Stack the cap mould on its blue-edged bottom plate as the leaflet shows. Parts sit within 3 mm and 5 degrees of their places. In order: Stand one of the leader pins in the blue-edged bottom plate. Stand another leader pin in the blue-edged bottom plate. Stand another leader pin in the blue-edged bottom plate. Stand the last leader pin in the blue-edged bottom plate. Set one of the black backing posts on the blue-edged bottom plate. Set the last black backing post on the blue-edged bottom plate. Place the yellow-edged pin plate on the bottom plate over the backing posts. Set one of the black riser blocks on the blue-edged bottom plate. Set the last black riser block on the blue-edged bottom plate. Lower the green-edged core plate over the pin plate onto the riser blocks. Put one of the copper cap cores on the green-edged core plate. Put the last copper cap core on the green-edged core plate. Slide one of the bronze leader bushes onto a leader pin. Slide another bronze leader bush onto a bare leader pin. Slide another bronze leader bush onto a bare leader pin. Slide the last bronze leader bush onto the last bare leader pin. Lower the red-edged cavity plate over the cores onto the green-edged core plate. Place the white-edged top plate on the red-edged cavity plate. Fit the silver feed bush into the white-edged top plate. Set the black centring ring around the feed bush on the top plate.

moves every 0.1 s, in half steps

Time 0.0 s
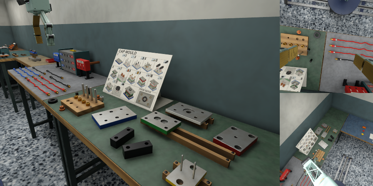C521 R370526492500600500429500571176e293361451

hold
R505502497
R512504494500498500460
R527512488500494500460
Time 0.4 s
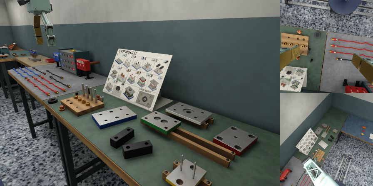C521 R371526491500600500429500571167e294361451

R544518479500488500460
R562528469500484500460
R576534462500478500460
R587536458500474498460
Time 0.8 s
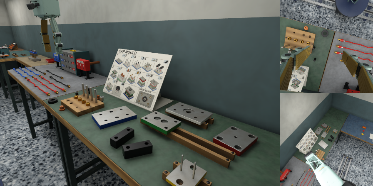C521 R385532485499600500420499560102e305365451

R592538455498472498460
R590538455499470496460
R590540455499468496460
R593538453499468496460
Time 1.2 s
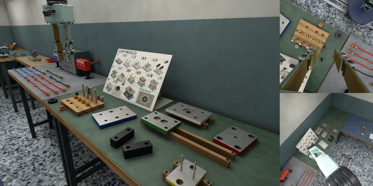C521 R403540475498600501409498541045e320374449

R592538455499468496474
R592540455499468496500
R590540455499470496500
R590542455499470496500
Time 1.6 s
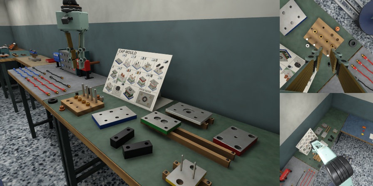C521 R422548466498600501402498520026e336384446

R588544456499472496500
R581546461499476494500
R571550467499482494500
R555548474499486494500
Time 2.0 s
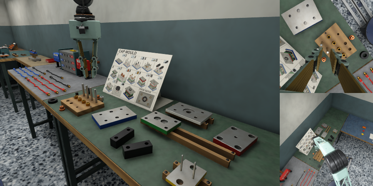C521 R436556459498600501400498505026e349395442

R539546482499490496500
R520538492
R509526498
R500514498
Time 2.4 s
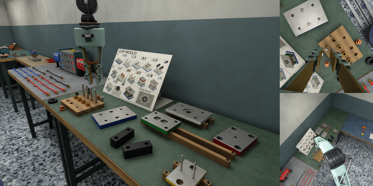C521 R442564457499600500400499501026e356402442

hold
hold
hold
R502502500
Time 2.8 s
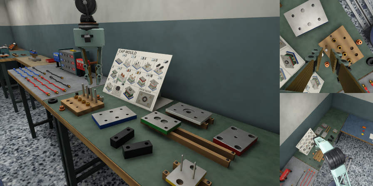C521 R442565457500600500400500501026e355401442

R500508500
R500516500
R500528500
R500538500
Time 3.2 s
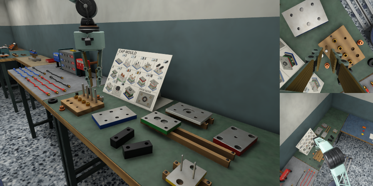C521 R442569457500600500400500501026e357403442

R500542500
R498538500
R500528500
R500518500
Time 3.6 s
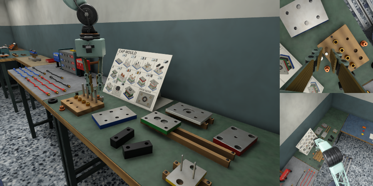C521 R442576457499600500400499501026e360407443

hold
hold
hold
R500500500500500500474
hold
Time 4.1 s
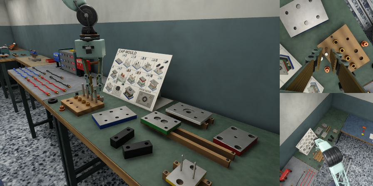C521 R442577457500600500400500501025e360408443

hold
hold
hold
hold
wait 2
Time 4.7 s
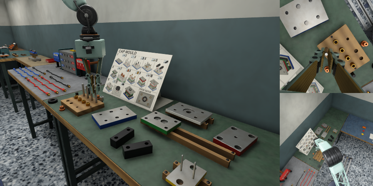C521 R442577457500600500400500501010e360408443

R500492500
R500480500
R500460498
R505448495
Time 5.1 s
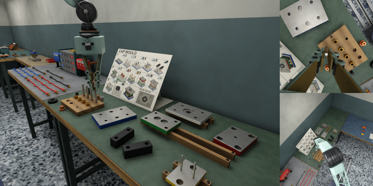C521 R442571457500600500400500501010e359405442

R522446484
R541456472
R566472455
R580484444
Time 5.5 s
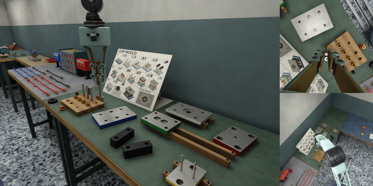C521 R451563450499600500400499501010e359405438

R588498438
R588504436
R588508438
R587510440
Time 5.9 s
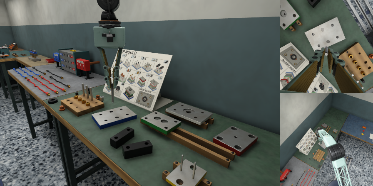C521 R469563437498600501400498501010e369417431

R581514442
R571520448
R554526461
R539528474
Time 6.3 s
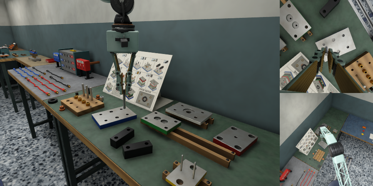C521 R482567428498600501400498501010e377430425

R522524486
R512518494
R502510498
hold
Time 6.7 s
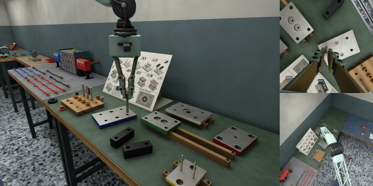C521 R485571426500600500400500501010e379434424

hold
hold
hold
R500504500
R500508502
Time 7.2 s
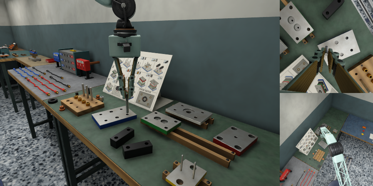C521 R485571426500600500400500501010e379434424

R500510502
R500510500
R498508500
R498508500
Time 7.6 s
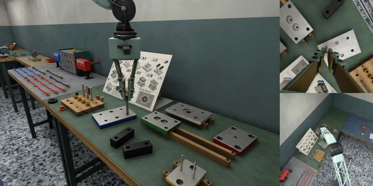C521 R485573426500600500400500501010e380435424

R500508500
R500510500
R500512500
R500510500
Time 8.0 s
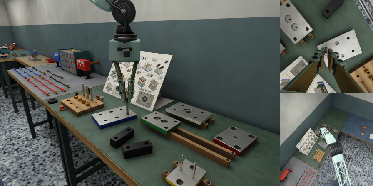C521 R485575426500600500400500501010e380436424

R500508500
R500508500
R500506500
R500506500
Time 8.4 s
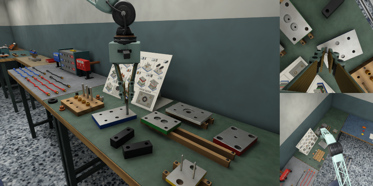C521 R485577426500600500400500501010e381436424

hold
hold
R500502500500500500510
R500500500
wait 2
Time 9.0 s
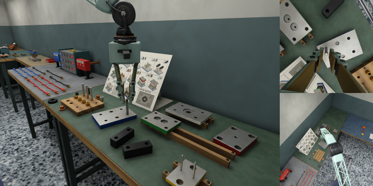C521 R485577426500600500400500501020e381436424

hold
hold
hold
hold
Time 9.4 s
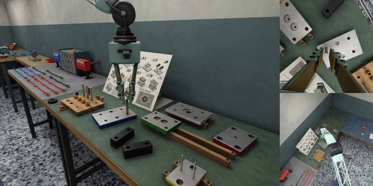C521 R485577426500600500400500501020e381436424

R500488500
R500474502
R493452505
R483440513500500500505
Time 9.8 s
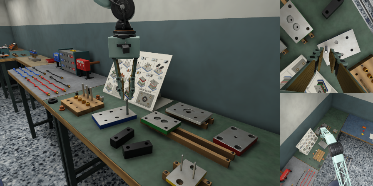C521 R484570427500600500400500501020e379433424

R460436530
R438444547
R420464562
R411482566
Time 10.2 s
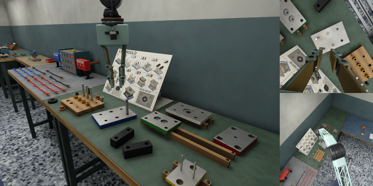C521 R471561437501600500400501501025e370418429

R408496569
R406502569
R406504571
R406506571
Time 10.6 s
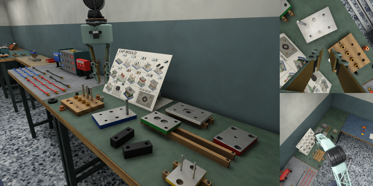C521 R451561452502600500400502501025e359405437

R413510566
R421516560
R438524547
R455526535
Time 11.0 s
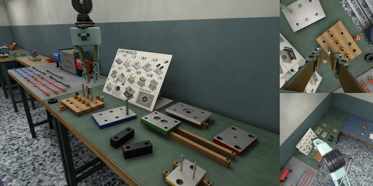C521 R436564463502600499400502501025e352398445

R475526519
R488520508
R496512501
hold
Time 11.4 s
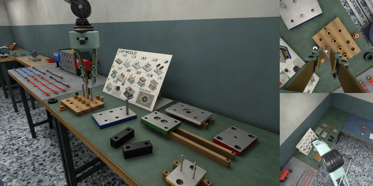C521 R434568464500600500400500501025e352399447

hold
R500508500
R500520500500498500500
R500534500
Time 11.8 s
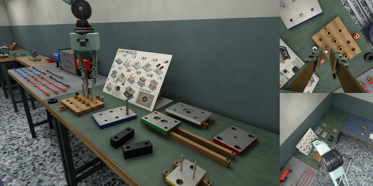C521 R434571464500600500400500500025e353400447

R500540500
R500534500
R500520500
R500508500
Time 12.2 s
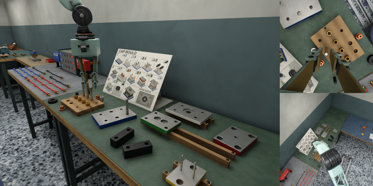C521 R434576464500600500400500500025e357404448

hold
hold
R500498500500500500474
R500500500
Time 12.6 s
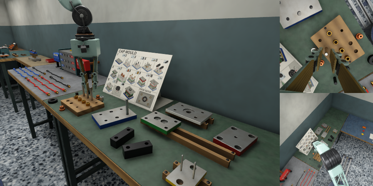C521 R434577464500600500400500500025e357404448

hold
hold
hold
hold
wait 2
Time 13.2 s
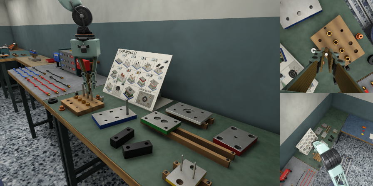C521 R434577464500600500400500500010e357404448

R500490500
R500478500
R501456496
R506444491
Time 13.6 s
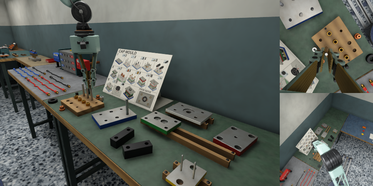C521 R434571464500600500400500500010e355402447

R517444469
R531458445
R545474420
R552486407
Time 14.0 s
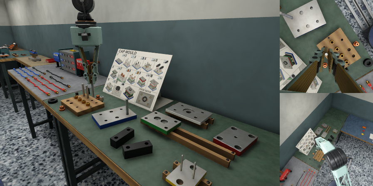C521 R441563452499600500400499500010e354399440

R556498400
R556504398
R554508397
R555508402
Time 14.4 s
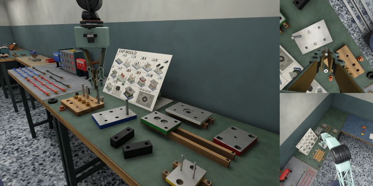C521 R452563431499600501400499500010e360405428

R550512407
R546516416
R535524434
R527528453
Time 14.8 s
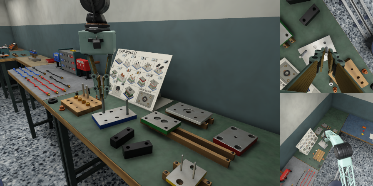C521 R461567415499600501400499500010e366412418

R516526473
R507520489
hold
R500502502
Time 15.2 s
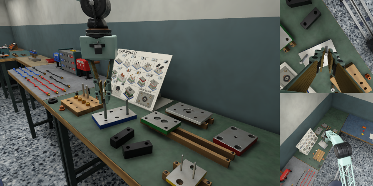C521 R463571413500600500400500500010e368416416

hold
hold
R500502500
R500506498
R500510498
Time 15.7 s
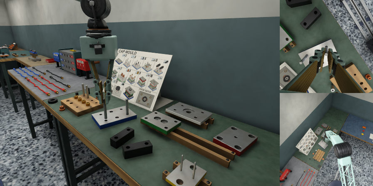C521 R463571412500600500400500500010e368416416

R500512500
R500510500
R500508500
R500508500
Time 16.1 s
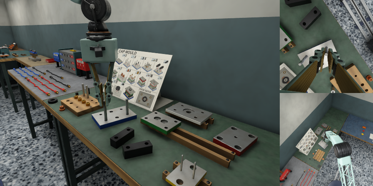C521 R463573412500600500400500500010e369417416

R500510500
R500510500
R500510500
R500510500
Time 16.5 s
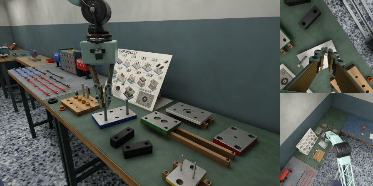C521 R463575412500600500400500500010e370418416

R500510500
R500506500
R500504500
R500504500
hold
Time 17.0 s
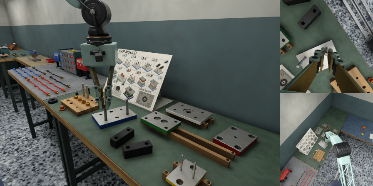C521 R463577412500600500400500500010e370419416

hold
R500502500500500500510
hold
R500500500
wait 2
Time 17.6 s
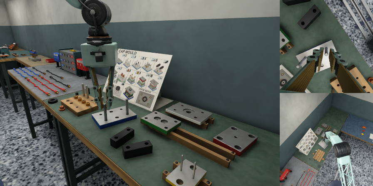C521 R463577412500600500400500500020e370419416

hold
hold
hold
hold
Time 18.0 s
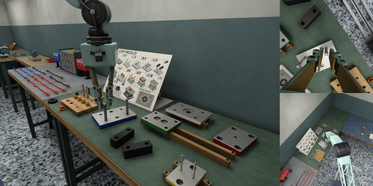C521 R463577412500600500400500500020e370419416

R500490500
R500478502
R497456505
R491442514500500500505
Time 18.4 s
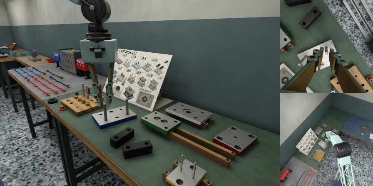C521 R462573413500600500400500500020e369416416

R477438536
R466442558
R454462578
R447478588
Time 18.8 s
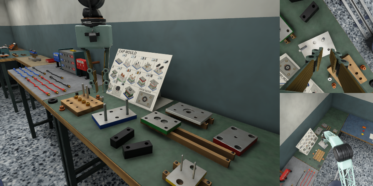C521 R456561423501600500400501500025e361406422

R441494595
R441500595
R441502595
R443506596
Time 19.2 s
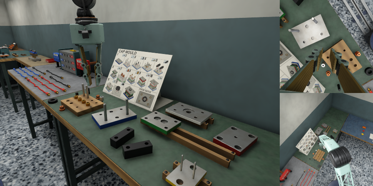C521 R444560443501600499400501500025e354399434

R443506596
R444506594
R446510586
R454516576
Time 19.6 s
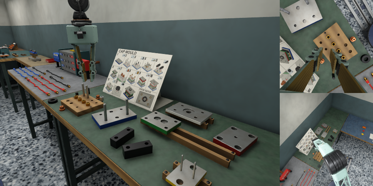C521 R434562460501600499400501500025e349395445

R464522559
R474526543
R486524526
R493518511
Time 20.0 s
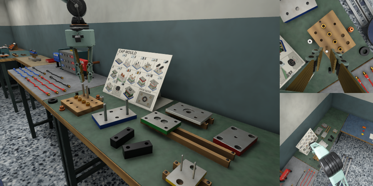C521 R426567472501600499400501500025e348396452

R498510502
hold
hold
R500510500
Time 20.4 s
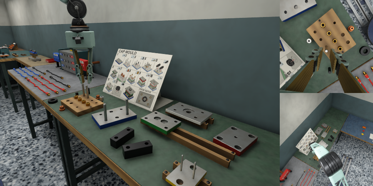C521 R426568472500600500400500500025e349397452

R500520500500502500500
R500532500
R500538500
R500532500
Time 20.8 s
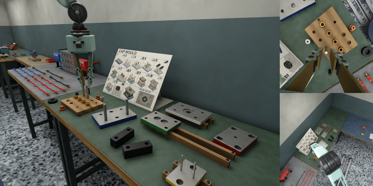C521 R426573472500600500400500501025e351400452

R500522500
R500510500
hold
hold
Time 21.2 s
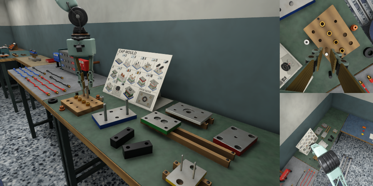C521 R426577472500600500400500501025e353402453

R500498500500500500474
hold
hold
hold
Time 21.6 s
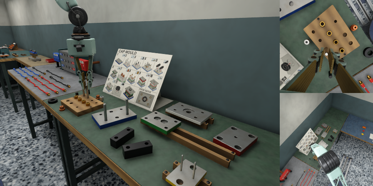C521 R426577472500600500400500501011e353402453

hold
hold
hold
hold
R500490500
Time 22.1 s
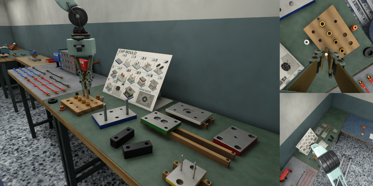C521 R426577472500600500400500501010e353402453

R500478498
R503458497
R510446494
R529444482
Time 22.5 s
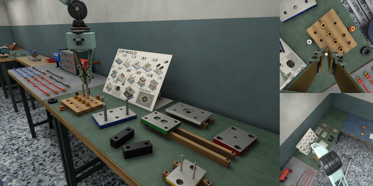C521 R427568471500600500400500501010e350398451

R553456467
R577476450
R591490441
R597498436
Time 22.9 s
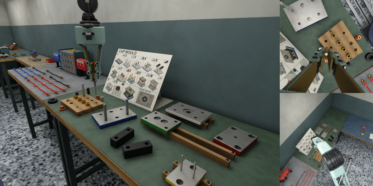C521 R443563461498600500400498501010e354401445

R599504436
R596508438
R596510438
R589514440
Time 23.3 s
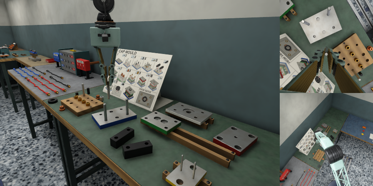C521 R460564450498600500400498501010e365413437

R582518447
R565524459
R548528470
R526526483
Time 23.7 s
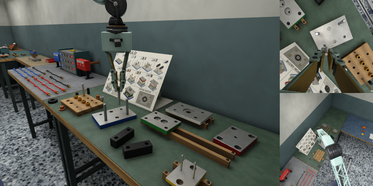C521 R475569440499600500400499501010e374425432

R514520493
R502510498
hold
hold
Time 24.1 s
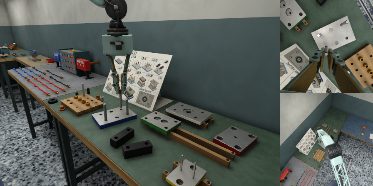C521 R476571440500600500400500501010e375426432

R500500500
hold
R500504500
R502508500
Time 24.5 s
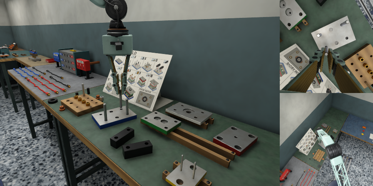C521 R476571440500600500400500501010e375426432

R502512500
R500510500
R500508500
R500506500
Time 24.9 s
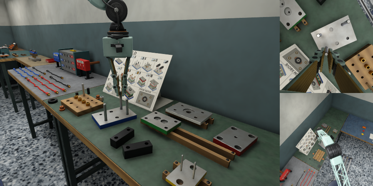C521 R476573440500600500400500501010e376428432

R500508500
R500508500
R500510500
R500512500
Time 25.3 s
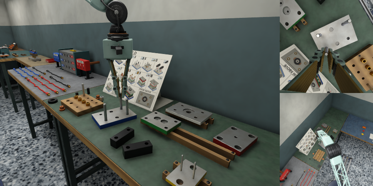C521 R476575440500600500400500501010e376429432

R500510500
R500508500
R500506500
R500506500
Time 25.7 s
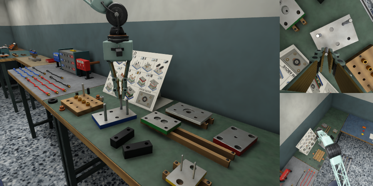C521 R476577440500600500400500501010e377429432

hold
hold
R500502500500500500510
hold
R500500500
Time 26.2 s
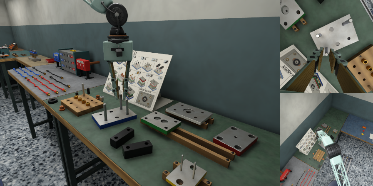C521 R476577440500600500400500501020e377430432

hold
hold
hold
hold
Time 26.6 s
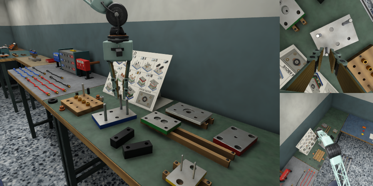C521 R476577440500600500400500501020e377429432

hold
R500490500
R500478502
R495456505
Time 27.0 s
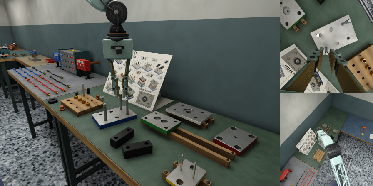C521 R476574440500600500400500501020e376428432

R486442509500500500505
R466434523
R444442539
R424462555
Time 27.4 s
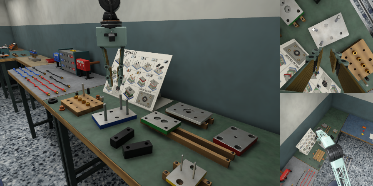C521 R468562446501600500400501501025e369417434

R414478561
R410494564
R408500563
R408502563
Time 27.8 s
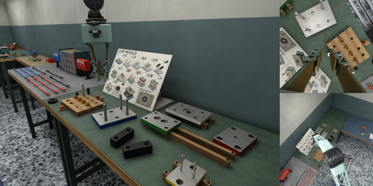C521 R449561459502600499400502501025e358404442

R408504563
R407504565
R408506563
R417510559
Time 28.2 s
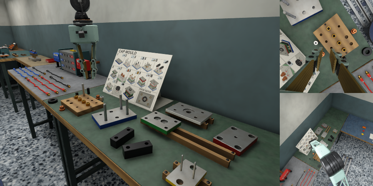C521 R432561470502600499400502501025e348396450

R426516553
R442522540
R456526529
R478524517
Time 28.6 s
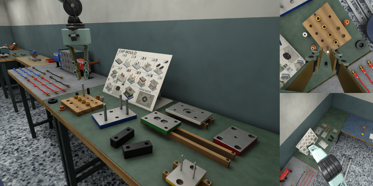C521 R419566479501600499400501501025e343393456

R490520508
R498510502
hold
hold
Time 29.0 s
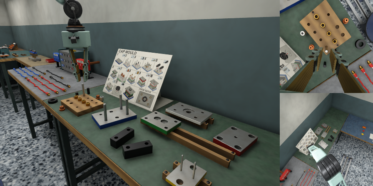C521 R418568480500600500400500501025e345394456

hold
R500510500
R500520502
R500534502
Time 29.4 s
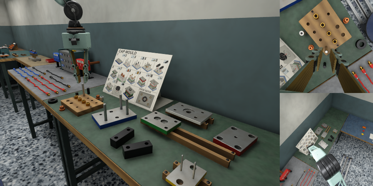C521 R418571480500600500400500501025e346395457

R500538500
R500532500
R500522500
hold
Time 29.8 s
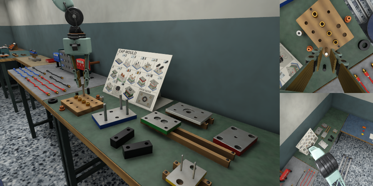C521 R418576480500600500400500501025e349399458

R500502500
R500500500
R500500500500500500474
hold
R500500500
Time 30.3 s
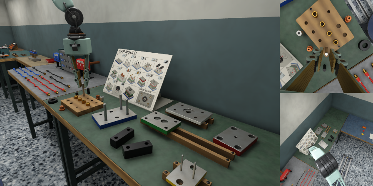C521 R418577480500600500400500501015e349399458

hold
hold
hold
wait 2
R500492500
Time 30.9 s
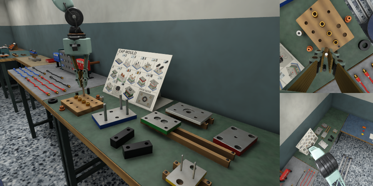C521 R418577480500600500400500501010e349399458

R500480500
R500460498
R506446493
R516444475
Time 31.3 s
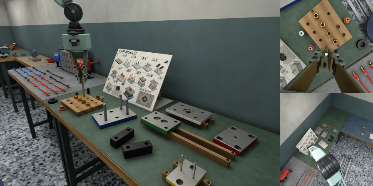C521 R419570480500600500400500501010e346395456

R531454454
R544470432
R554482416
R560492409
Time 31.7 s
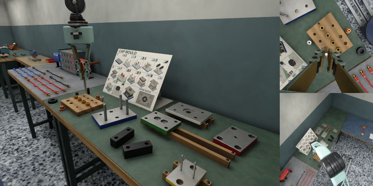C521 R425563469499600500400499501010e347394447

R560498409
R560500409498500498500
R560500409
R562502407
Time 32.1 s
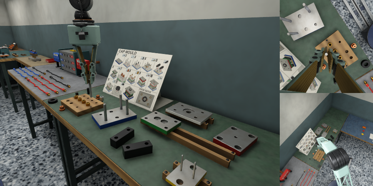C521 R438562450499600501400499501010e353398436

R560508409
R554514418
R547522429
R536530449
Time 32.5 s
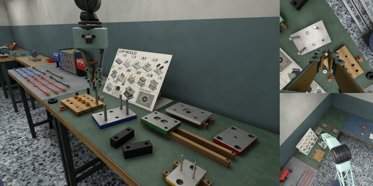C521 R451564431499600501400499501010e360405426

R523534464
R512530482
R503520495
R500510502
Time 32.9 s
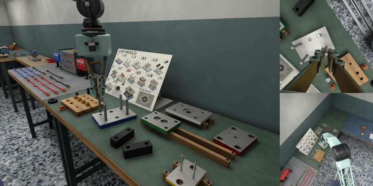C521 R454570426499600501400499501010e364410424

hold
hold
hold
hold
R502504500
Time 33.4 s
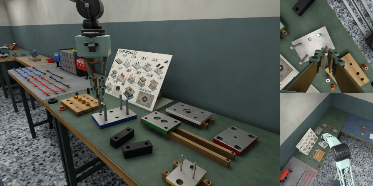C521 R454571426500600500400500501010e364410424

R502508500
R502510500
R500508500
R500508500
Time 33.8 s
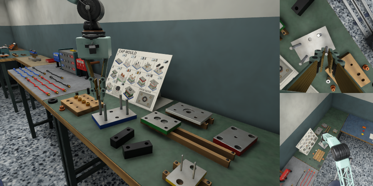C521 R454573426500600500400500501010e365411424

R500508500
R500508500
R500508500
R500510500
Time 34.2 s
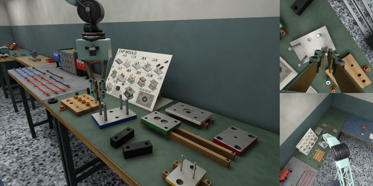C521 R454574426500600500400500501010e366412424

R500510500
R500510500
R500510500
R500508500
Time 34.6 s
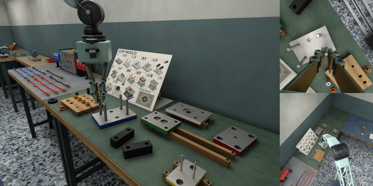C521 R454577426500600500400500501010e367413424

R500506500
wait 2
R500502500500500500510
hold
R500500500
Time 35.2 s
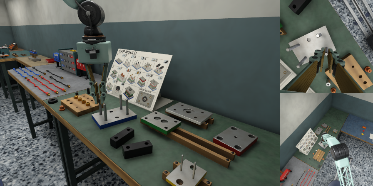C521 R454577426500600500400500501012e367414424

hold
hold
R500500500
hold
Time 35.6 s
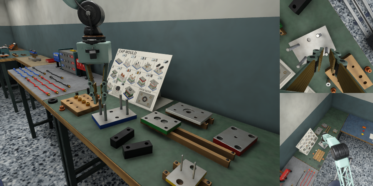C521 R454577426500600500400500501020e367413424

hold
hold
hold
hold
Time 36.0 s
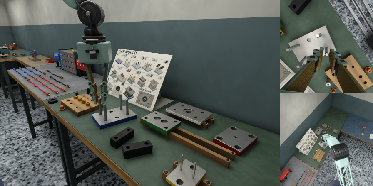C521 R454577426500600500400500501020e367413424

hold
hold
R500490500
R500480502
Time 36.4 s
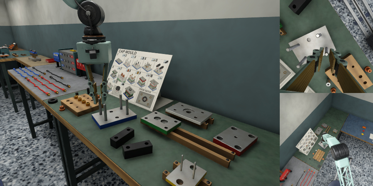C521 R454577426500600500400500501020e366413424

R497460505
R489446512500500500509
R475442527500502500500
R461452546
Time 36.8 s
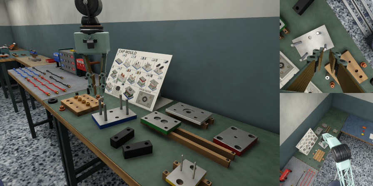C521 R452567429500600500400500501022e361406425

R448476566500504502500
R437492578500506502500
R434508583500508502500
R431516585502508502500
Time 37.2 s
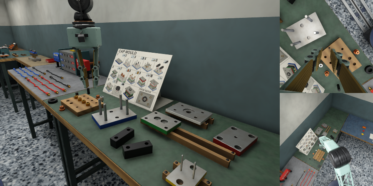C521 R440564444501600499400501505029e354399435

R432520583502508502500
R432520581502508502500
R432522581502508502500
R432522581502508502500
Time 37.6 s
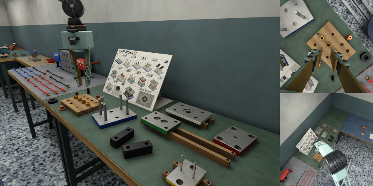C521 R427568459501600499401501510029e349395445

R432522581502508502500
R437526580502506502500
R443532571503504503500
R449538560503504503500
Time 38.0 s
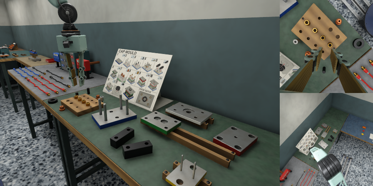C521 R412574477501600499401501516029e345394456

R464540543
R477540530502502502500
R491530514
R497520505
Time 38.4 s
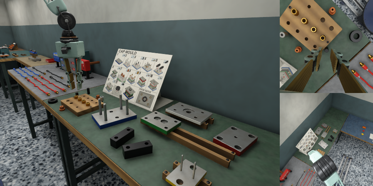C521 R407582484500600499402500517029e346398462

R500510500
hold
hold
hold
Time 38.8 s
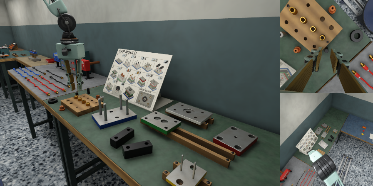C521 R407583484500600500402500517029e347399462

R500506500
R498514498
R498526498
R500530500
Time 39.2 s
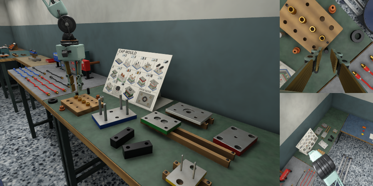C521 R407585484500600500402500517029e349400463

R500526500
R500516500
R500506500
hold
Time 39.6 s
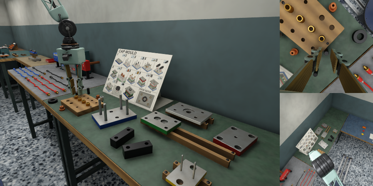C521 R407589484500600500402500517029e351403463

hold
R500500500500500498477
hold
hold
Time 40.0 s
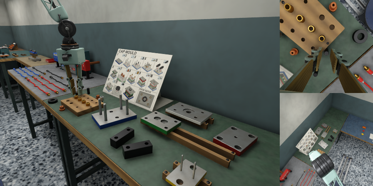C521 R407590484500600500402500517023e351403463

R500500500
hold
hold
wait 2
R500490500
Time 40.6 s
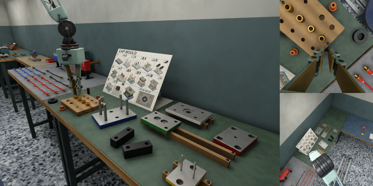C521 R407590484501600500402501517014e351403463

R500476500
R503452497
R508436492
R524424477
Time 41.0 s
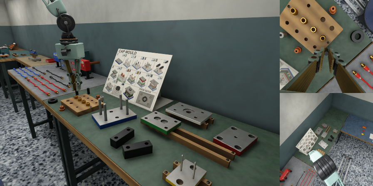C521 R407581483501600500402501517014e346397461

R542426458
R561442440
R574460429
R581478424
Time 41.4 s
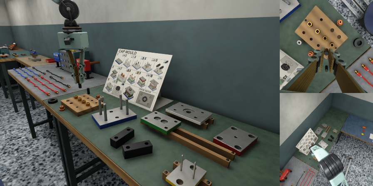C521 R418568472500600501402500517014e345393451

R584488421
R584492421
R582490418498500498500
R582490418
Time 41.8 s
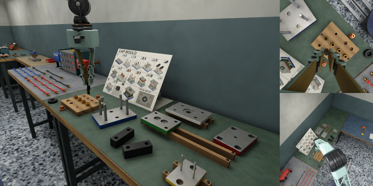C521 R435566456499600501402499517014e353399441

R584492419
R584492421
R582492420
R582492420
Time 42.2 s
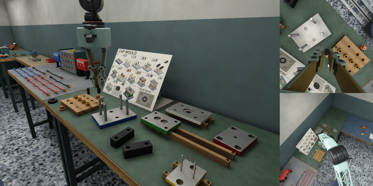C521 R452564439498600501402498517014e361407431

R583498423
R579514424
R573530430
R555554447
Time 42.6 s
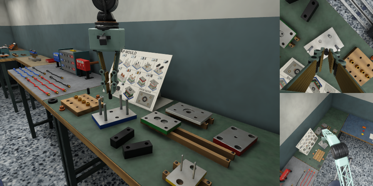C521 R469566424498600501402498517014e370418422

R536568467
R518572486
R505560497
R500542502
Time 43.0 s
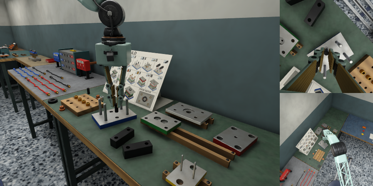C521 R474579419499600501402499517014e377428419

R500526502
hold
hold
R500500502
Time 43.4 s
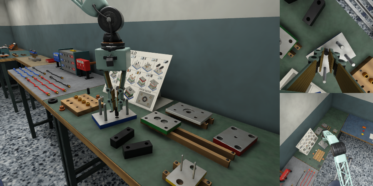C521 R474582419500600500402500517014e377430420

hold
hold
hold
R500502500
R498508500498500498500
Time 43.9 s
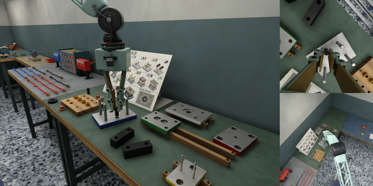C521 R474583419500600500402500517014e377430420

R498510500
R498510502
R500508500500500498500
R502510500
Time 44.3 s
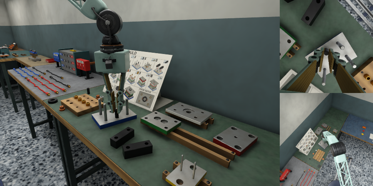C521 R474585419502600500402502517014e377430420

R500508500
R500510500
R500508500
R500506500
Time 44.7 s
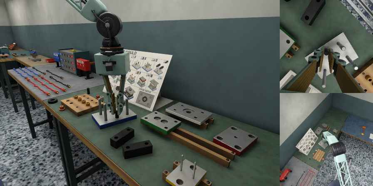C521 R474587419502600500402502517014e378431420

R500504500
hold
hold
R500502500500500500510
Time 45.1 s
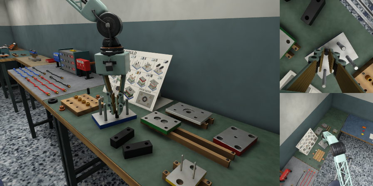C521 R474587419502600500402502517014e378431420

hold
R498500500
hold
R500498500
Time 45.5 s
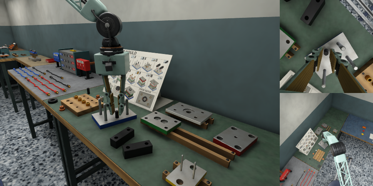C521 R473587419502600500402502517024e378431420

hold
hold
hold
R500488500
R500474500
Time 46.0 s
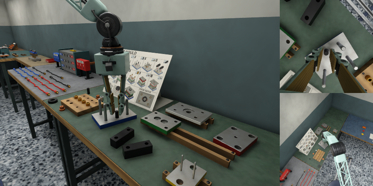C521 R474586419502600500402502517024e378430420

R500450500
R497432503500502500505
R491420514500504500500
R481420530500508502500
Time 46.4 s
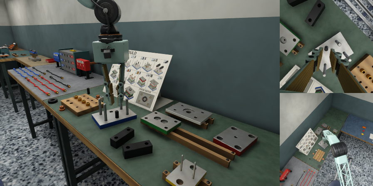C521 R473575420503600500402502518025e373422421

R465440556500516502500
R450462577502524502500
R438484591502528502500
R437502596502532502500
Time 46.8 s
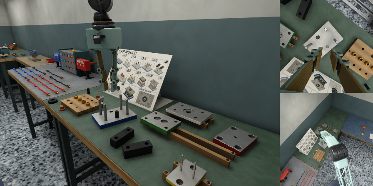C521 R463564434503600500406503533029e365411429

R435512598501536504500
R435514598501538504500
R437514598502538502500
R437514598502538502500
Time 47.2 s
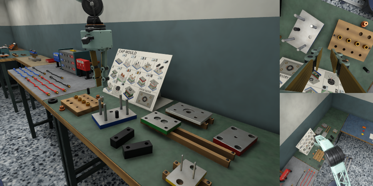C521 R450567455502600499418502557029e359406441

R437512596503538503500
R437516596503538505500
R435516596503538505500
R435514598502538502500
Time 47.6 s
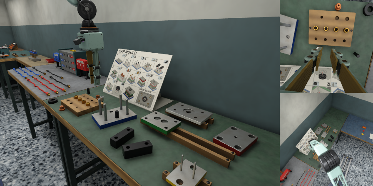C521 R437570475501600499437501578029e354403453

R435514596502536502500
R437518596502532502500
R443526590503528503500
R447532578503524503500
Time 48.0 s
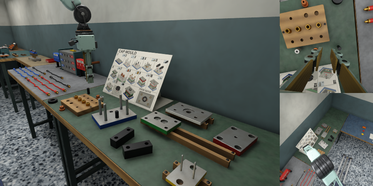C521 R424574494501600499457502590029e349402466

R462538559503518503500
R472540541502510502500
R487534522502506500500
R494524509
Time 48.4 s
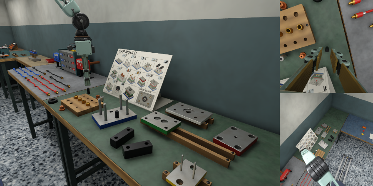C521 R417581504501600499466501594029e349405473

hold
hold
hold
R502500500
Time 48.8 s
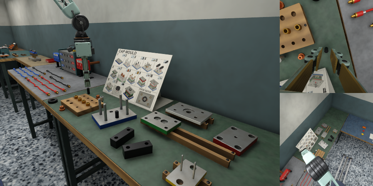C521 R417583504501600500467501594029e350406473

hold
hold
R500508500
R500518500
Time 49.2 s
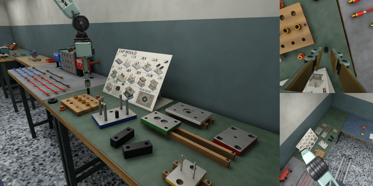C521 R417583504500600500466500594029e350407473

R500532500
R500538500
R500534500
R500522500
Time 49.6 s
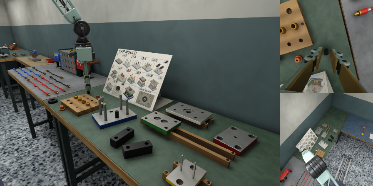C521 R417590504500600500466500594029e353411475

hold
R500502500
hold
R500500500500500500477
R500500500
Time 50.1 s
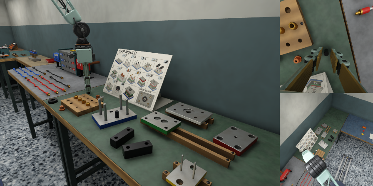C521 R417591504500600500466500594029e354412475

hold
hold
hold
hold
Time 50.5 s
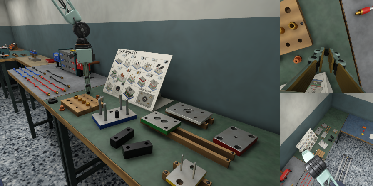C521 R417591504500600500466500594014e354412475

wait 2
R500490498
R503478497
R509456488
R517442477
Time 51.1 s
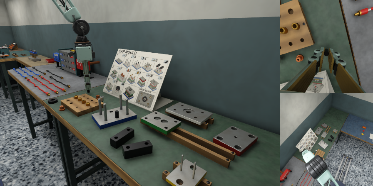C521 R418588503501600500466500594014e352409474

R531438452502500502500
R547448429
R557466412
R562482407
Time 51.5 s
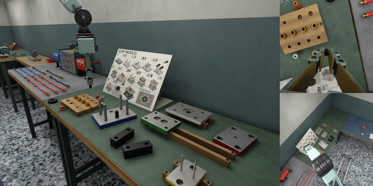C521 R425577492500600501466499594014e352404462

R564492406
R565496404
R563496404497500497500
R563496404
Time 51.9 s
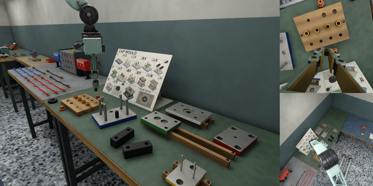C521 R440575470499600501466498594014e359408450

R564496406
R564498406
R564500406
R562502405
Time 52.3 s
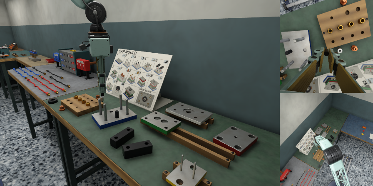C521 R453574451499600501466499594014e365413438

R557514412
R550526425
R537538447
R524542466
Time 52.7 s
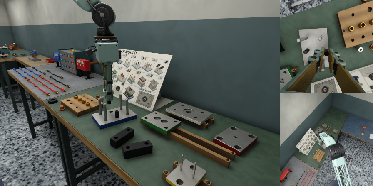C521 R464579435498600501466498594014e372421429

R511536486
R503524497
hold
R500504502
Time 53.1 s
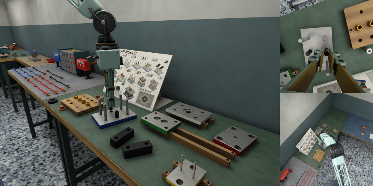C521 R465584433500600500466500594014e374424428

hold
hold
hold
R500504500
R500508500
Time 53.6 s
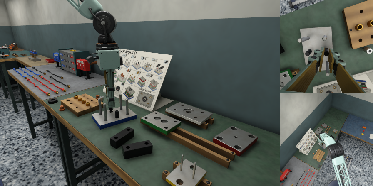C521 R465585433500600500466500594014e374425428

R500512500
R500510502
R500508502
R500508500
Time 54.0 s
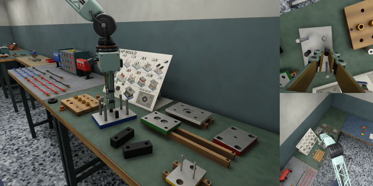C521 R465587433500600500466500594014e375426428

R500508500
R500510500
R500508500
hold
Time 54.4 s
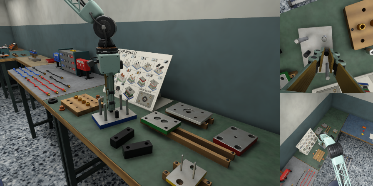C521 R465588433500600500466500594014e375427428

R500502500
hold
hold
R500502500500500500510
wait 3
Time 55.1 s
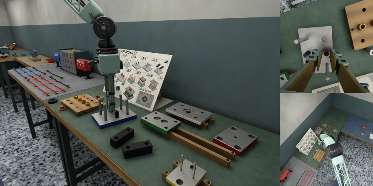C521 R465589433500600500466500594024e376427428

hold
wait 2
R500490500
R500480500
R500460500
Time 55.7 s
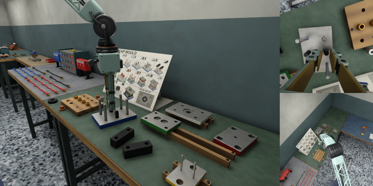C521 R465587433500600500466500594024e375426428

R500446500
R500432500
R500428500
R500436500
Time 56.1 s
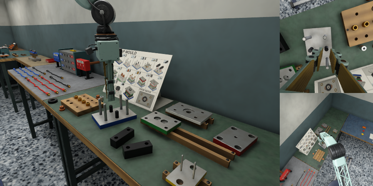C521 R465574433501600500466500594024e370419428

R500450500
R500466500
R500482500
R502490500
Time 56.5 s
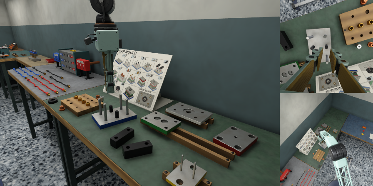C521 R465566433500600500466500594024e367415428

R500498500
hold
hold
hold
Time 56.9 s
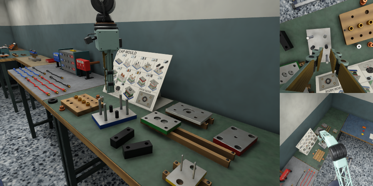C521 R465566433500600500466500594024e367415428

B500496500
B500490500
B500482500
B500474499
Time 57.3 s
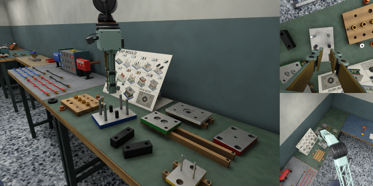C521 R468565430500600500466500594024e370415426

B500466499
B500459499
B501453500
B501448500
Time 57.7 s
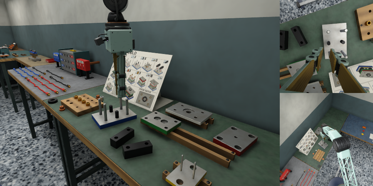C521 R481565417500600500466500594024e381414414

B500443500
B500439499
B501435499
B501432499
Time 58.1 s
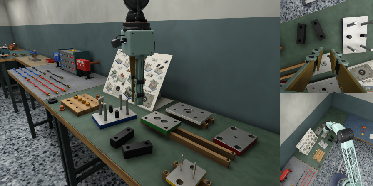C521 R497566401500600500467500594024e399415396

B500429499
B500428499
B501428499
B501430499
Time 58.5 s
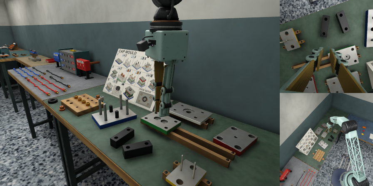C521 R520566377500600500467500594024e420415375

B501431499
B501433499
B501436499
B500440499
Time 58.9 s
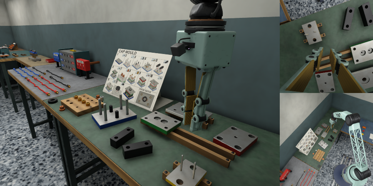C521 R539566357500600500467500594024e440415355

B500445499
B501450500
B501456500
B501463500
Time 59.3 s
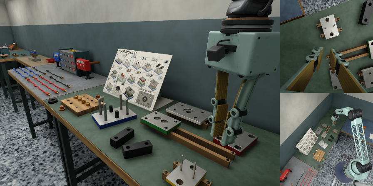C521 R554566343500600500467500594024e455415340

B501470499
B500477499
B500484500
hold
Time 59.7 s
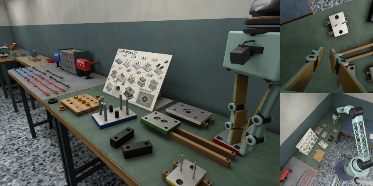C521 R560566336500600501467499595024e462415332

hold
hold
hold
hold
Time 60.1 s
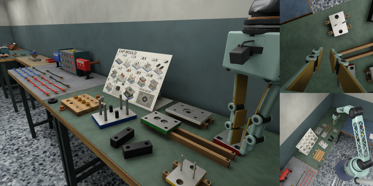C521 R560566336500600500467500595024e462415332

hold
R492500500500508500500
R480500499500518500540
R469496501500526500540
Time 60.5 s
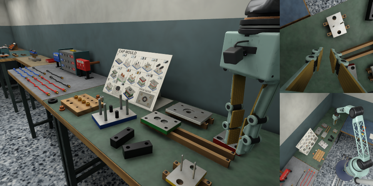C521 R557565336500600500475500597029e461413332

R467496501500532500540
R467498501500536500540
R467498501500538502540
R467496501500538502540
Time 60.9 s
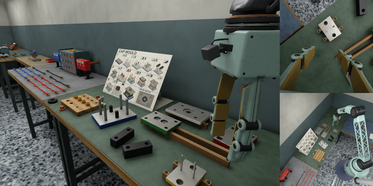C521 R550565336501600500501500600086e457408332

R469498501500538502531
R469498501500538502500
R471496502500538500500
R469500501502536502500
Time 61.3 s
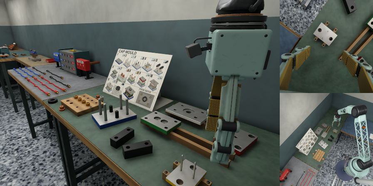C521 R545565337501600500526500597110e454404333

R469500499502536502500
R471502500500536502500
R469502501500538502500
R467506503500538500500
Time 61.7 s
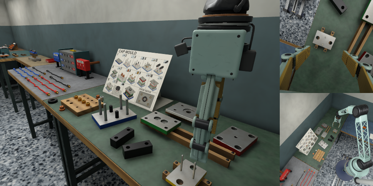C521 R538565337500600500554500584110e451401333

R465514500500536500500
R467524501500530502500
R473532500500524502500
R484532500500514502500
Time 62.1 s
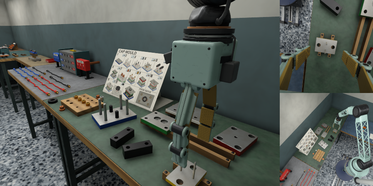C521 R531570337500600500570500572110e450400333

R492522500
hold
R500504500
hold
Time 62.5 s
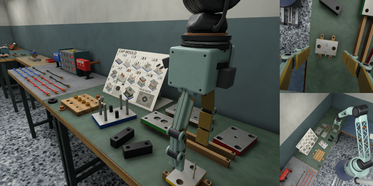C521 R531572337500600500570500571110e451401333

hold
R500508500
R498518502
R498532502
R498542502
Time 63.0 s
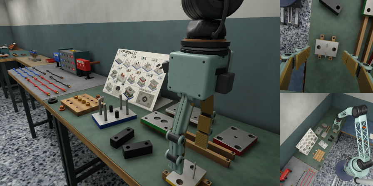C521 R531576337500600500570500571110e453403333

R498548502
R498550500
R500546500
R500540500
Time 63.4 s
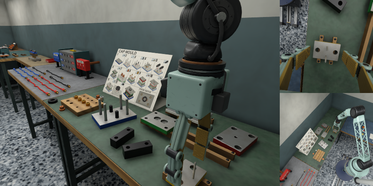C521 R530585337500600500570501571110e458409334

R500530500500502498500
R500520500
hold
hold
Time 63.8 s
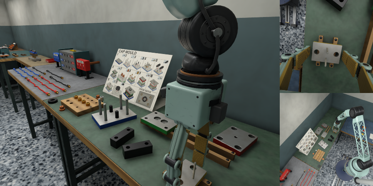C521 R530590337500600500571500571110e460411334

hold
R500500500500500500474
hold
hold
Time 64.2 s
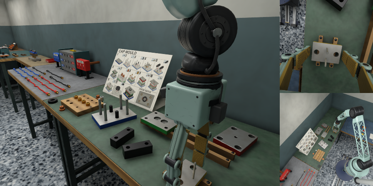C521 R530590337500600500571500571106e460411334

hold
hold
hold
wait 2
R500492500
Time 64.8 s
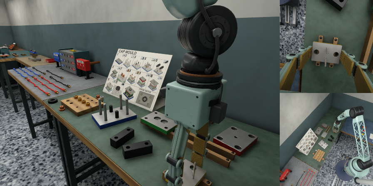C521 R530590337500600500571500571095e460411334

R499480504500498500500
R490462516500494500500
R478448532500490500500
R463444553500482500500
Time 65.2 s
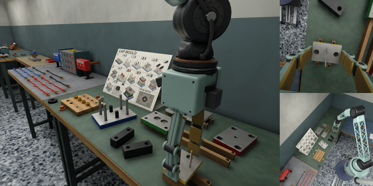C521 R527583342501600500567499574095e456406335

R451450571500474502500
R444460584500468502500
R442470585500466502500
R442476583502464502500
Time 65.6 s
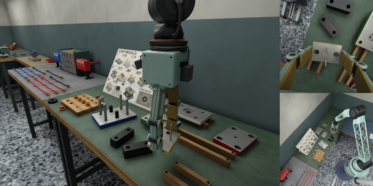C521 R517576356502600499551500586095e446397346

R445478582501462504500
R447480580501462504500
R447480578501462504500
R448480576503464503500
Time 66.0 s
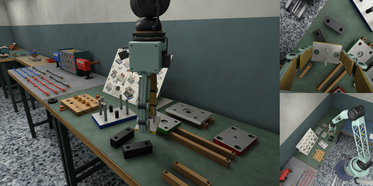C521 R506572373501600499526501597095e439392356

R448480576503464503500
R448480576502464502500
R448482576502462502500
R448480576502462502500
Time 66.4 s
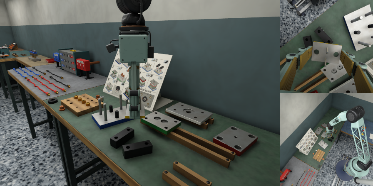C521 R494568391501600499496501600095e431388365

R450478577502462502500
R447480580502464502500
R445482582502464502500
R442482585502464500500
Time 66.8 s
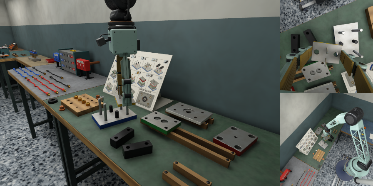C521 R484565405501600499473501596095e422384374

R441486587502464502500
R444502584502468502500
R451522573503474503500
R463546553503482503500
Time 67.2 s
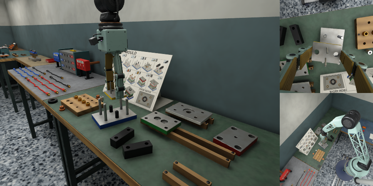C521 R471567423501600499450501587095e416384385

R478562534503488503500
R490564516
R497554503
R500536498
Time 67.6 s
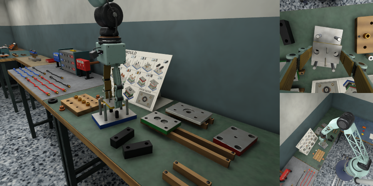C521 R469579426500600500447500585095e421392392

R502522498
hold
hold
hold
R500498500
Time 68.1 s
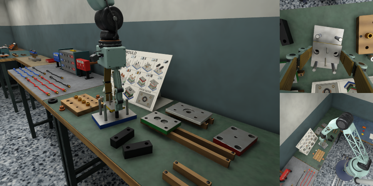C521 R470581426500600500447500585095e423393393

R498504500
R497506497
R498508498
R500506498
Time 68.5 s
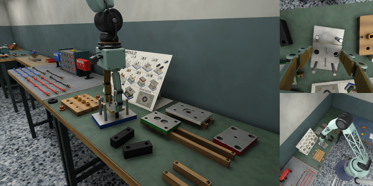C521 R469583426500600500447500585095e424394393

R500508500
R500506500
R500506500
R500506500
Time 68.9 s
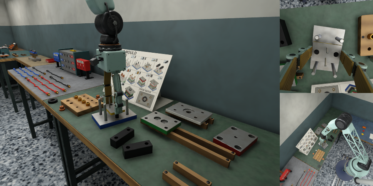C521 R469585426500600500447500585095e425396394

R500508500
R500508500
R500510500
R500510500
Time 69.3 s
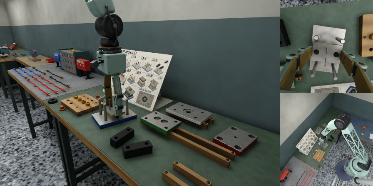C521 R469587426500600500447500585095e426397395

R500508500
R500508500
R500508500
R500508500
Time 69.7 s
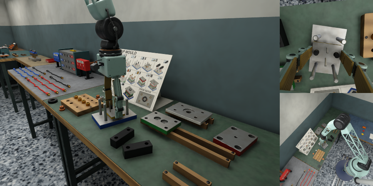C521 R469590426499600500447500585095e427399396

R500506500
R500506500
R500506500
R500504500
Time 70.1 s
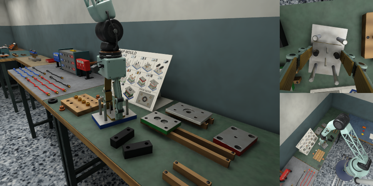C521 R469591426500600500447500585095e428400397

hold
R500502500500500500500
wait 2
R500502500500500500510
R500502500500500500509
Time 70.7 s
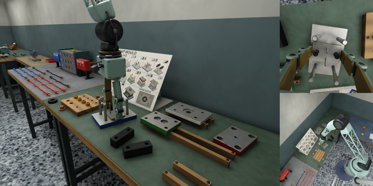C521 R469591426500600500447500585095e428400397

hold
hold
hold
R498498500
hold
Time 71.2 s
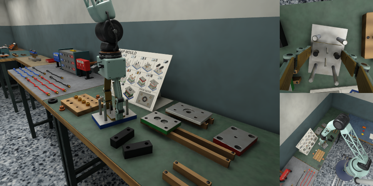C521 R469592426500600500447500585104e428400397

hold
hold
R500490500
R500476500
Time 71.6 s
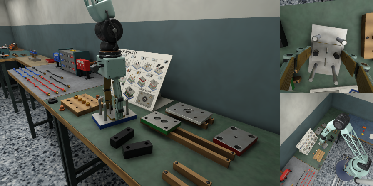C521 R469590426500600500447500585104e428400397

R500450498
R503432495500504500506
R506424481500514500500
R514428466500524500500
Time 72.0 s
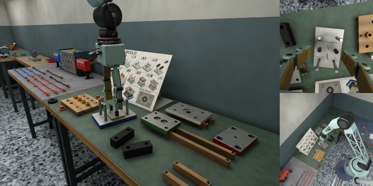C521 R470577424501600500453500588110e422391391

R516446455500532502500
R515464452500536502500
R517482453498538502500
R515488454498540502500
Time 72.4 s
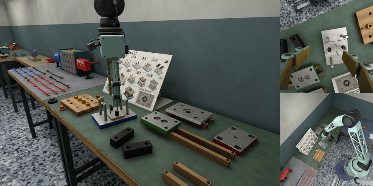C521 R473569414500600501477499597110e419385382

R514492456498540500500
R514494458498538500500
R514494458498538500500
R516498458498540500500
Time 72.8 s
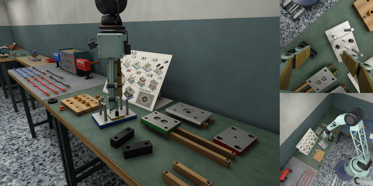C521 R476568406500600501502499600110e421384376

R514500458498540500500
R516502458500538500500
R516504456500538500500
R515508454498538500500
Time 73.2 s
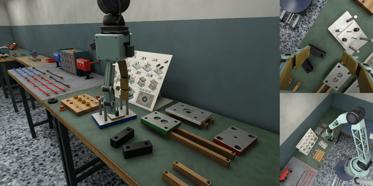C521 R480569396500600501533499594110e423383370

R515514454498540500500
R516522455498538500500
R517538453498534500500
R514554456498530500500
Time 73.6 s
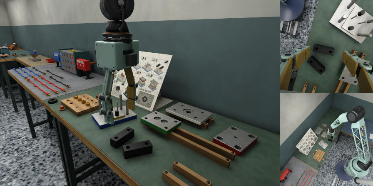C521 R483575387500600500557500582110e428386366

R509560471498520500500
R505556487
R502542498498502498500
R500528498
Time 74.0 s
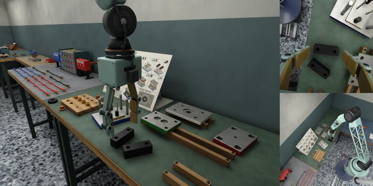C521 R484585384500600500563500578110e437393366

hold
hold
R500500502
hold
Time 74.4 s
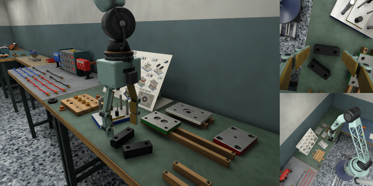C521 R484586384500600500563500578110e438394367

hold
hold
R500506500
R500516502
R498530502
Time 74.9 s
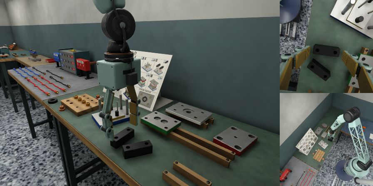C521 R484587384500600500562500578110e439395367

R500536502
R500530500
R500520500
hold
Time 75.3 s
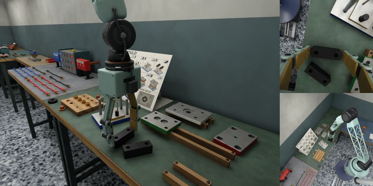C521 R484594384500600500562500578110e442400369

hold
hold
R500500500500500500474
hold
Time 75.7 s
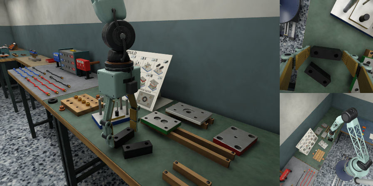C521 R484594384500600500562500578110e442400369

hold
hold
hold
hold
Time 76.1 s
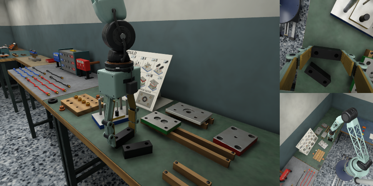C521 R484594384500600500562500578095e442400369

hold
hold
R500492502
R500480502500498500500
R498456508500494500500
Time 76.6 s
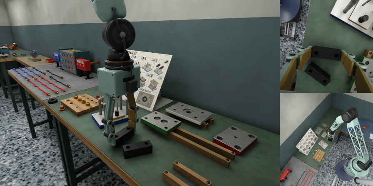C521 R483592384500600500562500579095e442399369

R500436518500490500500
R498422534500482500500
R500422547500472500500
R497432551500466500500
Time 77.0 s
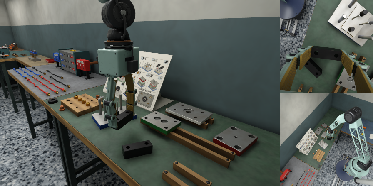C521 R483577392500600499548500587095e432390370

R496444552502464500500
R499456551502464500500
R498460547502464500500
R498468545502464500500
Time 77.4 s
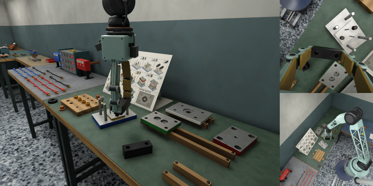C521 R482569401500600499527501596095e425386373

R498468545502464500500
R498468547502464500500
R498470547502464500500
R498472545500464498500
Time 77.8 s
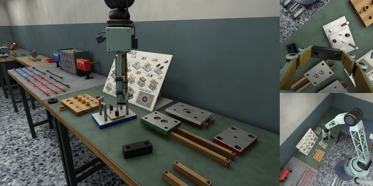C521 R482564410500600500501500600095e421384377

R498474545500464498500
R496474546502464500500
R498474547502464500500
R497480549502464500500
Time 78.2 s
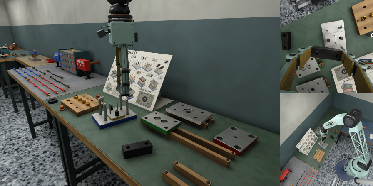C521 R481559421500600500471500596095e417383381

R496486552502464500500
R498500553500466500500
R497514551500470500500
R498528536502478498500
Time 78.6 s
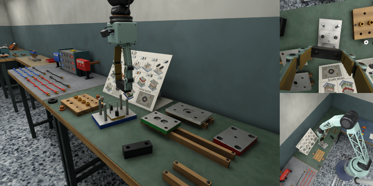C521 R481560432500600499450501586095e417386387

R499538520502488498500
R499532506
R500520502502500500500
hold
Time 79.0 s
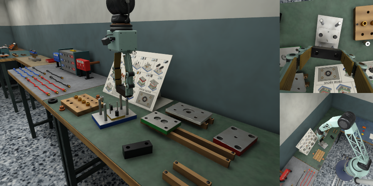C521 R481567433500600500447500585095e420390391

hold
hold
R500496500
hold
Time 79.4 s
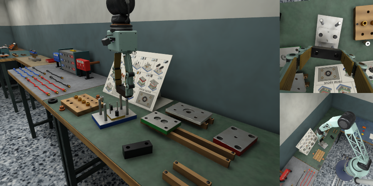C521 R481567433500600500447500585095e420390391

R498498500
R498502500
R498506500
R498508500
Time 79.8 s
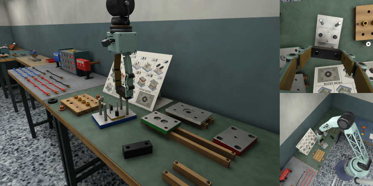C521 R480568433500600500447500585095e421391391

R498506500
R500504500
R500504498
R500506498
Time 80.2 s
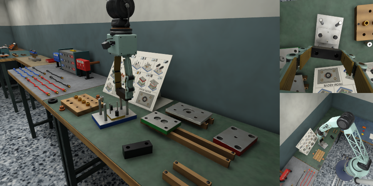C521 R480570433500600500447500585095e422392392

R500504500
R500500500
hold
hold
R500514500
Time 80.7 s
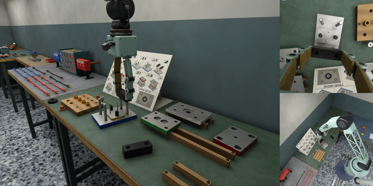C521 R480571433500600500447500585095e422392392

R500532500
R500544500
R498540500
R500534500
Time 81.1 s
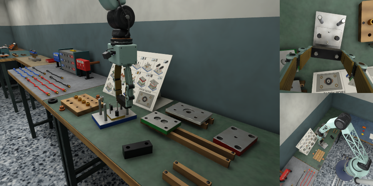C521 R480579433500600500447500585095e426397395

R500532500
R500524500
R500518500
R500512500
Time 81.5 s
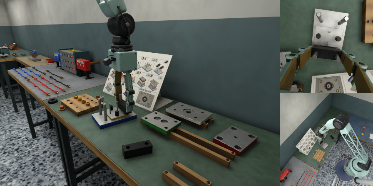C521 R480586433500600500447500585095e429401397

R500508500
R500504500
R500502500
R500502500
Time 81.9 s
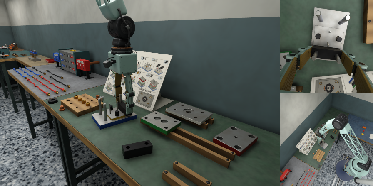C521 R480588433500600500447500585095e430403398

R500500500
R500500500
R498500500
hold
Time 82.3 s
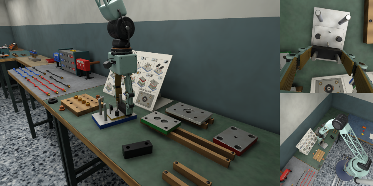C521 R480589433500600500447500585095e431403398

R500500500
hold
R500500500
R500504500500500500510
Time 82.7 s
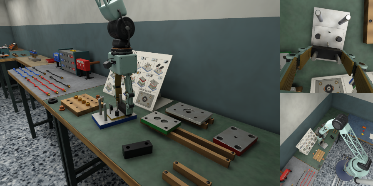C521 R480589433500600500447500585095e431403398

R500502500500500500508
R500500500
hold
hold
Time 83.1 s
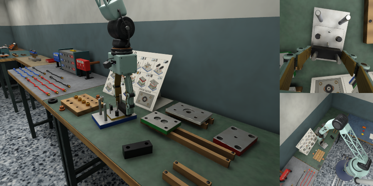C521 R480589433500600500447500585103e431403398

R500500500
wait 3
R500490500
R500476500
R500450500
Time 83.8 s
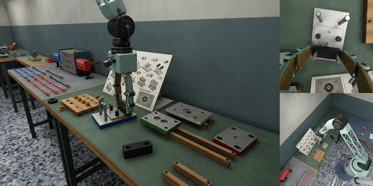C521 R480588433500600500447500585103e430402397

R500432498
R502418490500496500500
R505416479500490500506
R510432457500480502500
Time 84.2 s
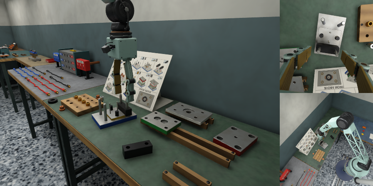C521 R481571431501600501444500583103e422392391

R516454440498470502500
R520482431498464502500
R518496430500462502500
R517506432500462502500
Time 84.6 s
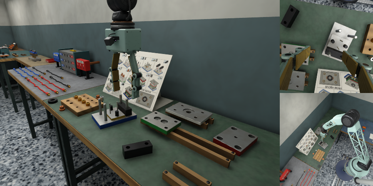C521 R484565420500600501428500570109e422387381

R517510434498460500500
R514510438496460499500
R516512440498462500500
R516512440498462500500
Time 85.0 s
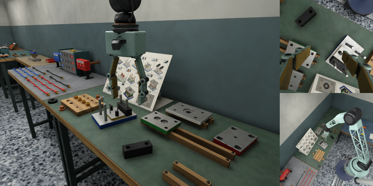C521 R487567407500600501411500546109e426387374

R516512440498462500500
R516512440498460500500
R516512440498460500500
R516514440498462500500
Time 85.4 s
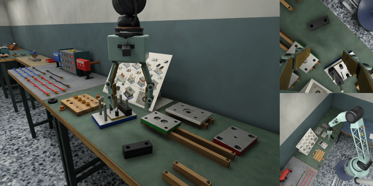C521 R491570393499600501401499516109e430388367

R514512438498462498500
R517518436498462498500
R517522434498462500500
R519532433498464500500
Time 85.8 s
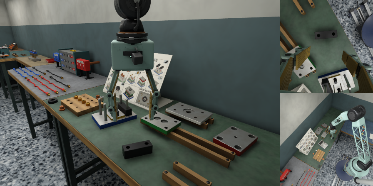C521 R494573379500600501401500488109e434389360

R517542432498466500500
R512548445498476500500
R510548465498486498500
R504538482497494497500
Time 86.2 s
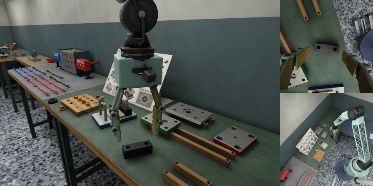C521 R497581369499600501404499471109e442395354

R501526494
R500512502498500500500
hold
hold
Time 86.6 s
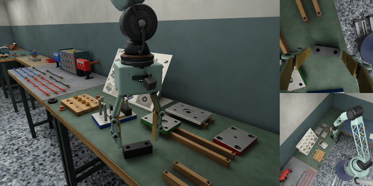C521 R498586368500600500405500469109e444397354

hold
R498508498
R498516498
R500528498
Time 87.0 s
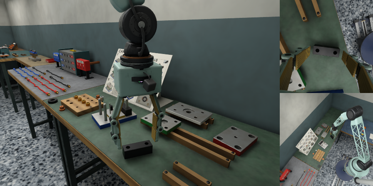C521 R497588367500600500405500469109e445398355

R500534498
R500530500
R500520500
hold
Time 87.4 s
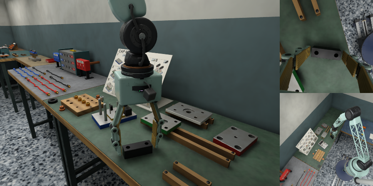C521 R497593367500600500405500469109e449402355

R500502500
hold
R500500500500498500474
hold
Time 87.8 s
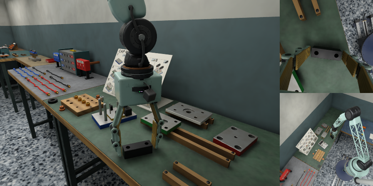C521 R498594367500600500405500468109e449402355

R500500500500500500500
hold
hold
hold
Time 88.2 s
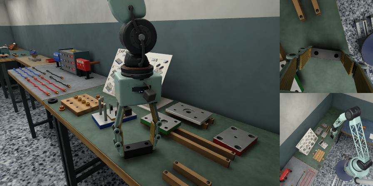C521 R497594367500600500405500468095e449402355

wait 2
R500490500
R497478503500502500500
R491454512500506500500
R483438523500512498500
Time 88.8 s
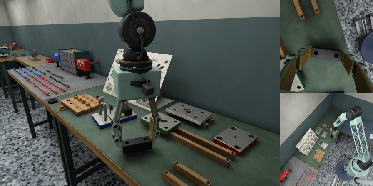C521 R496588369500600500404500471095e446399355

R471426537500522500500
R462428549500532500500
R460440557500536502500
R461454555500538502500
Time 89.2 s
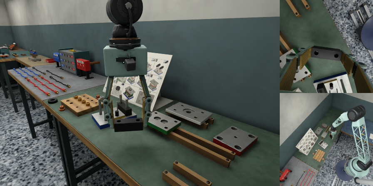C521 R490576377501600500400501490095e434389360

R462464551502538502500
R464468549502538502500
R465470547502538500500
R465472547502538500500
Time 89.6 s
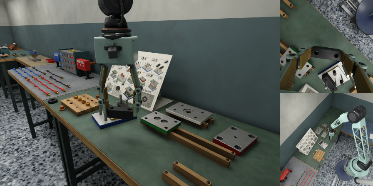C521 R482570388501600499402501518095e426384366

R463470545502538500500
R465472547502538502500
R467472548502538502500
R467472546502538502500
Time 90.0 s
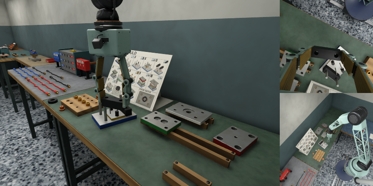C521 R474564398501600499412501548095e418380370

R465472547502538500500
R464474549502536500500
R462474551502536500500
R460480550502538502500
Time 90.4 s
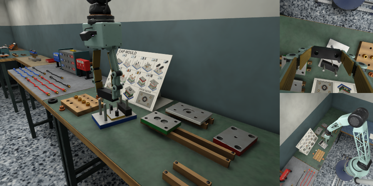C521 R466560409501600499428501570095e411377375

R459492552502538502500
R461504555502534502500
R469522544502524500500
R479532528502514500500
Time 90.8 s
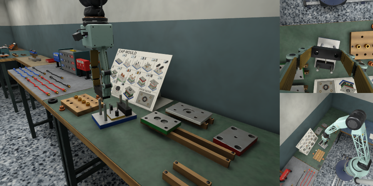C521 R459562419501600499445501584095e407377382

R491532512
R497520503502502502500
R500506498
hold
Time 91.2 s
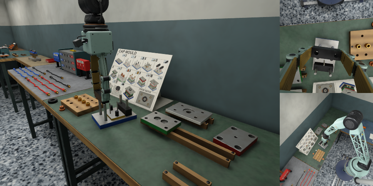C521 R458567419500600500447500585095e410380385

R500496500
hold
hold
hold
R500498498
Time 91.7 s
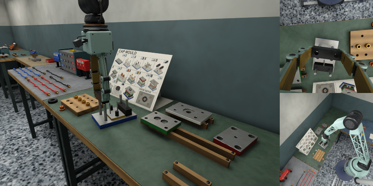C521 R458567419500600500447500585095e410380385

R500502498
R500506498
R500506500
R500504500
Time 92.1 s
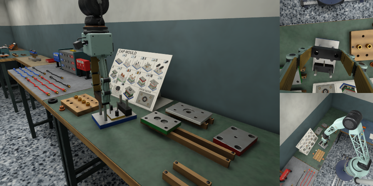C521 R458569419500600500447500585095e411381385

R500502500
R500504500
R500506500
R500504500
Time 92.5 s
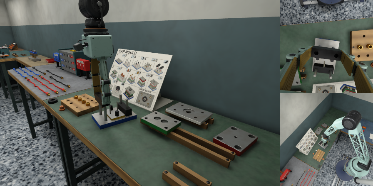C521 R458570419500600500447500585095e412382386

hold
hold
R498514500
R498532500
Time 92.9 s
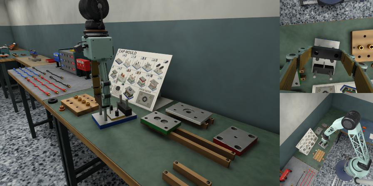C521 R458573419500600500447500585095e413383387

R500544500
R500540500
R500536500
R500532500
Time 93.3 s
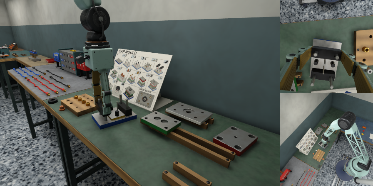C521 R458582419500600500447500585095e419389391

R498524498
R500518500
R500512500
R500506500
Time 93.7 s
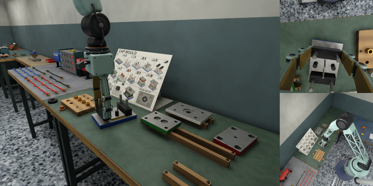C521 R458587419500600500447500585095e422393393

R500504500
R498504500
R500502500
R500502500
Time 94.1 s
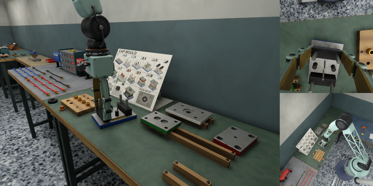C521 R458588419500600500447500585095e423394394

R500500500
R500500500
R500500498
hold
hold
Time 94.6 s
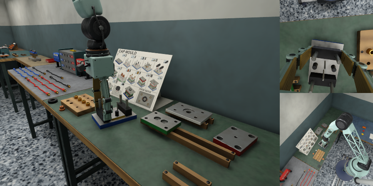C521 R458589419500600500447500585095e423394394

hold
hold
hold
R500498500500500498510
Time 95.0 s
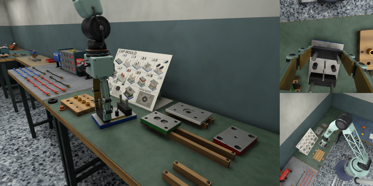C521 R458589419500600500447500585095e423394394

R500502500500500498508
R500500500
hold
hold
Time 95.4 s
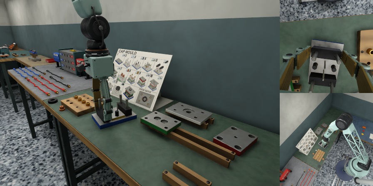C521 R458589419500600500447500585105e423394394

hold
hold
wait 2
R500488500
R500474500
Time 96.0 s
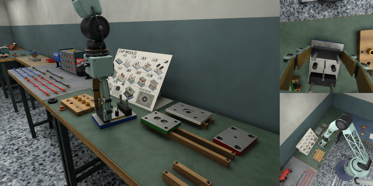C521 R458588419501600500447500585103e423394394

R498452500
R500434500
R509416498500504502500
R522414495500510502506
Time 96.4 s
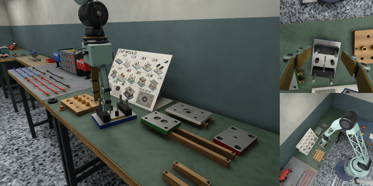C521 R459575419501600500447500585103e415385388

R543432489500522502500
R558456487500532502500
R569480487500538502500
R567494486500540500500
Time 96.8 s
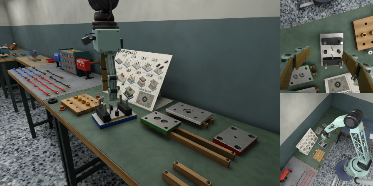C521 R468565417500600500462500592109e415382381

R565502486498540498500
R561506485498538498500
R558510487498538498500
R558510487500540498500
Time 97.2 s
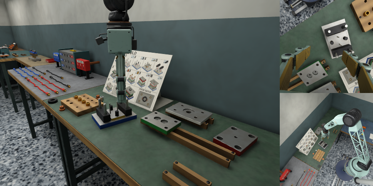C521 R482565414499600500493500600109e422386379

R556510486500540498500
R555512486500538498500
R556512488498538498500
R558510489498538498500
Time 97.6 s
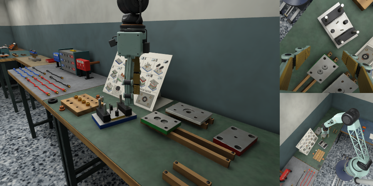C521 R494567411499600500522500598109e429391377

R558512487500538498500
R559512485501540496500
R560516487501540496500
R562522487498538498500
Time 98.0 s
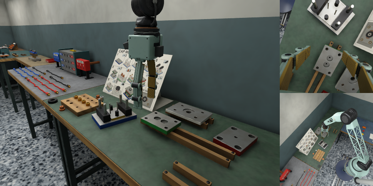C521 R504570409499600500545500589109e436397376

R565530484500536498500
R563540486500534498500
R550548489501526496500
R535548491499516496500
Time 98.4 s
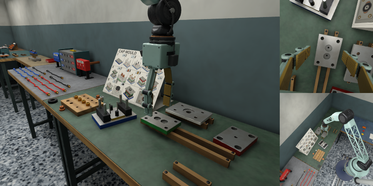C521 R519578406498600500568501573109e446406375

R517538496499508496500
R506524499
R500512500
hold
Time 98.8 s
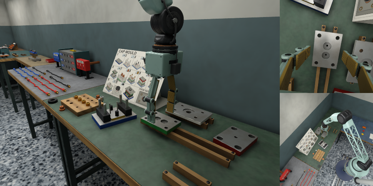C521 R521584405500600500571500571109e449410376

hold
hold
hold
R500506502
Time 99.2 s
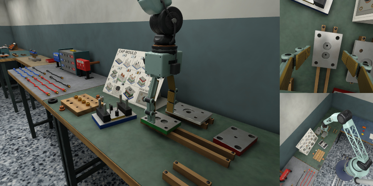C521 R521584405500600500571500571109e449410376

R498514502
R498524502
R500530500
R500526500
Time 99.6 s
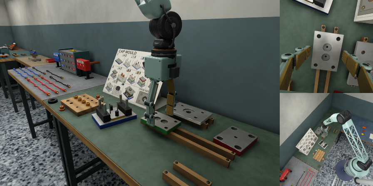C521 R521588405500600500571500571109e451412377

R500518500
hold
hold
R500500500502500500474
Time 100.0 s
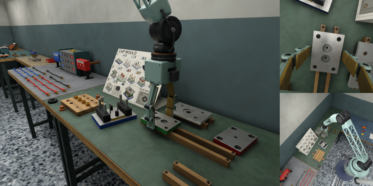C521 R521590405500600500571500571109e452414377

hold
hold
hold
hold
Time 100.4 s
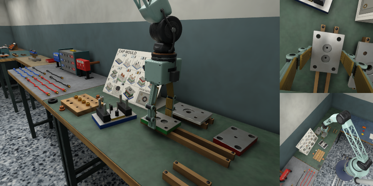C521 R521590405500600500571500571095e452414377

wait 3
R500490500
R500476500
R496448501500498500500
R491420504500494500500
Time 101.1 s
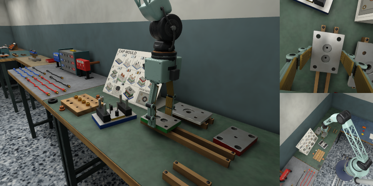C521 R520589405500600500570500571095e450412376

R475400511500484500500
R459406519500474500500
R446426523498466500500
R446450523498464500500
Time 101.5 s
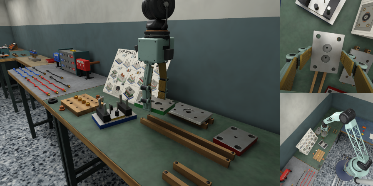C521 R513571408501600500557499582095e439399376

R446464521500462502500
R450468520500462502500
R452474520502462502500
R452476520500462502500
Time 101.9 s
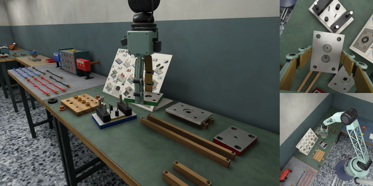C521 R504566412501600500535499594095e431393378

R455480518500462502500
R453478518500462502500
R454478520500462502500
R453480518500462502500
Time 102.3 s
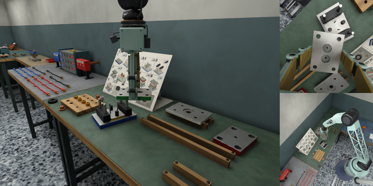C521 R493564417501600500504500600095e425389380

R453480518500460502500
R450480520500460502500
R450484520500462502500
R450488521500464502500
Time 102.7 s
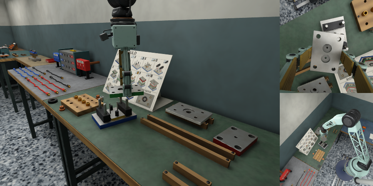C521 R484562420501600500479500598095e419385382

R448492523502462502500
R446498523500464500500
R451516518500470502500
R462526514500478502500
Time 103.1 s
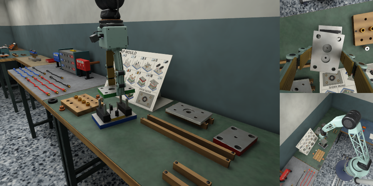C521 R472564425502600500452501587095e414383386

R480526508
R491514502
R500500500
hold
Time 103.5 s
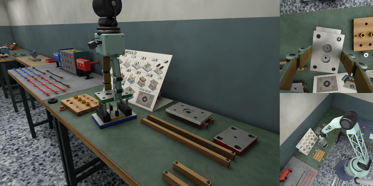C521 R469569426500600500447500585095e416386388

R500490500500498500500
hold
hold
hold
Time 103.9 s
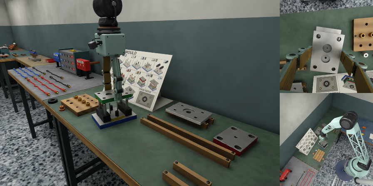C521 R469569426500600500446500584095e416386389

hold
R498492498
R498498498500502500500
R498502498
R500502500
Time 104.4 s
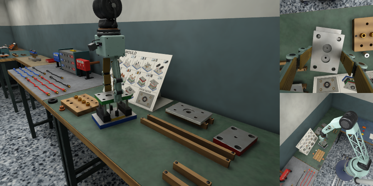C521 R469571426500600500447500585095e417387389

R500500500
R500498500
R500500500
R498500500
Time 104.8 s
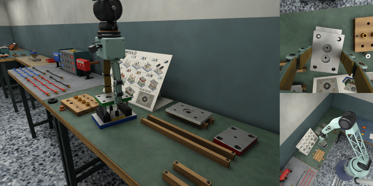C521 R469573426500600500447500585095e418388390

R500502500
R500500500
R500500500
R498502500
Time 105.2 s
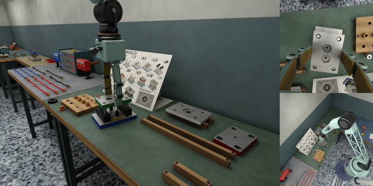C521 R469575426500600500447500585095e419389391

R498502500
R500502500
R500502500
R500502500
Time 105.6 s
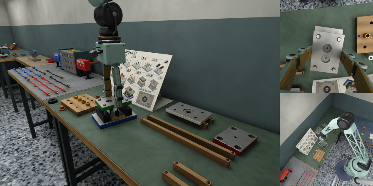C521 R469577426500600500447500585095e421391392

R500502498
R500500498
R500502500
R498502500
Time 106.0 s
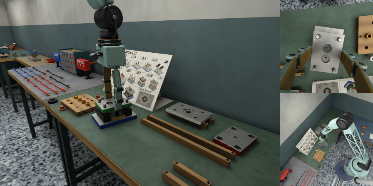C521 R469580426500600500447500585095e422393392

R500502500
R500502500
R500500500
R498500500
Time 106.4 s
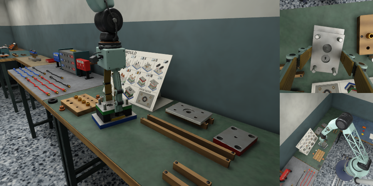C521 R469583426500600500447500585095e423394393

R498498500
R500496500
R500494500
hold
hold
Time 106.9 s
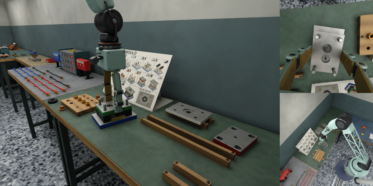C521 R469583426500600500447500585095e424395394

R500502500500500500510
R500500500500500500508
hold
hold
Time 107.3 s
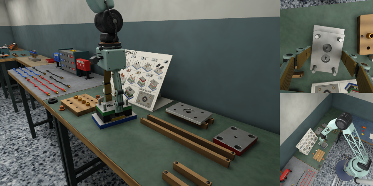C521 R469583426500600500447500585104e424395394

hold
hold
hold
hold
R500490500
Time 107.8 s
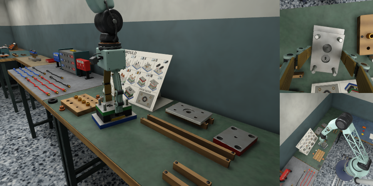C521 R469583426500600500447500585103e424395394

R500476500
R498454502
R494438509500500500460
R486436527500500500460
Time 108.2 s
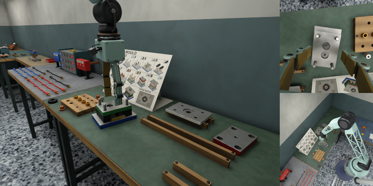C521 R468573428500600500447500585103e419389391

R473446547500502500460
R461472573
R449492591500500502460
R447512599500500502460
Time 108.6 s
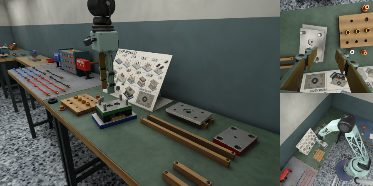C521 R460568443500600500448500585063e410386396

R447520599500502500470
R445524598502502500500
R444526600
R445530596503502503500
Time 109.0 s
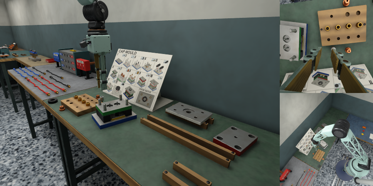C521 R449573463501600499449502586033e404391410

R448532595
R452538585504502501500
R458542577
R471544557
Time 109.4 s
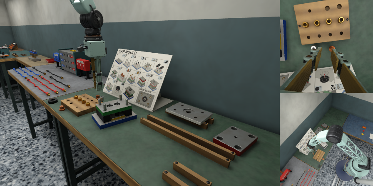C521 R439580480501600499450502587033e399399424

R481544539
R490534518
R496524507
R500510500
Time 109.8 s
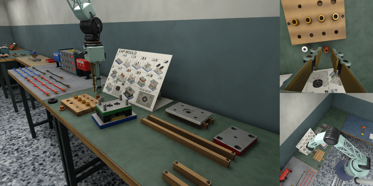C521 R437587484500600499450501587033e400404429

hold
R500502500
hold
R500502500
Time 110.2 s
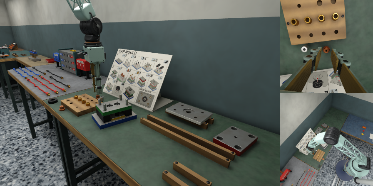C521 R437587484500600500450500587033e400404429

R500506500
R500514500
R500524500
R500528500
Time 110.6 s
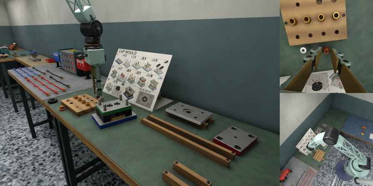C521 R437590484500600500450500587033e401406431

R500522500
R500514500
hold
hold
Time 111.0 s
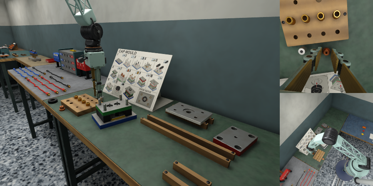C521 R437593484500600500450500587033e402408432

hold
R500500500500502500475
R500502500
R500502500500500500500
hold
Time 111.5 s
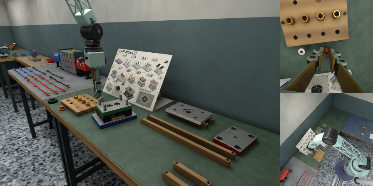C521 R437593484500600500451500587018e402408432

hold
hold
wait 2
R500490498
R501478496
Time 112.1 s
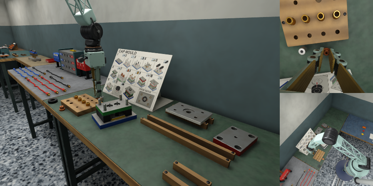C521 R437592484500600500450500587018e402408432

R504458491
R509442479
R518430459
R528430439
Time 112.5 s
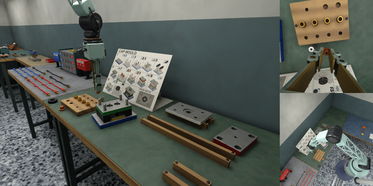C521 R440580478501600501450499587018e400400424

R538440423
R543452411
R546462408
R544468405
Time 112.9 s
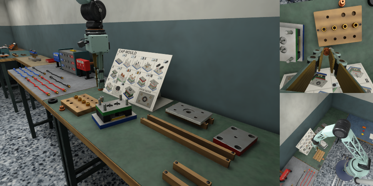C521 R448571462500600502451498587018e403390410

R544470403
R544470403
R544472403
R546478406
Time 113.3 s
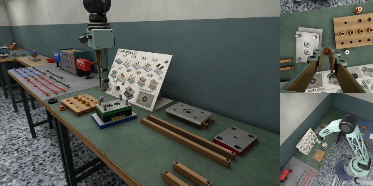C521 R458564440500600502450498587018e407383395

R543492411
R537506420
R527522443
R519532463
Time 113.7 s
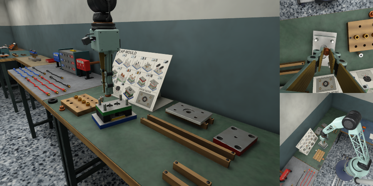C521 R465566425499600502451498587018e412382386

R510532484
R503524495
hold
R500504500
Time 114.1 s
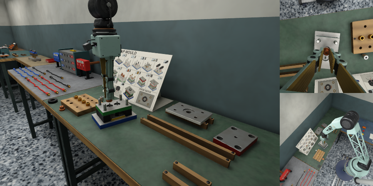C521 R465570424500600500450500587018e415385388

hold
hold
hold
R502502500
R502508500
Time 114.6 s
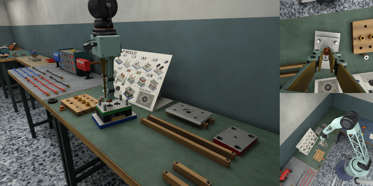C521 R466571424500600500451500587018e415385388

R500510500
R500510500
R500508500
R500508500
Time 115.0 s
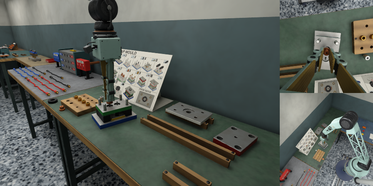C521 R466573424500600500451500587018e417386389

R500510500
R500510500
R500510500
R500508500
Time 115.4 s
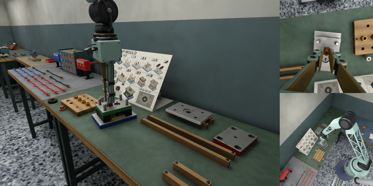C521 R466575424500600500451500587018e418388390

R500508500
R500508500
R500508500
R500508500
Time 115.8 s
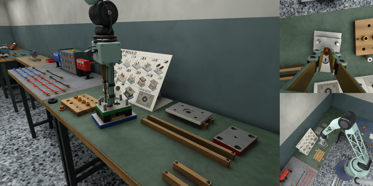C521 R466577424500600500451500587018e419389390

R500510500
R500508500
R500508500
hold
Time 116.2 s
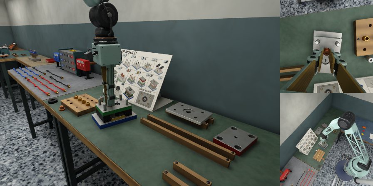C521 R466578424500600500450500587018e420390391

R500504500
hold
hold
R500502500500500500510
R500500500
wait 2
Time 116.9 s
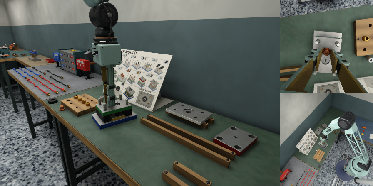C521 R466578424500600500450500587028e420390391

hold
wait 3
R500490500
R500478500
R498458502
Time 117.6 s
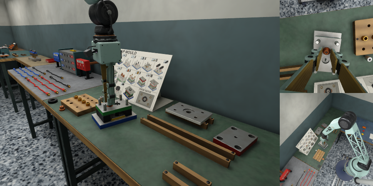C521 R466576424500600500450500587028e419389390

R493444503500500500505
R478440507500498500500
R458448515500496500500
R433468526500494502500
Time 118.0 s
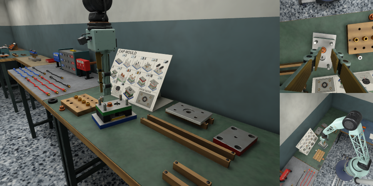C521 R461565425501600501449500586033e410381387

R413488531498490502500
R404510534498488502500
R400522535500488502500
R400528533502488502500
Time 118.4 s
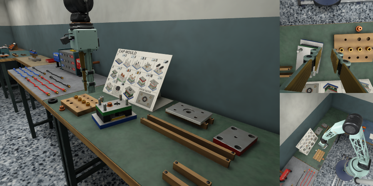C521 R440566433502600500442501582033e399378393

R402530535502488502500
R402530535501488504500
R402532535501488504500
R402534533501488504500
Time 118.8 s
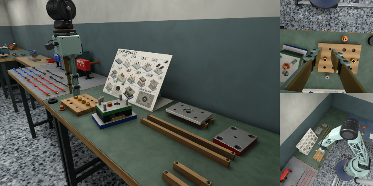C521 R420572440501600499435501576033e391379402

R407538532502488502500
R416542528502490502500
R429546525501492504500
R449544517501494504500
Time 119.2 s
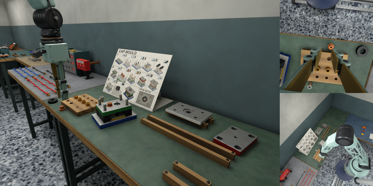C521 R403581446501600499430502572033e384383414

R467542511
R485532505
R493522503
R498510502
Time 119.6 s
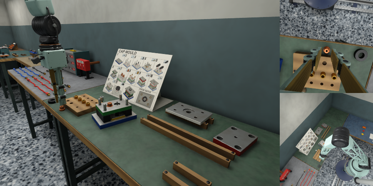C521 R400587447501600499430501571033e384388420

R500504502
hold
hold
R500506500
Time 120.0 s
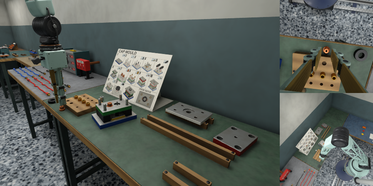C521 R400587447500600500430500571033e385388421

R500512500
R500522500
R500528500
R500526500
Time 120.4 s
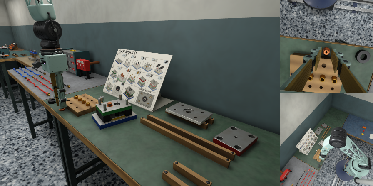C521 R400592447500600500430500571033e386392424

R500516502
hold
R500502500
hold
R500500498500498500475
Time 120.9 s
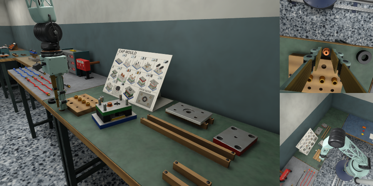C521 R400593447500600500430500571033e387393425

R500500500
R500500500500500500500
hold
hold
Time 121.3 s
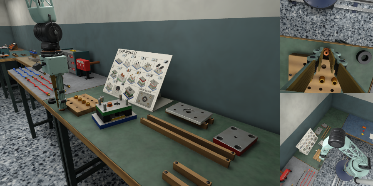C521 R400593447500600500430500571019e387393425

hold
hold
hold
R500492500
R500478500
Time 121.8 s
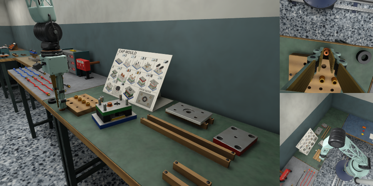C521 R400592447500600500430500571018e387393425

R504456499
R515438497
R537426490500502502500
R563426486500504502500
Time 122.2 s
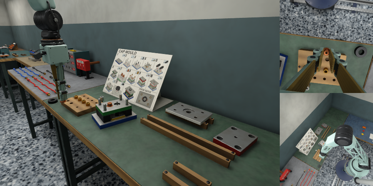C521 R405579446500600501430500572018e384384415

R583436480500506500500
R594450474498506500500
R603464472498508498500
R607472473498508498500
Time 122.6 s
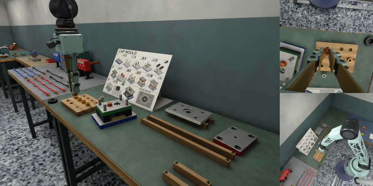C521 R424569441498600501434498575018e391379402

R607474473498508498500
R607472473499508496500
R607474473499508496500
R607474473497508495500
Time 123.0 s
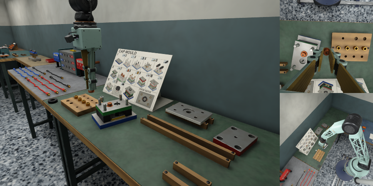C521 R443564436498600501438498578018e400379393

R607480473497508495500
R607486473499508496500
R598504475499506496500
R583522478498504498500
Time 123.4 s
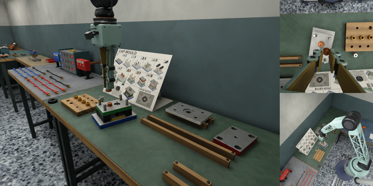C521 R465561431498600501442498581018e410382388

R558540487499504496500
R533544491
R515538497
R504526499
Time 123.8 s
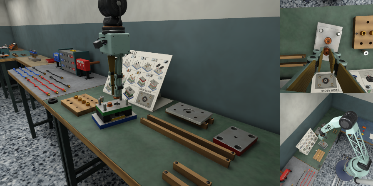C521 R473569429500600500443500582018e418388389

R500512500
hold
R500500500
hold
R500502500
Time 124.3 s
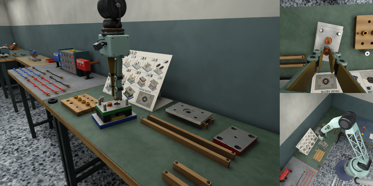C521 R473570429500600500443500582018e419388390

R500504500
R500508502
R500510502
R500510500
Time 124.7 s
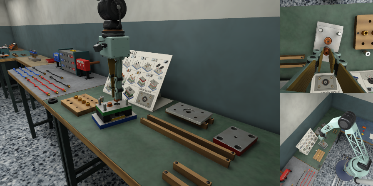C521 R473572429500600500443500582018e419389390

R500510500
R500508500
R500508500
R500508500
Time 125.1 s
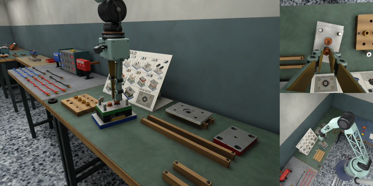C521 R473574429500600500443500582018e420390391

R500510500
R500510500
R500510500
R500508500
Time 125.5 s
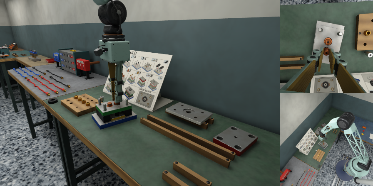C521 R473576429500600500443500582018e421392392

R500508500
R500508500
R500510500
R500508500
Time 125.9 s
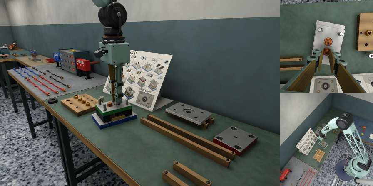C521 R473578429500600500443500582018e422393393

R500506500
R500506500
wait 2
R500504500500500500510
R500502500500500500509
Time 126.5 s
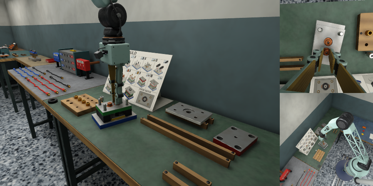C521 R473578429500600500443500582019e423393393

hold
hold
hold
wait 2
R500490500
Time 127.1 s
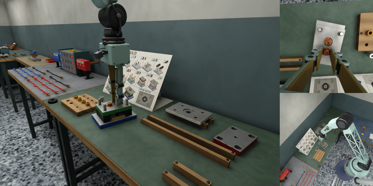C521 R473578429500600500443500582028e423393393

R496478501500502500506
R487458505500504500500
R475446513500510500500
R454448522500520502500
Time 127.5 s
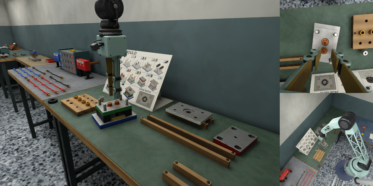C521 R470569430501600501447500585034e417388391

R438464531500530502500
R430482535500536502500
R431494534500536502500
R433504534500538502500
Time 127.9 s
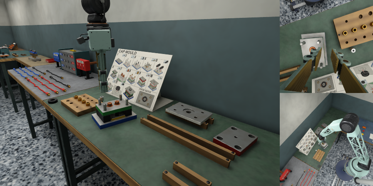C521 R455566437501600500470500595034e407383394

R433512534500538502500
R431518534500538502500
R431524534502536502500
R433538532502532502500
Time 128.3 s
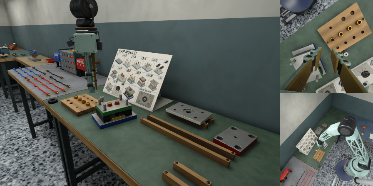C521 R441570444501600500497500600034e401383401

R440550527502528502500
R456556521502518502500
R475550513502510502500
R489536504
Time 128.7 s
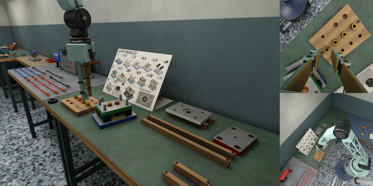C521 R433581448501600499509501600034e400389410

R498524502
hold
R500504500
hold
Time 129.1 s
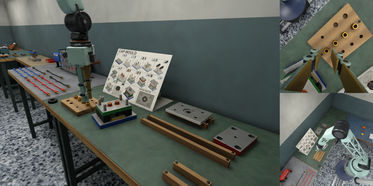C521 R433583448500600500509500600034e402391411

hold
R500506500
R500512502
R500524502
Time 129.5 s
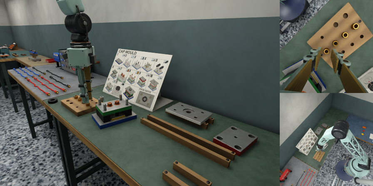C521 R433584448500600500509500600034e403392412

R500528502
R500524500
R500516500
hold
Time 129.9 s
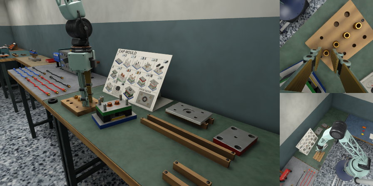C521 R433589448500600500509500600034e405395415

R500502500
hold
R500500500500500500475
hold
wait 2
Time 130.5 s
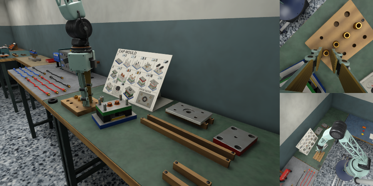C521 R433589448500600500509500600029e405395415

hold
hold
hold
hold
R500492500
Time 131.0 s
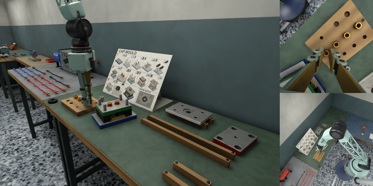C521 R433589448500600500509500600018e405395415

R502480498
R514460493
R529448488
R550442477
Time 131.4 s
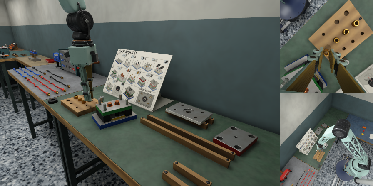C521 R436582447500600500509500600019e403390410

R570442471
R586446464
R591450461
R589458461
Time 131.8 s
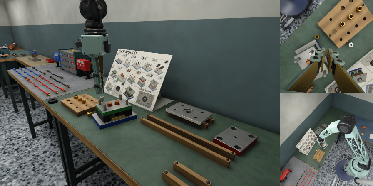C521 R454570439499600501509499600008e407385398

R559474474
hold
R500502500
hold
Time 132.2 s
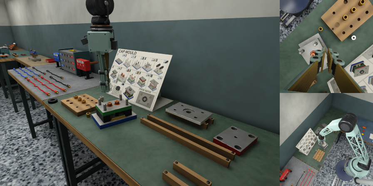C521 R459567437499600500509500600008e410385394

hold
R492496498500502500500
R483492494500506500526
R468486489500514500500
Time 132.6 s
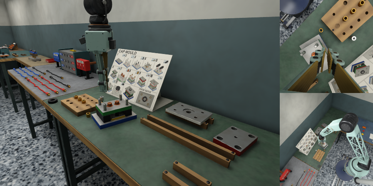C521 R457566436500600500512500599008e409384394

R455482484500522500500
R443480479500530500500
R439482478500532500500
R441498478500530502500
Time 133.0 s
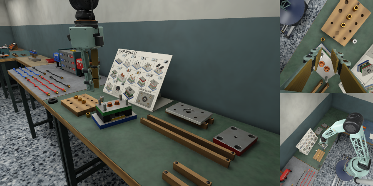C521 R447563432501600501530499595034e401378391

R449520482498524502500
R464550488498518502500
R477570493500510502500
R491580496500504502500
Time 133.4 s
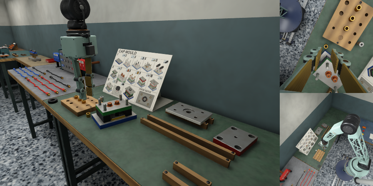C521 R439574429500600500543500590034e402380395

R497576497
R500562500
R500550500
R500532500
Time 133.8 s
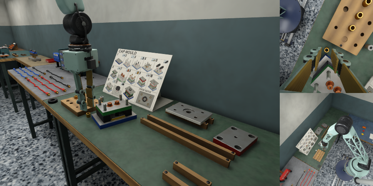C521 R438586429500600500543500590034e410389402

R500520500
R500508500
hold
hold
hold
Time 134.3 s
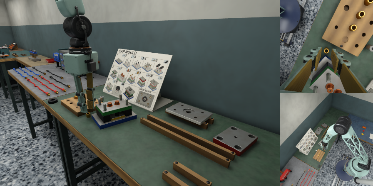C521 R439588429500600500543500590034e411391404

R500506500
R500514500
R500524502
R500528500
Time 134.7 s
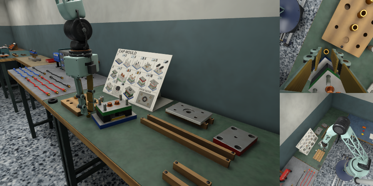C521 R439591430500600500543500590034e413393405

R500524500
R500516500
hold
hold
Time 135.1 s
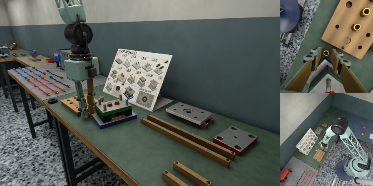C521 R439594430500600500543500590034e415396407

hold
R500500500500500500475
R500502500
hold
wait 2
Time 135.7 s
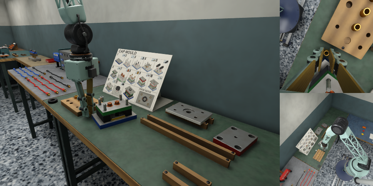C521 R439594430500600500543500590018e415396407

hold
hold
hold
R500490500
R500476500
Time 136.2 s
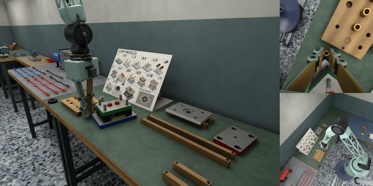C521 R439594430500600500543500590018e414396407

R500452500
R500432500
R502410498
R508400500
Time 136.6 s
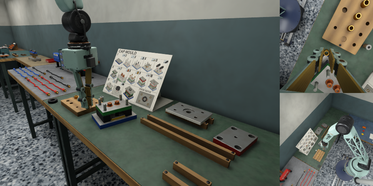C521 R439581429501600500543499590018e407386400

R529404498
R554420496
R583444494
R604464493
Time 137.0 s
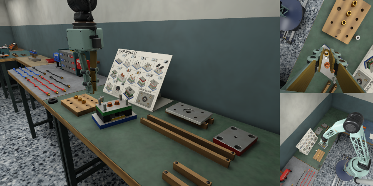C521 R446565429500600500543500590018e403378389

R615484491
R617498492
R610506492
R600514492
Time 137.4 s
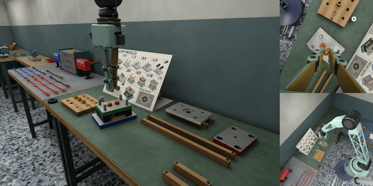C521 R471562427498600500543501590018e414383386

R579520493
R559526495
R533526497
R516520500
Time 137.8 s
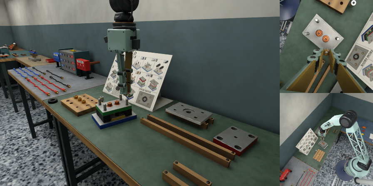C521 R483565426499600500543501590018e422389386

R504512499
hold
hold
hold
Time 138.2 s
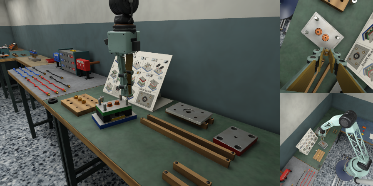C521 R485567426500600500543500590018e423390386

R500502502
R500504502
R502508502
R502512502
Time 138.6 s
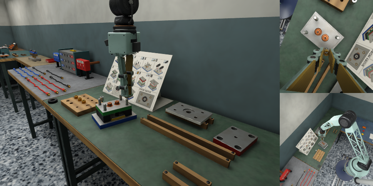C521 R485568426500600500543500590018e423391387

R500512502
R500508500
R500506500
R500508500
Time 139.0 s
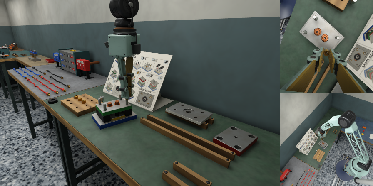C521 R485570427500600500543500590018e424392388

R498510500
R500510500
R500510500
R500512500
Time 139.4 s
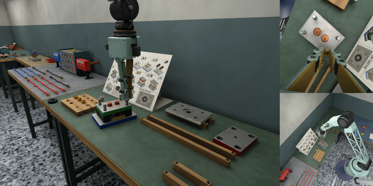C521 R485572427500600500543500590018e425393388

R500512500
R500512500
R500512500
R500510500
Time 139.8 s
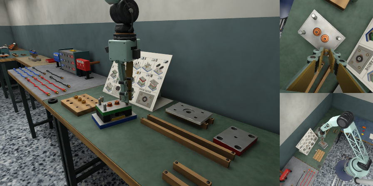C521 R485575427500600500543500590018e427394389

R500510500
R500510500
R500508500
R500506500
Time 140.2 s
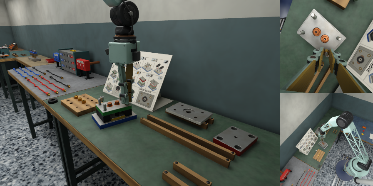C521 R484577427500600500543500590018e428396390

R500504500
hold
hold
R500502500500500500510
R500500500
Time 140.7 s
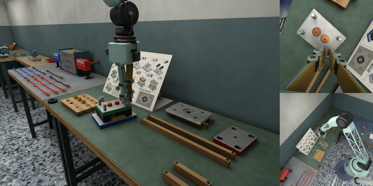C521 R484577427500600500543500590018e428396390

hold
hold
hold
hold
R500490500
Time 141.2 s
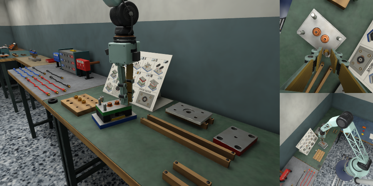C521 R484577426500600500543500590028e428396390

R500478502
R495458503
R486446507500500500506
R463444518
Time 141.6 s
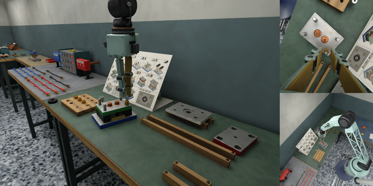C521 R483568428501600500543499590029e423391388

R442456530
R419480541
R407498547
R403514550
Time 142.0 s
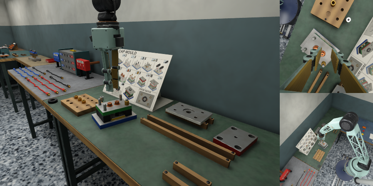C521 R466564436501600500543499590034e412385391

R403520548
R403524548
R403524548
R405526550
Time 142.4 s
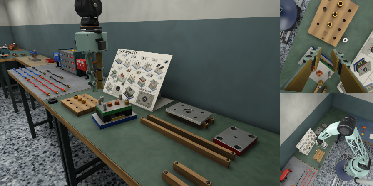C521 R446569446502600499543500590034e403384401

R405530546
R415536542
R426540537
R449542527
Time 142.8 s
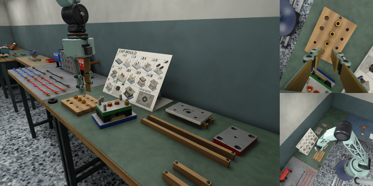C521 R429576455502600499543500590034e395386411

R465542517
R482534508
R493524505
hold
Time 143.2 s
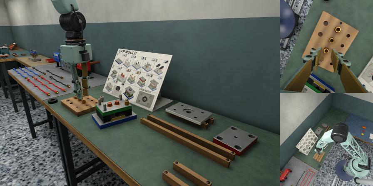C521 R425583456501600500543500590034e395391417

hold
hold
hold
hold
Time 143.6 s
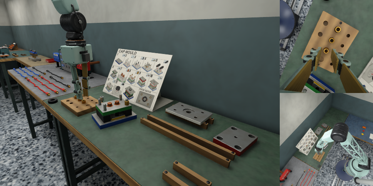C521 R425583456500600500543500590034e396391416

R500508500
R502514500
R502524500
R500528500
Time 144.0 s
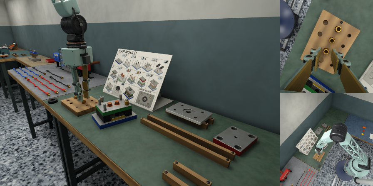C521 R426586456500600500543500590034e397393418

R500526500
R500518500
hold
hold
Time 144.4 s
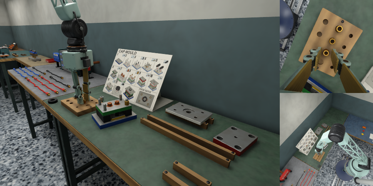C521 R426589456500600500543500590034e399396420

hold
R500500500500500500474
hold
hold
hold
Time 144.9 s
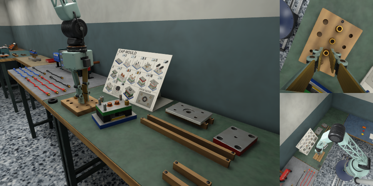C521 R426589456500600500543500590021e399396420

hold
hold
hold
hold
R500490500
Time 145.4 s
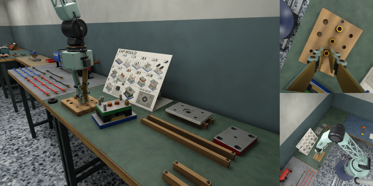C521 R426589456500600500543500590018e399396420

R500478498
R503456495
R511440486
R526426469500500502500
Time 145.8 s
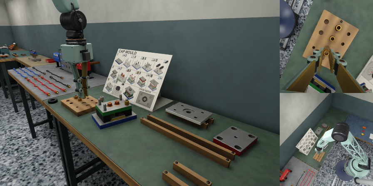C521 R427579454501600500543499590018e396390415

R542426450
R556438435
R564454424
R568466419
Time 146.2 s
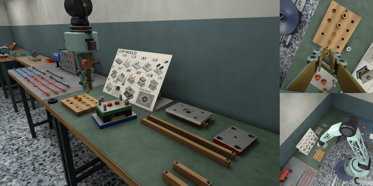C521 R437568443499600502543499590018e398381399

R570472416
R571478414
R571482414
R565488420
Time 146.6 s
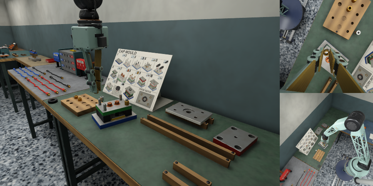C521 R453562423499600502543499590018e405377386

R559498429
R547514445
R534526460
R519528480
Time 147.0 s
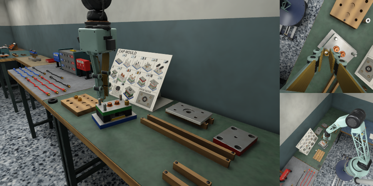C521 R462565413499600501543500590018e411379379

R508522492
R500512498
hold
hold
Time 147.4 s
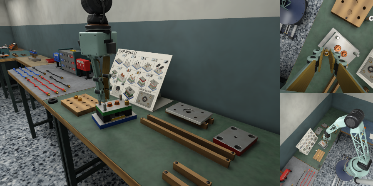C521 R462567412500600500543500590018e413380380

hold
R500502500
R500506500
R502510502
R502510502
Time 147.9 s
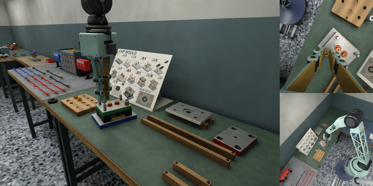C521 R462568412500600500543500590018e414381381

R500510500
R500508500
R500508500
R500508500
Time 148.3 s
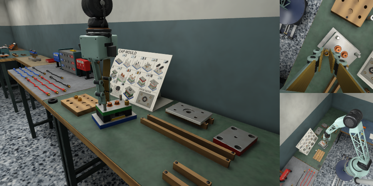C521 R463570413500600500543500590018e415382382

R500510500
R500512500
R498512500
R500510500
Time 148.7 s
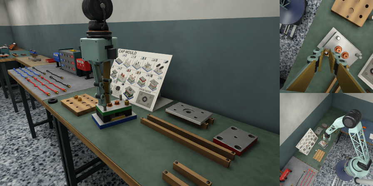C521 R463573413500600500543500590018e417384383

R500510500
R500510500
R500512500
R500510500
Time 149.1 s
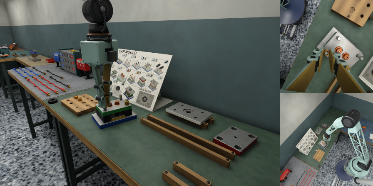C521 R463575413500600500543500590018e418385384

R500510500
R500510500
R500510500
R500508500
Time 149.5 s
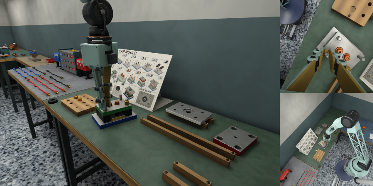C521 R463577413500600500543500590018e419386384

R500506500
hold
hold
R500502500500500500510
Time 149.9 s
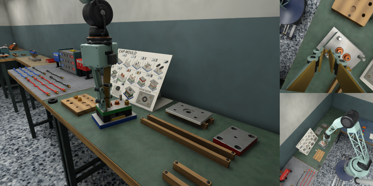C521 R463577413500600500543500590018e420387384

hold
hold
hold
hold
hold
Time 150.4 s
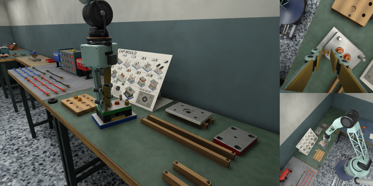C521 R463578413500600500543500590028e420387385

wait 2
R500490500
R500476502
R495456505
R489444514500500500505
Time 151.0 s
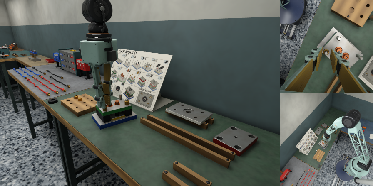C521 R462573413500600500543500590028e417384383

R472444533
R455456553
R439480570
R430500581
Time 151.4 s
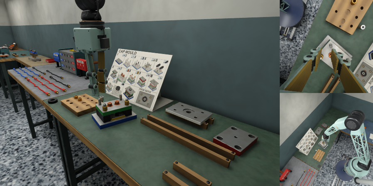C521 R454564423501600500543500590033e406378385

R428516584
R428522584
R426522584
R426524584
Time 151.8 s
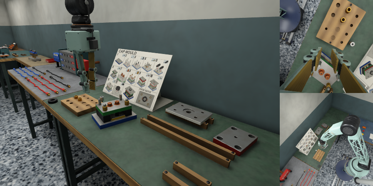C521 R441567438501600499543500590033e398380398

R428526584
R430530583
R436534576
R444540565
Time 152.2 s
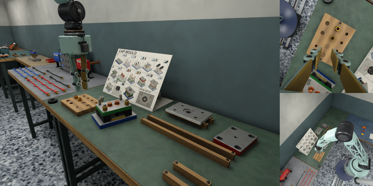C521 R424573456501600499543501590033e391385412

R460544548
R473544531
R486534517
R494524507
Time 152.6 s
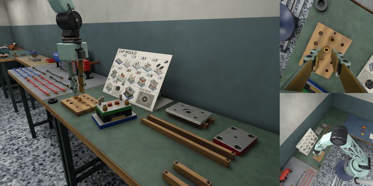C521 R418582464500600499543501590033e390391421

hold
hold
hold
hold
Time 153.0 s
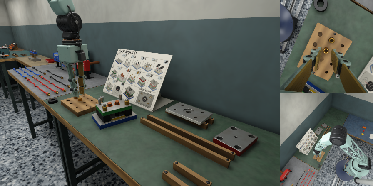C521 R418583464500600500543500590033e391392421

R500508500
R498514498
R500524498
R500528498
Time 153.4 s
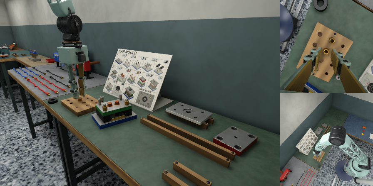C521 R418585464500600500543500590033e392393423

R500526500
R500518500
hold
R500502500
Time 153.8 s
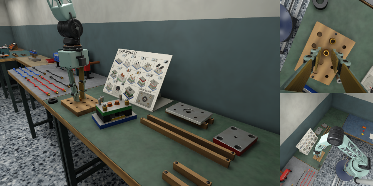C521 R418589464500600500543500590033e393396425

hold
R500500500500500500475
R500500500
hold
hold
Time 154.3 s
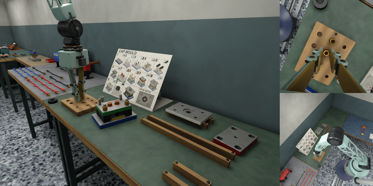C521 R418589464500600500543500590022e393396425

hold
hold
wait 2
R500490500
R502478498
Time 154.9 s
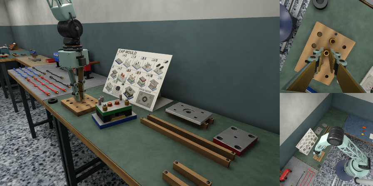C521 R418589464500600500543500590018e393396425

R516460491
R534448485
R561442475
R581444469
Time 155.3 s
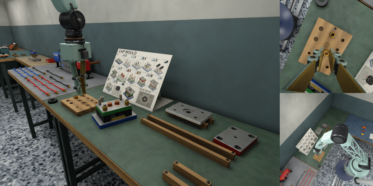C521 R424579461500600501543499590018e393389416

R595452462
R597460461
R600464459
R600466459
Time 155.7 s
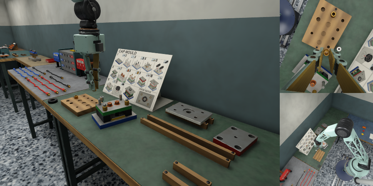C521 R444570453498600501543500590018e402386405

R601468459
R601470459
R595478460
R586488464
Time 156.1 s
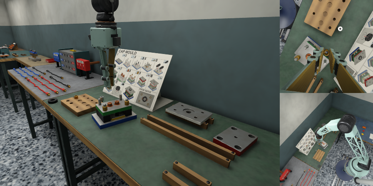C521 R465563445498600501543500590018e411386396

R570506471
R550520479
R527524490
R511520498
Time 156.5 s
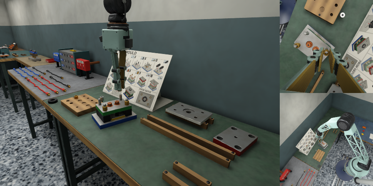C521 R476566440498600501543500590018e418390394

R502512500
hold
hold
hold
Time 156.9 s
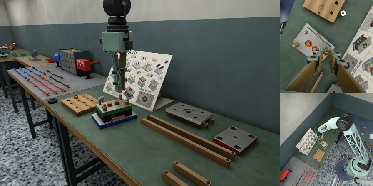C521 R476567440500600500543500590018e418391395

R500502500
R500504500
R500508500
R500510500
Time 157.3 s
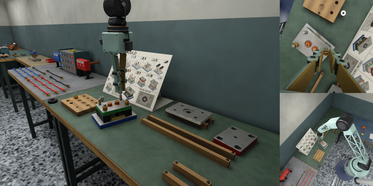C521 R476569440500600500543500590018e418391395

R500510500
R500508500
R500508500
R500510500
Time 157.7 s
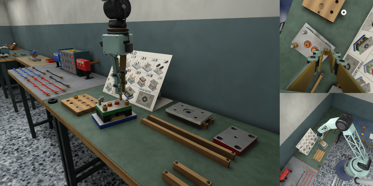C521 R476571440500600500543500590018e419392396

R500510500
R498510500
R498510500
R500512500
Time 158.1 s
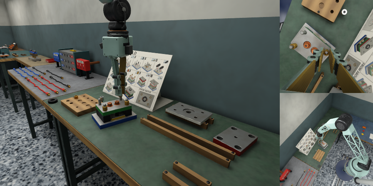C521 R476573440500600500543500590018e420393396

R500512500
R500510500
R500510500
R500510500
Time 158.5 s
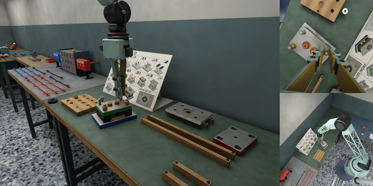C521 R476575440500600500543500590018e421395397

R500512500
R500510500
R500508500
R500506500
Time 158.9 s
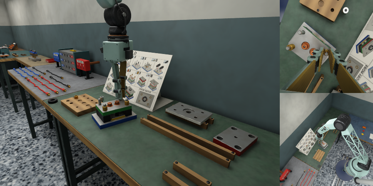C521 R476577440500600500543500590018e422396398

R500504500
R500504500
hold
hold
R500502500500500500510
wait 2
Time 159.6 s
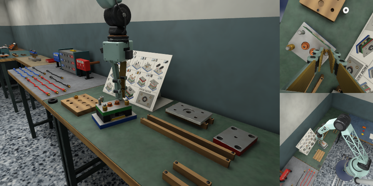C521 R476577440500600500543500590018e422396398

hold
hold
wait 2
R500490500
R500478500
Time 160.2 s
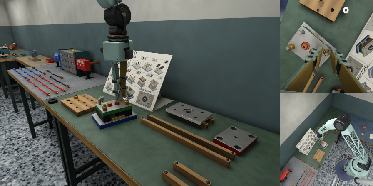C521 R476576440500600500543500590028e422396398

R495460503
R487448505500500500505
R468444515
R447452525
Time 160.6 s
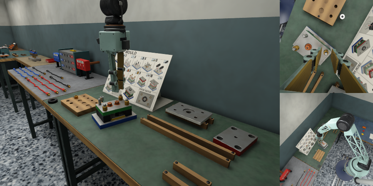C521 R472566442500600501543499590033e416390395

R426472538
R412492544
R403510546
R403518546
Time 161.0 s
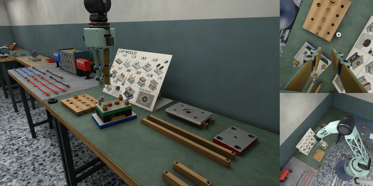C521 R456564450501600500543500590033e405385400

R405520546
R405520546
R405520546
R406520544
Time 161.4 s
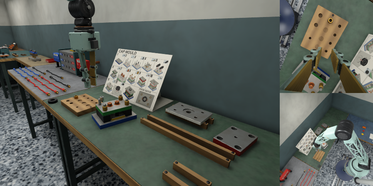C521 R434569460501600500543500590033e395385409

R408524545
R408528543
R417534539
R431538534
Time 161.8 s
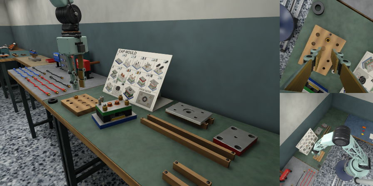C521 R416575468501600499543500590033e386387418

R452540524
R468538515
R484530507502500502500
R495522503
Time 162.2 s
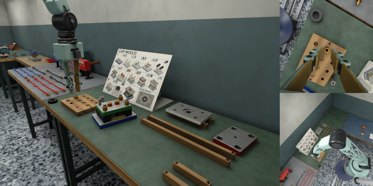C521 R410582471501600500543500590033e384392425

R500510502
hold
R500500500
hold
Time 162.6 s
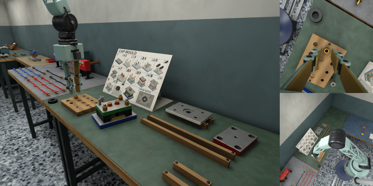C521 R410583471500600500543500590033e385393426

R500502500
R500506502
R502514502
R502524502
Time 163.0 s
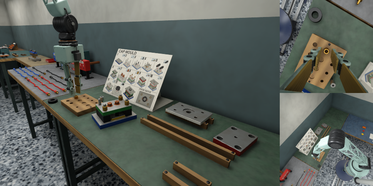C521 R410585472500600500543500590033e385393427

R500528502
R500524500
R500514500
R500508500
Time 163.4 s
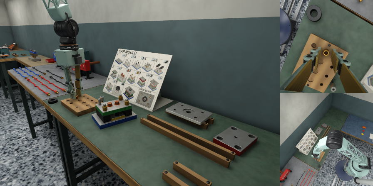C521 R410589472500600500543500590033e387397429

hold
hold
R500500500500500500475
hold
hold
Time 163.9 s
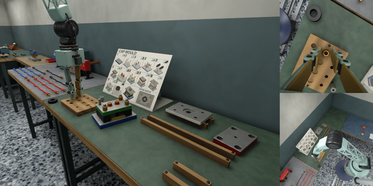C521 R410590472500600500543500590029e387397430

hold
hold
hold
hold
hold
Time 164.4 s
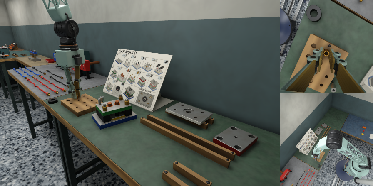C521 R410590472500600500543500590018e387397430

R500490500
R503478497
R513458487
R527446473
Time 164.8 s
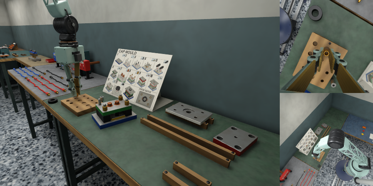C521 R412584470500600500543500590018e386394427

R546440453
R561446438
R570454426
R573460422
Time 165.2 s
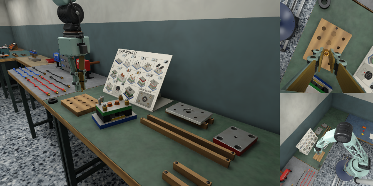C521 R424573457499600501543499590018e391385413

R575464421
R575464421
R575466421
R575468423
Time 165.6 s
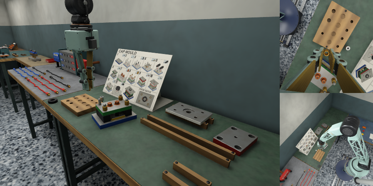C521 R438566443499600502543499590018e398380398

R572478426
R567488431
R556506445
R540518460
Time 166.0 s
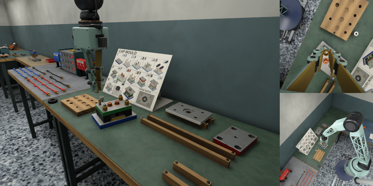C521 R451564429499600501543499590018e405379388

R521524480
R508520492
R502514500
hold
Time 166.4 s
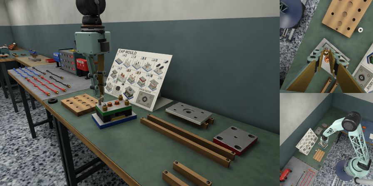C521 R454568426500600500543500590018e408381389

hold
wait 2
R500504500
R498508500
R500512500
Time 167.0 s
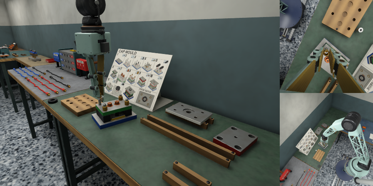C521 R454568426500600500543500590018e408381389

R500510500
R500510500
R500510500
R500510500
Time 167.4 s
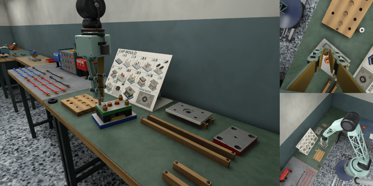C521 R454571426500600500543500590018e410383390

R500512500
R500512500
R500512500
R500510500
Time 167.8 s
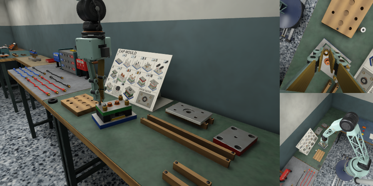C521 R454573426500600500543500590018e411384392

R500510500
R500512500
R500512500
R500512500
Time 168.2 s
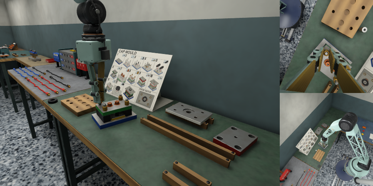C521 R454576426500600500543500590018e412386393

R498510500
R498508500
R500506500
hold
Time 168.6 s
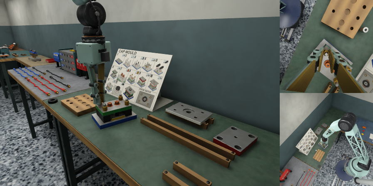C521 R454577426500600500543500590018e413387394

hold
R500502500500500500510
R500500500
hold
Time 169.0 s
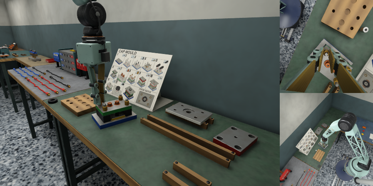C521 R454577426500600500543500590021e413387394

hold
hold
hold
R500490500
R500476500
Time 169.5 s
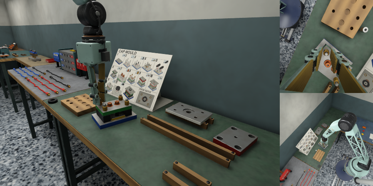C521 R454576426500600500543500590028e413387393

R507456497
R518442494500496500540
R544440485500492500540
R568452479500488500540
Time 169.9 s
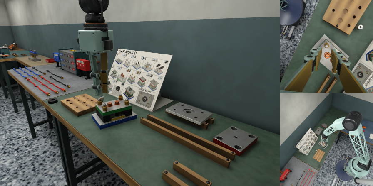C521 R460565424501600500539500592037e409381387

R591476469500484502540
R602496466500480502540
R609510463498476500540
R611516464498474498540
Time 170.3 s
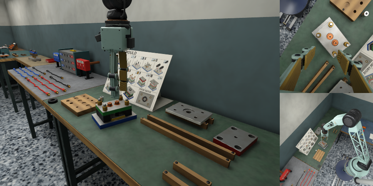C521 R478563418498600500527500596077e419384381

R608518465499474496533
R611518464501474496500
R609518463499474496500
R609518463499472496500
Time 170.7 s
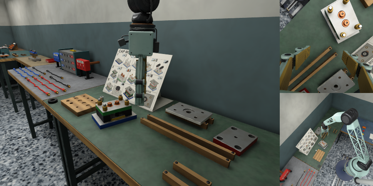C521 R500567411498600500508500600110e432393377

R608520465499472496500
R607518463499472496500
R608518465501472496500
R608518465501472496500
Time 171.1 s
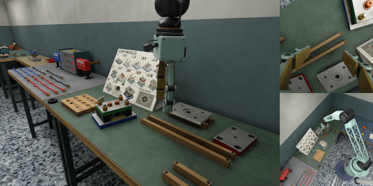C521 R522570404498600500488500599110e445404372

R609518463499472494500
R609520463499472494500
R608520465499472494500
R610520466501474496500
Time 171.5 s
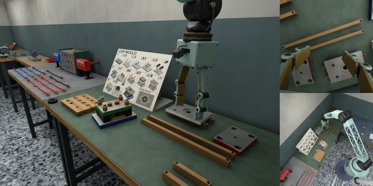C521 R547574396498600500466499594110e457417368

R608518465501474496500
R609520463501474494500
R608522465499476494500
R608524465499478494500
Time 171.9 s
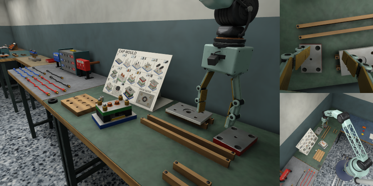C521 R569577389498600500449499586110e469434363

R599530469499480496500
R586538472501484496500
R566544480501490494500
R544544487499494494500
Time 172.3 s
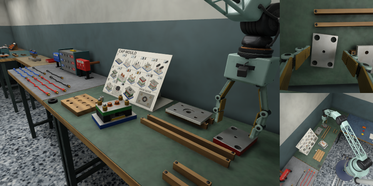C521 R585585383497600500441498581110e480454360

R524534493499496494500
R511526498
hold
hold
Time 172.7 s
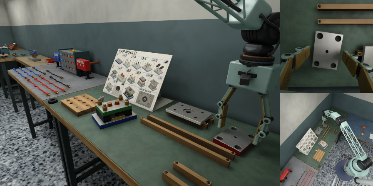C521 R587589383499600500440499580110e481459360

hold
hold
hold
R500502500
hold
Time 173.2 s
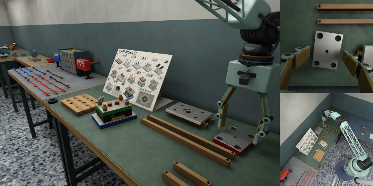C521 R587589383500600500440500580110e481458360

hold
R500502500
hold
hold
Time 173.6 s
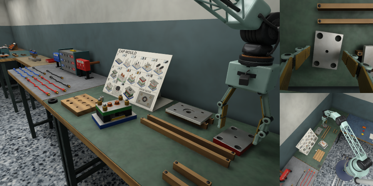C521 R587589383500600500440500580110e481459360

hold
R498506502
R498514502
R498524502
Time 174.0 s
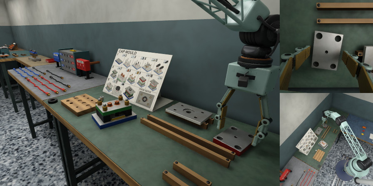C521 R587591383500600500440500580110e481459360

R498528500
R498524500
R500516500
hold
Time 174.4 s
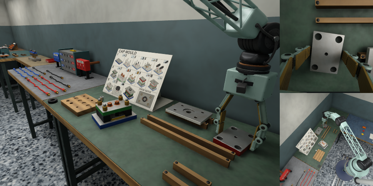C521 R587595383500600500440500580110e482462360

hold
R500500500500500500474
hold
R500502500
hold
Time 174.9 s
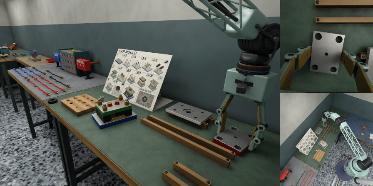C521 R587596383500600500440500580100e482462360

hold
hold
hold
hold
R500492500
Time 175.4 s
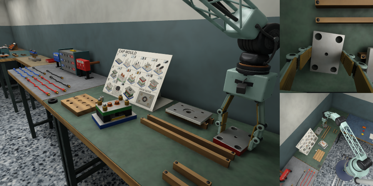C521 R587596383500600500440500580095e482462360

R498480502
R489456504
R479430510
R457414517
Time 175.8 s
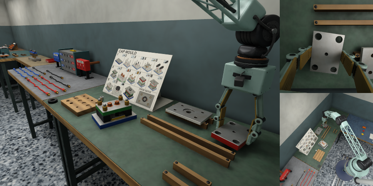C521 R585591384500600500440500580095e480456360

R433410526500502500500
R410426533
R401440537
R399464537499502506500
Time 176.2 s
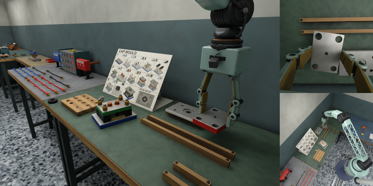C521 R566578391503600500441501580095e468432364

R399470537
R399468539499502506500
R399470539499502504500
R397470538
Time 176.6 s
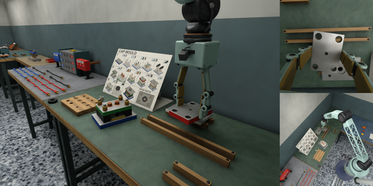C521 R545574399502600500442502582095e457417369

R397470536501502504500
R397468538501502506500
R399470537499504506500
R399470539
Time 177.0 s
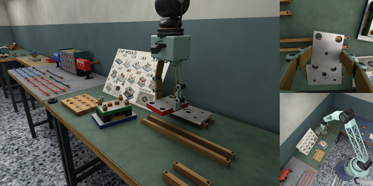C521 R524570406502600500444501583095e445404373

R399472539499502504500
R397470538
R399470537501502504500
R399470537
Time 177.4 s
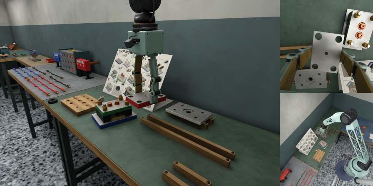C521 R503566414502600500445501584095e433394378

R399472539
R399474539499502504500
R399476537
R408484535499502504500
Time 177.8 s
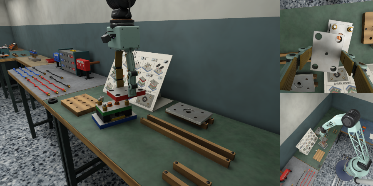C521 R482563422502600500446501584095e420386382

R417496530
R437510525
R457516517
R479518510
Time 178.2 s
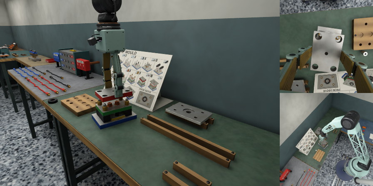C521 R470566426501600500446501584095e414384387

R493512503
hold
hold
hold
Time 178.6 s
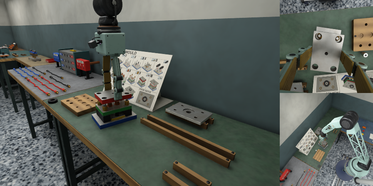C521 R469568426500600500447500584095e416386388

hold
hold
hold
hold
R498488500
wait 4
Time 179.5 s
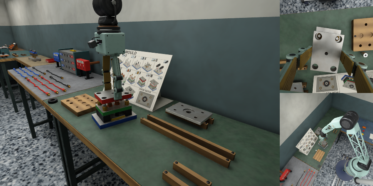C521 R469568426500600500447500584095e416386388

R500494498
R500498498
R500502500
R500500500
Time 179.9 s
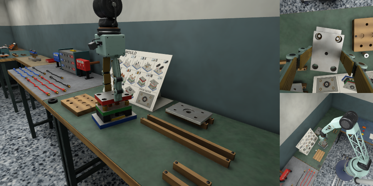C521 R469570426500600500447500584095e417386389

R500500500
R498500500
R498500500
R500498500
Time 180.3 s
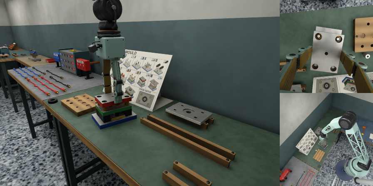C521 R469572426500600500447500585095e418388390

R500496500
R500498500
R498500498
R498500498
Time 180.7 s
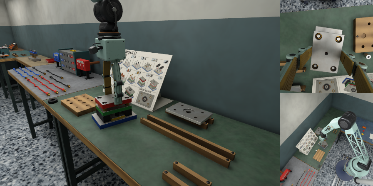C521 R469574426500600500446500584095e419389390

R500502498
R500508500
R500512500
R500490500
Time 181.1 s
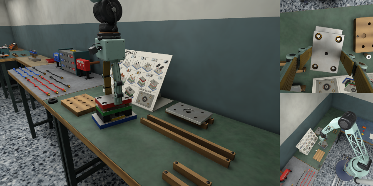C521 R469574426500600500446500584095e419389390

hold
hold
hold
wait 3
R500500500500502500510
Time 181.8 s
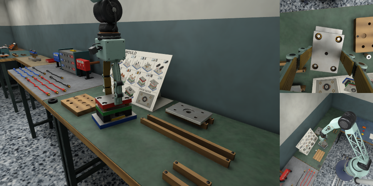C521 R469574426500600500446500584095e419389390

R498500500500502500509
hold
hold
hold
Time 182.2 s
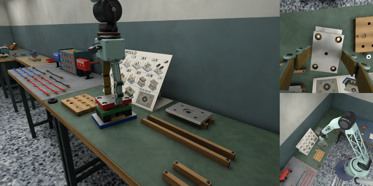C521 R469574426500600500447500585104e419389390

R500500500
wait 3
R500492500
R500484500
R500478500
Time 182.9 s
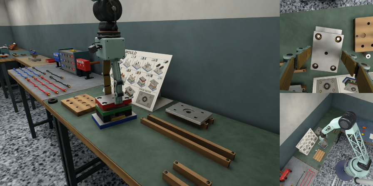C521 R469572426500600500447500585104e418388390

R502482500
R502490500
R500498500
hold
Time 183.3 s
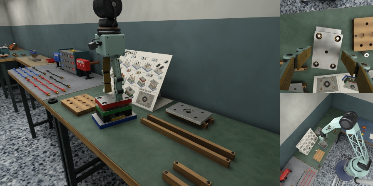C521 R469570426500600500447500585104e417387389

R500500500500500500460
R500500500
hold
hold
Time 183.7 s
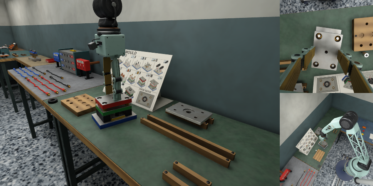C521 R469570426500600500447500585071e417387389

hold
hold
hold
R500508500
R500516500
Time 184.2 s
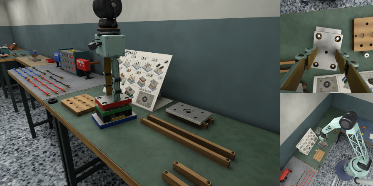C521 R469571426500600500447500585064e417387389

R500520500
R500524500
R500528500
R500528500
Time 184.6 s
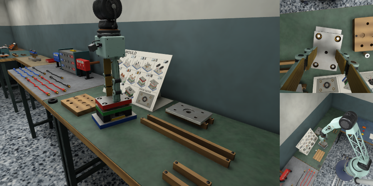C521 R469571426500600500447500585065e418388390

R500532500
R500534500
R500536500
R500538500
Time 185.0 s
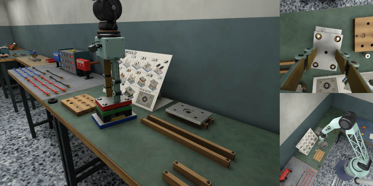C521 R469572426500600500447500585065e418388390

R500538500
R500538500
R500538500
R500538500
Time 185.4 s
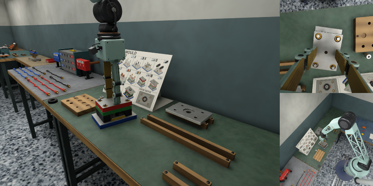C521 R469574426500600500447500585065e419389391

hold
R500534500
hold
hold
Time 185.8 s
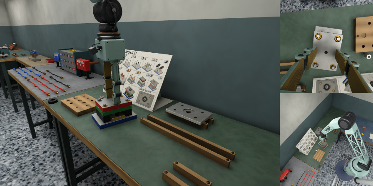C521 R469574426500600500447501585065e419389391

R500524500
R500512500
R504486499
R510458500500502500540
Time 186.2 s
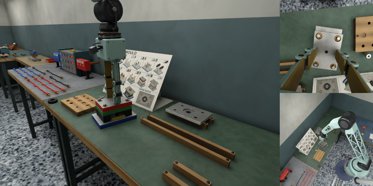C521 R470574426500600500447500585064e419389390

R529436500500510500540
R551434501500520500540
R576456501500528502540
R588472501500534500540
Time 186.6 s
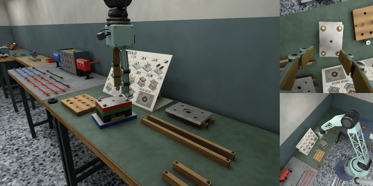C521 R481561426499600500461500592096e417385385

R590490500500538500540
R586502501500538498527
R582506500500538498500
R580506502500538498500
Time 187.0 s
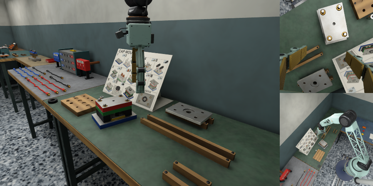C521 R497560427499600500484500599130e427392384

R578506501500538498500
R576508501499538496500
R574508500499538496500
R574508500501538496500
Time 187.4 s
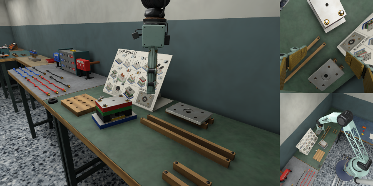C521 R514562427498600499515501599130e435400384

R576506501501538496500
R576506501501536496500
R575506503501536496500
R578508499501538496500
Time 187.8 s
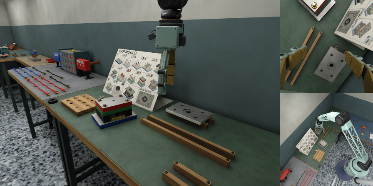C521 R530563427499600500541501591130e444408384

R582512500500538498500
R584518501500536498500
R588534501501536496500
R584548501501532496500
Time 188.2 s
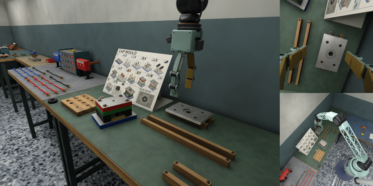C521 R547567427498600500564501577130e454422385

R567566501501524496500
R545576502501514496500
R520570502501506494500
R506560501
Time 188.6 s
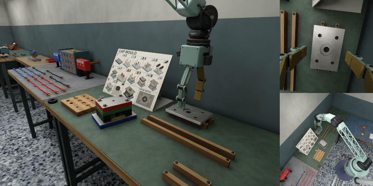C521 R555582427498600500571501571130e463437386

R500540500
R500524502
R498512502
hold
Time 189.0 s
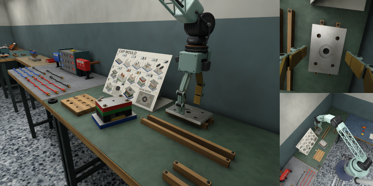C521 R555586427500600500571500571130e464439387

hold
hold
R500506500
R498512500
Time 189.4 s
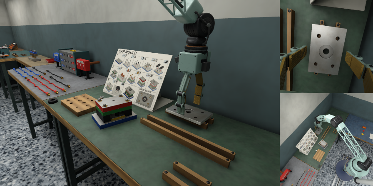C521 R555587427500600500570500571130e464439387

R498520500
R498524500
R500522500
R502514500
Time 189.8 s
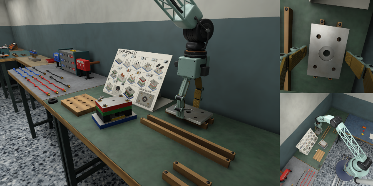C521 R555591427500600500570500571130e465441387

R502504500
hold
R500500500500500500474
R500500500
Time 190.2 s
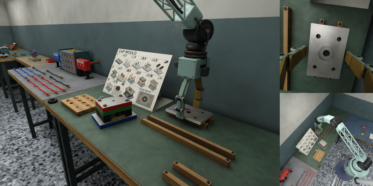C521 R555592427500600500570500571126e465442387

hold
hold
hold
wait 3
R500490500
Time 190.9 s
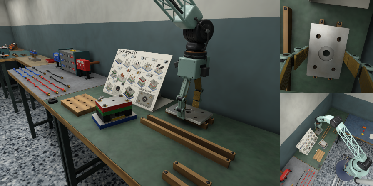C521 R555592427500600500571500571115e465442387

R500478500
R500450500
R502416500
R502388500
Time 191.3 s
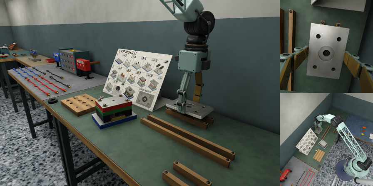C521 R555582427500600500570500571115e463438386

R498370500
R487374501500496500500
R471388500500490500500
R445422500500480500500
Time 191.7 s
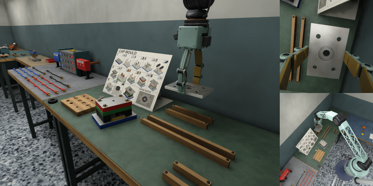C521 R551561427500600500567499574115e456424384

R420446498500472502500
R408466500500466500500
R410482498498464502500
R414492499497462505500
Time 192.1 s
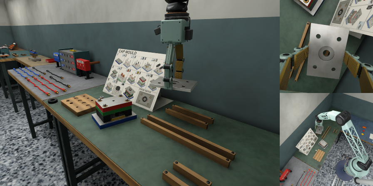C521 R533557427503600501546498589115e444408383

R418496500496462507500
R420498498499462506500
R421498496499462504500
R424496499500462502500
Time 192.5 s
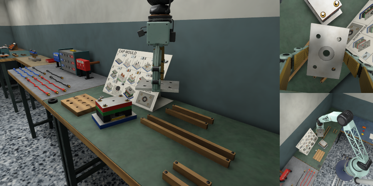C521 R519559427501600501522499598115e436400383

R424496501499464504500
R424496499497464503500
R423498497499462504500
R420496498500462502500
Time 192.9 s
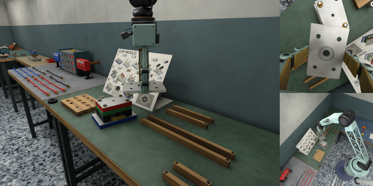C521 R501561427501600501490499599115e429394384

R420496498499464504500
R418498500497464503500
R416502499497464503500
R412506499499464504500
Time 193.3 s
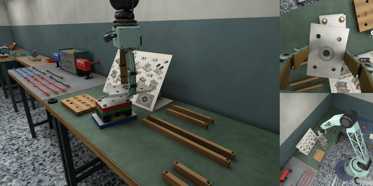C521 R486563427501600500467500594115e421388385

R414508499499466504500
R427514498499474504500
R445520500497484503500
R469516499499490504500
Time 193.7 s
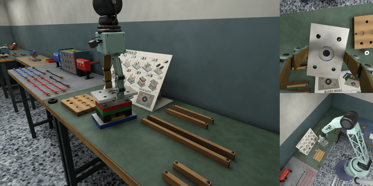C521 R470569426501600500448501585115e416385388

R488510499
R498500498
hold
hold
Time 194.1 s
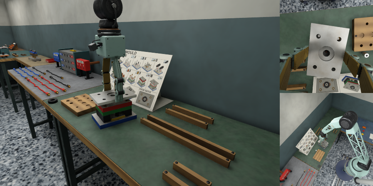C521 R469571426500600500447500585115e417387389

hold
hold
R498492500
R500498500
R500500498
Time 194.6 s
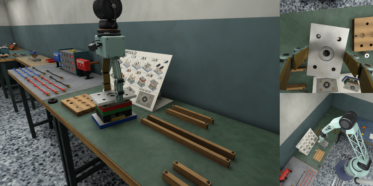C521 R469571426500600500447500585115e417387389

R500498498
R498496500
R498496500
R498498500
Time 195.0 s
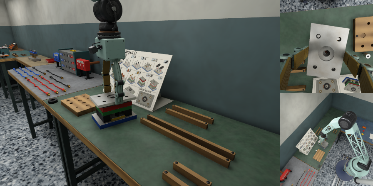C521 R469573426500600500447500585115e419388390

R500498500
R500498500
R500496500
R500494500
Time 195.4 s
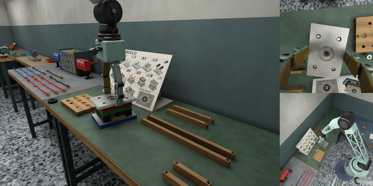C521 R469575426500600500447500585115e420390391

R500494500
hold
hold
hold
hold
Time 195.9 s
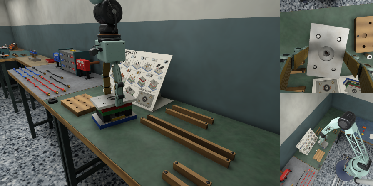C521 R469575426500600500447500585115e420390391

R500502500500500500510
R500500500500500500509
hold
hold
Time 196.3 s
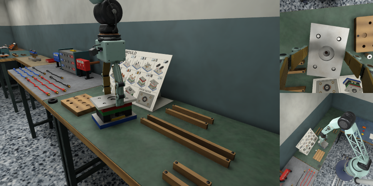C521 R469575426500600500447500585124e420390391

hold
hold
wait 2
R498490500
R498478500
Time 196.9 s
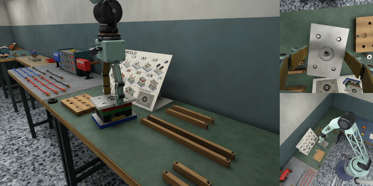C521 R469574426500600500447500585124e419389391

R497460503
R495448513500500500460
R483446531500500502460
R472456551500500502460
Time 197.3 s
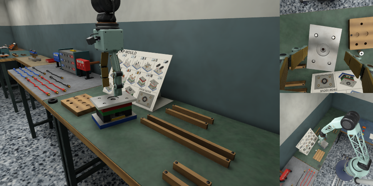C521 R467564430500600500447500585124e413384389

R461476573500502500500
R453494588500502500500
R450512593500502500460
R451524591502502502460
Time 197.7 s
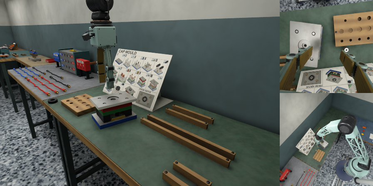C521 R457564448501600499449501586088e406384398

R451534587502502500460
R455542582504502501460
R461552571504502501469
R471556555
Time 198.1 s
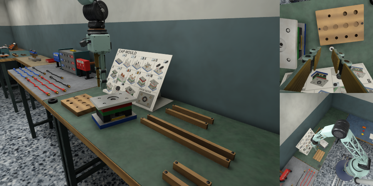C521 R449573464500600498450502587036e403391411

R482556535
R490548518
R497534505
R500522502
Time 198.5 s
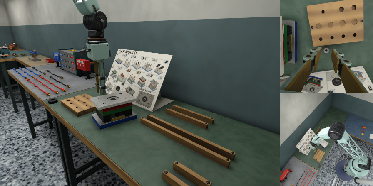C521 R446582468500600499450501587036e405398418

R500510500
hold
hold
hold
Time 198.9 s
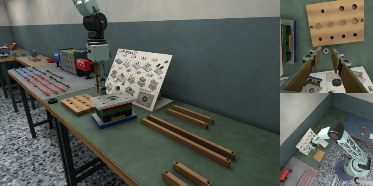C521 R447583468500600500450500587036e406399419

R500506498
R500512498
R498520500
R498524500
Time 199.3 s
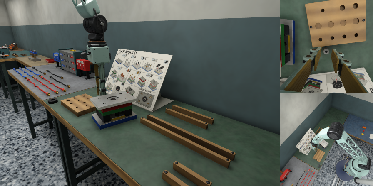C521 R446585468500600500450500587036e407400419

R500520500
R500514500500502500500
R500506500
R500502500500500500500
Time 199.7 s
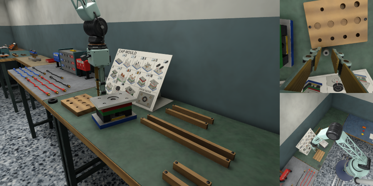C521 R446588468500600500451500587036e408402421

hold
R500500500500500500474
R500500500
hold
hold
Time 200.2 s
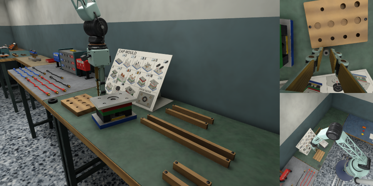C521 R446588467500600500451500587021e408402421

hold
hold
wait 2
R500490500
R500478500
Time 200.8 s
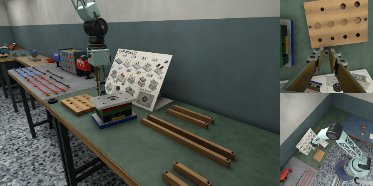C521 R446588468500600500451500587020e408402421

R500458498
R504440493
R511422478
R521414462
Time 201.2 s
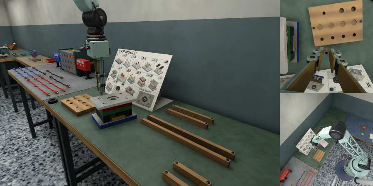C521 R447576466500600500451500587020e404394414

R531422444
R540432431
R545444420
R548452415
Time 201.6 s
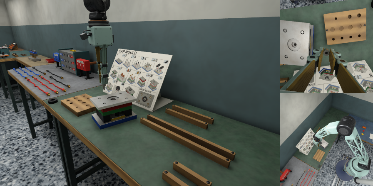C521 R455561452500600501451499587020e403384400

R549460411
R549468413
R545482420
R539498429
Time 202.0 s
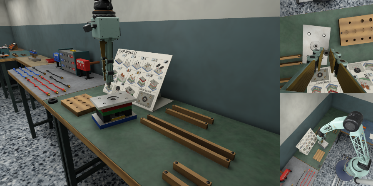C521 R464555436499600502451498587020e406379387

R528518447
R518528465
R510530484
R503522495
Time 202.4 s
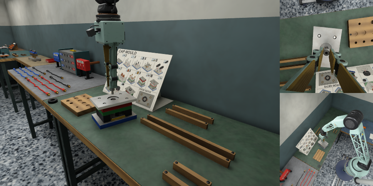C521 R469559426499600500451499587020e411381384

R500510500
R500504500
hold
hold
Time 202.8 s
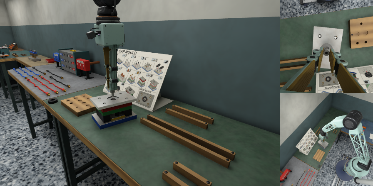C521 R469560426500600500451500587020e412381385

hold
R502504500
R502508502
R502512502
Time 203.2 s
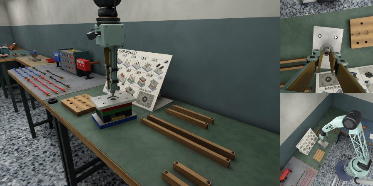C521 R469561426500600500451500587020e412382385

R500512500
R500512500
R500512500
R500510500
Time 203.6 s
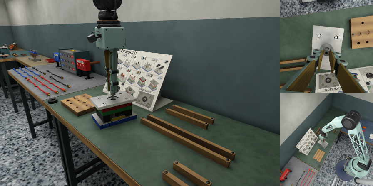C521 R469564426500600500451500587020e414383386

R500512500
R500510500
R500510500
R500508500
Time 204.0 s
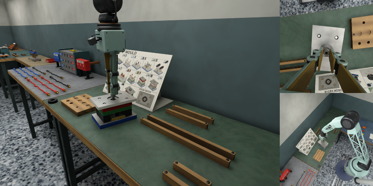C521 R469566426500600500451500587020e415385387

R500508500
R500512500
R500516500
R500516500
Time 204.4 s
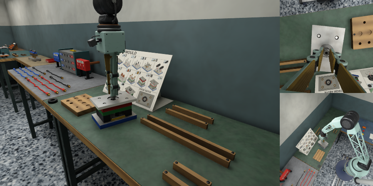C521 R470567426500600500451500587020e415385388

R500500500
hold
hold
hold
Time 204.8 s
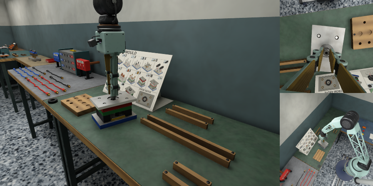C521 R470567426500600500451500587020e415385388

hold
hold
R500498500500500500510
R500498500500500500509
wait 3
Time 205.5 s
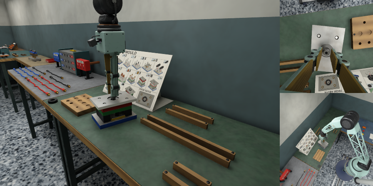C521 R470567426500600500451500587029e415385388

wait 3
R500494500
R500488500
R500486500
R500490500
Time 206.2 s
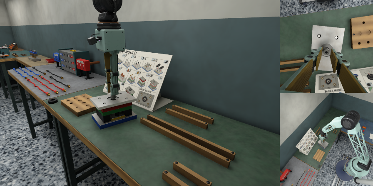C521 R469565426500600500451500587029e414384387

hold
R500498500
R500500500500500500482
hold
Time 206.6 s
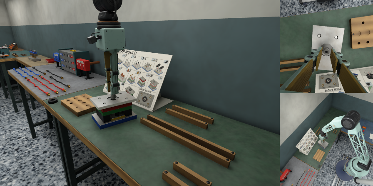C521 R469564426500600500451500587029e414384387

hold
hold
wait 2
R500502500
R500508500
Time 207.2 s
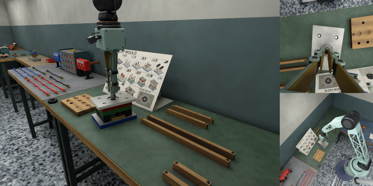C521 R469564426500600500451500587011e414384387

R500516500
R500520500
R500520500
R500524500
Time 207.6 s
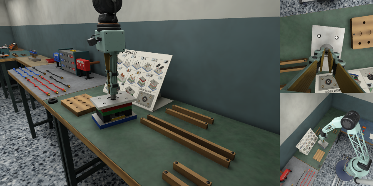C521 R470566426500600500451500587011e415385388

R500524500
R500524500
R500526500
R500528500
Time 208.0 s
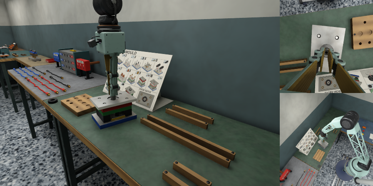C521 R470568426500600500451500587011e416386388

R500530502
R500528502
R500526500
R500528500
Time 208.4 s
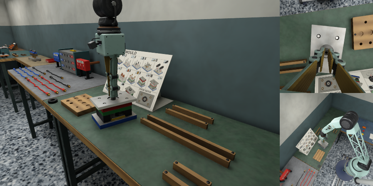C521 R469569426500600500451500587011e417386389

R500532500
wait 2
R500522500
R500508502
R498486502
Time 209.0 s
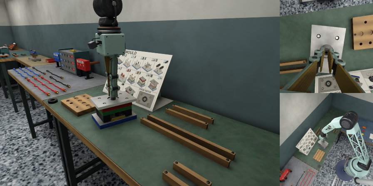C521 R469569426500600500451500587011e416386388

R490464506500500500540
R468454515500500500540
R445464526500500500540
R421490540500500500540
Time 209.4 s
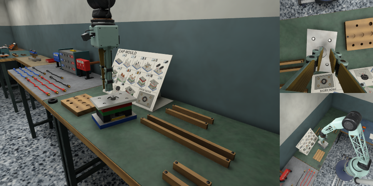C521 R463562429500600500451500587023e409381388

R405504546500500500540
R398516551500500502527
R396522550
R398524551
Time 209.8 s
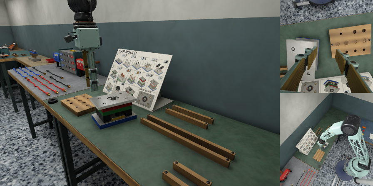C521 R441565440501600499451501587064e399379396

R396524550
R396524550
R397526548
R399524549
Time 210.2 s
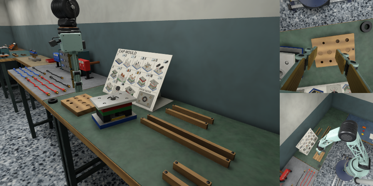C521 R419570451501600499451502587064e389380406

R398524551
R396524550
R396526550
R398526551
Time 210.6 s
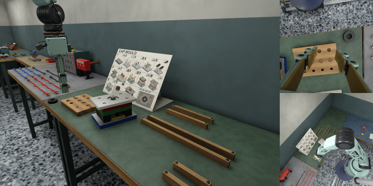C521 R401574460501600499451502587064e377382417

R399528549
R405536546
R419540539
R440544529
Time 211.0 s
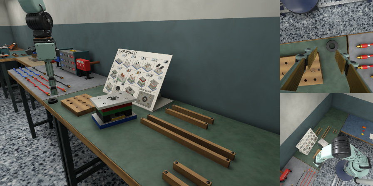C521 R380582470501600499451502587064e366387428

R459544519
R479536512
R493524505
R498510502
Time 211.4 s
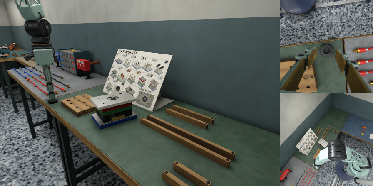C521 R376589472500600499451501587064e364393435

hold
hold
hold
R500506500
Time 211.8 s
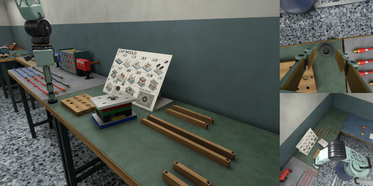C521 R376589472500600500451500587064e364393435

R500512502
R500520502
R500522500
R500520500
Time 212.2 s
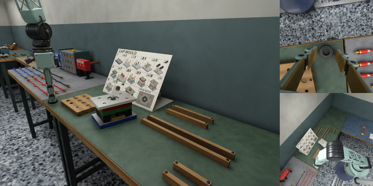C521 R376593472500600500451500587064e365396437

R500512500
hold
hold
R500500500500498500474
hold
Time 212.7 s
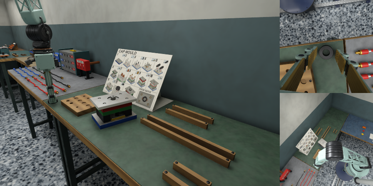C521 R376594472500600500450500587064e366397438

R500502500
hold
hold
hold
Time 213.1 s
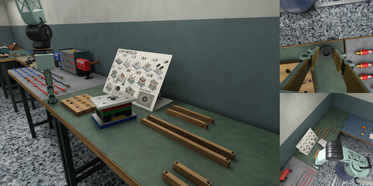C521 R376594472500600500450500587048e366397438

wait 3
R502492500
R504480499
R514460493
R525444487
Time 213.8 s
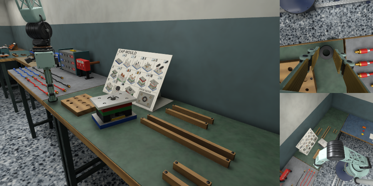C521 R377590471500600500450500587048e365394435

R548436476
R570440465
R585452458
R592460455
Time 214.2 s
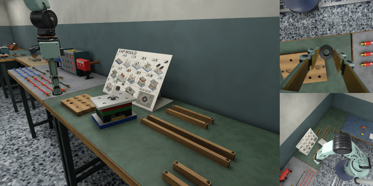C521 R388579466499600501450499586048e372385422

R597468454
R597472452
R597474452
R597472452
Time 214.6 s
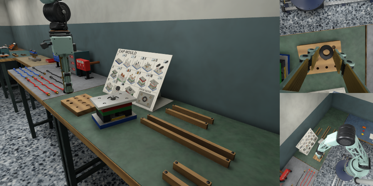C521 R410572455498600501450498587048e384381411

R597472452
R597474452
R597474454
R599472453
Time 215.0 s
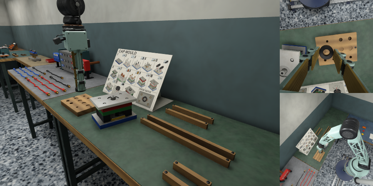C521 R429566445498600501450498587048e393379401

R599472453
R599474453
R599474453
R597478454
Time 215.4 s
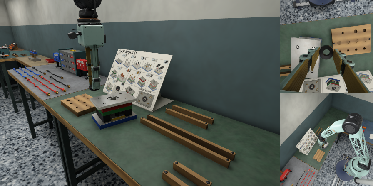C521 R450561436498600501450498587048e402378391

R590486457
R583496461
R564512469
R546524480
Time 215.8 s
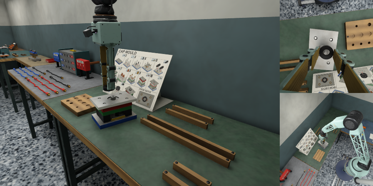C521 R466559427498600501450498587048e410381385

R525528491
R511520496
hold
hold
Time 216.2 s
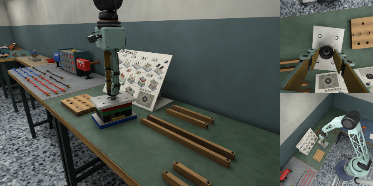C521 R470564426500600500450500587048e414383386

hold
hold
R500504502
R498508502
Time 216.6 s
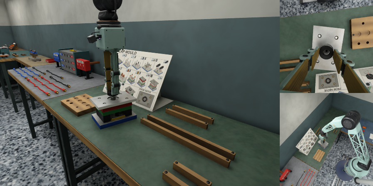C521 R469564426500600500450500587048e414383386

R498512502
R500510500
R500508500
R500506500
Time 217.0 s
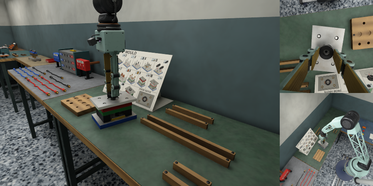C521 R469566426500600500450500587048e415385388

R500508500
R500510500
R500510500
R500506500
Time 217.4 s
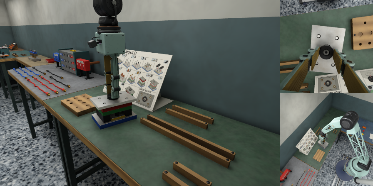C521 R469568426500600500450500587048e416386388

R500506500
R500508500
R500508500
hold
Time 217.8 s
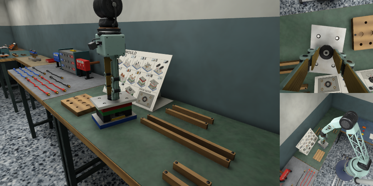C521 R469570426500600500450500587048e417387389

R498502500
hold
R500502500
R500502500
R500502500500500500510
R500502500500500500509
hold
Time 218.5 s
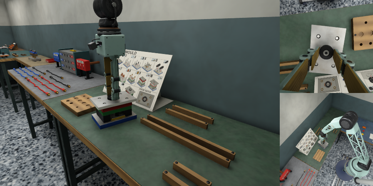C521 R469570426500600500450500587054e417387389

R500500500
hold
hold
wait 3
R500492500
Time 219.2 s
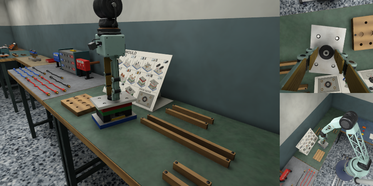C521 R469570426500600500450500587058e417387389

R500480500
R500462500
R500448500
R500434500
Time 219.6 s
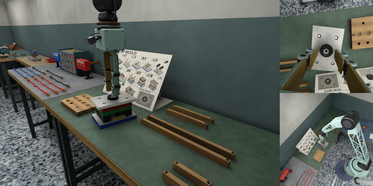C521 R469563426500600500450500587058e413383386

R500430500
R502436500
R500450500
R500468500
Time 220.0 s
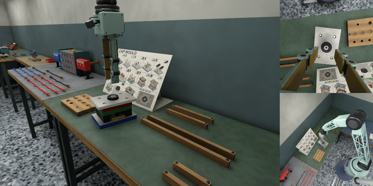C521 R469550426500600500450500587057e406376381

R500482500
R500492500
hold
hold
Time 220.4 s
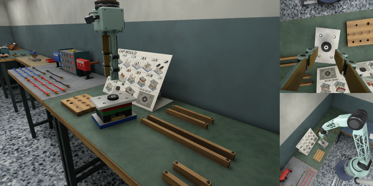C521 R469547426500600500450500587057e405375380

hold
hold
hold
hold
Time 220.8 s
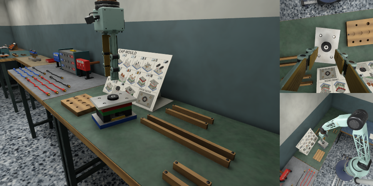C521 R469548426500600500450500587057e405375380

hold
hold
hold
hold
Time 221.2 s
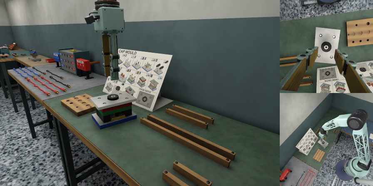C521 R469548426500600500450500587058e405375380

done
